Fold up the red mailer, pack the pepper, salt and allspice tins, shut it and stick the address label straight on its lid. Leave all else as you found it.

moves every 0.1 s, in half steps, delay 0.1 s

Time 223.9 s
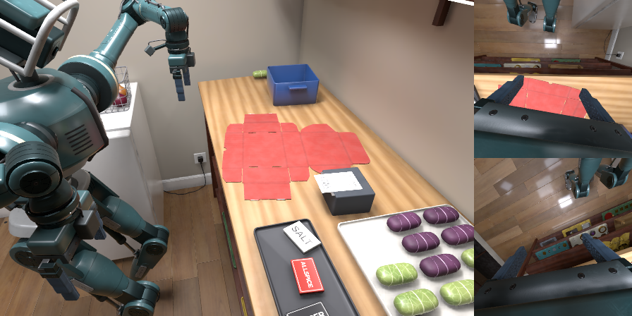C536 R436615326500600501501499600110e370571290 L459601476499600500501500600110e414548536

hold
B503503506
B511509521
B521517539
B529524553
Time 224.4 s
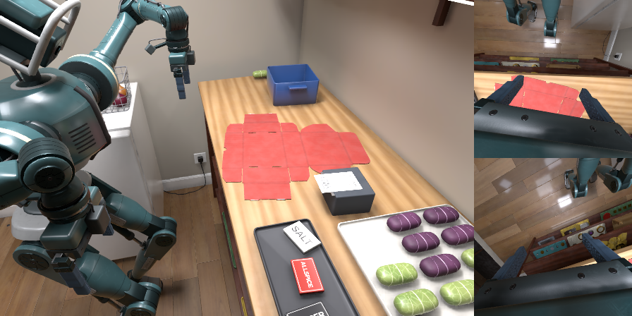C536 R441615330500600501497499600110e375571291 L459601481500600500497500600110e413548539

B531526557
B528524551
B520517537
B509508518
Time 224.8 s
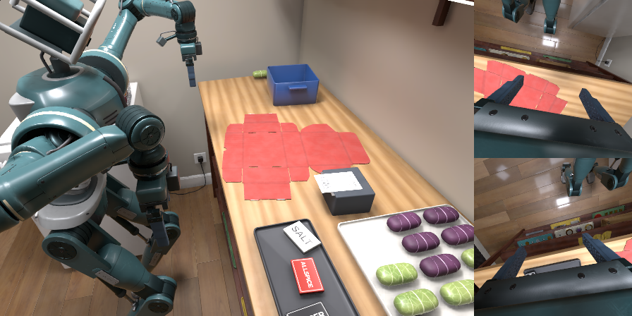C536 R467615353500600500482500598110e407572304 L461601505499600500482500598110e406548554

hold
hold
hold
hold
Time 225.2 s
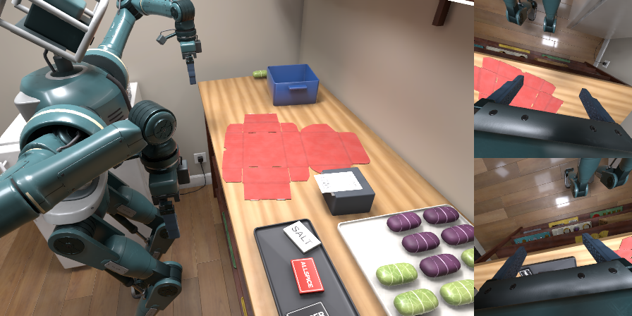C536 R469615355500600501480499598110e413571307 L460601507500600500480500598110e404548557

hold
hold
R506504515500502498500
R512510531
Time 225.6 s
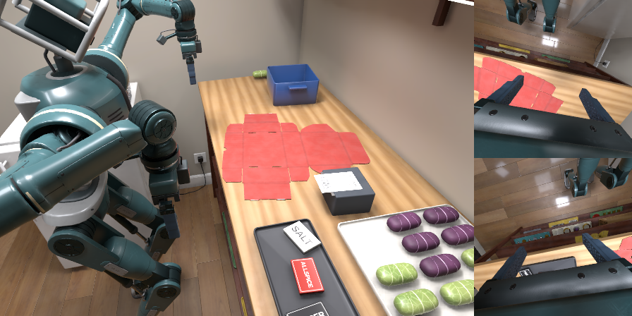C536 R469615356500600500480500598110e413571307 L460601507499600500480500598110e404548557

R515514538502502498500
R515512536502504498500
R513512537502504498500e592622508
R513514539502504498500e594626522
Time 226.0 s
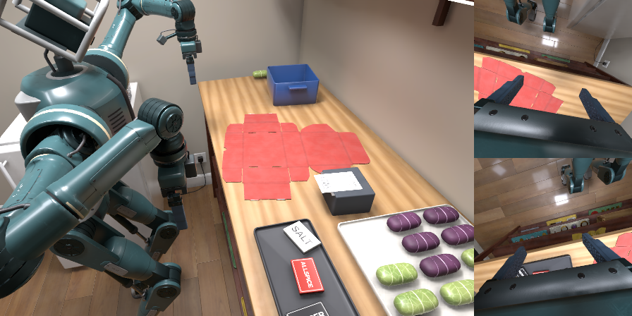C536 R472617364502600501482499598110e424581307 L460601508500600500480500598110e404548557

R518514546501504496460e585582535
R527520569501506494460e586552541
R534526590501506494460e598538556
R540532610503508492500e601530566
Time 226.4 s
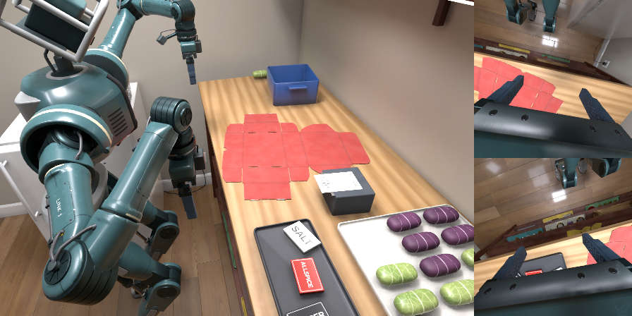C536 R476621376505600502486498599110e443601313 L460601508500600500480500598110e404548557

R544534621505508491500e596510572
R547536629505510489460e590490575
R547538631505510489460e583476578
R547540633507510489463e576468585
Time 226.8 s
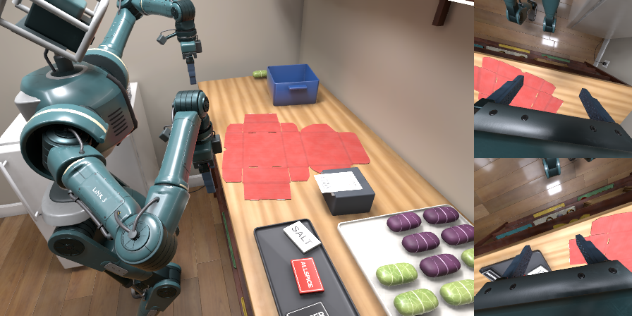C536 R485629401511599503492497600083e464603329 L460601508500600500480500598110e404548557

R549540631507510489500e569480598
R549540629505510491500
R547540629507510491500
R535530598505508493500
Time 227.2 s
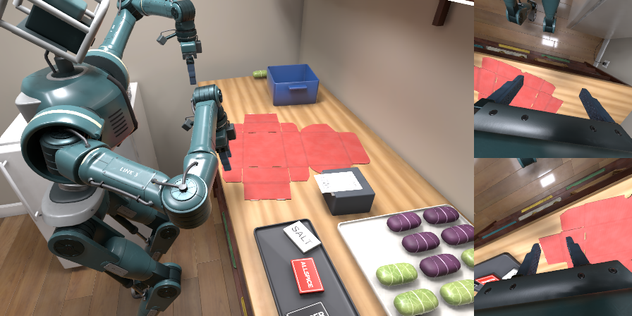C536 R495637428518598505499495600050e479600350 L460601508499600500480500598110e404549557

R516516548503504496500
hold
hold
hold
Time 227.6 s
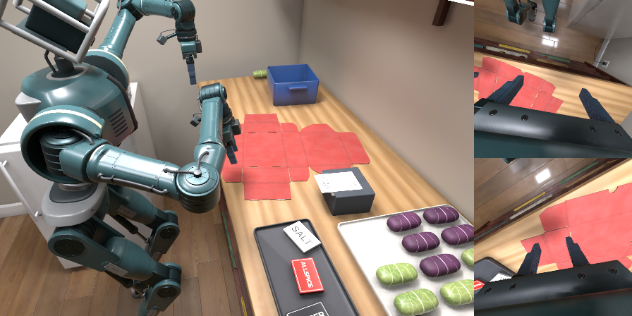C536 R498640437521598506502494600050e483602361 L460601508499600500480500598110e404549557

hold
R500500500
L502500502
L507500505499502496500
L513502510501506492500e492498503
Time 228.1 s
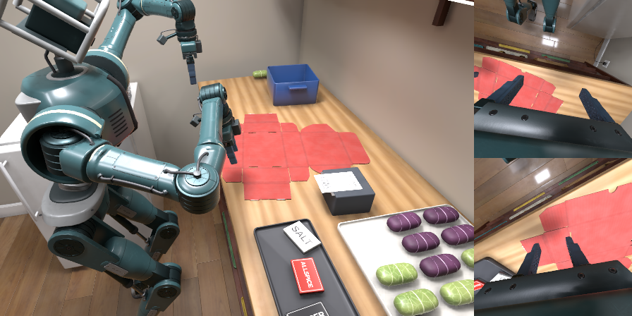C536 R498640437521598506502493600050e483602361 L461601508500600500480500598110e404549557

L520502518502508488500e486496504
L527500525504512483500e483500506
L534500530505516479500e479504509
L539498537507518475500e475504509
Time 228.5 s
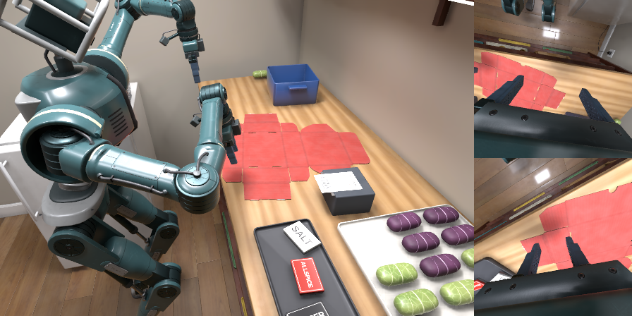C536 R498640437521598506502493600050e483602361 L465601512510600501487500599110e402549558

L544496543510522470500e471506512
L549492548512526468500e469510512
L551488554518530465500e467512512
L552484562522532465500e463514513
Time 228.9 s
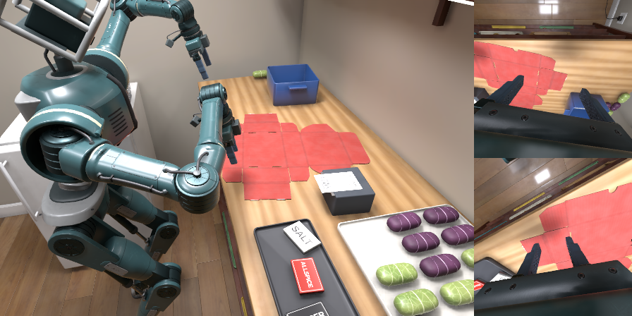C536 R498640437521598506502493600050e483602361 L475600521531595505504494600110e396550560

L553480564527536462500e461516513
L551474566533540461500e460522515
L549470566541542460500e462524515
L547466565549544461500e462528515
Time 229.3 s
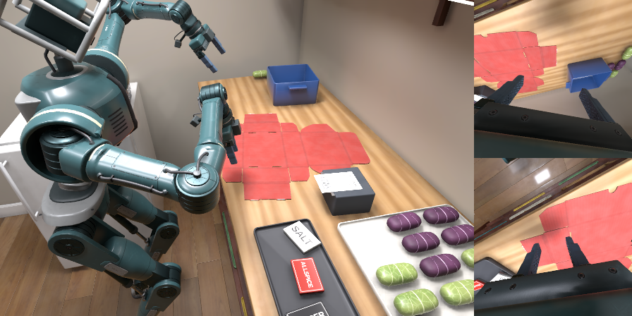C536 R498640437521598506502493600050e483602361 L486596535557581511526469592110e389554563

L542464561556548463500e462532515
L537462554562550464500e462536515
L532460544570550463500e464540515
L526462531576550464500e468546514
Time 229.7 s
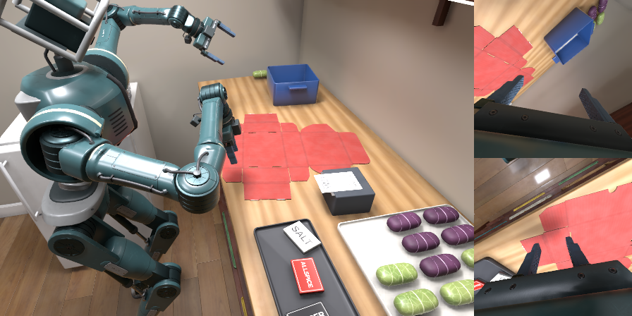C536 R498640437521598506502493600050e483602361 L494589547581557515539428558110e381560566

L522466517582550465500e472548514
L518470500588550464500e477552513
L513470488592548462500e481552510
L510464485591542458500e485560512
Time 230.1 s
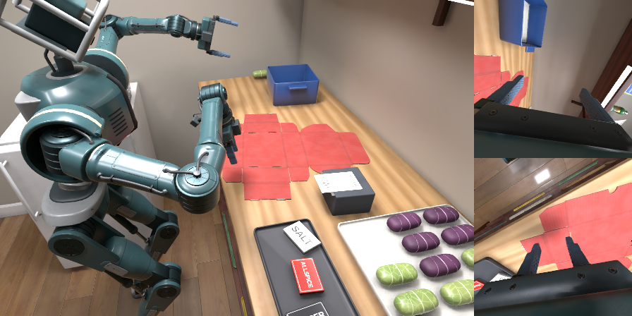C536 R498640437521598506502493600050e483602361 L499582549596526506527404492110e375570568

L508460481591538454500e493564511
L505466475589536454500e501568510
L502476466589534454500
L502490451589532454500
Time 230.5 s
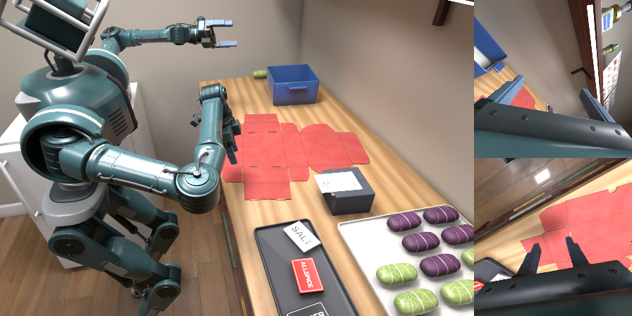C536 R498640437521598506502493600050e483602361 L500574544599496485487428432110e373582571

L502510435589534456500
L500528421591536458500
L498542409593538458500e541542503
L496562406592538460500e544532500
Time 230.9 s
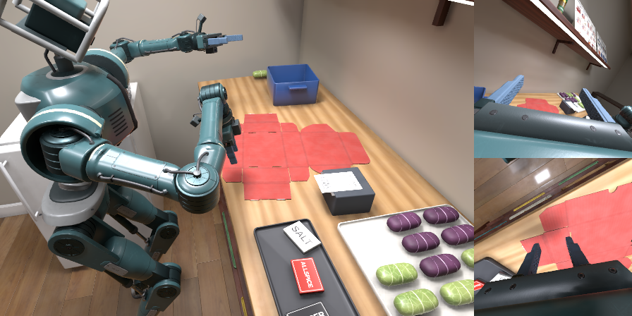C536 R498640437521598506502493600050e483602361 L500577530588486454452492412110e378595572

L494574406592540462500e552530497
L492590410592544464500e552522497
L490598419592546464500e558514495
L489602431590546466500e560510492
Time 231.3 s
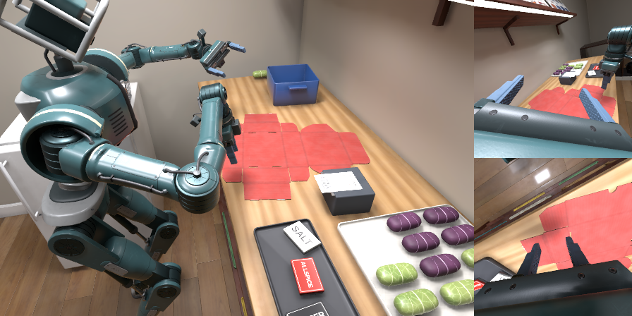C536 R498640437521598506502493600050e483602361 L499593510567506426437558448110e389601571

L489606445587548471500e558500493
L491604465585548473500e559494490
L492600483582546475500e555490489
L494594499578544480500e549484490
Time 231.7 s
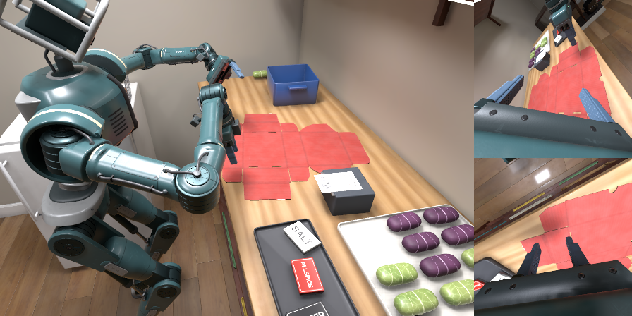C536 R498640437521598506502493600050e483602361 L497615500544543421447583516110e401601570

L498584514575544484500e551480487
L502572528573542487500e545480488
L503560538567538489500e539474489
L504548544561534492500e533472490
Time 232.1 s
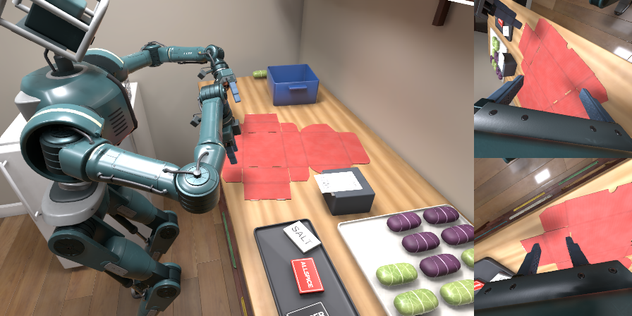C536 R498640437521598506502493600050e482602361 L496632504529576442470565570110e411598567

L506536548558530495500e533476488
L508526549552526497500e529482488
L508516547546522498500e521480491
L508510543538518499500e517480494
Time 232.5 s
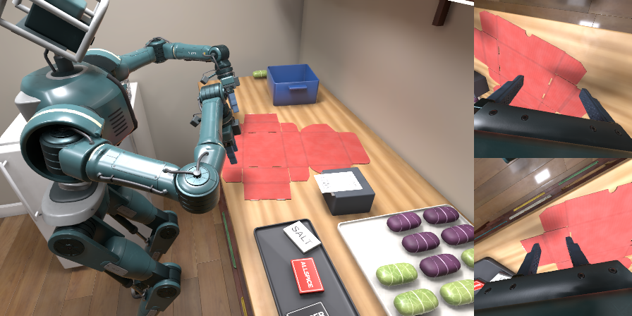C536 R498640437521598506502493600050e483602361 L498639514522593471490532594110e418593565

L507504535532514500500e515482492
L506502529526510501500e511488494
L505500522518508500500e509492495
L502500514512504498500e504490498
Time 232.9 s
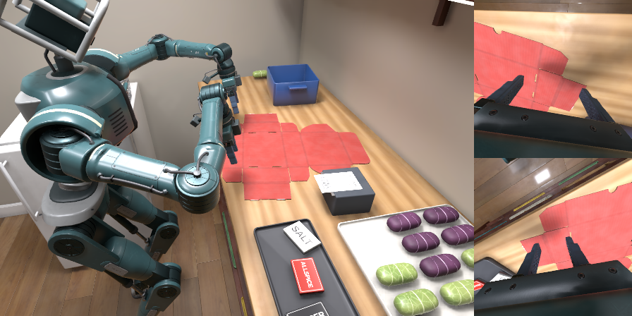C536 R498640437521598506502493600050e483602361 L499640521521597490500510599110e422589563

L501500506506502499500e500496500
hold
hold
hold
R500522498 L500522498500500500460
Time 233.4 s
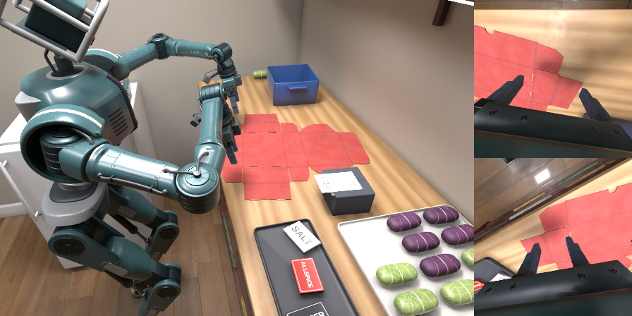C536 R498640437521598506502493600050e483602361 L499640522521598493502507600110e422588563

R500542498 L499544496500500500460
R499554496 L499556496500500500460
R501552496 L501552496500500500460
R499550496 L501548496500502500460
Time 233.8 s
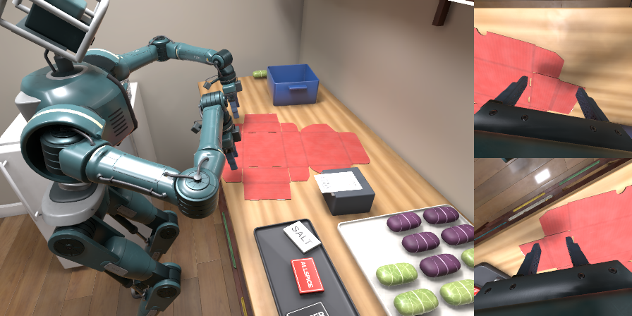C536 R498647437521598506502493600050e482605360 L499647522521598493502507600091e422591563

R500542498 L501544496500502500468
R500532500500502500500 L500536500500500500500
R500524500 L500526500
R500520500 L500520500
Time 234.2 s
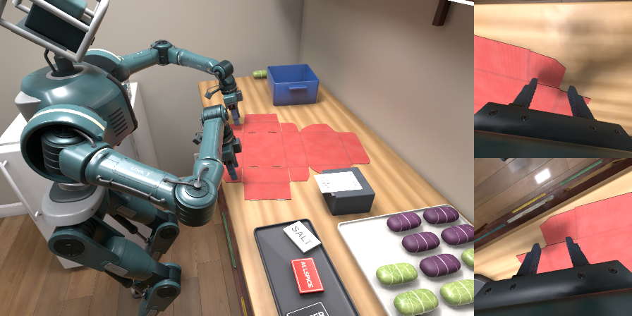C536 R498656436521598506502493600050e480609359 L499656521521598493502507600055e423595562

R500518500 L500518500
R500518500 L500518500
R500516500 L500516500
R500510500 L500510500
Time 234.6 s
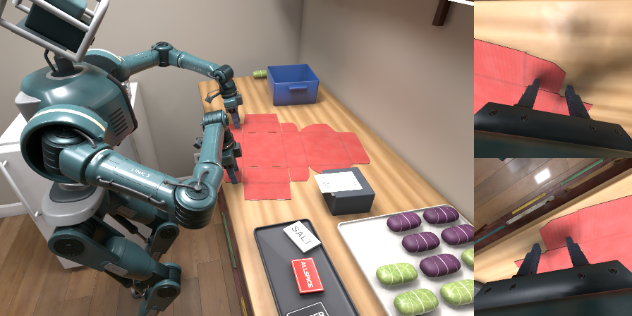C536 R498660436521598506502493600050e480611359 L499660521521598493502507600050e423596562

hold
hold
R502502512 L499506490
R503504522 L499504480
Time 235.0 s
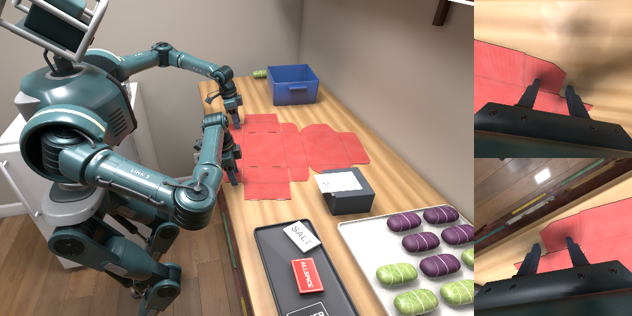C536 R497661436521598506502493600050e480611359 L499660521521598494502506600050e423596562

R503504522 L499504476
R502502516 L499502480
R501494510504500499500 L500494486494500501500
R501482510508498499500 L500482486490502501500
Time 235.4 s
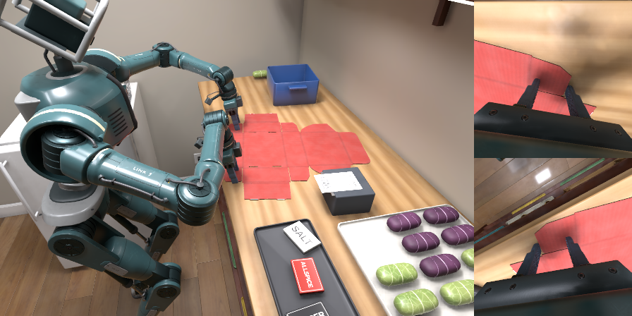C536 R498661439521598505503494600051e481611362 L499660519521598495501505600051e425596561

R500466514516498500500 L500466484484502500500
R499454520524498499500 L499454478478502499500
R498450531526500499500 L498450468474502499500
R499450540526500499493 L499450458474502501493
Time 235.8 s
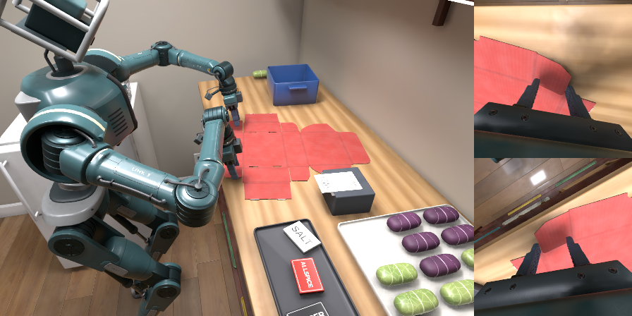C536 R498655440521597512502487599052e480610359 L499655518521597487502513599052e423595563

R498458551524498499500 L497460448476502501500
R499470559522498501492 L499472442478502503489e506492497
R500486563522498501500 L498488438478502503500
R500502563522500501493e501526522 L498504438476502503493
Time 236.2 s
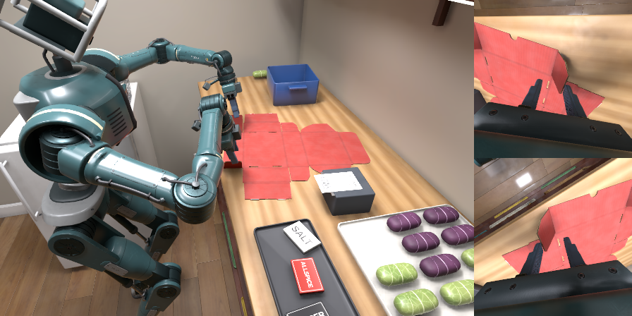C536 R498644447522594525502474597042e481607360 L499643511522594474502526597041e423593563

R499520559522500501500 L499520442476500503500
R501536552521500503494 L497534448478500503495
R501552542 L499550458486500504500
R503550536506500501496 L501548464494502501495
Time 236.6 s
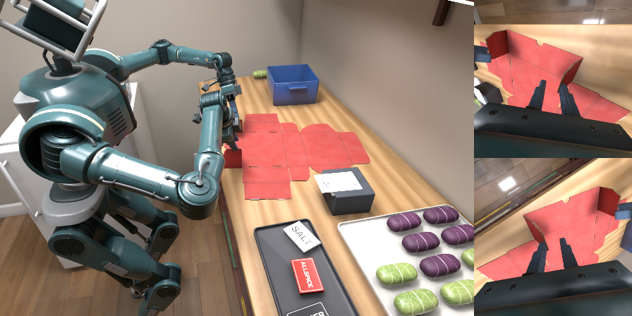C536 R498644458522590538502460592028e481611365 L499643500521590461502540592028e424595562

R500540530 L500540468
R500542528 L498540470
R501540524 L499540476
R500534516 L497534480498498500500
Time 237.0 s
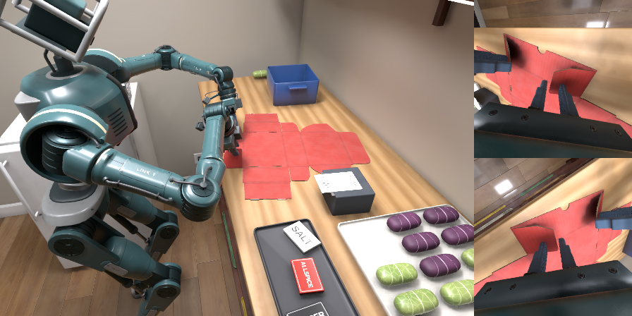C536 R498654465522589541502458591024e481617369 L499653492520589459502542591023e427600560

R494518497500494500500 L489520477498494500500
R485510480500488500500 L478510467500490500500
R479510464500484502500 L466510452498486502500e502496500
R476510453500482502500 L459510445498482502500
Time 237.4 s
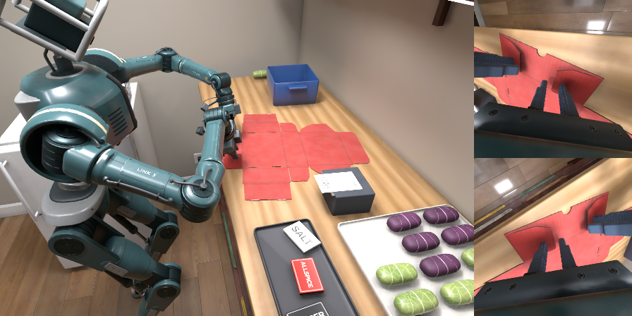C536 R497657465521589541498458591024e480618368 L497656489523589460499541591024e428601559

R474510451500482502500 L456508441496482502500
R474510453500482502500 L456508441496482502500
R478510458500482502500 L463508448496484502500
R483506464500486500500 L470506457498488502500
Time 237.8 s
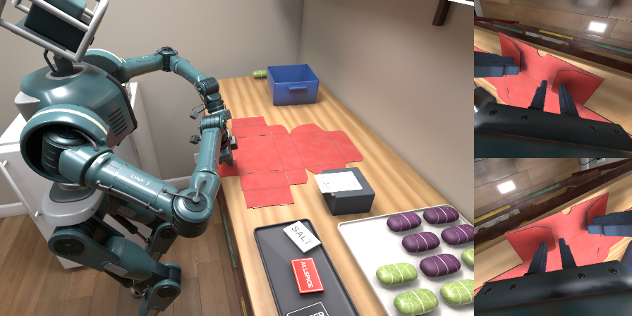C536 R492657455515589543487458590024e477617357 L489657478528589463487541590024e429600558

R492488469496492501500 L478488483502492504500
R500468468488496500500 L485468512509496505500
R507452461479500497500 L491452537519498506500
R508450453475500495516 L490450548525500505517
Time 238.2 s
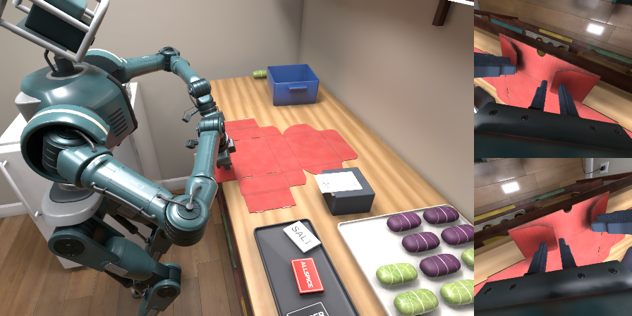C536 R491654448512590541481462590024e476614352 L485654475528590468480538590023e431599557

R510456450473500493500 L490456548527502507500
R516460452473500493526 L496460551527500507522
R549458461477500497500 L532458558523500505500
R589458468484500498500 L571460563517500504500
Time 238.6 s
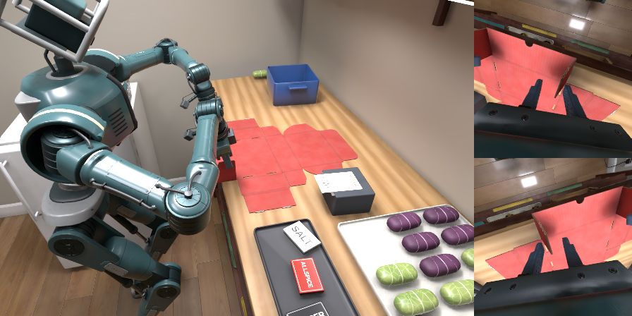C536 R493645438517596524479480596042e478605352 L483644485525596485479520596046e431591558

R614476475490500499500 L596478568510500503500e518482486
R620500478492500499500 L604500569506500501500e524492481
R621520484494500499500 L605520565506500501500
R622534488496500499500 L606534559
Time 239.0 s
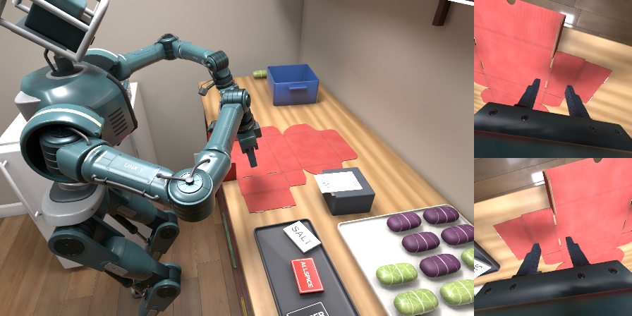C536 R514640433517597515479489597050e481600355 L500639499522597494479511597050e434587555

R620544493498500498500 L606544555504500499500
R612550494498500498500 L601552551504500499500
R590562496498500498500 L582564542
R566572499498500498500 L560572529504500498500
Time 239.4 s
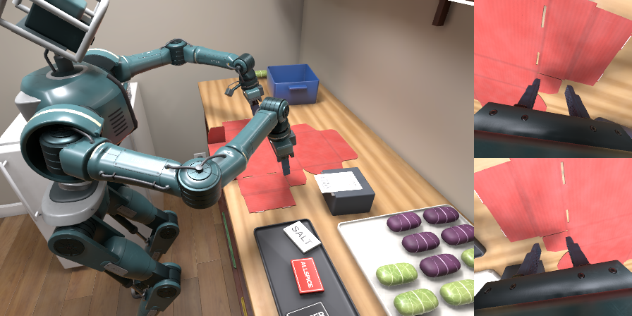C536 R539648431518598512479491597050e484601365 L522647511521598496479508597050e443591547

R536566501 L534566516
R516550502 L515550504
R504528499 L502528502
R500512500500500498500 L500512500
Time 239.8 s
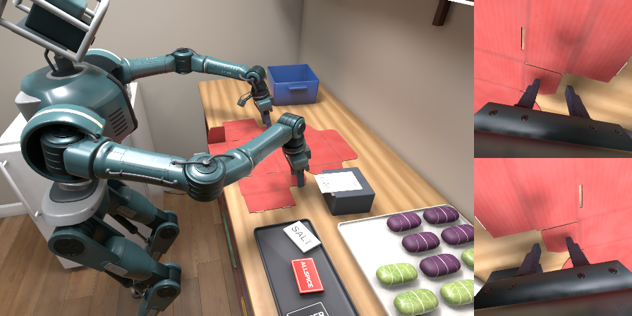C536 R548660430518598511479493598050e484605373 L530660515522598498479507598050e448597541

L500508500
hold
R498506502 L502508498
R499504510500502500500 L508506487
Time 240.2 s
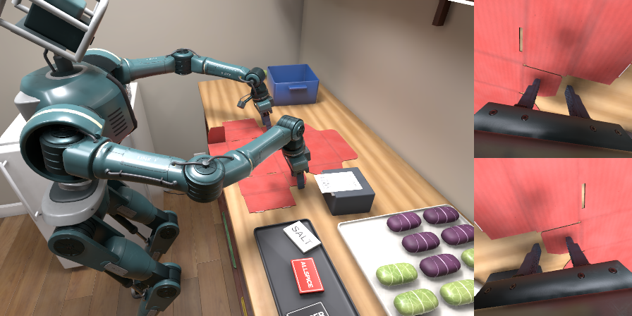C536 R549661430519598511479493598050e484605373 L530660515522597498479507598050e448597541

R499504520500504500500 L515504474498504500500
R497504523 L517502472
R498502516 L510502481
R499494510504500501500 L505494489
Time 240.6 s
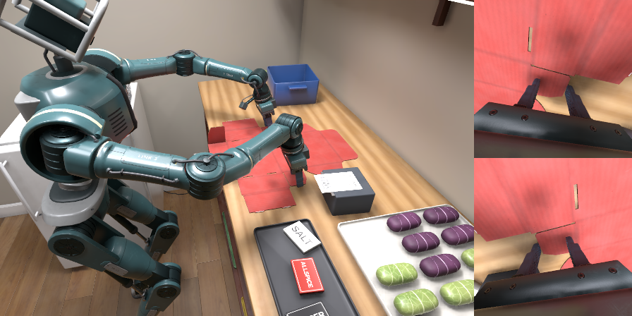C536 R548661433520598510481494598051e484605375 L532660512521598498481506598051e450598538

R497484510508500503500 L502484488494502499500
R496466515515500504500 L502466486483502496500
R495454521521498503500 L503454479477500495500
R494448531525498503500 L504448469475500495500
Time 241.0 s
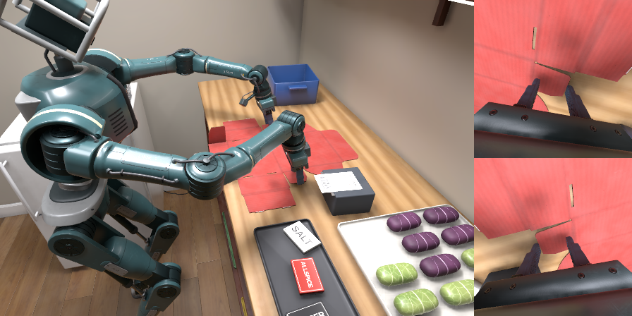C536 R548657433518597515482489598051e485604374 L533656511523597493481512597051e449597539

R491450539525498503494 L507450459477502495494
R490456550523498505500 L508458451477502497500
R489468556521498505489 L509470442479502497493
R488486562521500505500 L510486440479500497500
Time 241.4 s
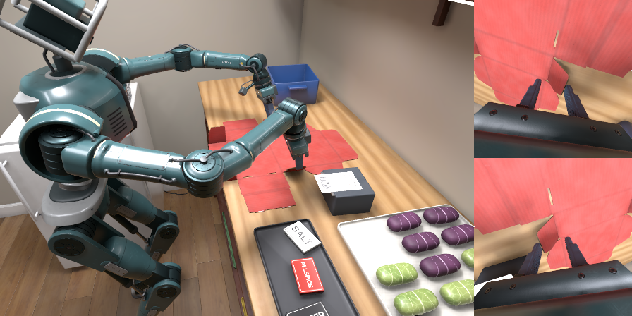C536 R547645439516595528482475595042e485602372 L534644505526595480482525595042e449594540

R488502562521500505494 L510502438478500499493
R487520558521500505500 L511518442478500499500
R490534550519500506494 L509532448480500499495
R491552541513500506500 L507550461488500500500
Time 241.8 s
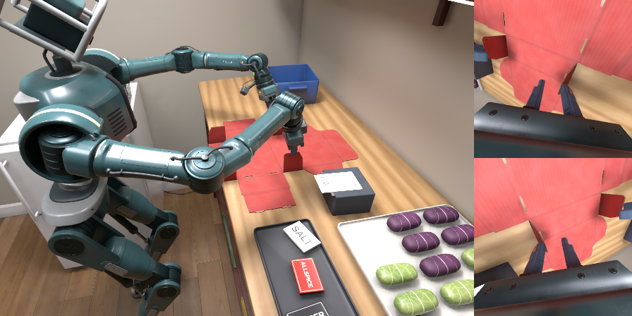C536 R545642451515590541482461591029e485602375 L536641494529590467483539591028e450595538

R495550537506500503496 L508552467494500501495
R494540531 L504540467
R494540529 L504540471
R497540523 L505542477
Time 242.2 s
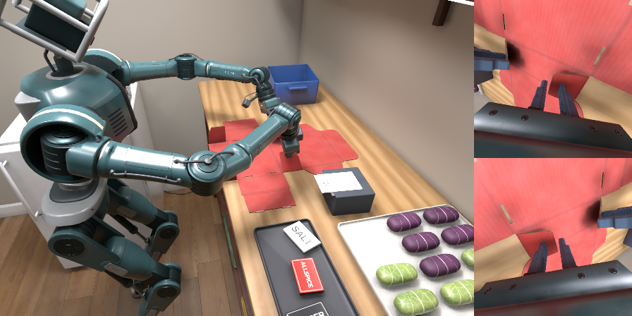C536 R543652458513589544483458589024e484607380 L537652487528589464483542589023e452600535

R498530516 L504532485
R500500498494500499500 L500498502504500499500
R503470479488500498500 L494468519512500502500
R507452461481500496500 L493454539521500503500
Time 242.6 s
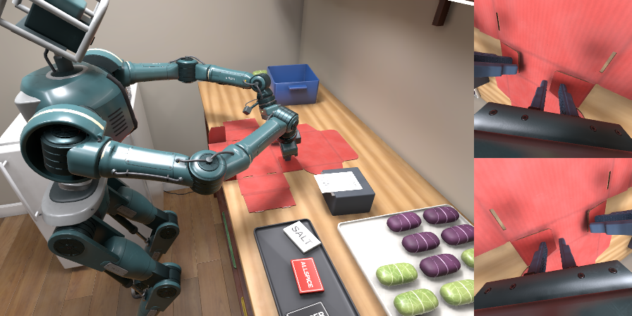C536 R543656459513590542483460590024e484609383 L538655485528590466483540590023e453603532

R510450450475500495516 L490452548525500505517
R509456448471500496500 L490456550527500505500
R502464451471500494506 L494466547527500507500
R474492455471500492500 L505498540525500509490
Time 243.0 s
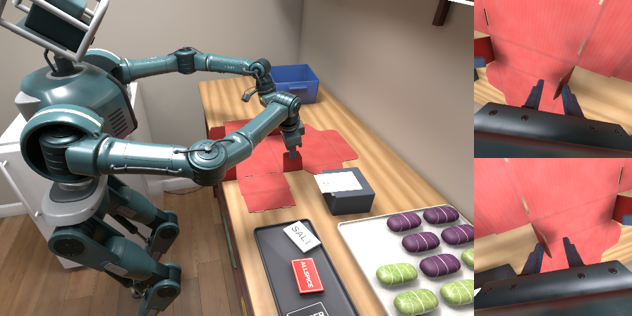C536 R545646450516595525482478596040e486601381 L536645495525595482482523596040e453594534

R438520458468500488500e496506454 L518530530524500513500
R414532461474502487500e493516442 L525548523522502515500
R403524466484502488500e488518435 L525546521522502513500
R395514471494500489500 L514530514
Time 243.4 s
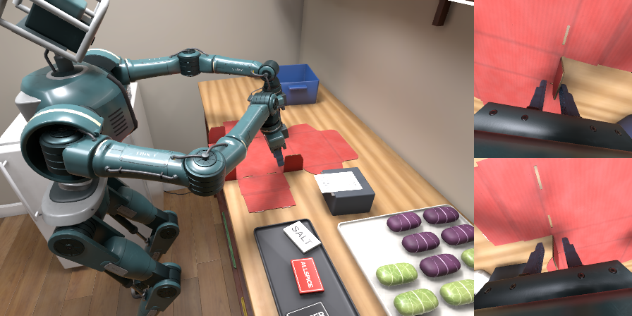C536 R532649441525597507481498598037e485600372 L540651501516599498481505598026e457593524

R388510476498500488500 L505512505506500501500
R386506478501500490500
R385506481503500492500
R384504479501500496500
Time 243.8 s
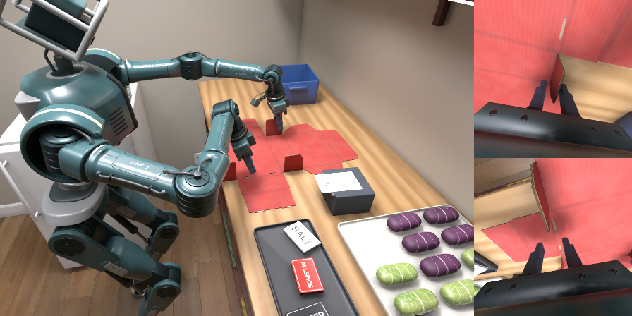C536 R508651436533594506481500598037e482603360 L541653502514599503481500598026e460594518

R391502480
R430502489
R473502495
hold
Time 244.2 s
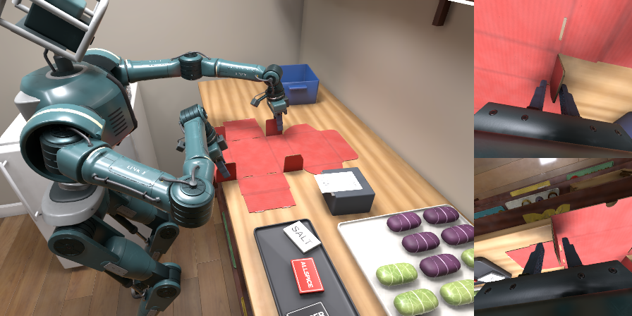C536 R490651432534594506481500598037e480605354 L541653502514599503481500598026e460594518

L500500500
R500500502500500500478 L500500500500500500488
R497498506500502500500 L504500499
R493496507 L506502497
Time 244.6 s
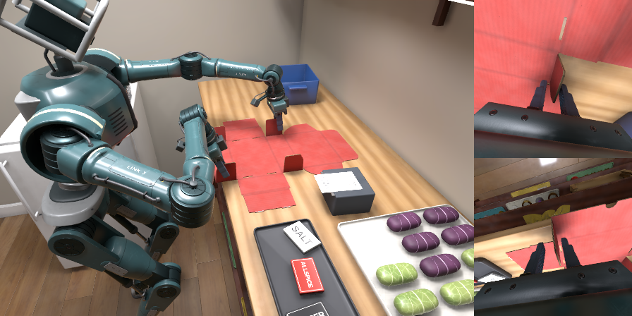C536 R490651432534594506481500598029e480605355 L541653502514599503481500598021e460594518

R495496505 L504502498
L502500498500502500500
hold
R500500502500500500486 L500500500500500500486
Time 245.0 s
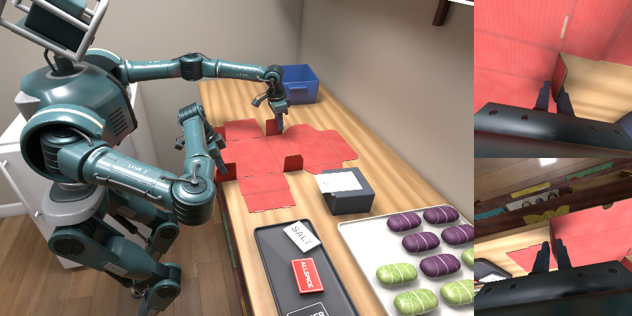C536 R489650433533594506482500598015e480605356 L542653502514599503482500598014e460594516

hold
R500500500
hold
hold
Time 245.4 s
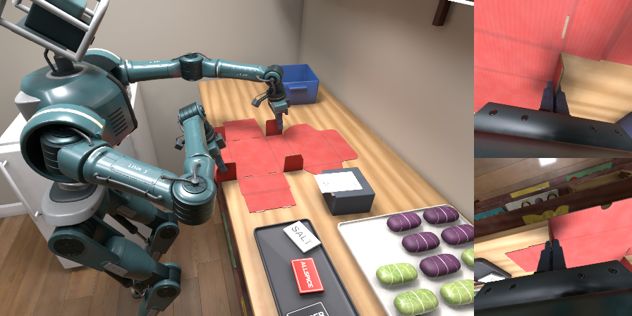C536 R489650434533594507481500598003e480605356 L541653502514599503482500598002e460594516

hold
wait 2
R508494499494502519507 L499494504503500492507
R516488500491502539500 L496488502506500481500
R523484505489502558500 L492484503506500469500
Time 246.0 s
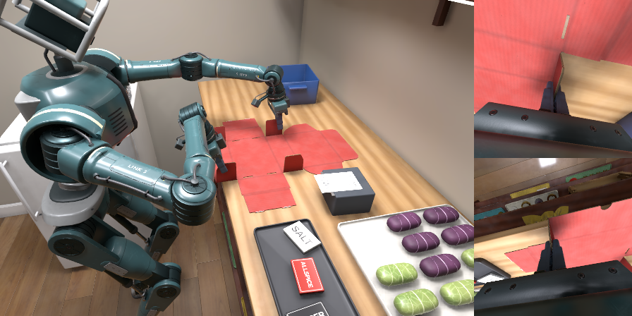C536 R490650434529595506481500598003e481604356 L541653502516599503482500598002e460594518

R527486507488502566507 L488480498507500461500
R536486512490502562500e520478558 L481478494507500459500
R542492515492502549500e518468558 L472480487505502463500e462482565
R552500515497502527500e512468547 L459486483501504478500
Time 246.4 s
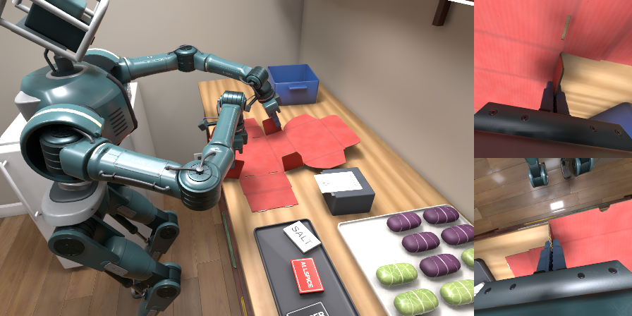C536 R495647435486599497481501598003e484601365 L539650502540591509480499598002e452591535

R559508517501504506507e507480535 L449496476497504492507
R557520517503504496500 L442506475496504502500
R552528515505504493507 L445512477
R546532512505504491500 L443524477497506504507
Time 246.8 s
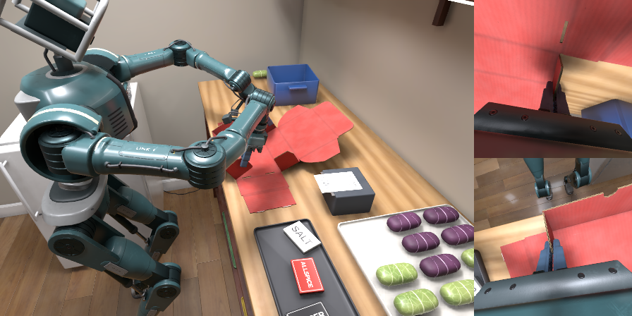C536 R506648437472596493481502598005e486597375 L531648501551585512479499598003e446589543

R540534511505504489507 L445536477
R532534510505502489500 L451542480498506502500
R525530507505502489500 L459544483499506496500
R519526506 L466546486499506494500
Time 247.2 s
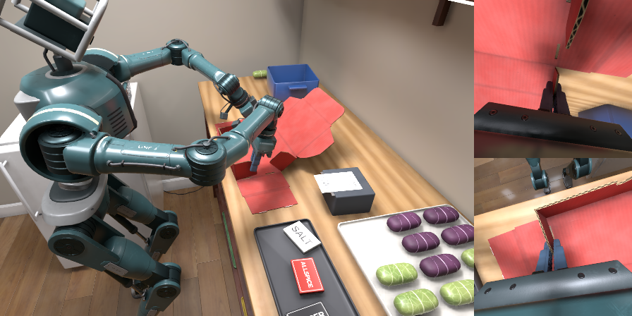C536 R513654438476597494481501598006e486599378 L522650499553584512479499598004e443590547

R515520504 L472544489499504492507
R512520502 L481540490499504496500
L487536492500504500500
L493528493500504502500
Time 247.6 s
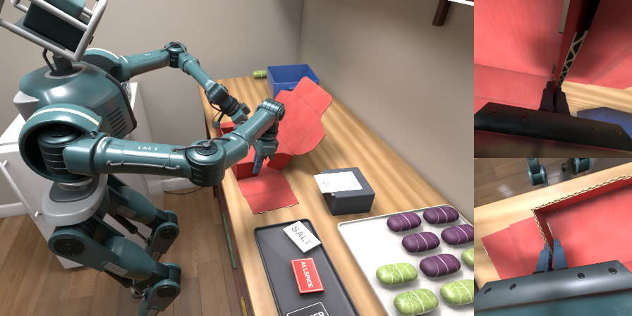C536 R515657438478597495481500598006e486600379 L516655498560579512480500598004e440594550

R506512501
hold
hold
L502506498497502510500
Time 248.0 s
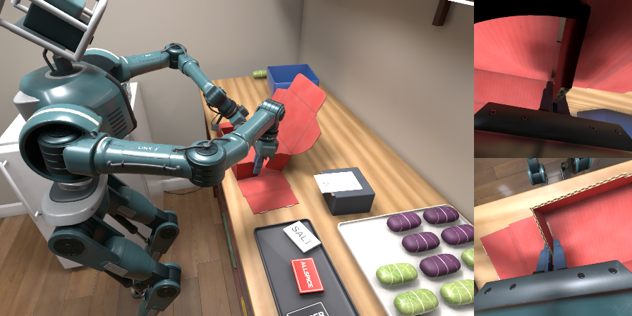C536 R515657438478597495481500598005e486600379 L515657498560579512481500598003e440594550

L504500501495500521518
L506496503492500531500
L506496503491500537500
R500506500502502498507 L508490503489498542500
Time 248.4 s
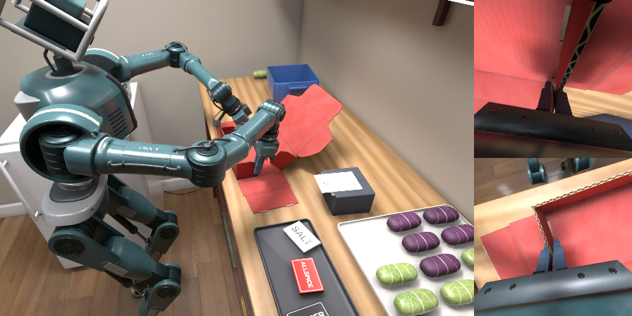C536 R515657438479598496481500598004e486600379 L516657498550586509480501598013e441592549

L508486501490496546500
L508486501490496546500
R500506500 L506488501490496546500
L506488501490496546500
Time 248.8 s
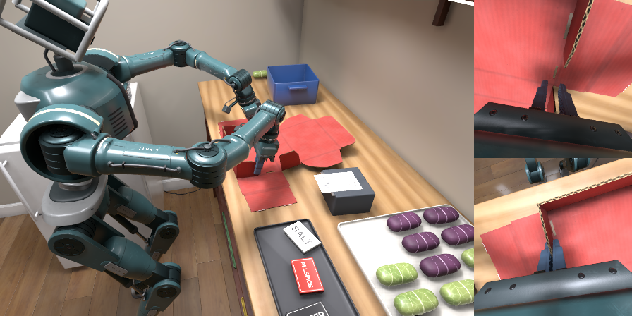C536 R515658438479598497482499598003e486600378 L518654498520598503477502597021e447590542

L506488499492496545500
L506490501491496543500
L506490503493496539500
L504492503494496529500
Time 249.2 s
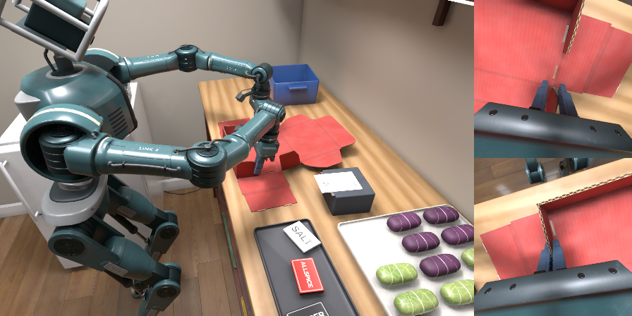C536 R515658439479598497482499598003e486600378 L519651499488599496474501597021e456591528

hold
L500500502
hold
hold
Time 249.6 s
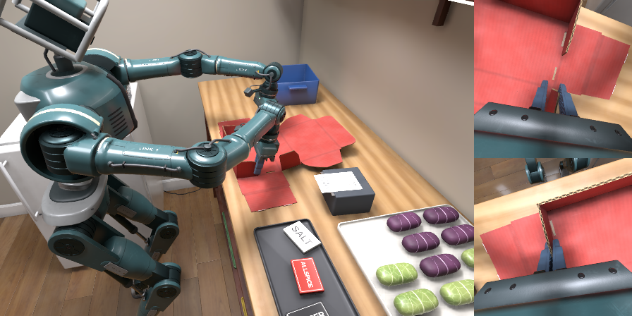C536 R515658439479598497482499598003e486600378 L519650499475597492473501596021e460592518

R500508498498500498490 L512502513501504496504
R500512500 L521504521503508492500
L533504520504506487500
L540506515506502481500
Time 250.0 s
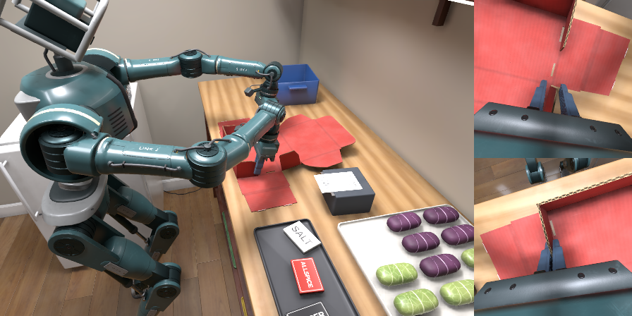C536 R515658439479598496482500598002e486600379 L521650501478597494475500597025e460592518

L546508510505500479500
L542508511506500481500
L527504505502500488500
L510502503
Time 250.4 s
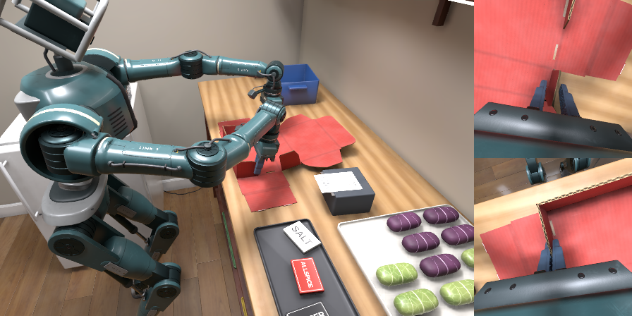C536 R515658439478598496482500598002e486600379 L530651504491600498476500597025e461592515

hold
L502500500500500500488
hold
hold
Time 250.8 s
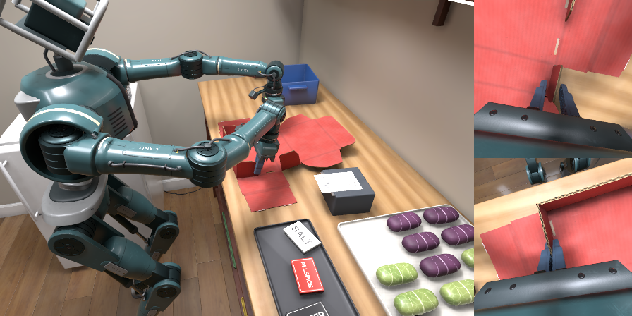C536 R515658439478598496482500598002e486600379 L531652504493600498476500597025e461592515

L500502500
L500502500500500500486
hold
hold
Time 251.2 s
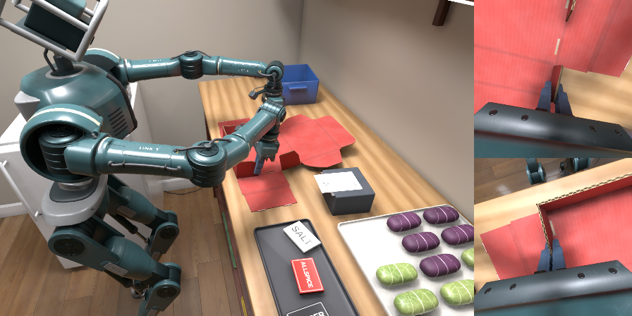C536 R515658439478598496482500598002e486600379 L531652503493600498476501597005e461592515

L501500504502500500500
hold
hold
L499498504504500487500
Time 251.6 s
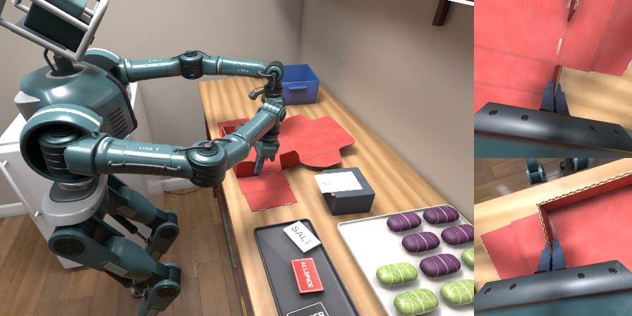C536 R515658439478598496482500598002e486600379 L531652503493600498476500597002e461592515

L494494503507500477500
L490492503510500466500
L488492504511500460500
L484494502512500452500
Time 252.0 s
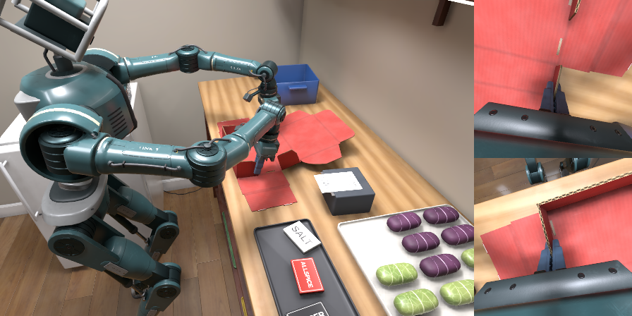C536 R515658439478598496482500598002e486600379 L530651503507600502476500597002e456589528

L478494503515500444500
L474496501516498439500
L472500500516498437500
L476502499513500446500
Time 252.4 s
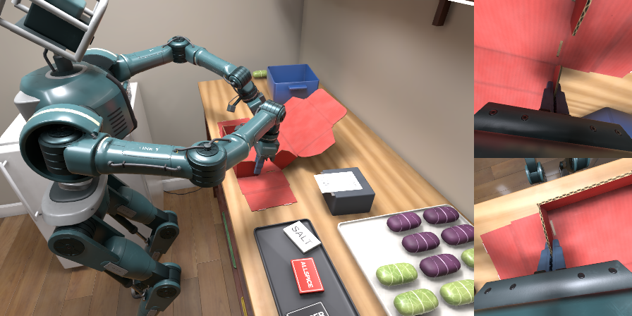C536 R516658439479598497482500598002e486600379 L525649502544589511476500597002e445586544

L486504500508500469500
hold
hold
L492510499501498504507
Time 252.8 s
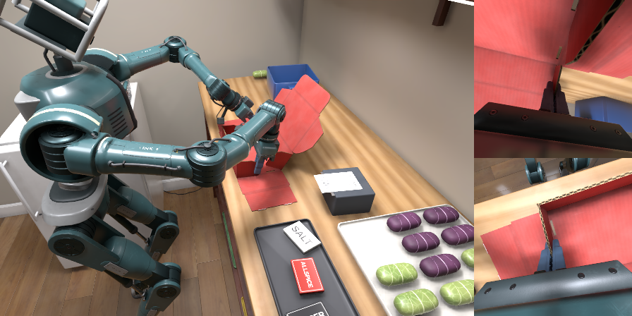C536 R516658439479598497482500598002e486600379 L522648501565574516477500597002e441587549

L481516494499498506500
L470526490498498512500
L466536486496500517500e502498498
L466544486494502519500e502502498
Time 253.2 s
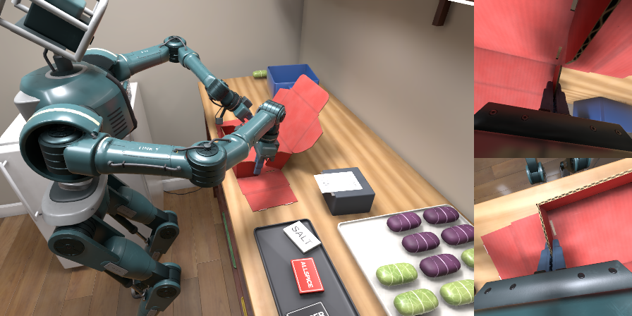C536 R515658439479598496481500598002e486600379 L519648501564575517475500597003e441587549

L466548486496504517500
L470546488
L472544489
L479538491499502504500
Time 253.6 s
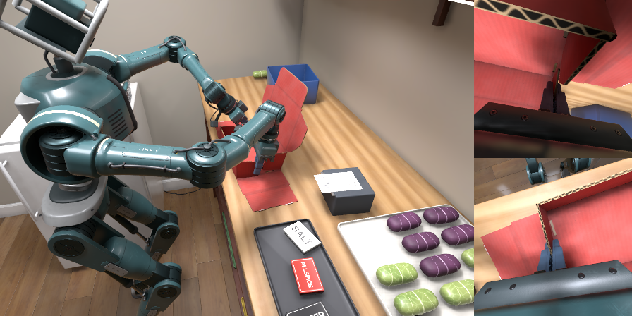C536 R515658439479598496481500598002e486601379 L514653499559579516474500597003e440588550

L485532492498502502500
L489526493
hold
R502510500500500498500
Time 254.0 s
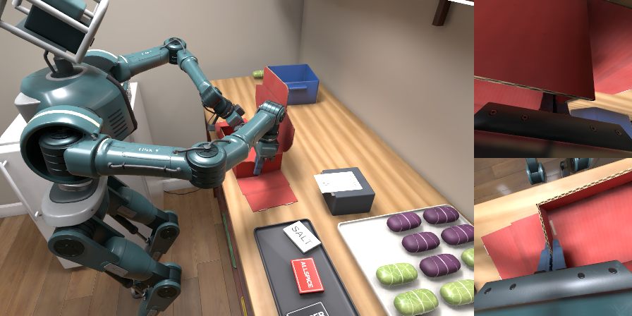C536 R515658438479598496482500598002e486601379 L512656499560578516474500597003e440589550

hold
L493520495499502504507
L494520497500500500500
L494518499499500496500
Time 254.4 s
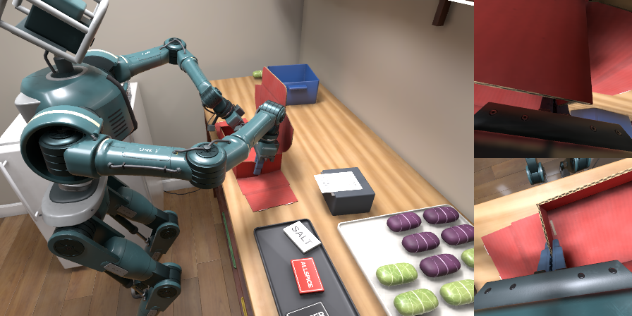C536 R515658438479598496482500598002e486601378 L511656499560579516474500597003e440589550

L496516501501498494500
L496516502501496494500
L496516502499496494500
hold
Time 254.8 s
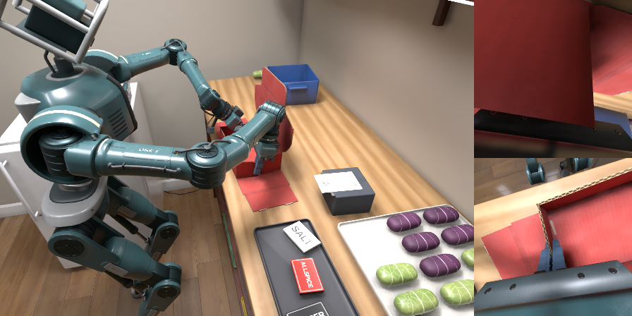C536 R515658438479598496482500598002e486601378 L511656499563575518473500596003e440591550

hold
L496516502500500500500
R502508502500500498512 L496518502
hold
R502506500
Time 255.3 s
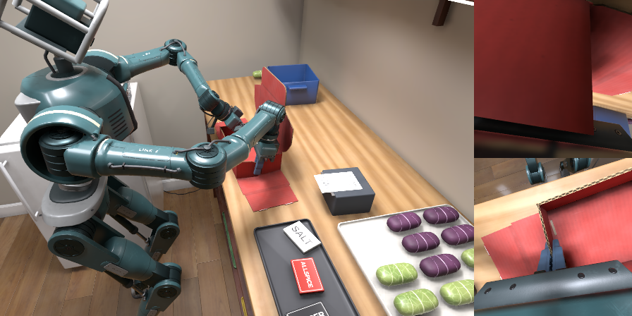C536 R515658438479598497482500598006e486601378 L511656499564575518473500596003e440591550

hold
R500494500500498498510
R500466502501494492500
R502432502502490488500
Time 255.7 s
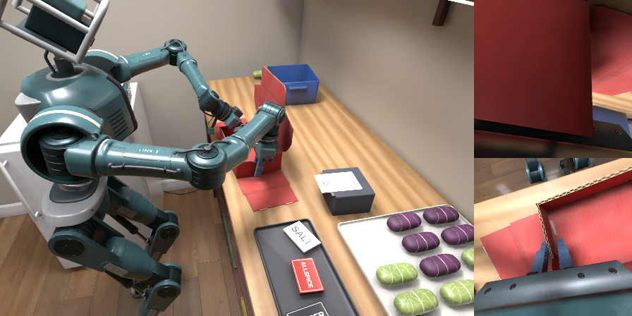C536 R515658438480598496481500598023e486601378 L511656499564574518473500596003e440591550

R502414500504488483500
R503420492504488481490
R521450457505492475500
R540480420508498467500
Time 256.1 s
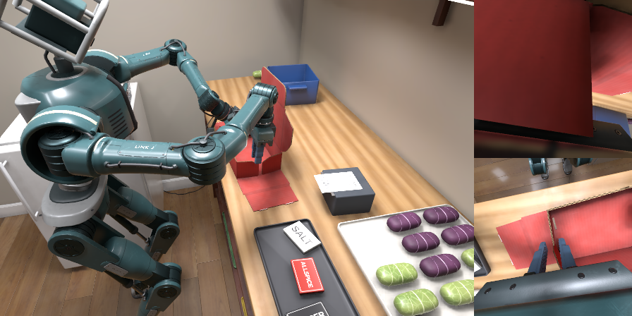C536 R515643438491600498474500596020e486593373 L511656499564574518473500596003e440591550

R547504397511500462500
R545514397512500464500
R542530400505500477500
R538542404501500492500
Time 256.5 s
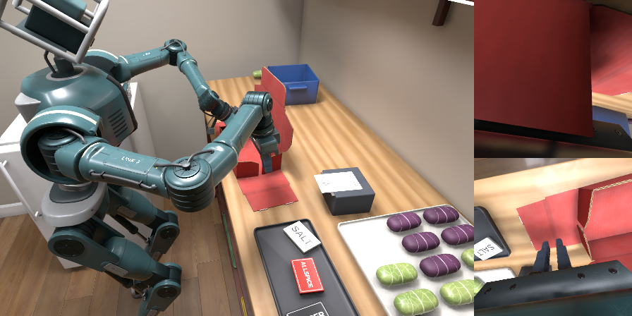C536 R524641419516599505472500596014e480593351 L511656499564575518473500596003e440591550

R536554407e467510446
R531556415e473514459
R519536447e483510476
R508514481
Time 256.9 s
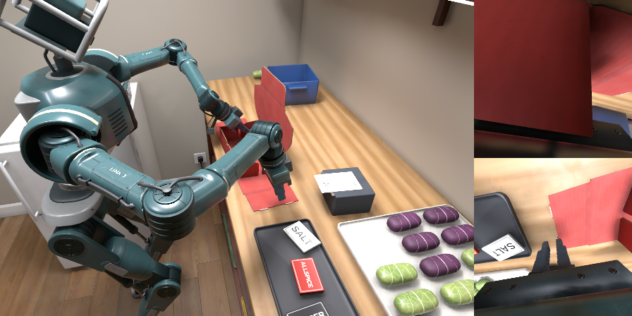C536 R531651400520598506472500596014e473596339 L511656499564575518473500596003e440591550

hold
hold
R504522501500498500500 L496518502496500501490
R506542501 L496518502494500499500
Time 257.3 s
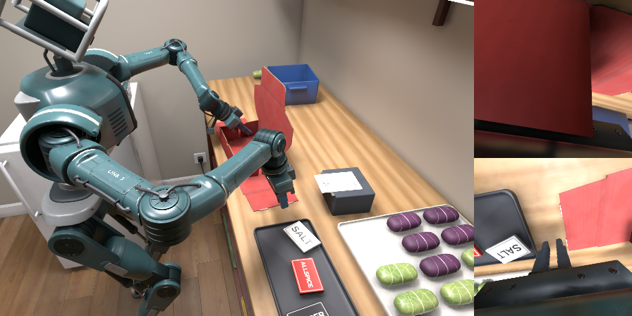C536 R532652397520598506472500596014e472596338 L511656499564575518473500596003e440591550

R504546501500498500500 L496518502492500499500
R501532504 L496518502494500499500
R498518512
R495508523
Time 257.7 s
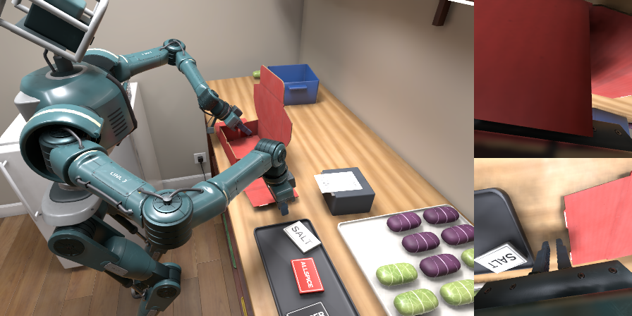C536 R533660397520598506471500596014e472599338 L511656499565574515473505596002e438591552

R495502523
R498500514
R499492506506500503500 L498518502502498502500
R499482508513500504510 L498518500504498501500
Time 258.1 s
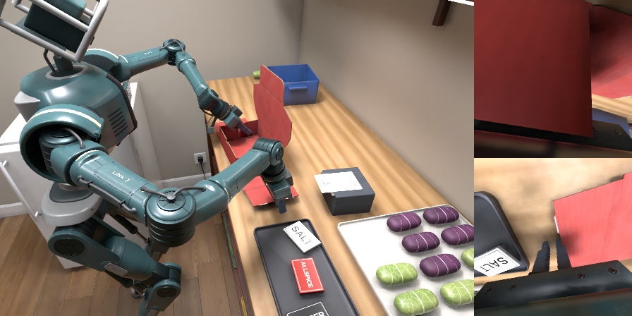C536 R532661401520598506471500596014e473600340 L511656499565574514473505596002e438591552

R499470506519498506500 L498518500504500503500
R499460508521498507522 L498518500506500503500
R498452514525500507500
R494448519527500509518
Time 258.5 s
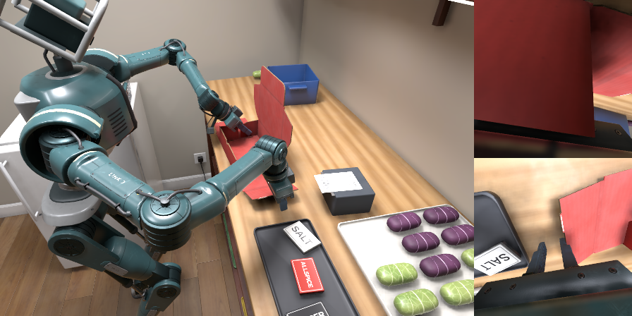C536 R531655401517597517471488595032e471599337 L511656499564574517473501596002e440591551

R493446527529500508500
R491448537527498509518 L498518502502500502500
R488454548525498509500
R485464554525500507518
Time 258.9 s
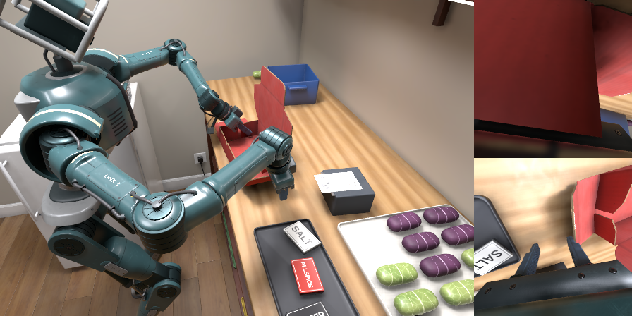C536 R530644406511593536472468591059e470598335 L511656499564575517472501596002e440591550

R483474557525502503500
R483484559524504501512
R482498565524504499500
R481510571522504497500
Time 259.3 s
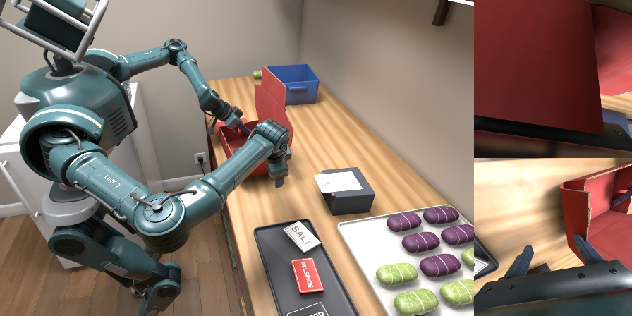C536 R526638418509585551475452584084e470599336 L511656499563575519472500596002e440590550

R479520571520504497500e503518508
R481524569518506498490
R486522560512504498500
R487518552504502499482
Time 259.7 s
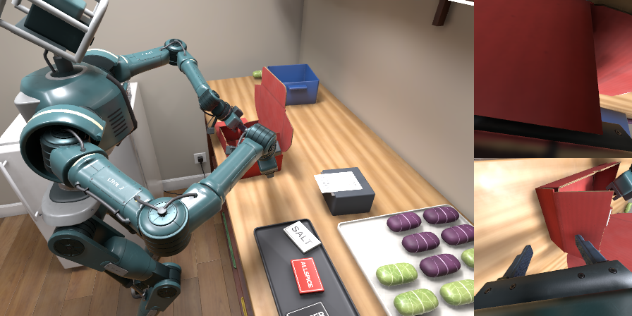C536 R522640432512576563477440577079e471603337 L511656499563575518472500596002e440591550

R488514548491502495500
R490516544480504488484
R492518535463504481500
R495524523449504476496
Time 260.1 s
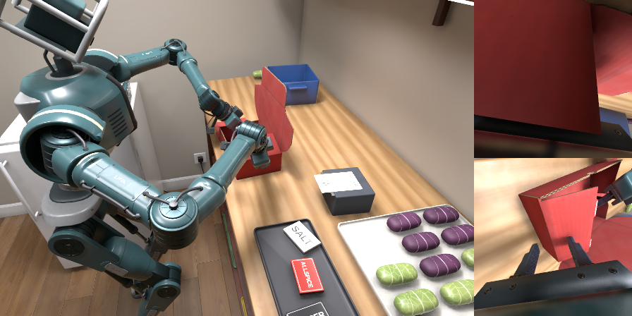C536 R519643442517578560476444579052e474604343 L511656499563575518472500596002e440591550

R500532512444506473500
R502540504448506470496
R504542499454504474500
R503544496461502483496
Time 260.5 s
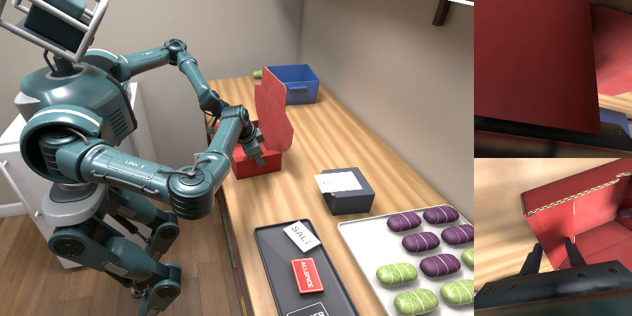C536 R518649445534589530471480594044e481599356 L511656499563575518472500596002e440591550

R505542493475500491500
R505538493490500497485
R506524487
R506512485500500500476
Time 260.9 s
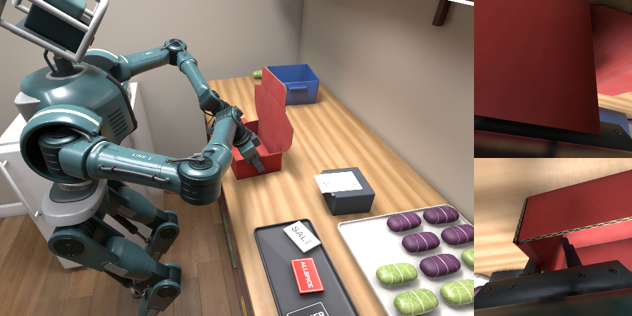C536 R518657444542590513471500596032e484599364 L511656499563575518473500596002e440591550

R506508481
R506504481
R504504487
R503504492496500502497
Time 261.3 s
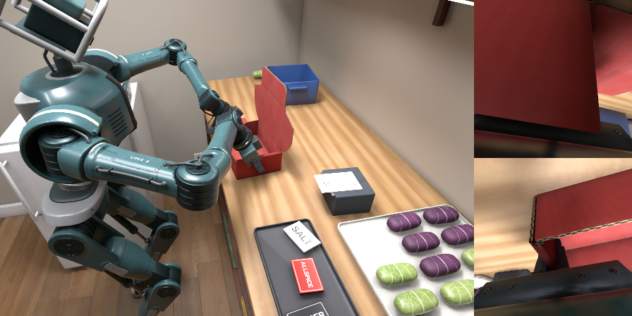C536 R519657442542589514471499596009e483599361 L511656499563575518473500596002e440591550

R505502491
R503502492498500502497
hold
R503502492
L502502500500500500500
hold
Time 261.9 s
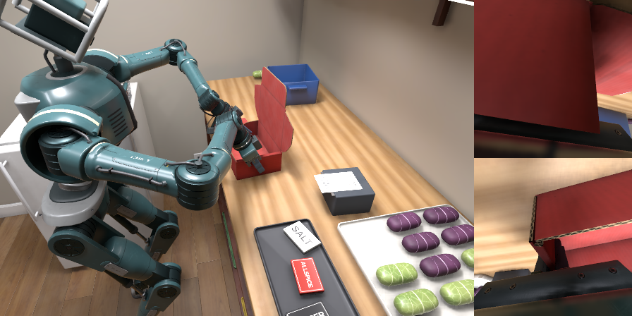C536 R519657441543589514471499596009e483599361 L511656499563575518473500596002e440590550

hold
hold
hold
L500500500500500500500
hold
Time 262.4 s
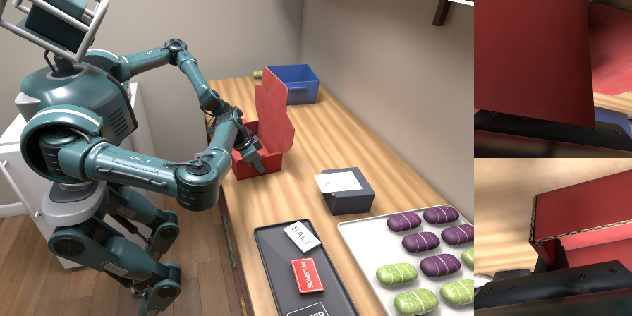C536 R519657441542589514470499595009e483599360 L511656498563576518473500596002e440590550

hold
hold
R505508495495502491500 L500500502500500498512
R507512495493502481500 L500496502500498498522
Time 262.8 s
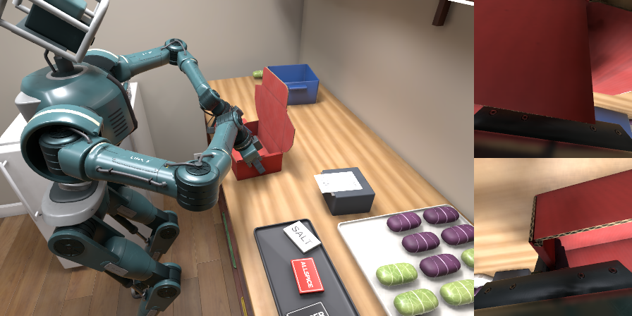C536 R519657441543589514470500595009e483599360 L511656498563576517474500596002e440590550

R507522495494502485506 L501474504498496502500
R505530493493502489500 L498446502497496508500
R505530493 L498424502498498512500
L495420507496498517490
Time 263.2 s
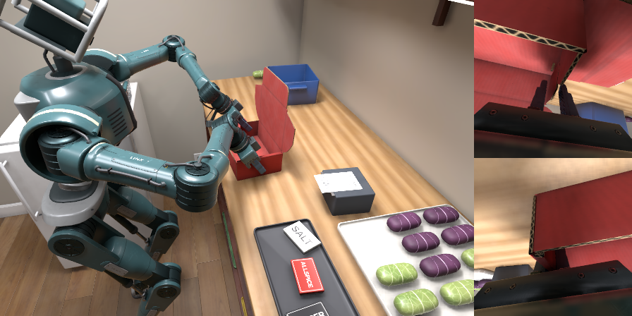C536 R520657441550585514470502595011e482599360 L510648499560578518471500596024e439587550

L473446540492498529500
L445480576486498544500
L432504598483500555500
L434514599485502552500
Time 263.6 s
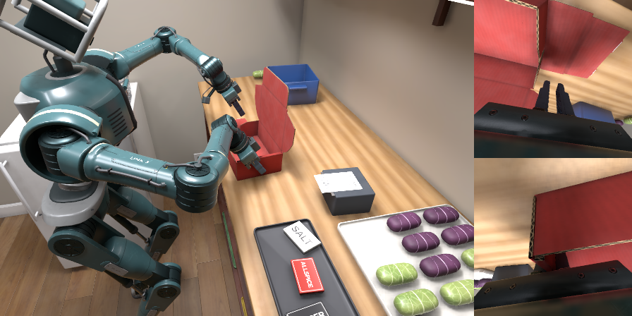C536 R520657441551585514470502595010e482600360 L502639509540591512470500595014e432580556

L446528600490502536500
L458544600496500515500
L469556601
L476558594
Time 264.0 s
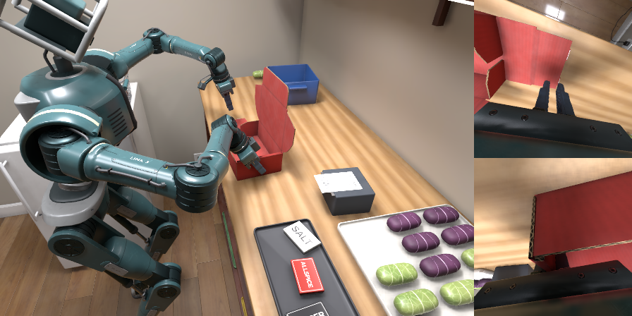C536 R520657441551585514470502595010e482600360 L491645530520598506471500596014e418583565

L488540560e467506512
Le490498503
L504502501
hold
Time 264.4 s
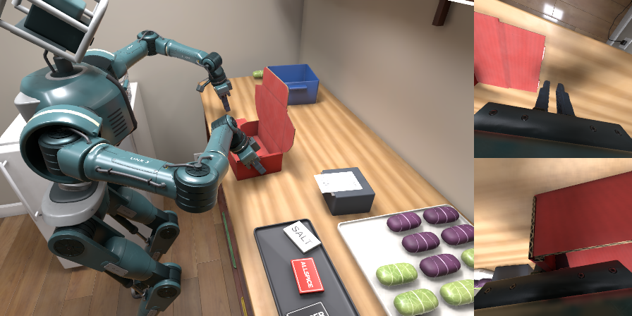C536 R520657441551585514470502595010e482600360 L489651540521598506471500596014e410586568

R503524494 L502506500
R501516496496502501500 L503524496
R500510498500500500500 L503544494
R500508498504500501500 L501546496
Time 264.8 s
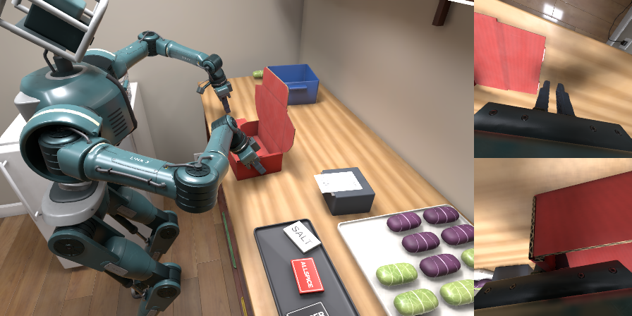C536 R520657441551585515470501595010e482600359 L489655539520598506471500596014e411586568

R499508496508500503500 L501534496
R501506496508500503500 L504518487
L507506479
L507500479
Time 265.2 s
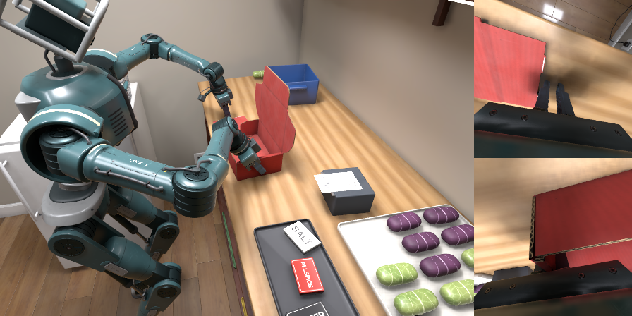C536 R520657441549585519470496595010e482600357 L489661537520598506471500596014e413589567

L504500487
R500508500498500500500 L503492494494500499500
R500508502496500499500 L503482494488502498510
R498508502494500499500 L503468494481502494500
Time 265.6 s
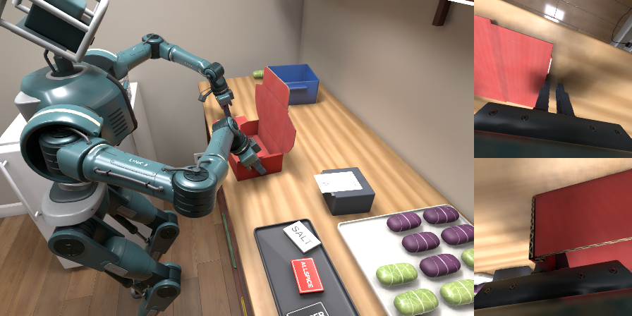C536 R520657440550585518470498595010e481600357 L490659535521598504471503596014e414589567

R498508502494500499500 L501460494479500493522
L504450487475500491500
R499508504496500499500 L506448481471502492518
L508448471471502492500
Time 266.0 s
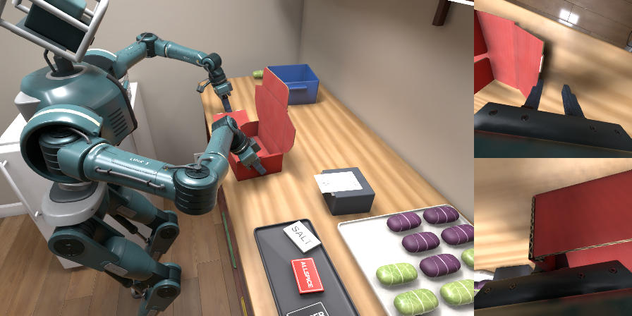C536 R520657440551585516470500595010e482600358 L490651534526596489472519594041e408588569

L511450462473500491518
L514454452473500493500
L515462446475500493518
L517474441476500489500e508496497
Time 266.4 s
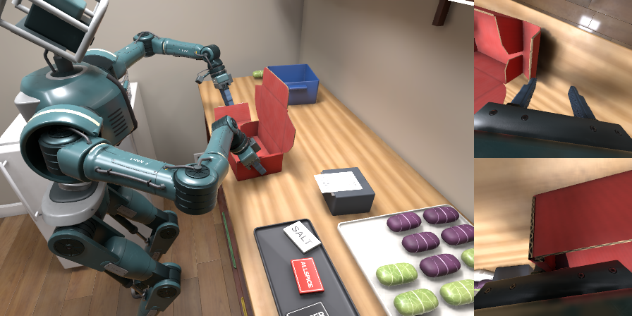C536 R520657440551585515470501595010e482600359 L493640526531590470473538588067e405588569

L519484441478498487512
L520496437480496486500
L521510431482494486500
L521520429484494486500
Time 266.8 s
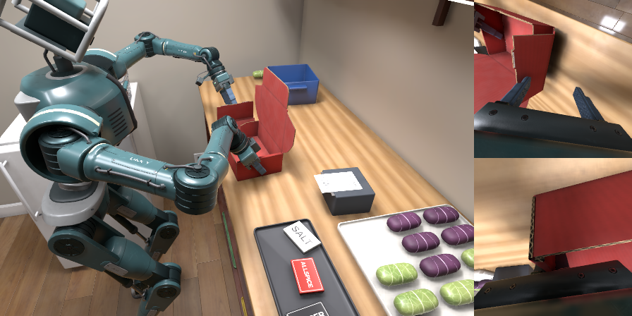C536 R520657440551585515470501595010e482600359 L496637513540582458476553581084e407588569

L520524433486496488490
L519522441491498493500
L516518450500498498481
L514516454510498501500e546488480
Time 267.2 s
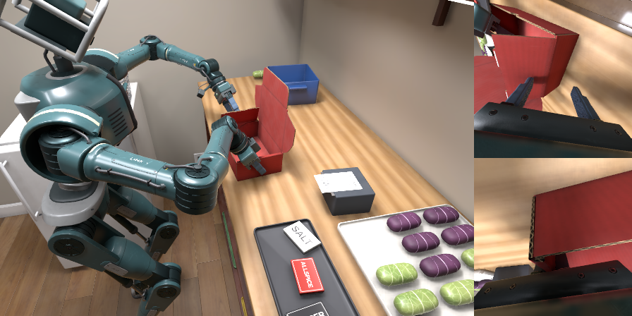C536 R520657440551585515470501595010e482600359 L500641500547575452478562575070e412591568

L513516458522496501483
L510518464539496505500
L507522477555496507496
L505532489561496506500
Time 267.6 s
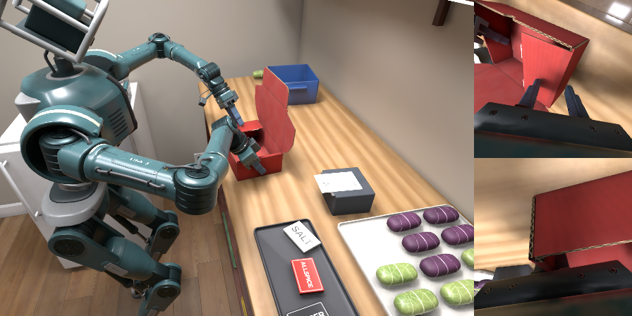C536 R520657440551585515470501595010e482600359 L502644492546583470474545585047e423587563

L504542498561496504496
L502546502553496505500
L501544506543498505496
L501542508525500505500
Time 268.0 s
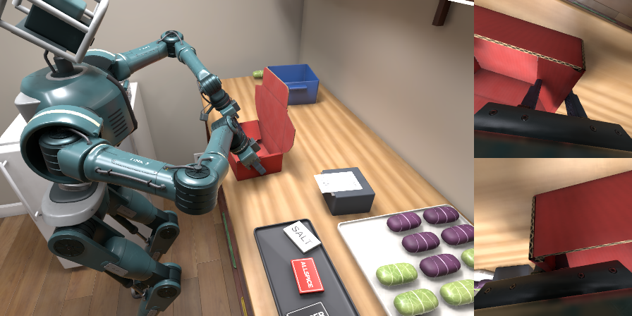C536 R520657440551585515470501595010e482600359 L503652491543590506471508595041e439583551

L501540508510500503485
L498526512e502504498
L495514511498500500475
L496508515
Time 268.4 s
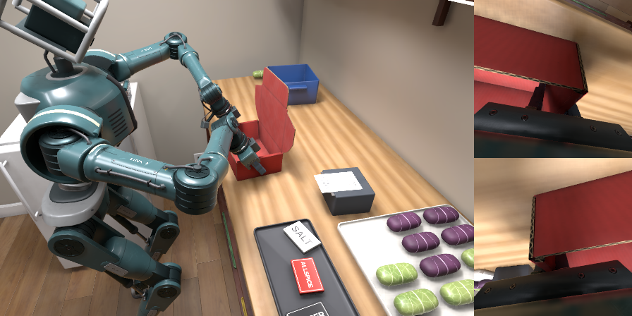C536 R520657441551585515470501595010e482600359 L503656493543589512471500596027e443583547

L494504519
L496504515504500503500
L499502506
hold
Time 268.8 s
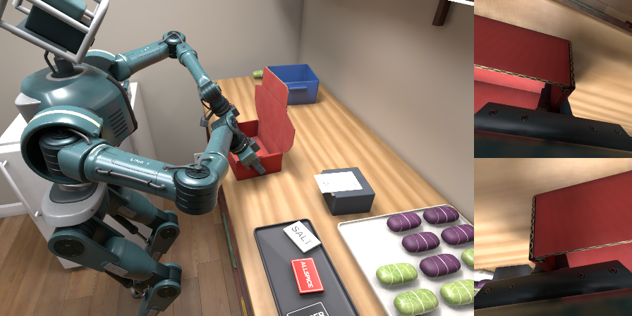C536 R520657441551585515470501595010e482600359 L502656495543590513471500596009e441583549

L501502504500500502497
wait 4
L503508508507500493500
L503512510515500488500
L503522510513500490506
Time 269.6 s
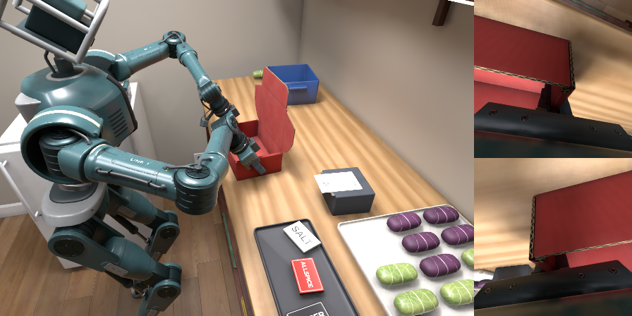C536 R520657441551585515470501595010e482600359 L502656495544589514472499596009e441583548

L501530510
hold
hold
L499524508506498503500
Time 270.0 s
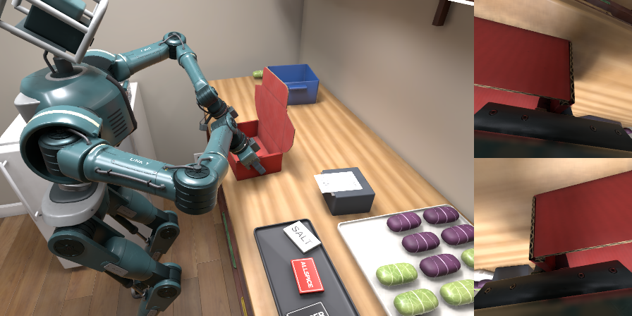C536 R520657441551585515470501595010e482600359 L502657495550585516472498596010e441584548

hold
L499524508
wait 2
L501516504502498502500
R502508500496500501521 L502508502500500500521
L502506502
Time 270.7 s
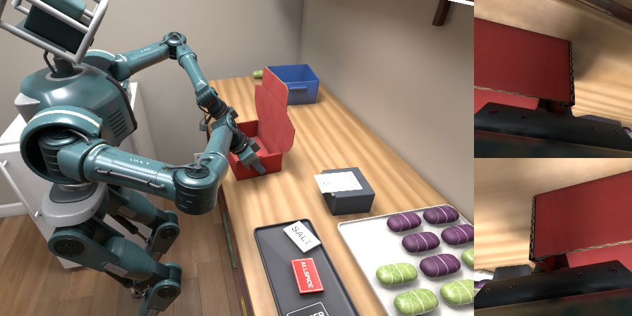C536 R520657441551585515470501595010e482600359 L502657495550585517472497596009e442584548

hold
hold
R500498502 L502498502
R496470501 L498470498
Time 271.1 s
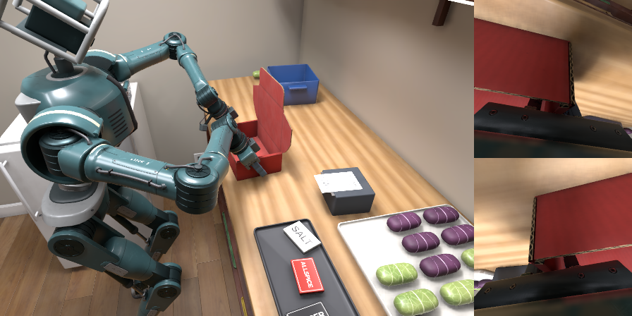C536 R520658441550585514470502595031e482600359 L502657495549585516472498596030e441584548

R488434500 L492434497
R483406496 L483404494
R482404486502504500500 L484400498498496500500
R498428438502522504500 L496426517481472509500
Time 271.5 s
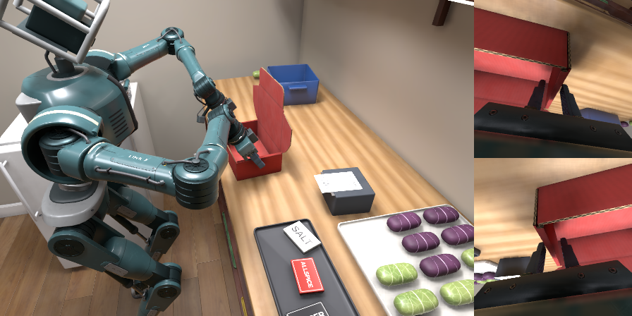C536 R518647440551585514470502595031e482595358 L501646495550585517472497596030e439578549

R514458387505542507500 L507454535464448519500
R522474360505554509500 L514468547455436524500e478496519
R522476358505554509540 L514468547455434524500
R520474360505554509540 L514468549455434524500
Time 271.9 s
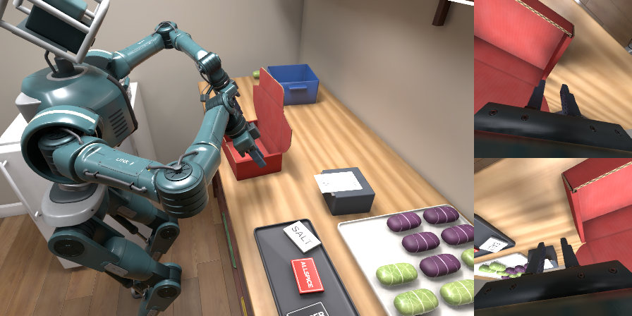C536 R519635421549587504494499600031e477589345 L501634500536593511444512582030e434574553

R520476360507554511540 L514470547455434524500
R522482358507554511540 L514468547455434524500
R522488358505554509540 L514468547455434524500
R522500360505554509537 L514468547455436524500
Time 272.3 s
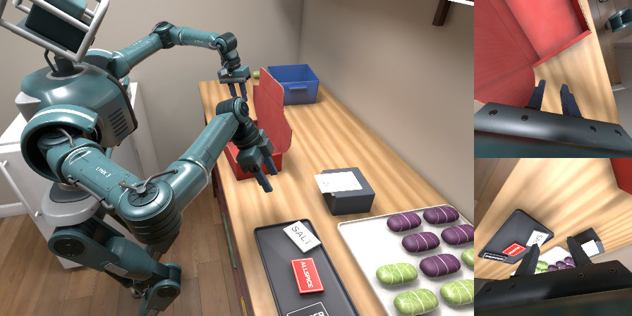C536 R524630391541591491533495594060e467588331 L504627510518598492411520540030e431576556

R523508362505554509500 L514470549455436524500
R521518362505554509500 L512468549457434524500
R521522362505554509500 L512470545458438522500
R521524362505554509500e480500486 L508482527474462514500
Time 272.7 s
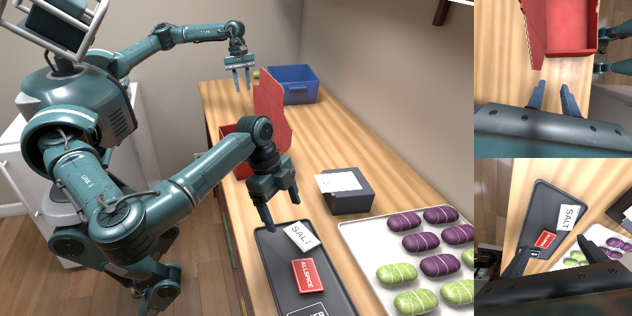C536 R529631362529594480567495574096e459589323 L507620520511594467401508489030e429578558

R521524364505552509500e491498493 L503494510491486505500
R521524366505550509500e502500502 L502500498500498500500
R520522374505548509500 Le496494501
R512512422502532504500
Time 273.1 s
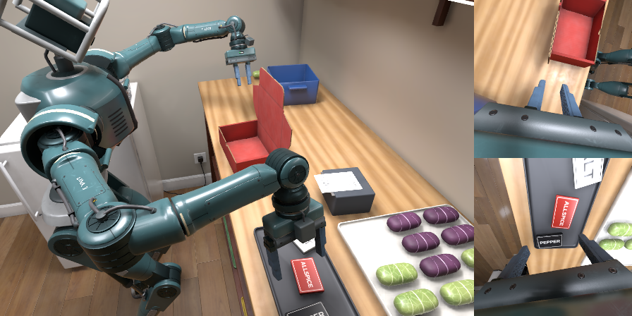C536 R534636333513596476590499543097e456589321 L508617524512590458404499471030e428579559

R505504473
hold
hold
L500500500
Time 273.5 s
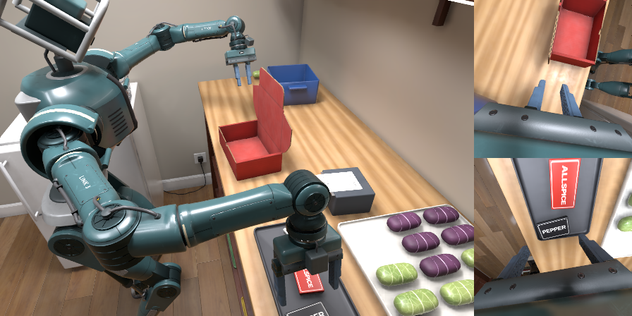C536 R535638323508597475595500530097e458589322 L508617524512590458404500471030e427578559

hold
R503518494
R508548483
R509566477
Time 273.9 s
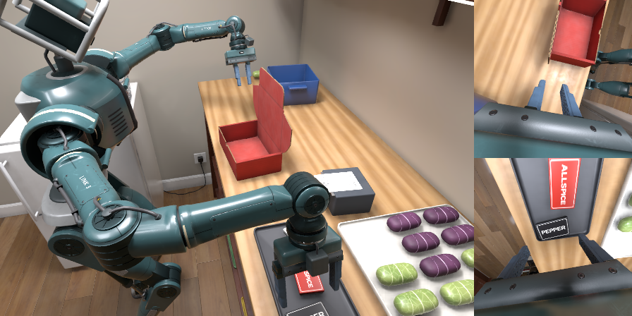C536 R536640322508597475595500530097e458590322 L508617524512590458404500471030e428578559

R508564481
R504550487
R503538494
R502530498
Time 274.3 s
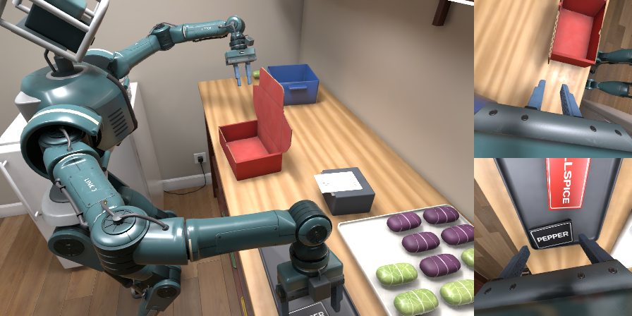C536 R537652318508597475595500530097e458593323 L508617524512590458404500471030e428578559

R502528500
R500522500
R500512500
R500506500500500502480
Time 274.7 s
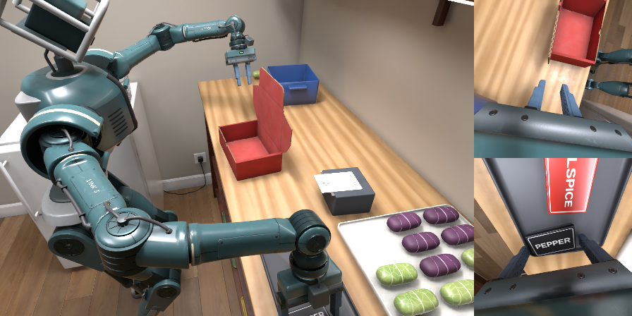C536 R537657318508596475595500530097e459595323 L508617524512590458404500471030e428578559

hold
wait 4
R502506500502500498490
hold
hold
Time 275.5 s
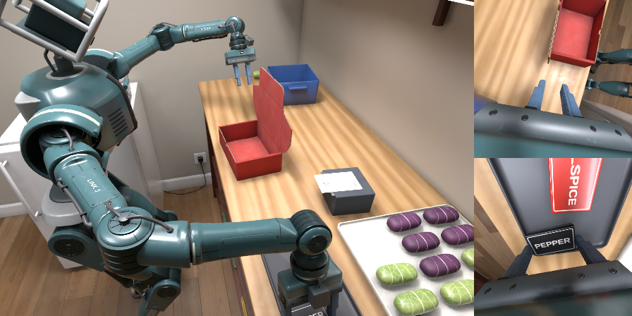C536 R537657318507597475595501530084e459595324 L508617524512590458404500471030e427578559

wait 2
R502482502
R501454504502498498500
R495414523500492498500
R486390550500482500500
R481398585500470502500
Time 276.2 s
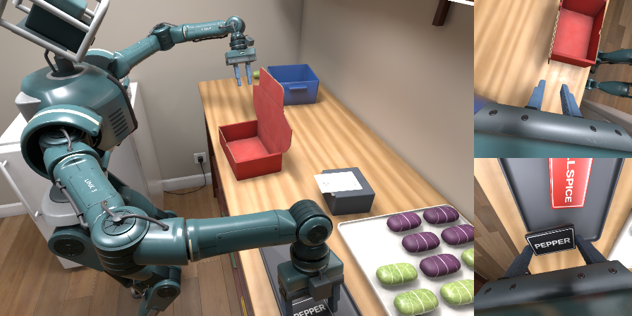C536 R537648320509597476595500533084e458593322 L508617524512590458404500471030e428578559

R474422610500462502500
R472442627500456502500
R471450633500454502500
R469464637500454502500
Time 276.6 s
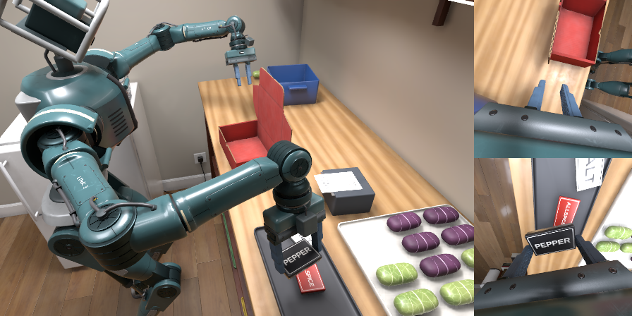C536 R532631341514597479583500555084e457588322 L508617524512590458404500471030e428578559

R470476639500454502500e527486525
R470488641501454504500e537484536
R470496643502454504500
R468502643502456502500
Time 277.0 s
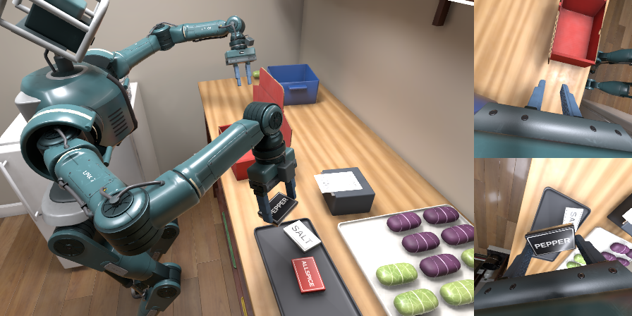C536 R525625370519597484561501580084e463585327 L508617524512590458404500471030e428578559

R468502643502456502500
R468502643500456502500
R470502643500454502500
R468508641502454502500
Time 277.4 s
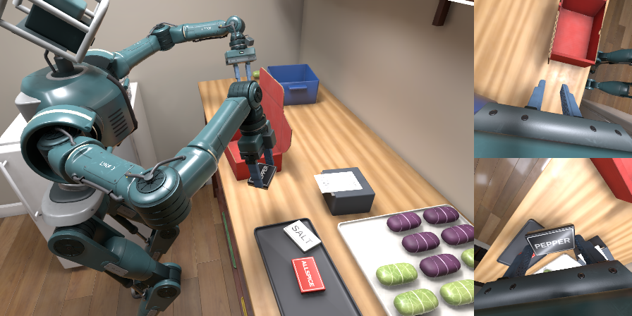C536 R518625400521597491532501595084e473585339 L508617524512590458404500471030e428578559

R468516641502454502500
R470526641502454502500
R472532639500456502500
R471536637500456502500
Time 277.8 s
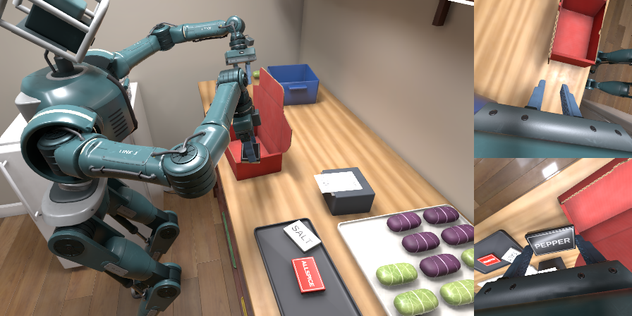C536 R511628429522598499499501600084e482586358 L508617524512590458404500471030e428578559

R472536627502458502500
R480524581502474500500
R494510531502490500500
hold
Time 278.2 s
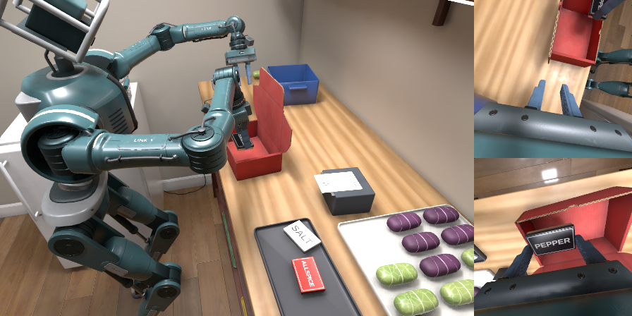C536 R506635454520598505472501596084e486588377 L508617524512590458404500471030e428578559

R501498496
R502504498
R506536501498502498500
R512570502
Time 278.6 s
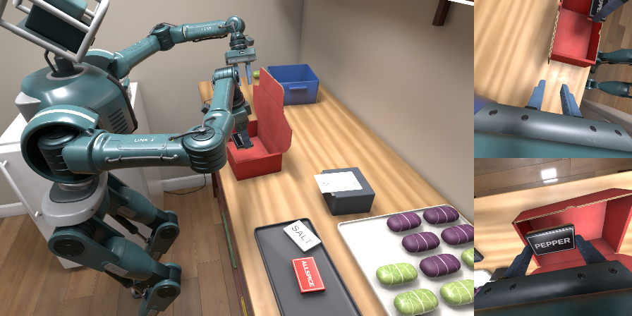C536 R506635454520598506471500596084e486589377 L508617524512590458404500471030e428578559

R510582503
R506574501
R502556502
R502540500
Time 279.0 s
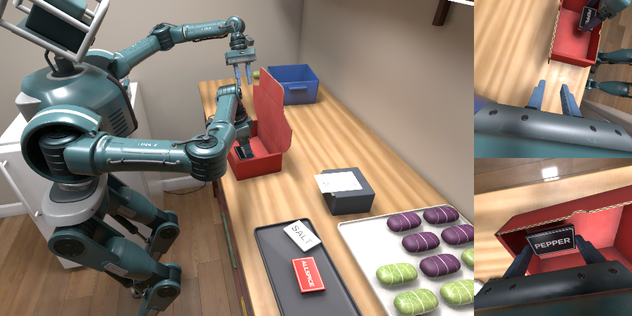C536 R508650455520598505472501596084e486596378 L508617524512590458404500471030e428578559

R502532500
R500528500
R500518500
hold
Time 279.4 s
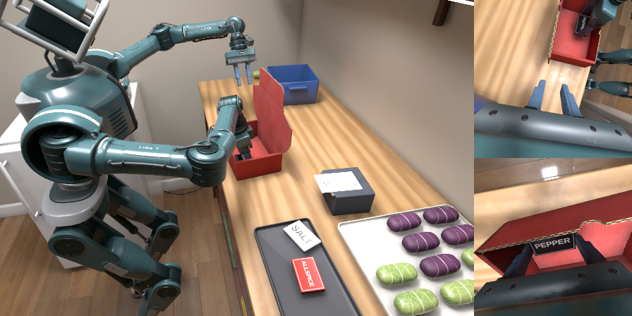C536 R508658455520598505472501596084e486599378 L508617524512590458404500471030e428578559

hold
hold
R500500500500500500500
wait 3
R500500500500500500510
R500500500500500500506
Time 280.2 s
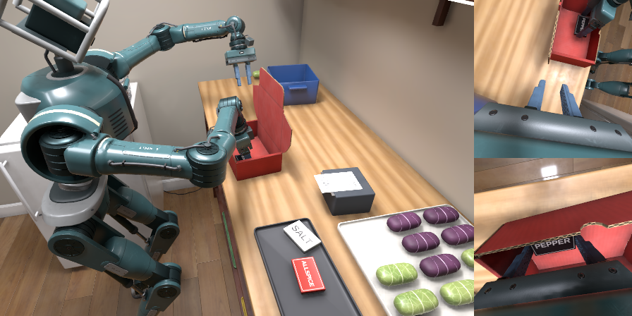C536 R508658455521598505472501596084e486600378 L508617524512590458404500471030e428578559

hold
hold
R500490500
R500466498498500502500
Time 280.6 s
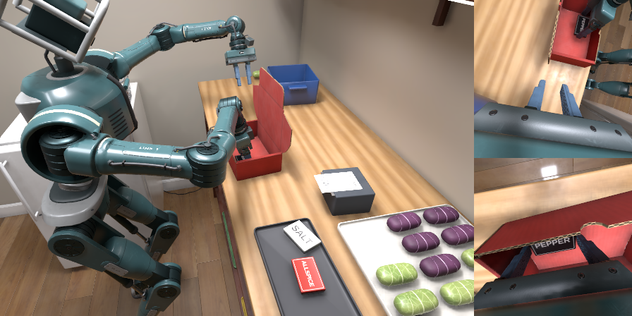C536 R508658455521598505472501596090e486600378 L508617524512590458404500471030e428578559

R498438498
R496416499
R500414486500506500500
R512426454500520498500
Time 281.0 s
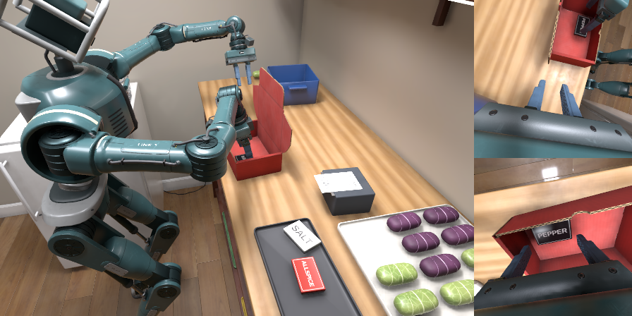C536 R507647455520598505472501596090e486594378 L508617524512590458404500471030e428578559

R526448420500536498500
R537474396500546498500
R546496387500552498477
R548504385500554498500
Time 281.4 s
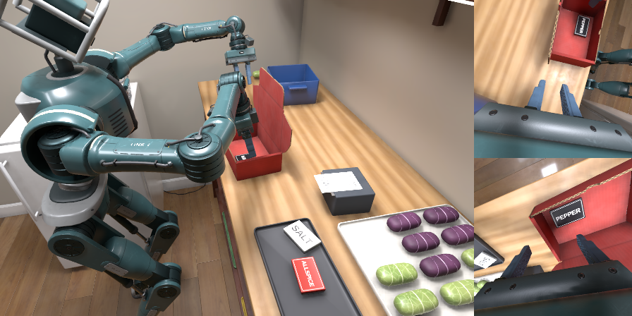C536 R512635440522598500494501600090e485588367 L508617524512590458404500471030e428578559

R547504383500556498500
R547504383500556498500
R547504383498554498500
R548504385498554498500
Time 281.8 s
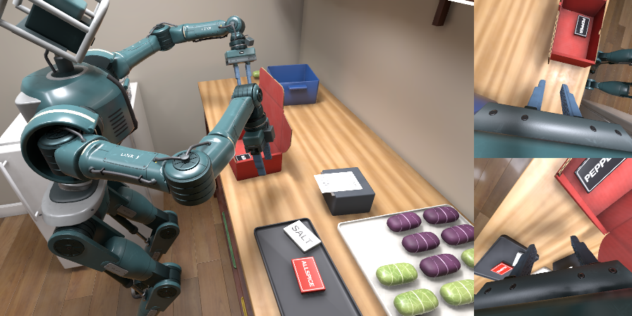C536 R523636416522597491533501594067e480589353 L508617524512590458404500471030e428578559

R548504385500554498500
R548504385500554498500
R548502385499554496500
R546502387499554496500
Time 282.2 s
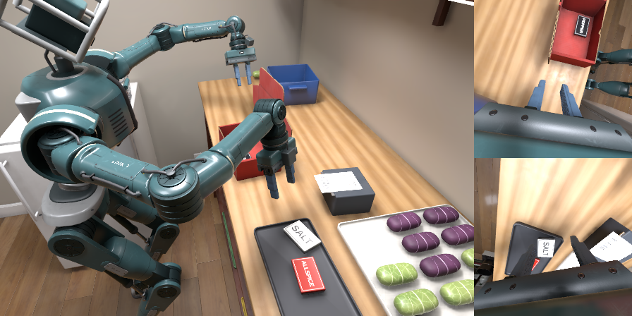C536 R533637392517597483567501574067e476590343 L508617524512590458404500471030e427578559

R538502404500546498500
R521502447
R506500485498506500500
hold
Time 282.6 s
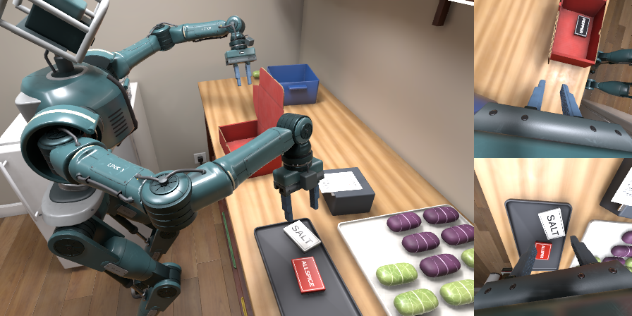C536 R541638373513597478586500550067e474590340 L508617524512590458404500471030e428578559

R500500502
R502514500
R505544495
R507566493500498500500
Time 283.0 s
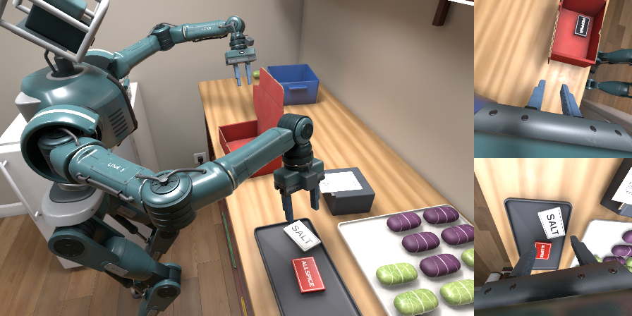C536 R541638373513597477586500550067e474590340 L508617524512590458404500471030e428578559

R505566493
R504552498
R502540500
R500532500
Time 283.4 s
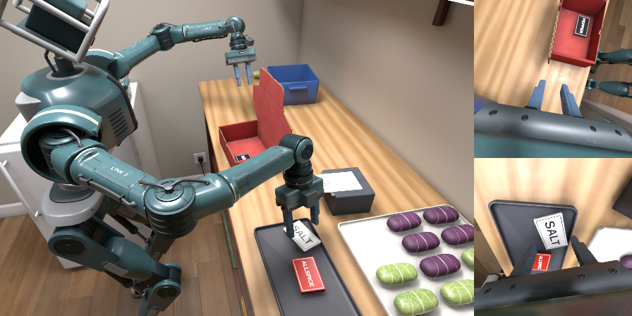C536 R542651372513597477586501551067e474595340 L508617524512590458404500471030e428578559

R500528500
R500522500
R500512500
hold
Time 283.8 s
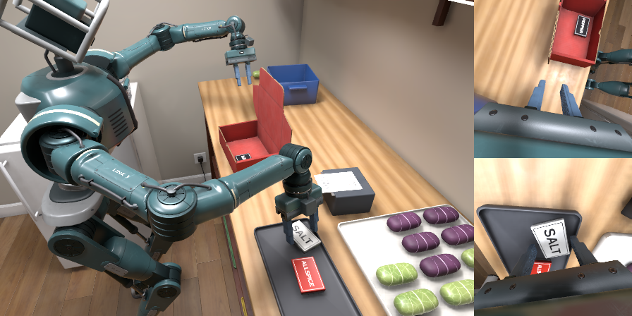C536 R542657372513597478586501551067e474597341 L508617524512590458404500471030e428578559

R500500500500500500480
hold
hold
hold
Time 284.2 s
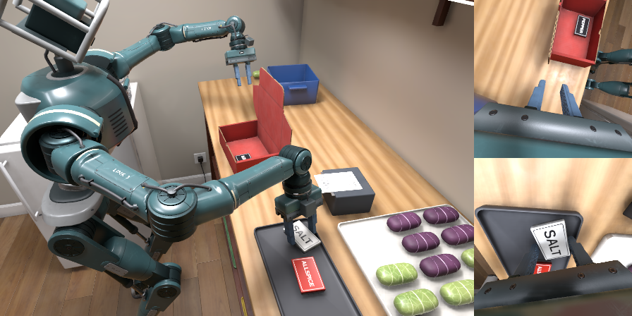C536 R542657372513597478586501551055e474598341 L508617524512590458404500471030e428578559

hold
hold
R502502500500500500490
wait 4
R500478500
R498450502500498500500
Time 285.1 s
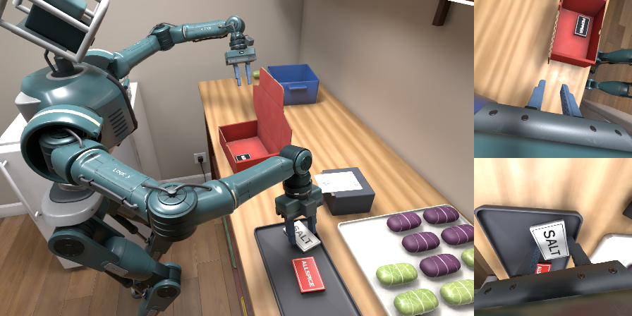C536 R542657372513597478586501551054e474598341 L508617524512590458404500471030e428578559

R491416521500492498500
R482404547500484500500
R472418582500472500500
R463446608500462500500
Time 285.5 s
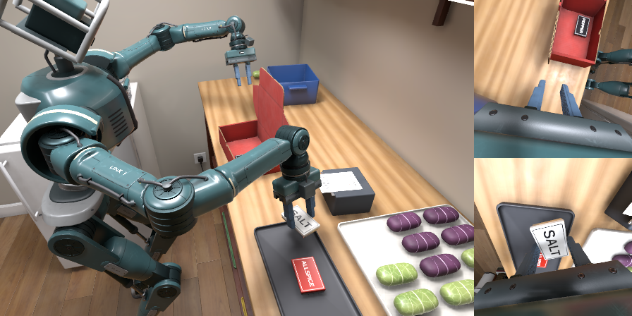C536 R540643376515597478583500556054e474592341 L508617524512590458404500471030e428578559

R457462619500458500500
R457464620500458500500
R457464620500458500500e525474553
R457468622500458502500e526478561
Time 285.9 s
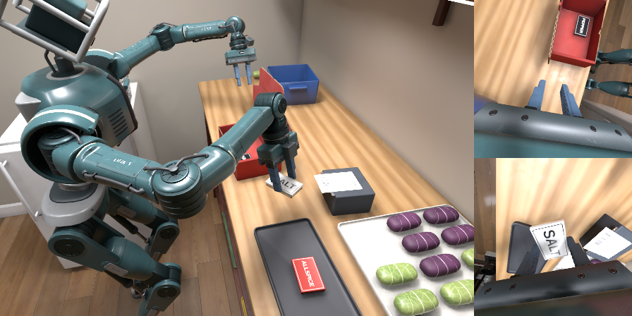C536 R532633400520596483563500577054e478589348 L508617524512590458404500471030e428578559

R457474622500458502500e525482567
R456484625500456500500
R456496625500456500500
R456504627500456500500
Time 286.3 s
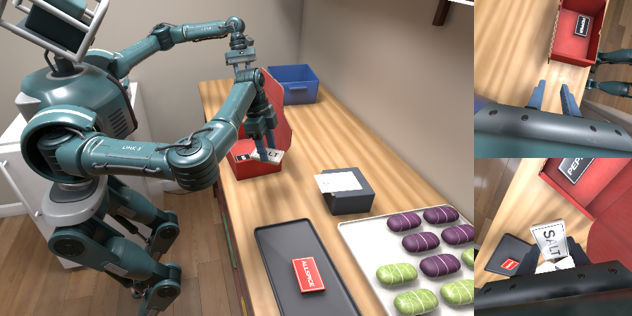C536 R523628425524597490537501593054e483584361 L508617524512590458404500471030e428579559

R458514624500458500500
R458522624502458500500
R458524624502458500500
R456524625500456500500
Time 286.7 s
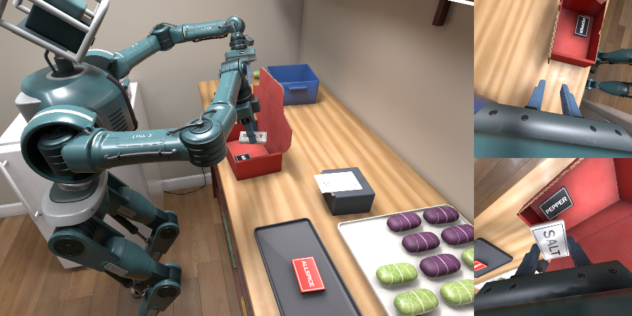C536 R513630452526597498506500600054e486585380 L508617524512590458404500471030e428578559

R456522625500456500500
R459522616500460500500
R473514574502476500500
R489504528502490500500
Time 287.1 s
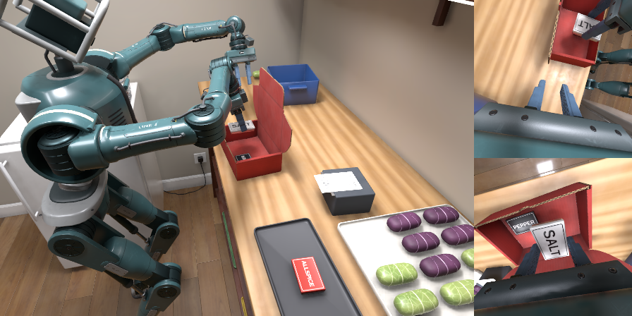C536 R504635477525597505476501597054e484587400 L508617524512590458404500471030e428578559

hold
hold
hold
hold
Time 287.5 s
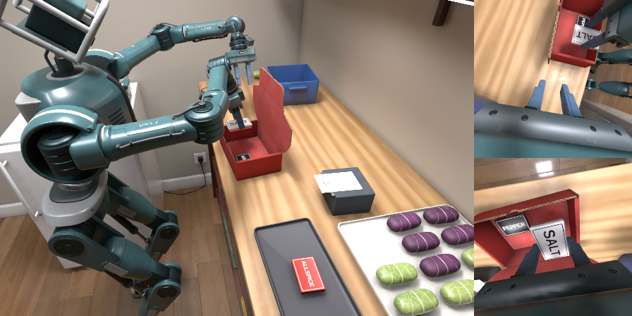C536 R502635481525597508471500596054e484587402 L508617524512590458404500471030e428578559

R515536504
R525570509498502500500
R523586509
R513576506
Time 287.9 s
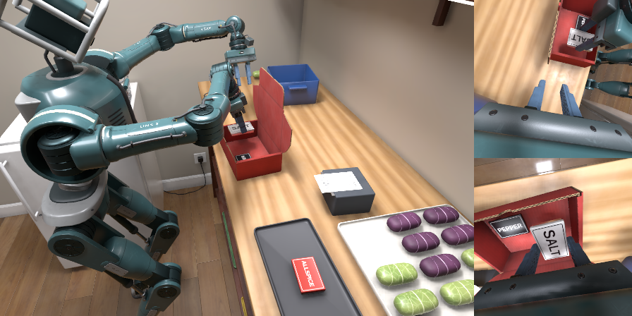C536 R505642482525597507472501596054e483590404 L508617524512590458404500471030e428579559

R506560501
R504542499
R502532500
R500530500
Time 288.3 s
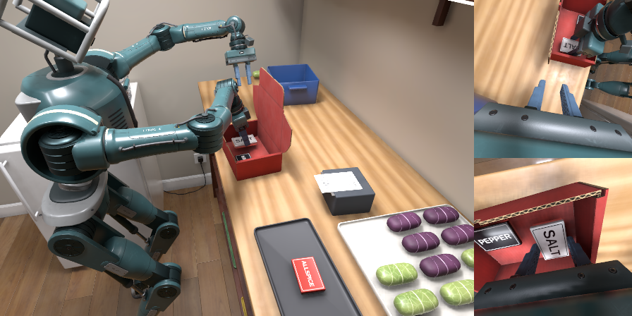C536 R507656482525597506472501596054e483597405 L508617524512590458404500471030e428578559

R500518500
R500508500
hold
hold
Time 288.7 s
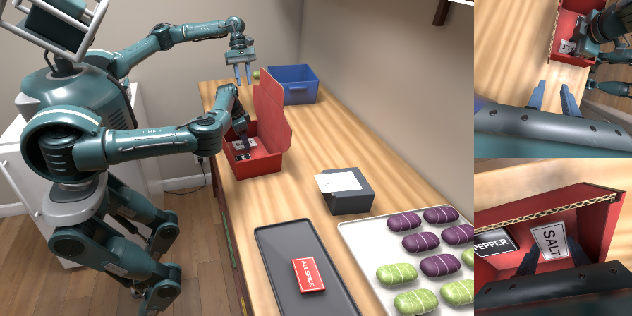C536 R507659482525597507472501596054e483598405 L508617524512590458404500471030e428578559

R500500500
hold
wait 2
R500500500500500500510
R500500500500500500506
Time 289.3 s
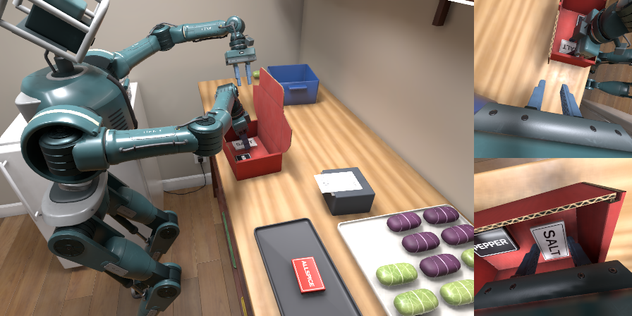C536 R507659482525597507472501596054e483598405 L508617524512590458404500471030e428579559

hold
R500480500
R498454500
R494426499
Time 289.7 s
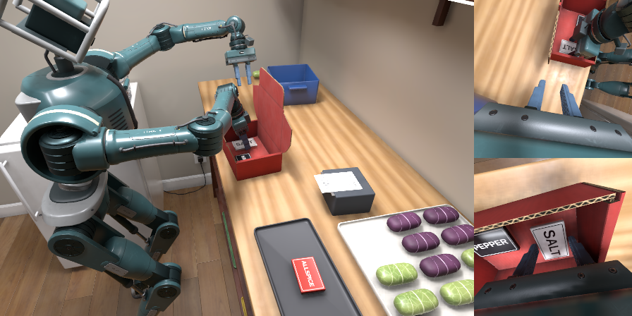C536 R507657482525597507472501596060e483598405 L508617524512590458404500471030e428578559

R487414494
R489416463
R496432424500502498500
R512458390501504496500
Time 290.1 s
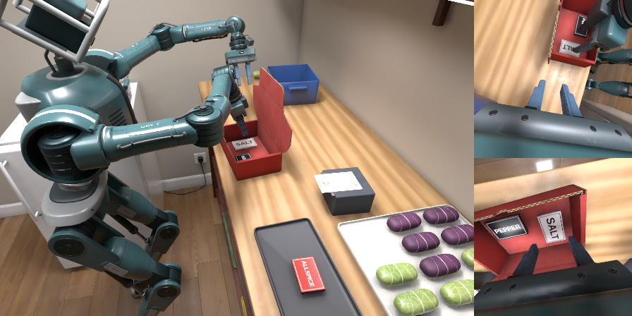C536 R505641480525597507472501596060e484589401 L508617524512590458404500471030e428578559

R526486372501506494537
R533500363501506494500
R534504360499506494500
R535504362499506496500
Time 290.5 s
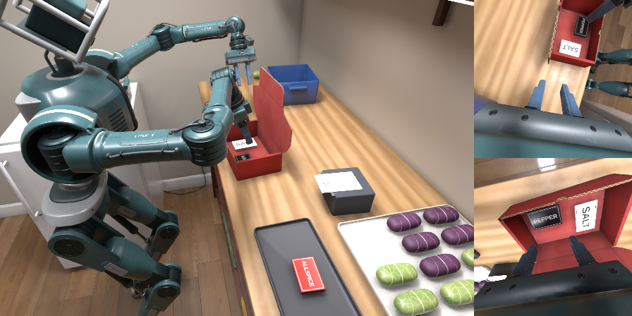C536 R509636455529595507475500597069e486587377 L508617524512590458404500471030e428579559

R535504364501506496500
R535504362501504496500
R535502362499504494500
R535502364499506494500
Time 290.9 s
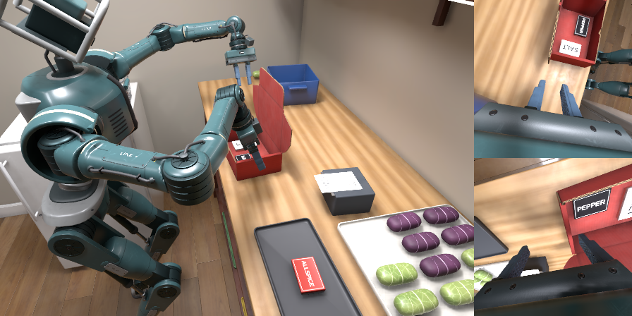C536 R517636426533594507479500598097e479588350 L508617524512590458404500471030e428579559

R533502367501506494500
R533504365501506496500
R533504363499506496500
R535502364499506494500
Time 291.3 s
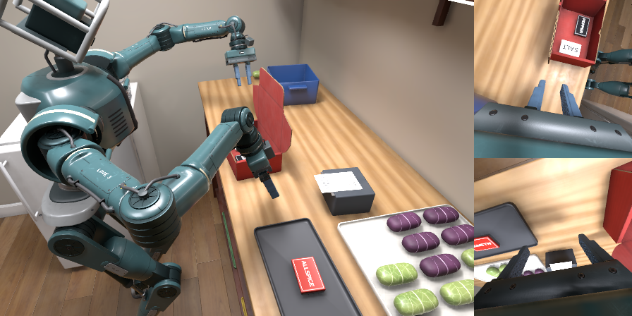C536 R524637398537593506483500598097e466590330 L508617524512590458404500471030e428579559

R535502364501504494500
R533502365501504494500
R533502365501506494500
R533502367501506494500
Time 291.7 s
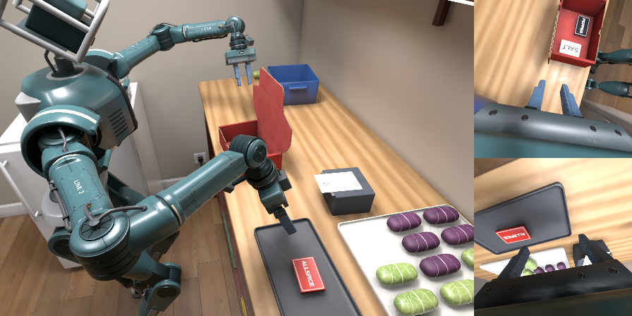C536 R531637369541591506486500599097e452591318 L508617524512590458404500471030e428579559

R532502371501506496500
R523502410
R509502461500502498500
hold
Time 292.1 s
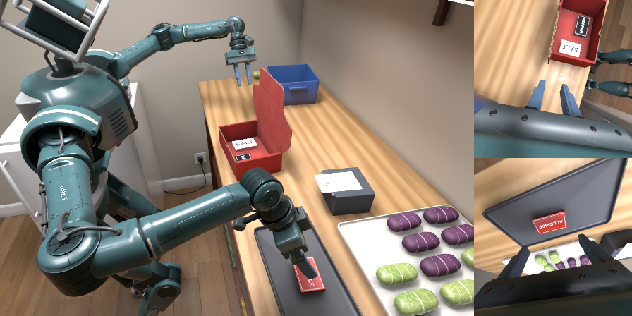C536 R538638344544589505490500599097e444592313 L508617524512590458404500471030e428579559

hold
hold
hold
R511530507500498500500
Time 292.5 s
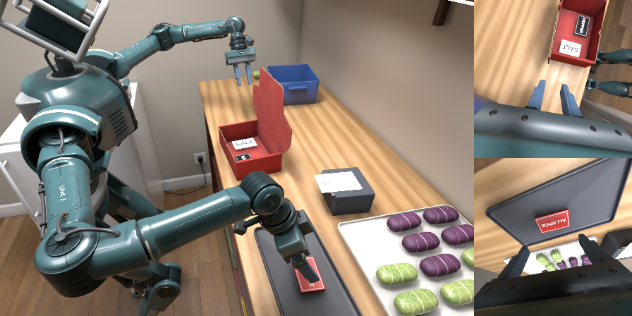C536 R538638344545589505490500599097e444592313 L508617524512590458404500471030e428578559

R521560509500496500500
R521570507e519508510
R515556504e515504508
R506540503
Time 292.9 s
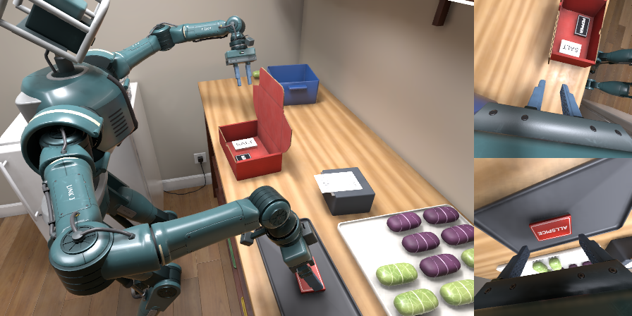C536 R541649345545589505488500599097e447593315 L508617524512590458404500471030e428578559

R502532504
R502528500
R500526500
R500516500
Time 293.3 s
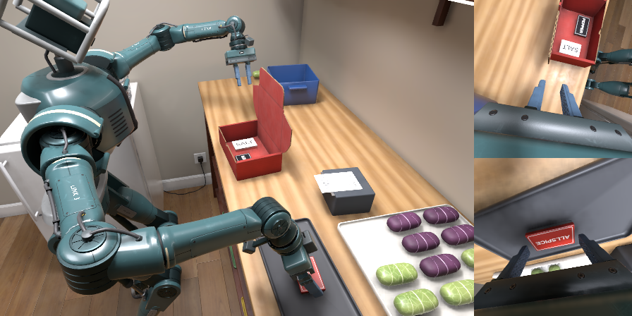C536 R542655345545589505488500599097e448594315 L508617524512590458404500471030e428579559

hold
hold
R500500500500500500480
hold
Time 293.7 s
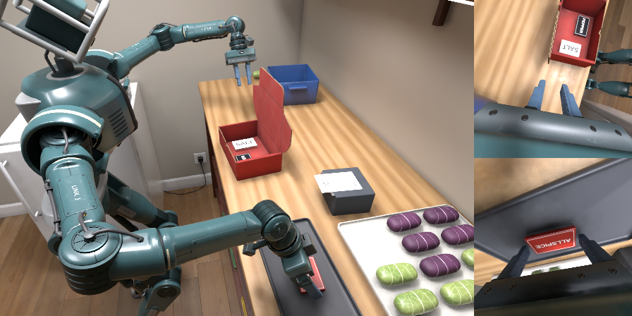C536 R542657345545589505488500599097e449595316 L508617524512590458404500471030e428579559

R500502500
hold
hold
hold
hold
R500502500500500500490
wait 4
R500478500
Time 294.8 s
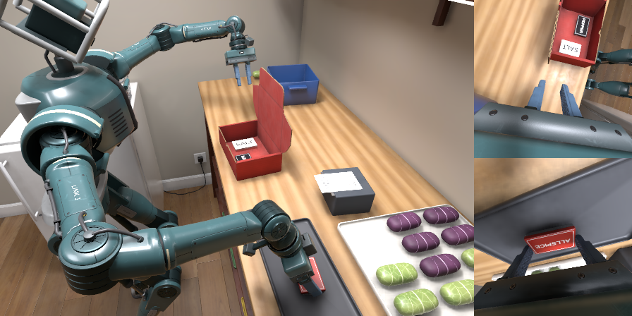C536 R542657345545589505488500599084e449595316 L508617524512590458404500471030e428579559

R500450502
R497410510
R491386525500498500500
R486380546500496502500
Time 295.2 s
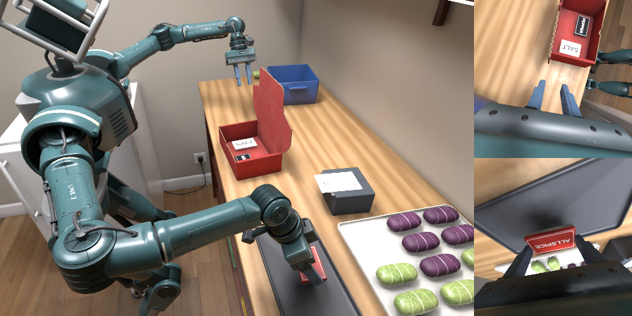C536 R542644347545589505488500599084e448593315 L508617524512590458404500471030e428579559

R482390565
R479396575498496502500
R478398579498496502500
R475406586500496502500e538462529
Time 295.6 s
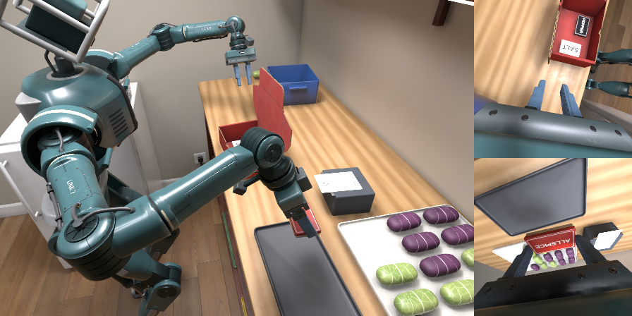C536 R538621360544590506485500599084e451589317 L508617524512590458404500471030e428579559

R472420596500496502500
R469440607498494502500
R469462617499494504500
R467480623
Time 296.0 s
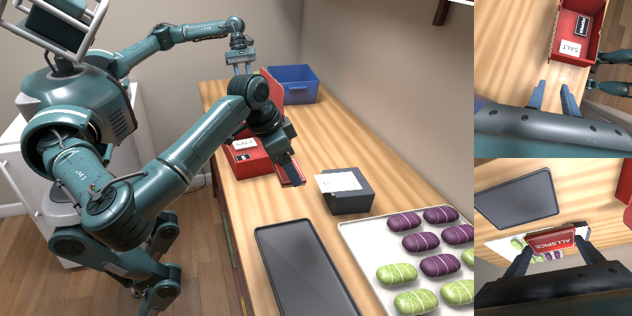C536 R532606381542590507482501598084e459582324 L508617524512590458404500471030e428578559

R466494625500496502500
R464500626500494502500
R466502625
R466512625500496502500e546482579
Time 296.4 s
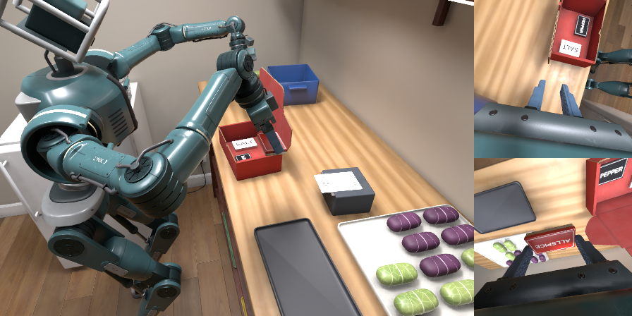C536 R524604407540591508479501598084e470578337 L508617524512590458404500471030e428578559

R467524623500494502500e543488583
R468544615500494502500e539502582
R470562609500496502500e534514576
R472580598500496502500
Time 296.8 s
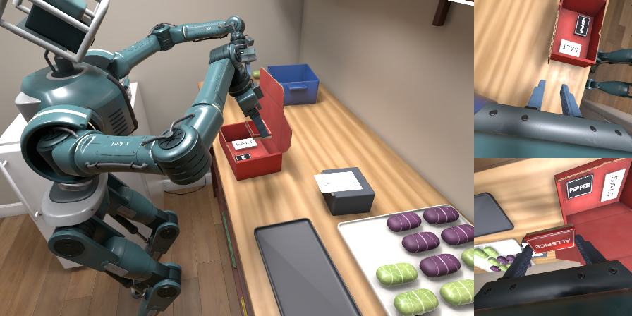C536 R517611432538592509476501597084e479576354 L508617524512590458404500471030e428578559

R476588592500494502500
R477594588
R478588581500496502500
R485556552
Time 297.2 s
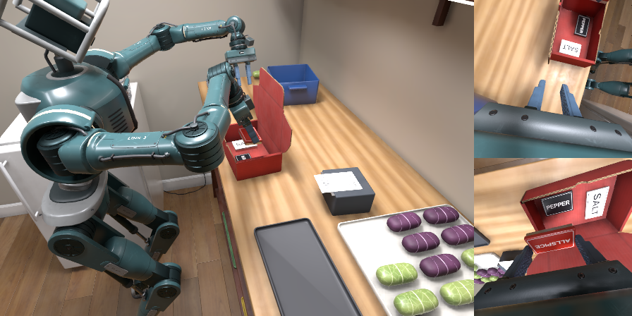C536 R511630451537593510473501596084e485582370 L508617524512590458404500471030e428578559

hold
hold
hold
hold
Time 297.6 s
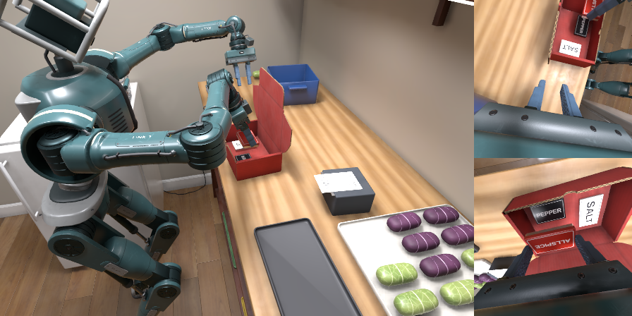C536 R510634456536593510472500596084e486585375 L508617524512590458404500471030e428578559

hold
R532526510
R559556521
R561578522
R544578516
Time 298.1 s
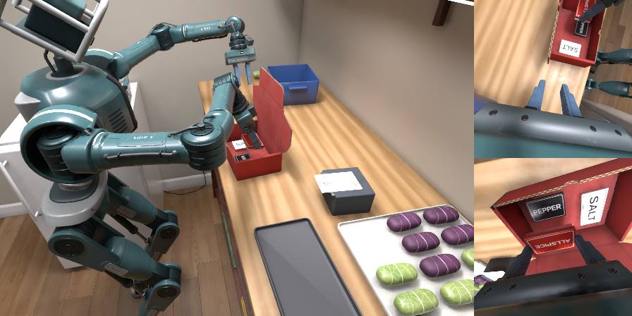C536 R516640458536593510472501596084e486588378 L508617524512590458404500471030e427578559

R525566509502498500500
R513550504
R506538501
R502532502
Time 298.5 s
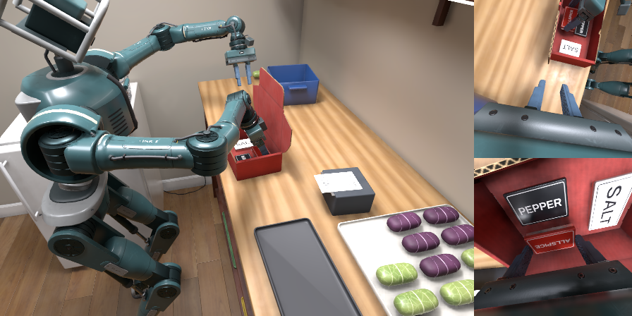C536 R523654460536593511471500596084e486595382 L508617524512590458404500471030e427578559

R500520500
hold
R500502498
hold
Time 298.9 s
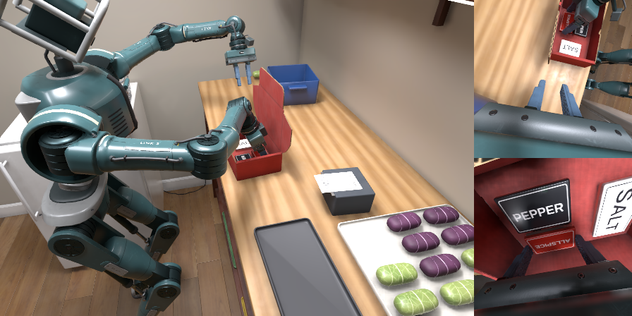C536 R523658460536593511471500596084e486597382 L508617524512590458404500471030e428578559

R500502500498500500510 L505494495500500500506
R500502500498500500506 L534466469498500502500
R500498500 L560440446
R500474498500500500500 L548452453500500502500
R498442498 L518480482
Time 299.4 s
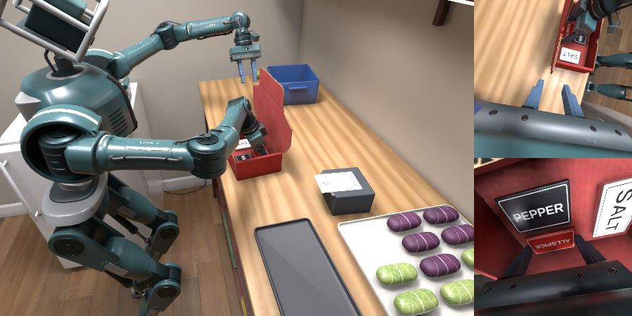C536 R523658460536593511471500596084e486597382 L514611518511590457404498471036e435575553

R479416495
R456412490
R441420481
R436436474502506504500
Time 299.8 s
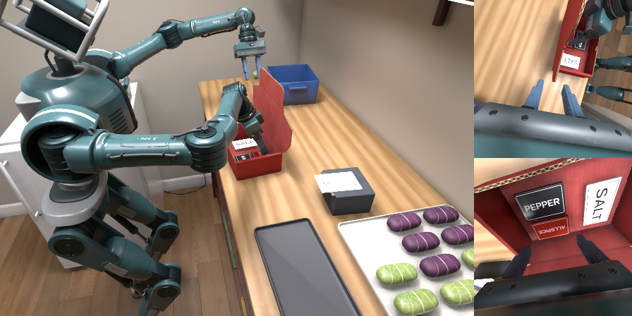C536 R519643459536593511471500596090e486590379 L516608516511590458404498471036e437574550

R450466458513532521500
R471492443523562539500
R484506436526578549500
R486502439525582551500
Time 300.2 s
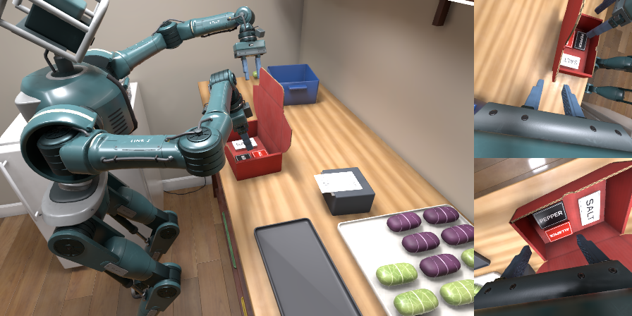C536 R508634451526596512494489599090e485587370 L516608516511590458404498471036e437574550

R485494445521582552500
R486488453517582552500
R489484459513582553500
R489482465511582555460
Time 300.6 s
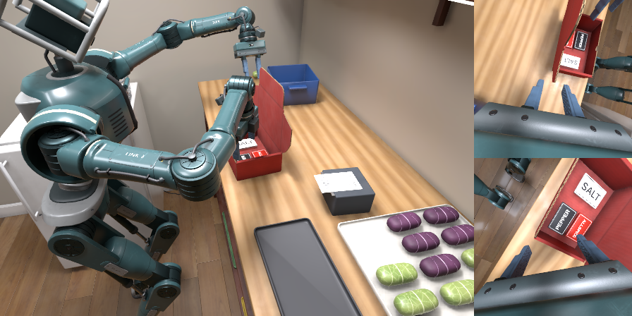C536 R506633439498598520555484582090e483592359 L516608516511590458404498471036e437574550

R492478473509580555500
R495474476505580556500
R498472484503580558500e488498473
R501470490502578560500e489502477
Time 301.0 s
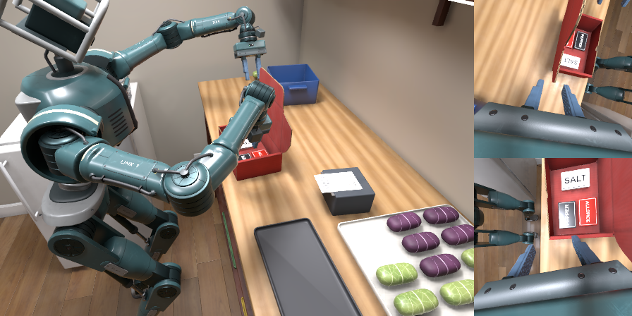C536 R504629433475591534593512536068e480594352 L516608516511590458404498471036e437574550

R505466495500576563500e494502487
R508464501498574565500
R513464506497572567500
R516464512497568569500
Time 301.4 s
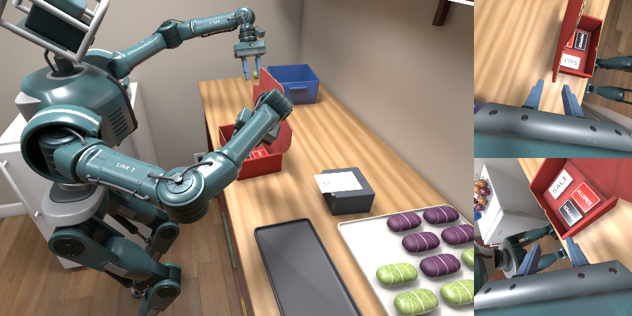C536 R505622432461576552583553484050e478594348 L516608516511590458404498471036e437574550

R522464515497566573500
R527462519498564575500
R531462520496560577500
R535462522496558579500
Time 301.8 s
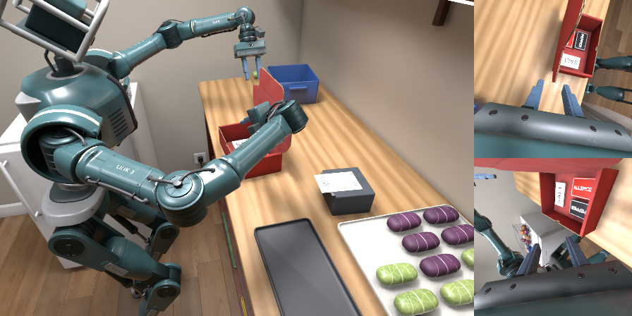C536 R510614435456555571530583454050e478596347 L516608516511590458404498471036e437574550

R541464523499554583500
R545464522501552585500
R549466522503548586500
R553466519503544588500e503504506
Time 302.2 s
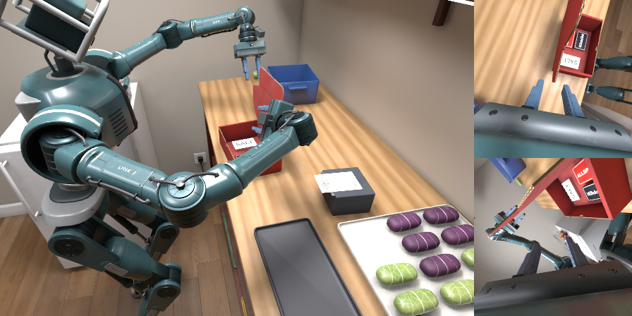C536 R518606439462531587460579454050e478598348 L516608516511590458404498471036e437574550

R557468517508540590500e503504506
R560468514510538590500
R562472508514534591500
R561476502517528587500
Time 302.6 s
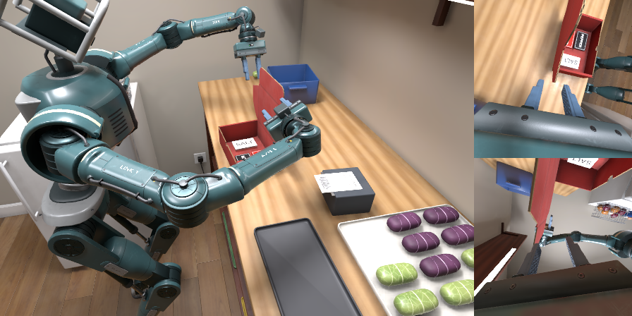C536 R530600443478507597410537477050e479599350 L516608516511590458404498471036e437574550

R540486501513518555500
R516494500505506520500
hold
R498500500500500500500
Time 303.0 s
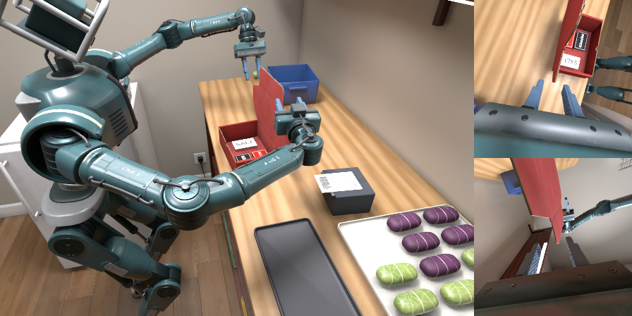C536 R539596443492493599400498492050e479601350 L517608516511590458404498471036e437574550

hold
hold
R496500517500478498493
R492502533500460498500
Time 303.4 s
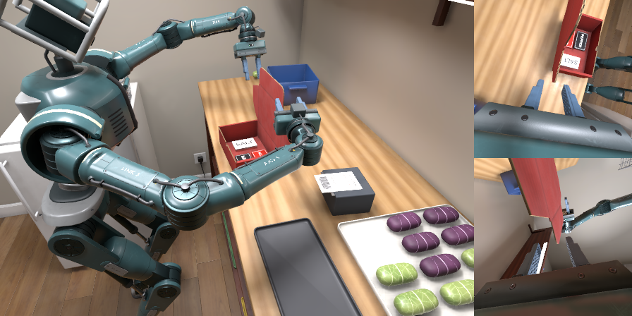C536 R539596443492493599400498492050e479601350 L516608516511590458404498471036e437574550

R490500544500466500493
R489498540500486500493
R491496525500498500493
R496498515500500500493
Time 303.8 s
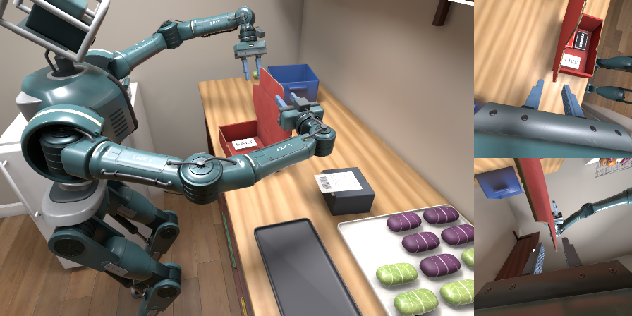C536 R537596451472493596404498472036e484600366 L517609516511590458404498471036e437574550

R499500506500500500493
R500500502500500500493
R500500500500500500493
R498500500501500496493
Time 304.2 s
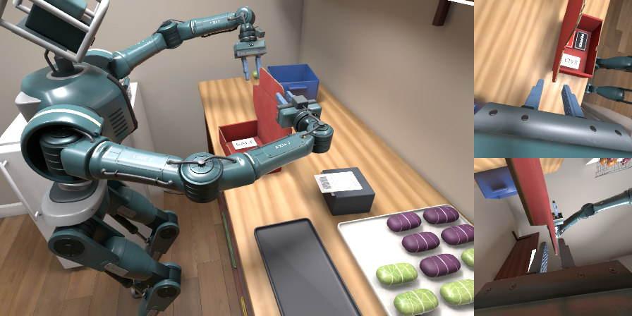C536 R536596453472493596404498472022e484600367 L516608516511590458404498471036e437574550

R490504497510502466493
R479510493519502431494
R472516489526500408496
R470518490530500401497
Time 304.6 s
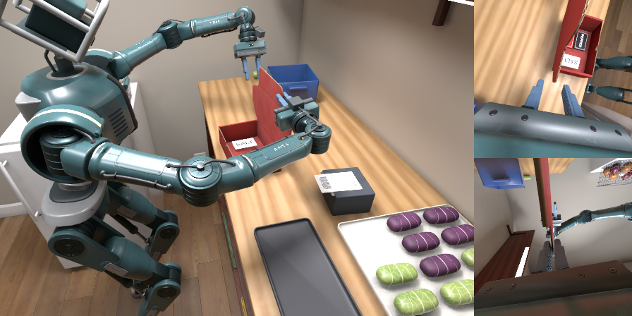C536 R534597452471493596406523473008e484602365 L516608516511590458404498471036e437574550

R475528491529500397500
R481532492529502397497
R487536496531502397500
R492536497531500397500
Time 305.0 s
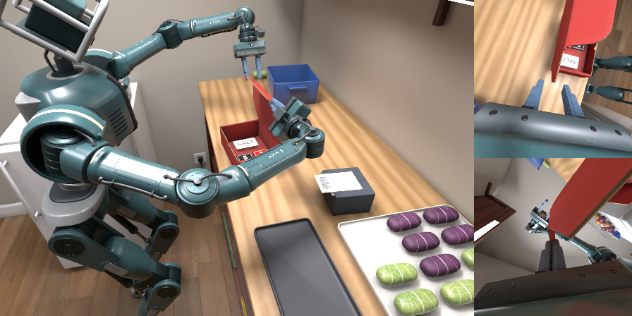C536 R528601450467496594447583485002e482607361 L516608516511590458404498471036e437574550

R496538499531500395500e497520504
R502538500529500397500
R508536503529502399500
R513532504528502406500
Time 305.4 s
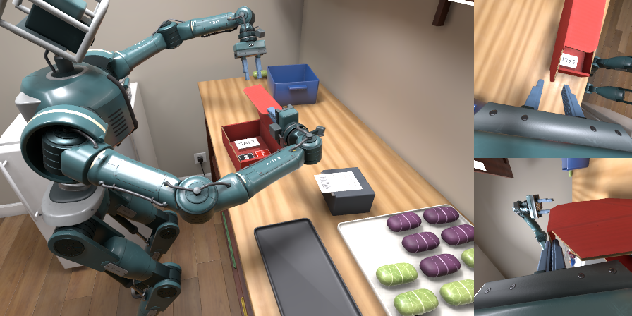C536 R527608450465501594517598506002e481612362 L516608516511590458404498471036e437574550

R517528504525502414500
R517522504519500431500
R506508501504500483500
R494492499487500540500
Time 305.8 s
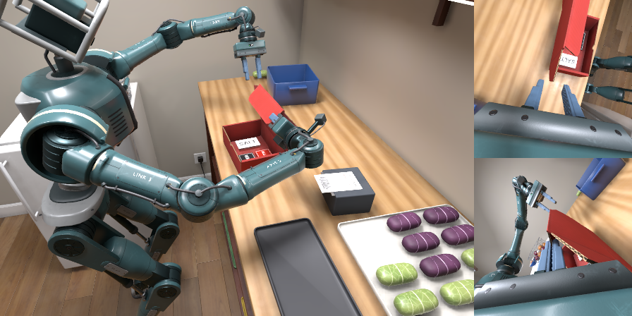C536 R529613451467505594570569521002e481615366 L516608516511590458404498471036e437574550

R485480496476500580500
R485474496472500596500
R490470497473500600500
R494470499474500598528
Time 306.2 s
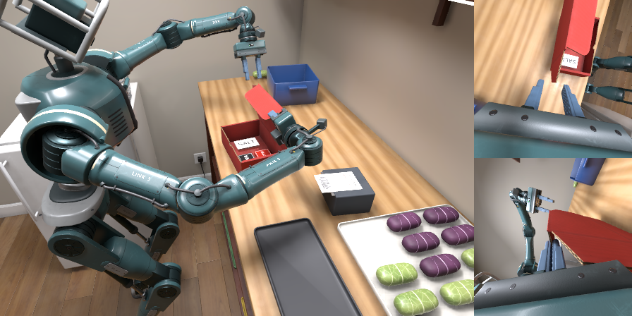C536 R528610450466503594534594509002e481613363 L516608516511590458404498471036e437574550

R498474500478500581500
R502476500484500561500
R504480498489500540500e503482496
R505484491493500525516e503482494
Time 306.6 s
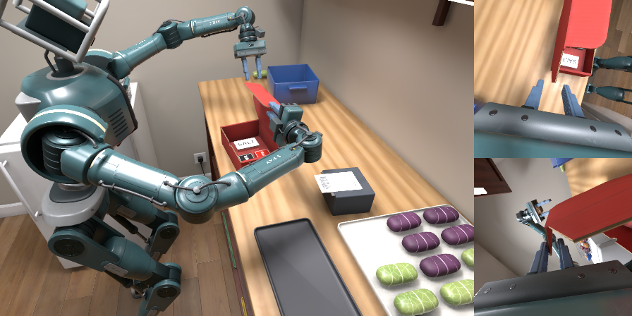C536 R527604450466498594477597494024e481610361 L516608516511590458404498471036e437574550

R509492477496500513500
R515498460499498504511
R518500449
R517500447500498498493
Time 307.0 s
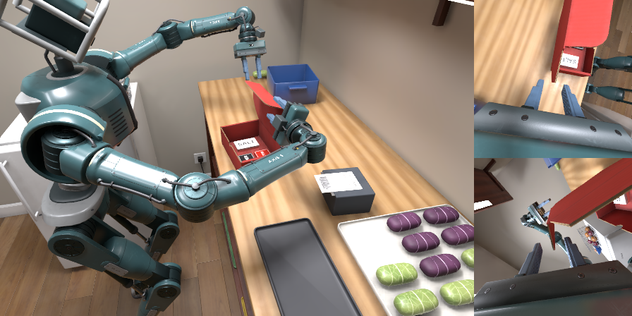C536 R529602445466498594466593490049e481607360 L516608516511590458404498471036e437574550

R517502441497490478500
R514502436496476454500
R499500434494466440494
R475500435493462432500
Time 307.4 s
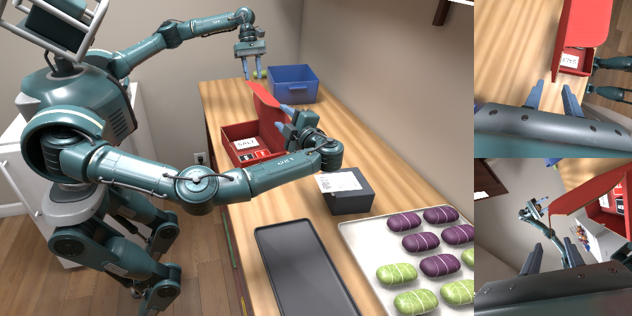C536 R533602433459505591481597487042e483602363 L516608516511590458404498471036e437574550

R453500435493460428500
R440502439493460426500
R444504457493460426500
R464504474493460426500
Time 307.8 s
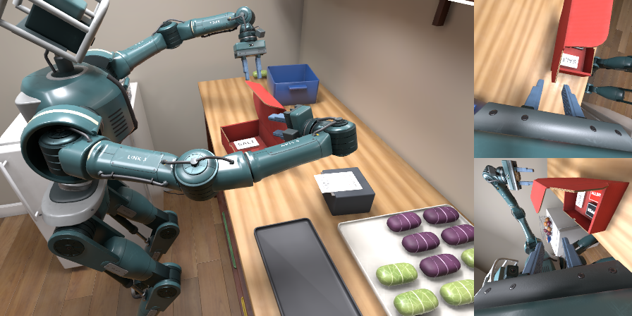C536 R525602420445534576535592484036e483594360 L516608516511590458404498471036e437574550

R494508499493460428500
R525510519493460430500
R549514536493460428500
R569514550493462428500
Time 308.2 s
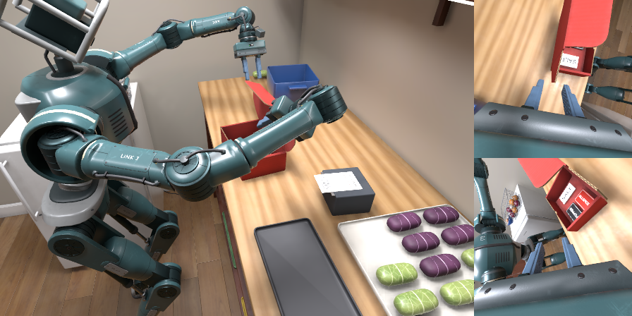C536 R522604418452565558579561497036e482588358 L516608516511590458404498471036e437574550

R578516555493462428500
R580518558493462428500
R564514546495468442500
R535506524498484470500
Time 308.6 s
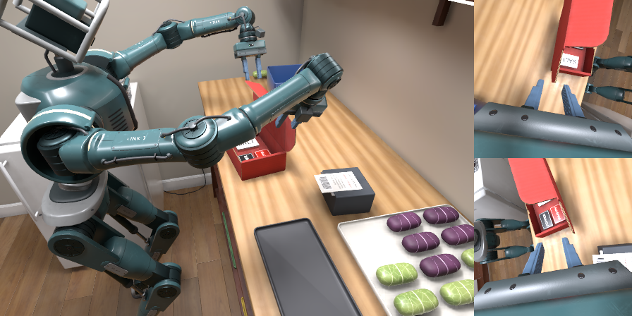C536 R537607429477587544597515521036e485580373 L516608516511590458404498471036e437574550

hold
hold
hold
R509528509501494496490 L498524488501496496490
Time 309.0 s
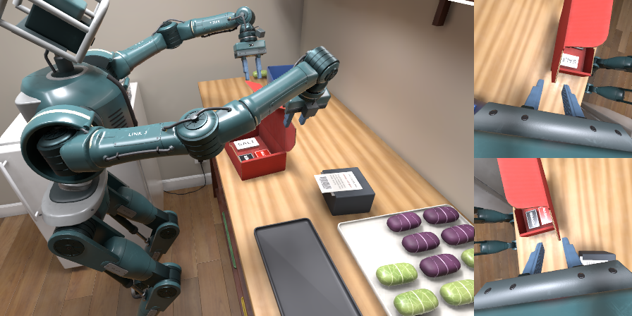C536 R542608431486590541596502528036e485579376 L516608516511590458404498471036e437574550

R516552518503486492477 L497548478501492492477
R513554521 L499552478501492494500
R502536516502496498476 L504536483500496498476
R497520508 L503518490
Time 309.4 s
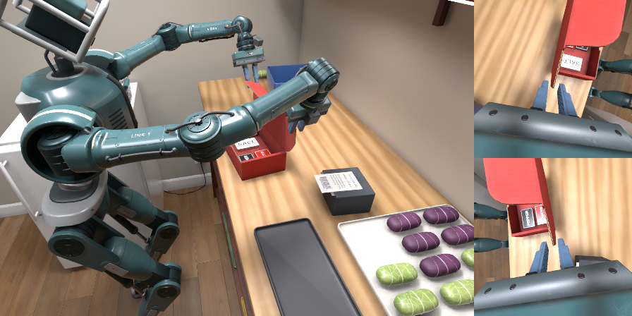C536 R544616434487590542594498534016e486582379 L516616513516590459406502467015e435577553

R500508502500500500500
hold
R498502500498504500500 L500504498500498500500
R492504499498524500500 L493504493500478500500
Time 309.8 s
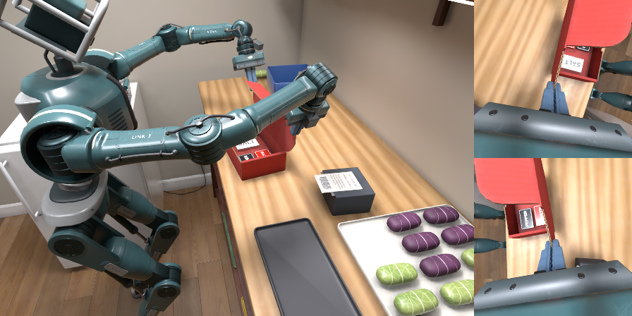C536 R544618435487590542594497534002e486584378 L516618511517590459406502467002e435578553

R481504496500546500500e491510418 L485504490500456500500
R473504497500562500500e484506407 L480504484500440500500e459476525
R468504502500576502500 L477504477498428500500e456466522
R466504504500586502500 L476504473498418500500e465462513
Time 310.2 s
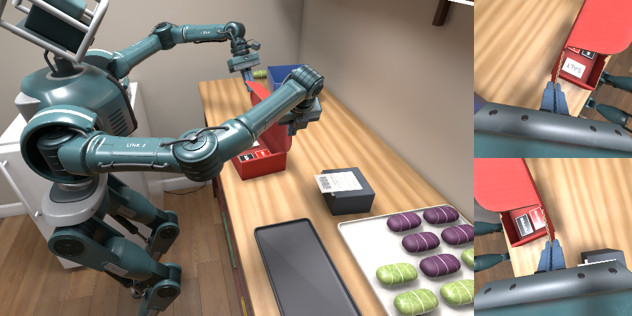C536 R540618435499589545600497507002e484585364 L514618510527589464418502443002e429576557

R465504511500590500500 L480504466498414500500
R468504516500590500500 L485504464498412500500
R470504520500590502500 L489504463498412502500
R475504525500592502500 L495502462496412502500
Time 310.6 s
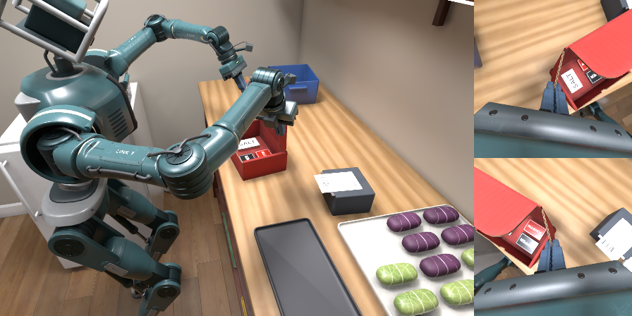C536 R533618437526589539585498448002e480583353 L509618504544589485465502406002e425568557

R484502520500572502515 L498502470496432502515
R504500498498506502500 L500500500500496502500
R515494478498442502526 L500494528502560502527e464522537
R522484467498414500500 L500482544502586502500e450530549
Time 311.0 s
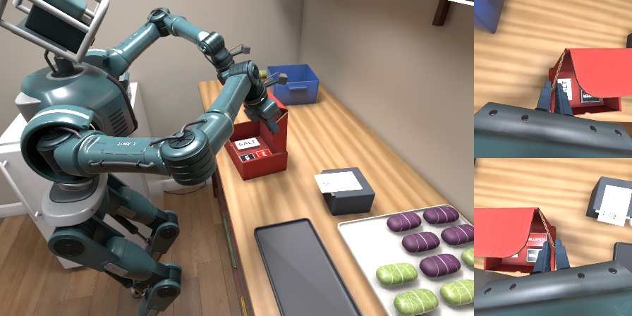C536 R529618440538589526558499419016e481580357 L508618499546589502503501400014e431563551

R524472469498412500500 L500472544500588500500
R529466472493410491515 L505468540512588496515
R530460484481408462500 L517462534540590481500
R535462493472406437521 L526462527562594466521
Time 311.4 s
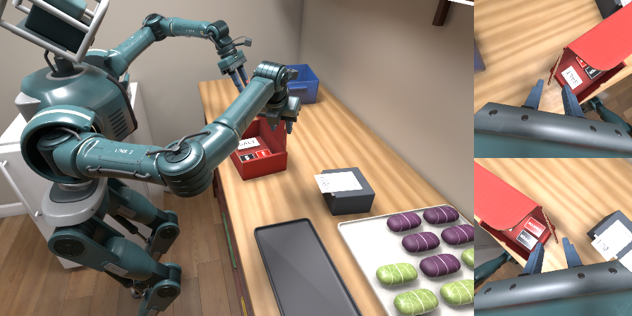C536 R535614433518589541594496467041e480582353 L509613508539589478445504417041e423569559

R544478498468406425500 L534478526569594457500
R545504506468406425520 L539504521569592457520
R532532516470406427500 L535532506569592459500
R515540520474420437500 L523536489560580464500
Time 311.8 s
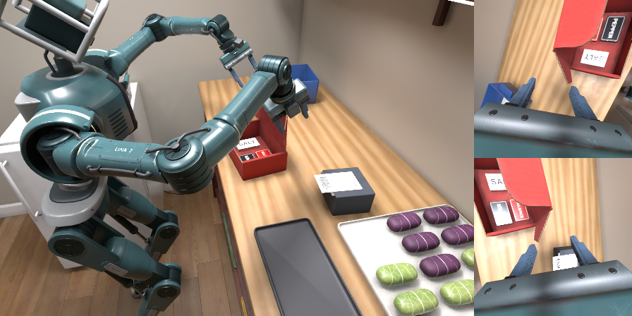C536 R543609433534585540580451535071e480582354 L515609513552585488415549480071e423570559

R504524512485456464500 L509524489534546480500
hold
R500500500
R500502500500500500500
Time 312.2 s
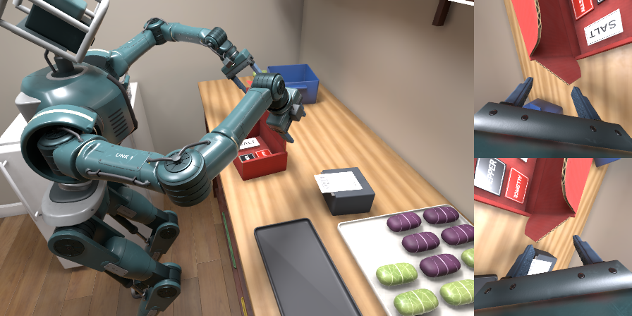C536 R545614436543578545544438565076e480586351 L518614512561578489426562526076e423573560

hold
hold
R491500527498502500516 L511500474502498500516
R481500555498502500524 L521502447504498499524
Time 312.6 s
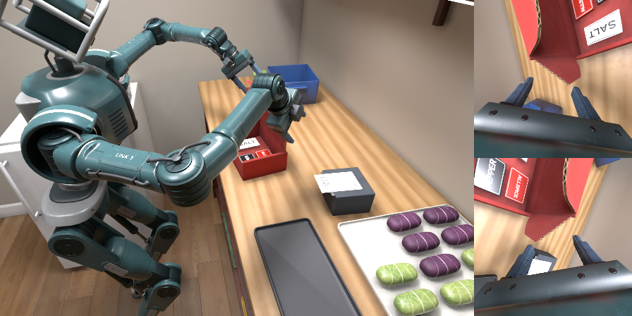C536 R545614436543578545544438565076e480586351 L518614512561578489425562525076e423573560

R473496558496502499500 L514500438504498501500
R469494542496502499508e507482523 L501496447502496502505e531480472
R472496532e504484516 L496494456e521480477
R475500527500500500489 L497500464500500500487
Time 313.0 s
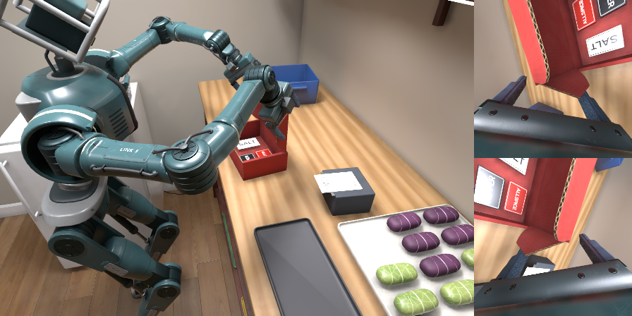C536 R540614446544579542545440566097e482583357 L520614501561579493424560525099e430570555

R481506525 L498506468
R481510523502500500490 L496510470500500500489
R473518510502500498500 L483518474500500498500
R465530494501500496489 L467530480501500496489
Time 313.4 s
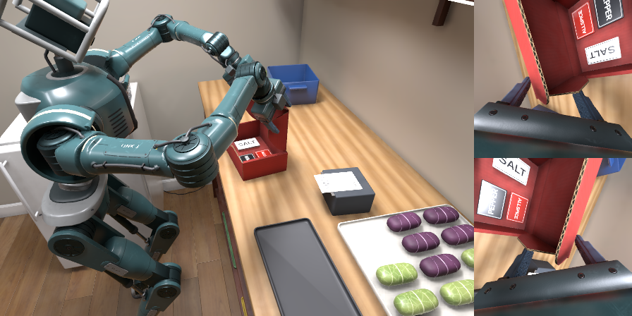C536 R535614451544579542545440566078e482582359 L520614495561579494424560525078e433568552

R464534485503502494500 L460536489501500494500
R465540482503500494490 L459542493501500494490
R469542482503500494490 L463546495501500496490
R472542483501500496496 L467544496501500496493
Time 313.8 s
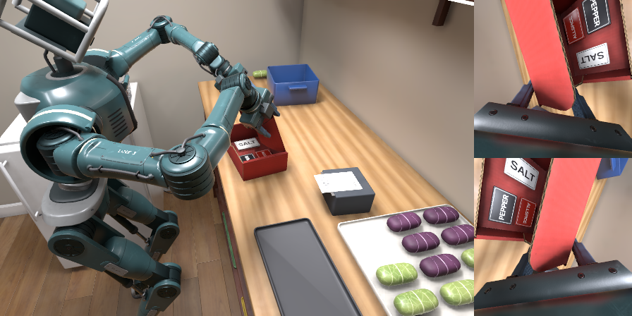C536 R527620448548577543542437565059e481586353 L512620491565576494427564526059e431570554

R483528490 L479530497502500498497
R494510497
R500502500500500500500
R500500500 L500502500500500500497
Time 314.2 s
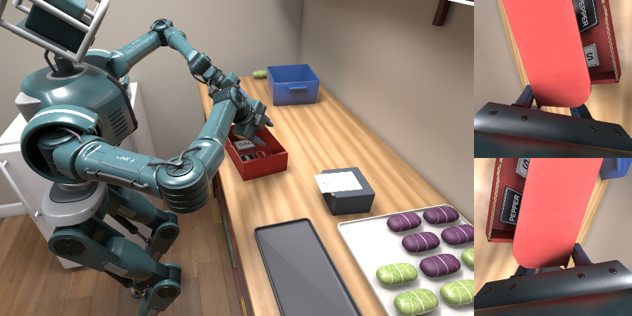C536 R523626446549575544541436565055e479589349 L508626491566575495429565527055e430573556

hold
L500502500500500500490
hold
L500500500500500500509
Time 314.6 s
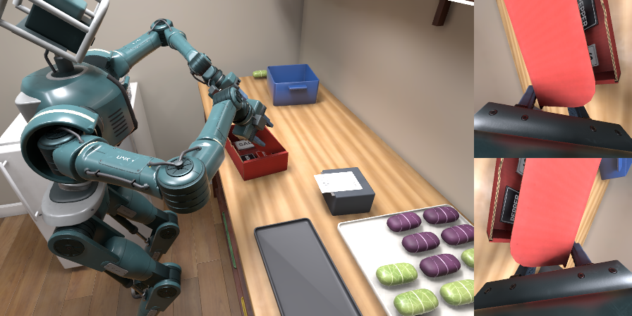C536 R523626446549575544541436565055e479589349 L508626491566575495428564527046e430573555

hold
L500500500
hold
R498502500500500500494 L498502500500500498490
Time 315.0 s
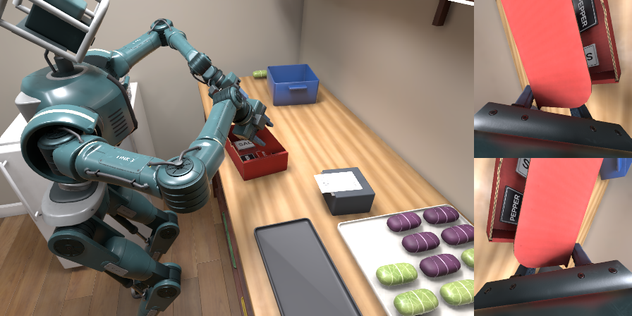C536 R523626446549575544541436565055e479589349 L508626491566575495428564527055e430573555

R492512497501498496500 L490514499501498496490
R485526492503496494490 L482526498501496494490
R482528488503498492495 L477530497503498492500
R485528490503500492493 L479526497503500490492e499514504
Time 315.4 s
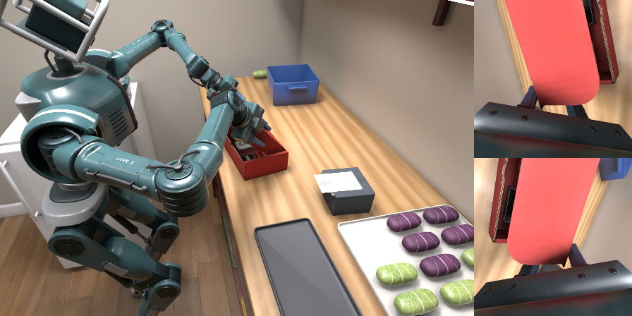C536 R522628445550574545538434565043e478590347 L506628491568574497429566526044e430574556

R487524490503500492495 L482524498503500492494e499512504
R489518491505500491500 L484524502503500494500e499514504
R491510495503500494500 L488516502501500496500e498508502
R496504499
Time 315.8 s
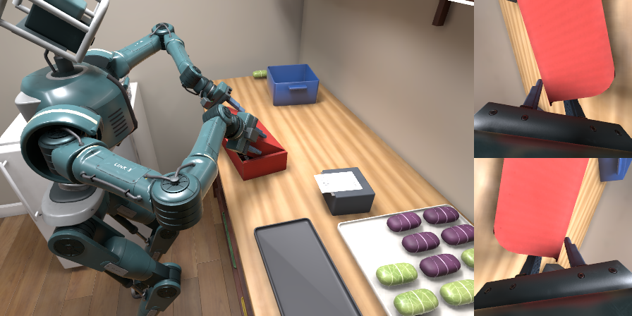C536 R519633443555569547534430563042e476594343 L502633490573569498434570528039e430577557

hold
hold
hold
hold
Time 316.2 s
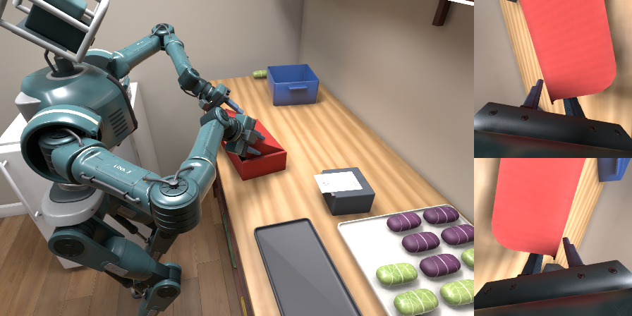C536 R518634443556568547533430563039e475595343 L501634490573568498435571528038e430577557

R499494490491494511516 L498500500500498502503
R495486478483490524530 L496500501
R490478473479494541500 L494500499498498502500
R483476476477502557531 L492500501
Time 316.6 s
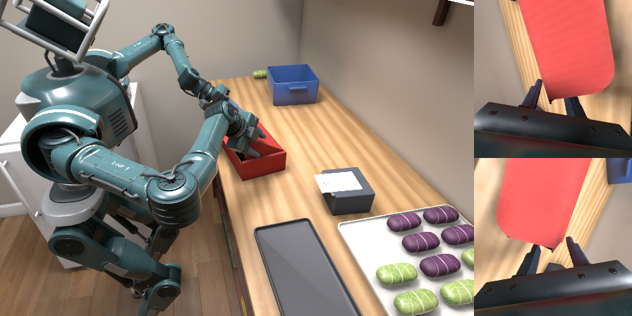C536 R518632440546577544538439569056e476591343 L501634490573569499434570527042e430577557

R477468481475510570500
R470462486474520578519
R463460507476540582500e532462589
R458466532479560573500e528466595
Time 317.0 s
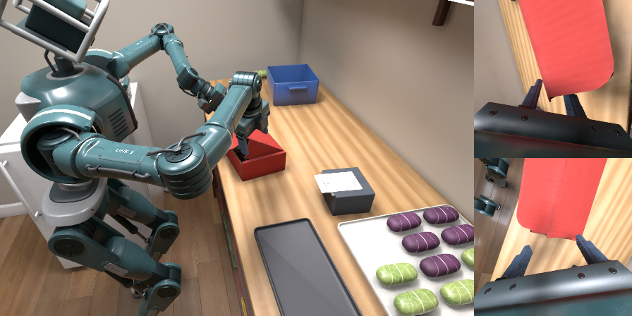C536 R513625436504597525567479571088e480583352 L500633491572569499434570527042e429577557

R458486564488566546500
R463510585498558518493 L500500502498498502504
R473526584506534499500 L498498514493494511500
R482532567509512491500 L496496531485486524509
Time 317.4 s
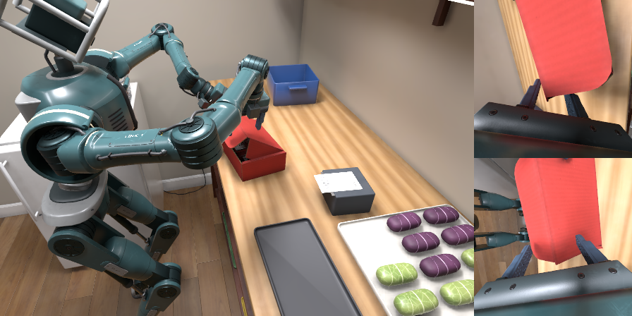C536 R505623450486596522593505537082e484579368 L500633491571570499432569525046e429577557

R493522537 L497504541471474542500
R498508514 L501512540457464560510
L510522527450458569500
L515532510449458571506
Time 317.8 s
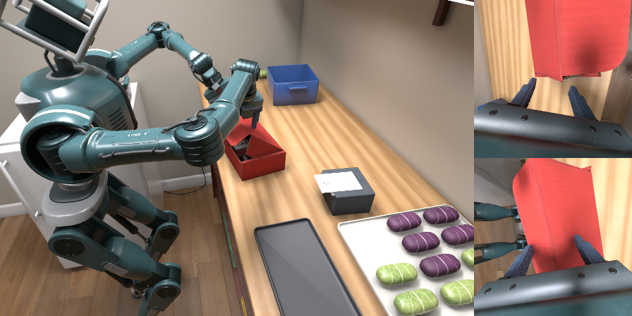C536 R504627457490596525594501535081e485580372 L500635499545589492411545495065e425576559

L517536494456464562500
L517532488466472547500
L509520489481484525500
L503508496493494509500
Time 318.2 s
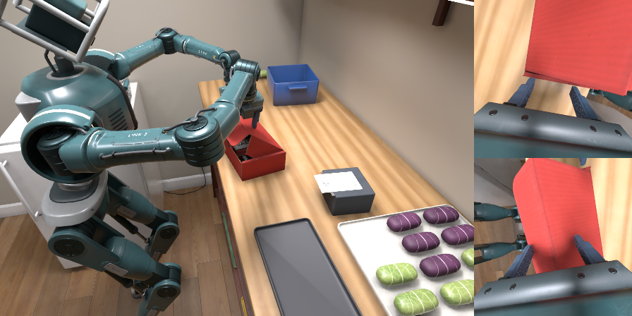C536 R504627457490596525594501535081e485580372 L503641498512595472406502466070e433581555

hold
hold
R498506500503500494495 L493508495
R494510503504500487490 L487516492
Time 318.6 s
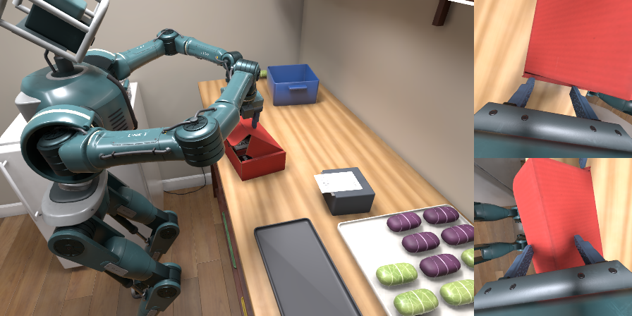C536 R504627457490596526594500535081e485580372 L503642498511595471406500465070e434582554

R496512502506498483500 L489522493
R502510504506498483492 L496522497
R508508503506500483500 L498524498e504504498
R508506503506502485500 Le502498498
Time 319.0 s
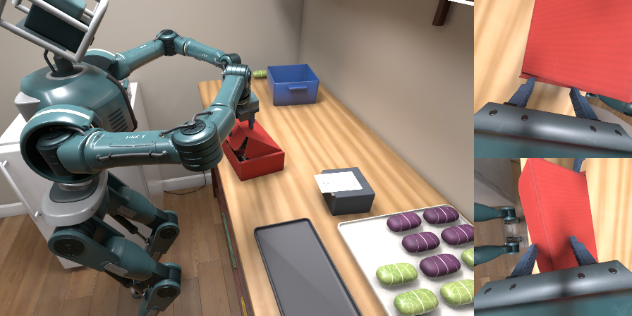C536 R503629457501595530593487536064e485581369 L502643497511595470407500465069e434582555

R510502503506500487500
R510502503506500487489
R513504504506500481500
R515506504507500477490
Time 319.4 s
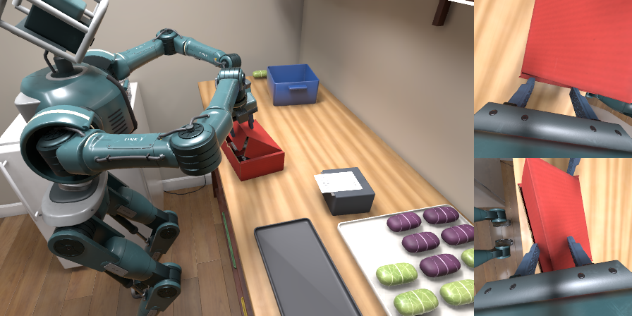C536 R505629458511593534591476534053e484581366 L502643497511595470406500465069e434582555

R517504506509500475490
R515506504511500472500e495498480
R508514501511500472500e493498481
R500522498509500475507e495510478
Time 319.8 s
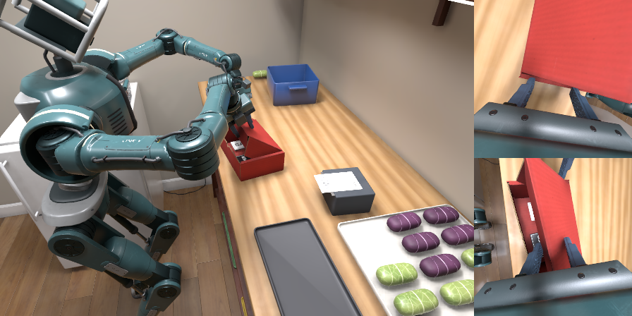C536 R507630458528587540585458532043e483581363 L502643497511595470406500465069e434581555

R493530495508502481500e496516482
R489530495505502489510e498516488
R487530496497500504500e502512498
R487526494491500521518e503502508 L496522501
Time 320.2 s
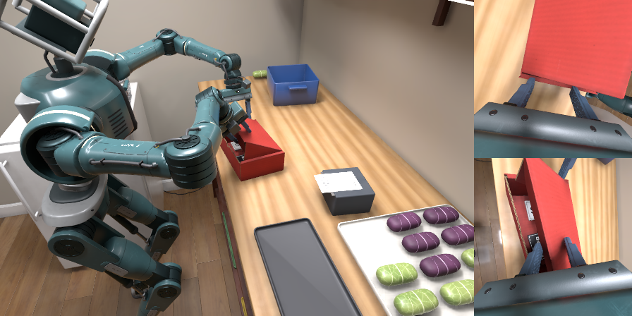C536 R504634458538581544579446530045e482583359 L502643497511595470406500465069e434582555

R483522492486500534500 L494508503
R477520491483500542515 L495492507
R473520491485500540500 L501466506500500498500
R475520491488500534506 L512440502493498495460
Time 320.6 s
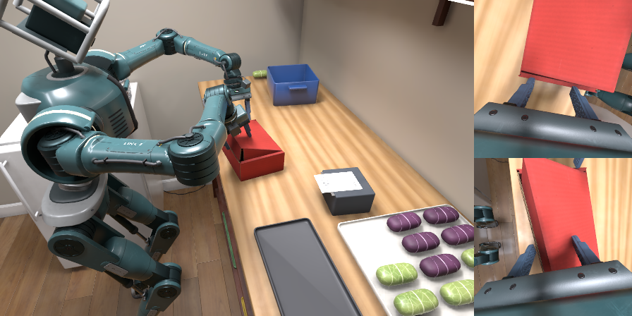C536 R500638456518591536589469534075e483583361 L501642497510595471406499465070e433581555

R479522493489500528500 L522440495485500494460
R487522496491500523500 L531450490481500492460
R492524499494498515500 L536456485479500493460
R496524499497498508500 L536458483479500493460
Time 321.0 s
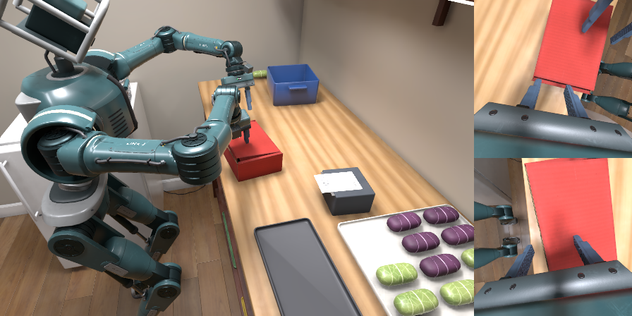C536 R497642455502595530593487535078e484585364 L506630496515591460407500464041e432580555

R496518501499500506500 L523474489487500496463
hold
R498504500498500502500 L502500500500500498500
hold
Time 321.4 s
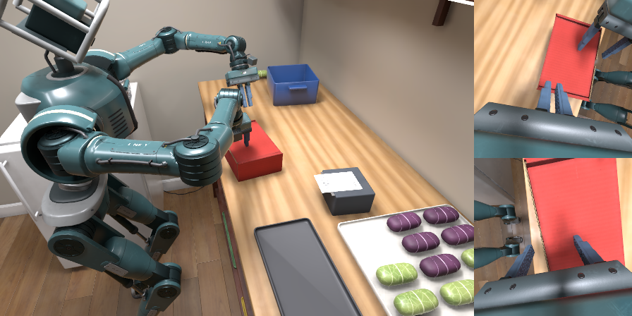C536 R497644455500595530593489535078e484587365 L510625494518587454407500464005e434580554

hold
L500500500
hold
R496492501 L497500521500496500500
R496472501 L489502558500490500500
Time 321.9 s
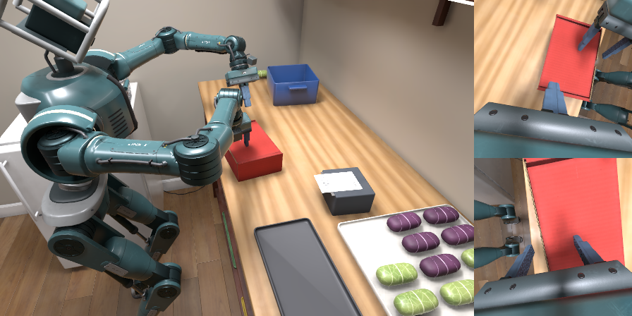C536 R497644455500596529593489535078e484587365 L510625494518587454407500464000e434580555

R510450499507510505500 L483502589500486500500
R532438496515530510500 L480502597500484500500
R555448491526552517500 L482502595500482500500e450500531
R571472491535568524500 L484502595500482502500
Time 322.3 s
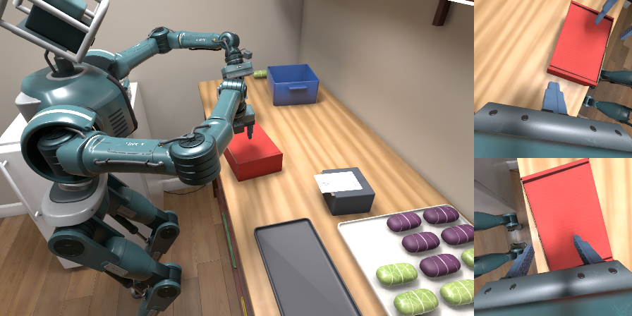C536 R501634454500593536597492521078e483584362 L507626512523587456411501454000e425582561

R579490490542576527482 L487500574500486500500
R585494489542578527500e484524456 L493502537
R585494487542580525500
R585494487542580525500
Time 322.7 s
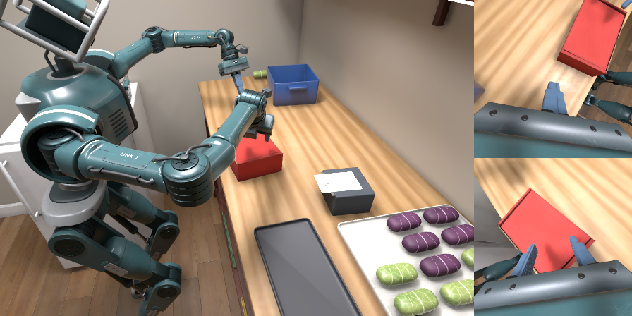C536 R518631452510580559594513467061e481589353 L505626524527586457415500448000e417582565

R583494489542580525500 L500502500
R583494489542580527500
R583494487542580527500
R583494487540580527500
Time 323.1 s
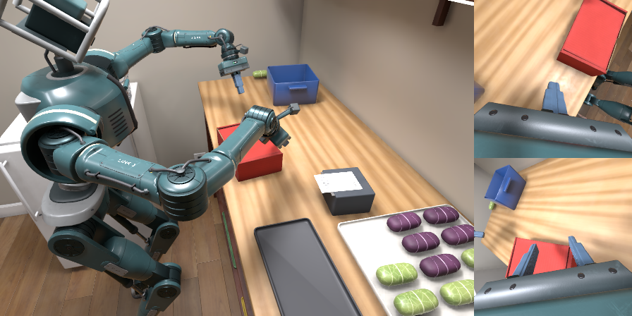C536 R536630449533565568557544431060e478592348 L505626524526587458415500448000e417582565

R583492489542580525500
R585492489542580525500
R585492487542582527500
R585492487542582527500
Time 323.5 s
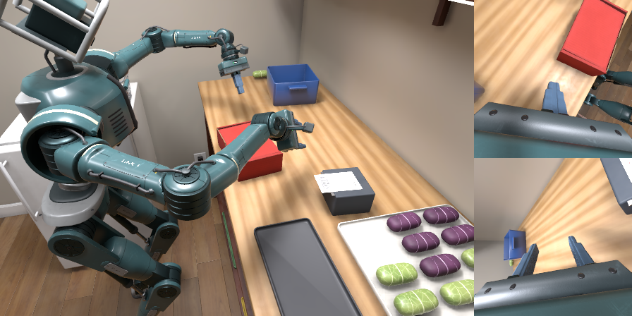C536 R553628447558555560505571430060e480595351 L505626524526587458415500448000e417582565

R565494490535564520500
R531498494517534510500
hold
R500500500500502500500
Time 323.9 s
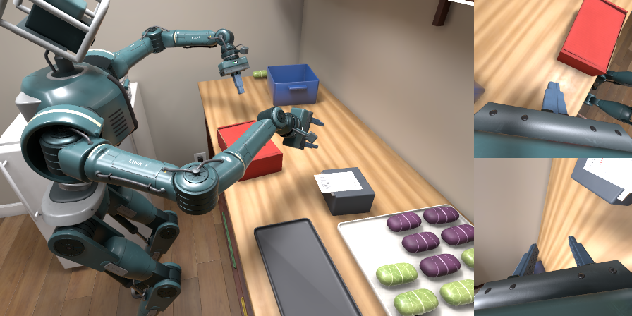C536 R564628446571553546473581448060e482600359 L505626524526587458415500448000e417582565

hold
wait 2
B500500499
B496499489
B489499472
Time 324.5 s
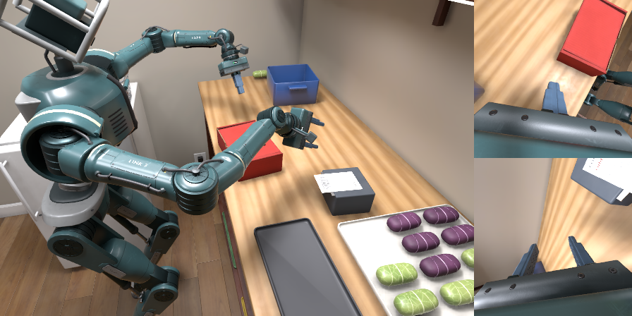C536 R564628445572553546473581448060e482600359 L505626524526587458415500448000e417582565

B482498454
L498496496500500500500 B478498443
B478498443
B482498451
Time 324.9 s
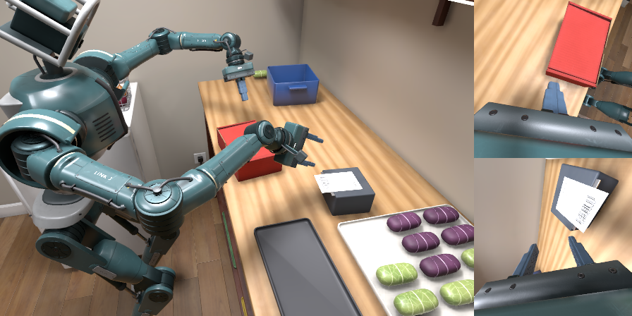C536 R556628419577553535466581452060e467600346 L508626505520587454408500460000e426582559

B488499468
L502502502
hold
hold
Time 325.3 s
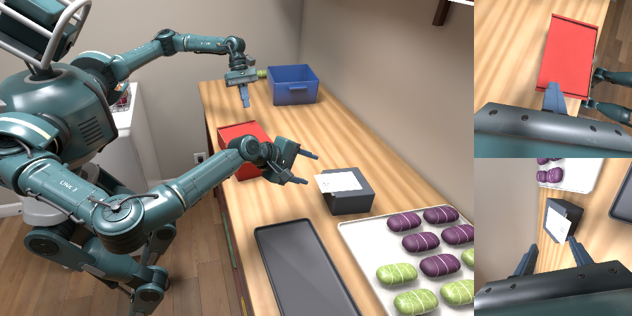C536 R550628404580553530463581455060e452600337 L509626494517587453406500467000e433582552

hold
hold
hold
R504524503526498497470
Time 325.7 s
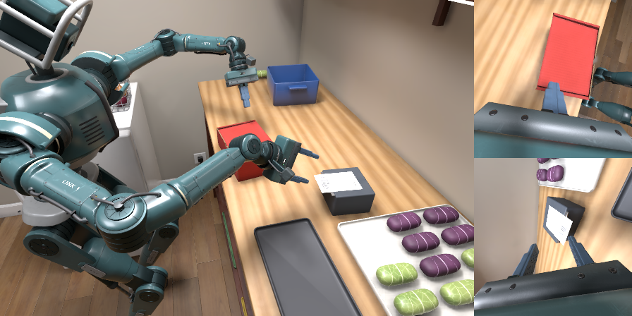C536 R550628405580553530463581455060e452600337 L509626494517587453406500467000e432582553

R509548505549496492500
R512562502561496490500
R517552506559496490500
R521536509542498495500
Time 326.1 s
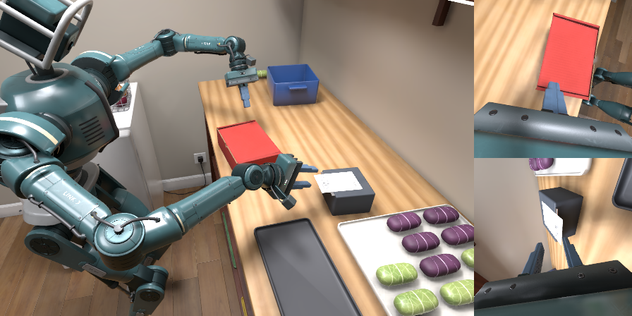C536 R552637406581536547468593484033e449611335 L509626494517587453406500467000e432582553

R528522513520498497500
R530510512e523476525
R528504511500500498470e523470523
R517500506e514480514
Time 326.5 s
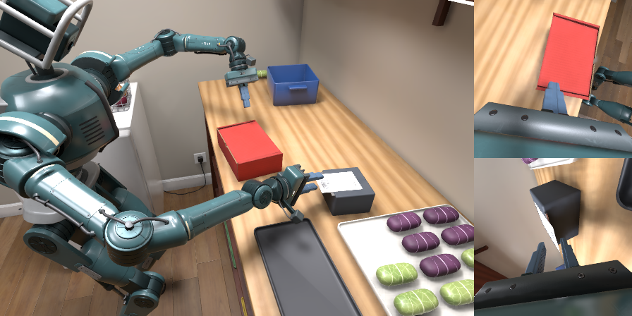C536 R558641408581528552469595497030e450614340 L509626494517587453406500467000e432582553

Re505494505
hold
R500500500
hold
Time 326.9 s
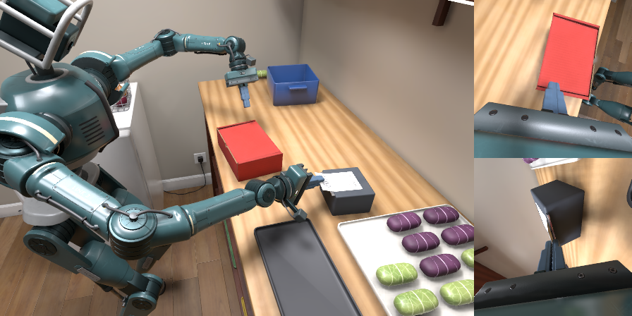C536 R559641409581527552470595497000e452612342 L509626494517587453406500467000e432582553

hold
hold
R498490500
R496478501
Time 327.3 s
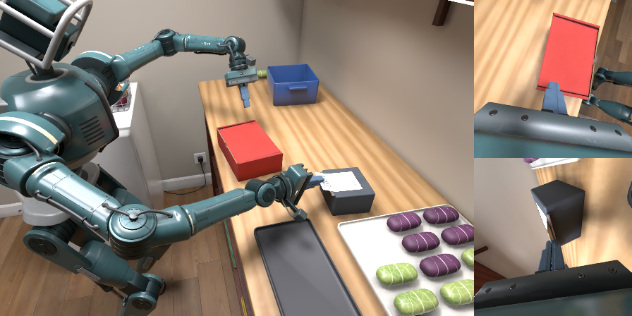C536 R559641409581527552470595497000e452612342 L509626494517587453406500467000e432582553

R494468499
R492464497
R486452498
R475436497
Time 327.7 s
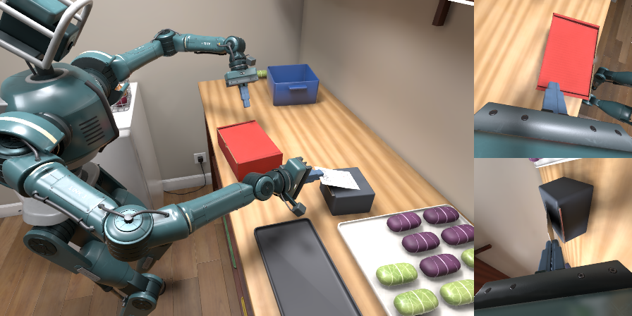C536 R558634408581528552470595496000e451610340 L509626494517587453406500467000e432582553

R469428496
R466430504502496500500
R451444545507478495500
R432454583513460490500e500454486
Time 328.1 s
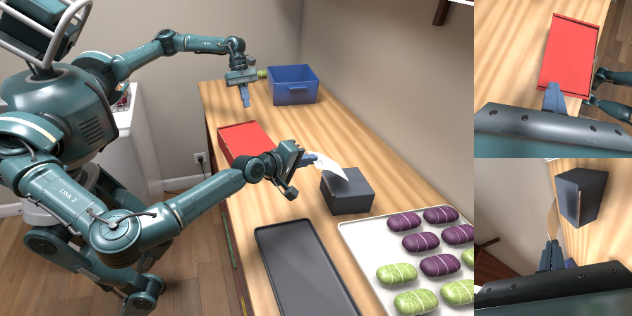C536 R551620409580527554470595497000e449607334 L509626494517587453406500467000e432582553

R423458595518458486500e505430489
R428454582520464483500e508410497 Le500504500
R425450572524468485500e504436499
R418436569530472482500e498484496
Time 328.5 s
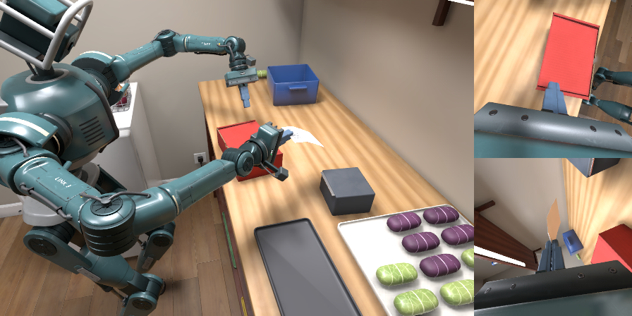C536 R536611427564511576480598503000e449595332 L509626494517587453406500467000e432583553

R420442565530478484500e496536497
R438452552525488487500
R453462540521496491500
R456464536519500493500
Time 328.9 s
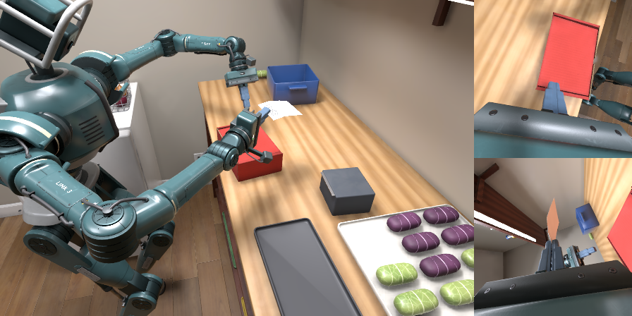C536 R522599438554489583489597520000e449599332 L509626494517587453406500467000e432583553

R458474538516504496500
R467496541504508501500
R475516542497514506500
R479524541493516509500
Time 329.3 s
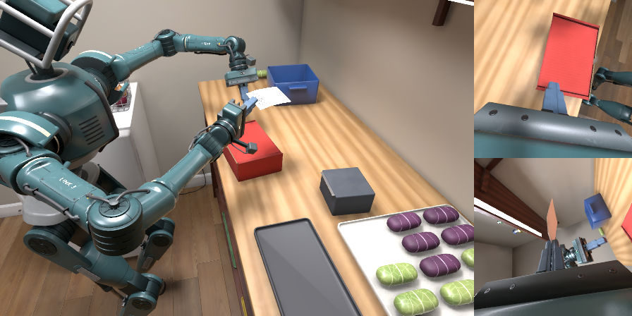C536 R514596446558482580491596528000e451598334 L509626494517587453406500467000e432582553

R477530543491518511500
R467556555478516517500
R454586564463514523500
R441604562451506526500e522414592
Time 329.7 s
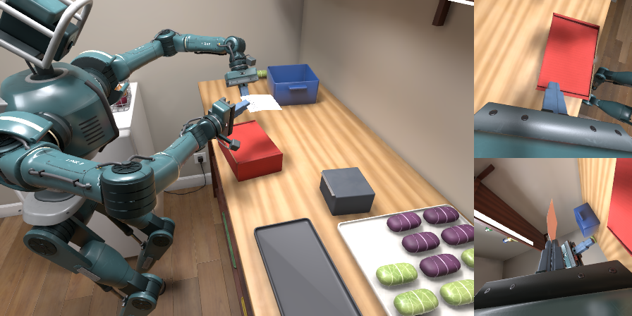C536 R508605456568498573484597518000e456586344 L509626494517587453406500467000e432582553

R440600550449502525500
R461564527466500517500
hold
hold
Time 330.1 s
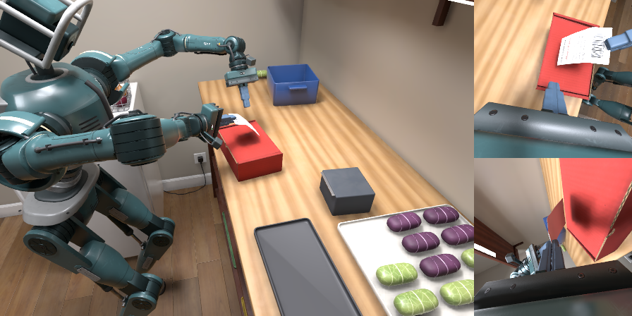C536 R499622465568528568471595490000e459571361 L509626494517587453406500467000e432583553

hold
hold
R500500500
R502510498
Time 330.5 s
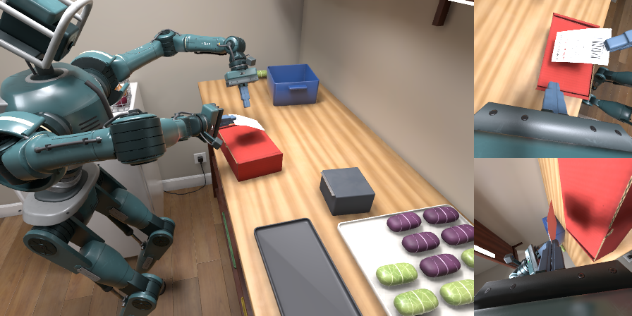C536 R499622464568528568471595490000e459571361 L509626494517587453406500467000e432583553

R503528496
R503540496 L506506481
R502542498 L515516448
R500540498e506530503 L524524420
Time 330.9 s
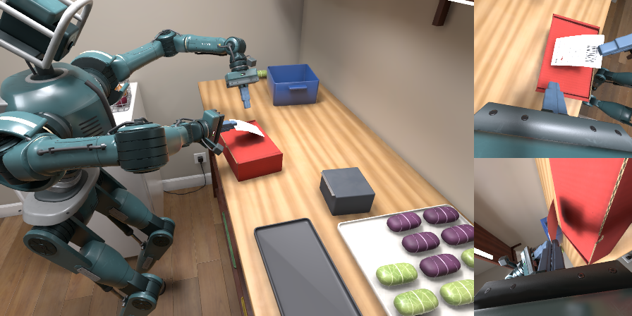C536 R499628464568528568471595490000e460575360 L510627491517587453406500467000e433583552

R496538497e505526505 L527526412
R492538497e504528501 L525526414
R490540497e504532499 L525526414
R492532497 L520530433
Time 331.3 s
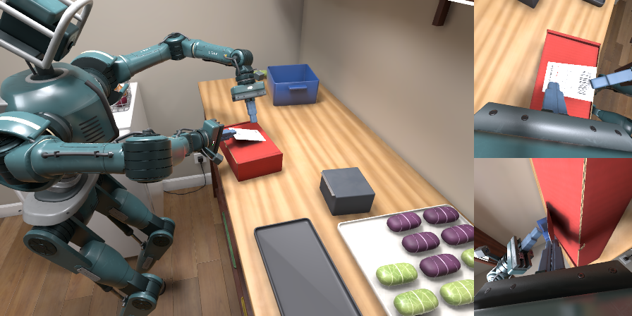C536 R498636463568528568471595490000e461582361 L516632474516587453406500467000e443583543

L510538466
R498504500 L503538494
L500532502
L500524500
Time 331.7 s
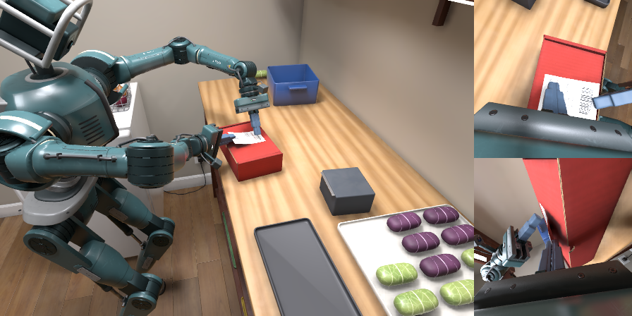C536 R497639463568528568471595490000e461585361 L518640467517587453406500467000e448585538

L500518500
hold
L500510502
hold
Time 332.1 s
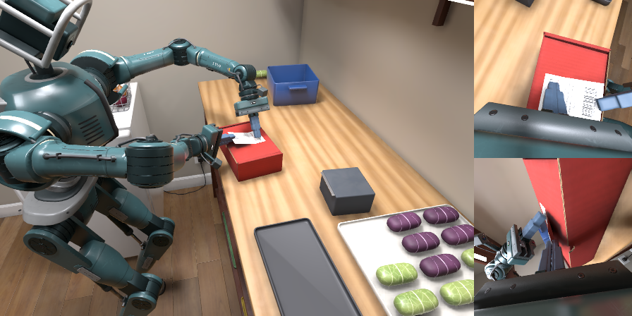C536 R497639463568528568471595490000e461585361 L518641467517586453406501467000e448587538

hold
R498498500500500500514
R496494499
R487492496
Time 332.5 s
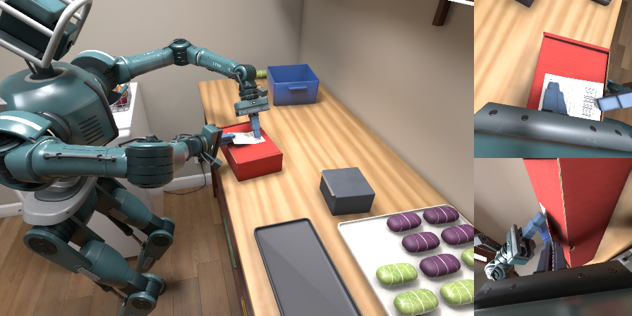C536 R497639463568528568471595490009e461585361 L518641467517586452406500467000e448587538

R473490491 L498508500
R460484485 L488496498
R447480481e494480485 L475486493
R443472479e492474487 L462488487e486484516
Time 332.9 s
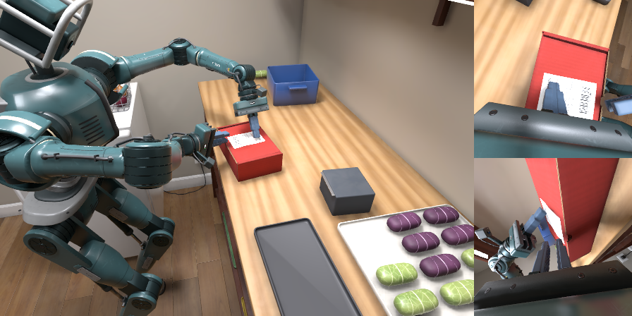C536 R490636461568528568471595490014e461584359 L516641467517587453406500467000e448587538

R445466481500500500536e492472487 L458500485
R448462485e492472487 L470514490
R454464486e493474489 L490520497
R470478490e495484493 L498516500
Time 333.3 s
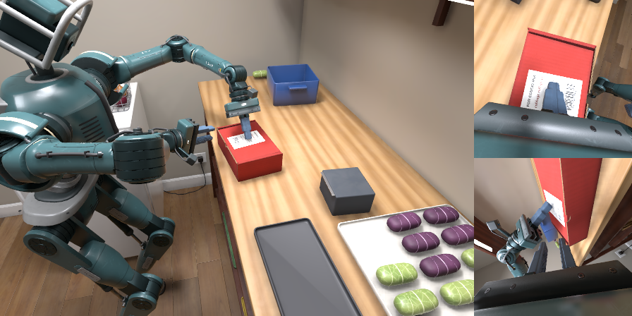C536 R479629457568528568471595490029e459578356 L509642464517587453406500467000e445585541

Re498494498 L498508500
L485496496
L470484490
L458486485
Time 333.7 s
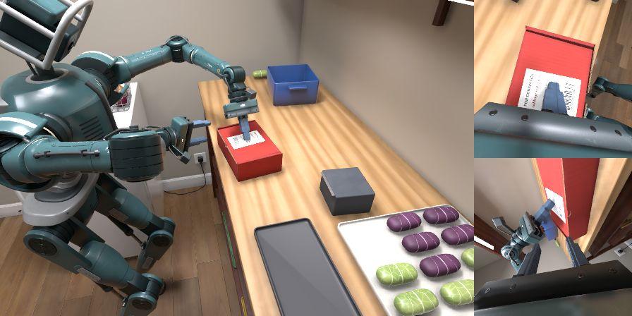C536 R477627456568528568471595490050e459576355 L507641464517587453406500467000e445585542

L456500486
L470518490
L491522495
L498518500
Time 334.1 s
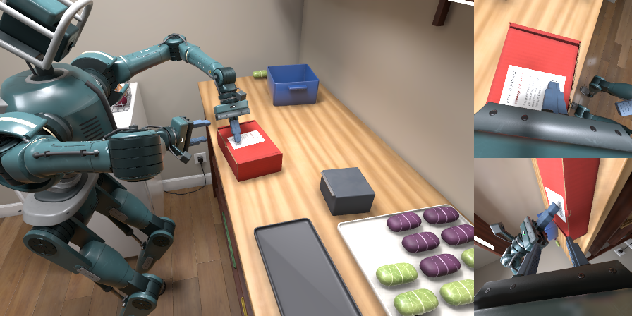C536 R476627456568528568471595490050e459576355 L500642461517587453406500467000e443584544

L500512500
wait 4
R502500502
hold
hold
hold
R503494496500500500520 L502476514
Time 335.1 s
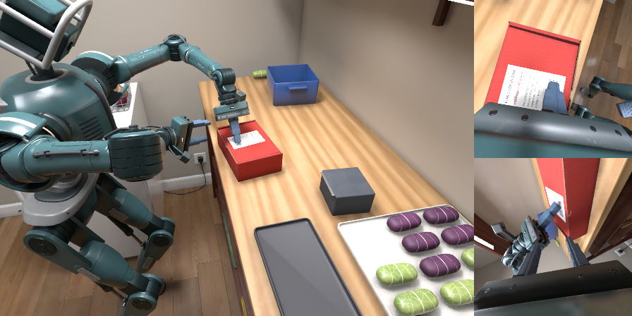C536 R476627456568528568471595490050e459576355 L500642461517586452406501467000e443585544

R505486491 L502444530500500502540
R504482487 L505428554500500500540
R502482488 L503440572500500500540
R505482489 L507448582500500500540e462486531
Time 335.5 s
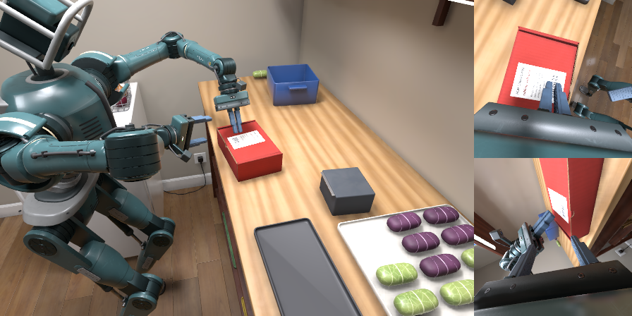C536 R477624454568528568471595490070e458574353 L501633467517587453406500467010e439582547

R505482489 L507454584500500500540e461488529
R503482490 L505452582500500500540e465490525
R503484490 L504456578500500500533
L504472550
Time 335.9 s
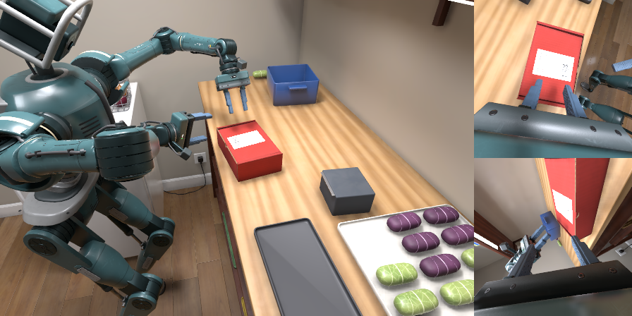C536 R478621452568528568471595490070e456571350 L502623484517586453406500467046e431580553

R502496498
R500500500
hold
L500500500
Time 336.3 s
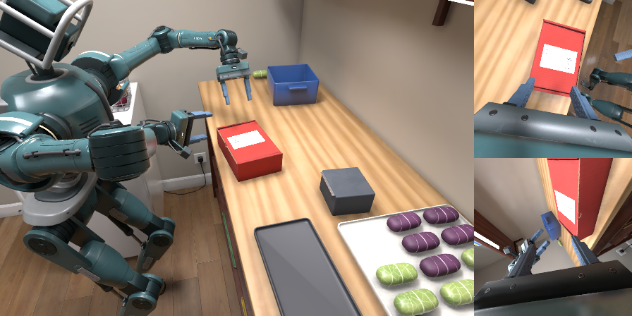C536 R478619451568528568471595490070e455569348 L502619490517586452406500467070e429580555

hold
L500500500
hold
hold
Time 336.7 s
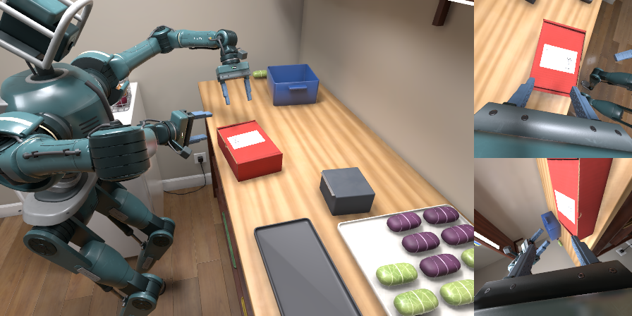C536 R478619451568528568471595490070e455570348 L502619491517586453406500467070e429580555

hold
hold
hold
hold
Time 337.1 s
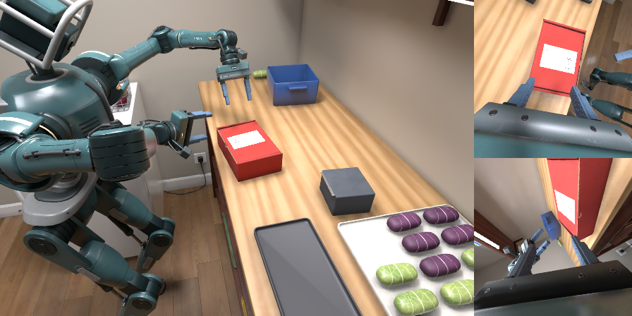C536 R478619451568528568471595490070e455570348 L502619490517586453406500467070e429580555

done
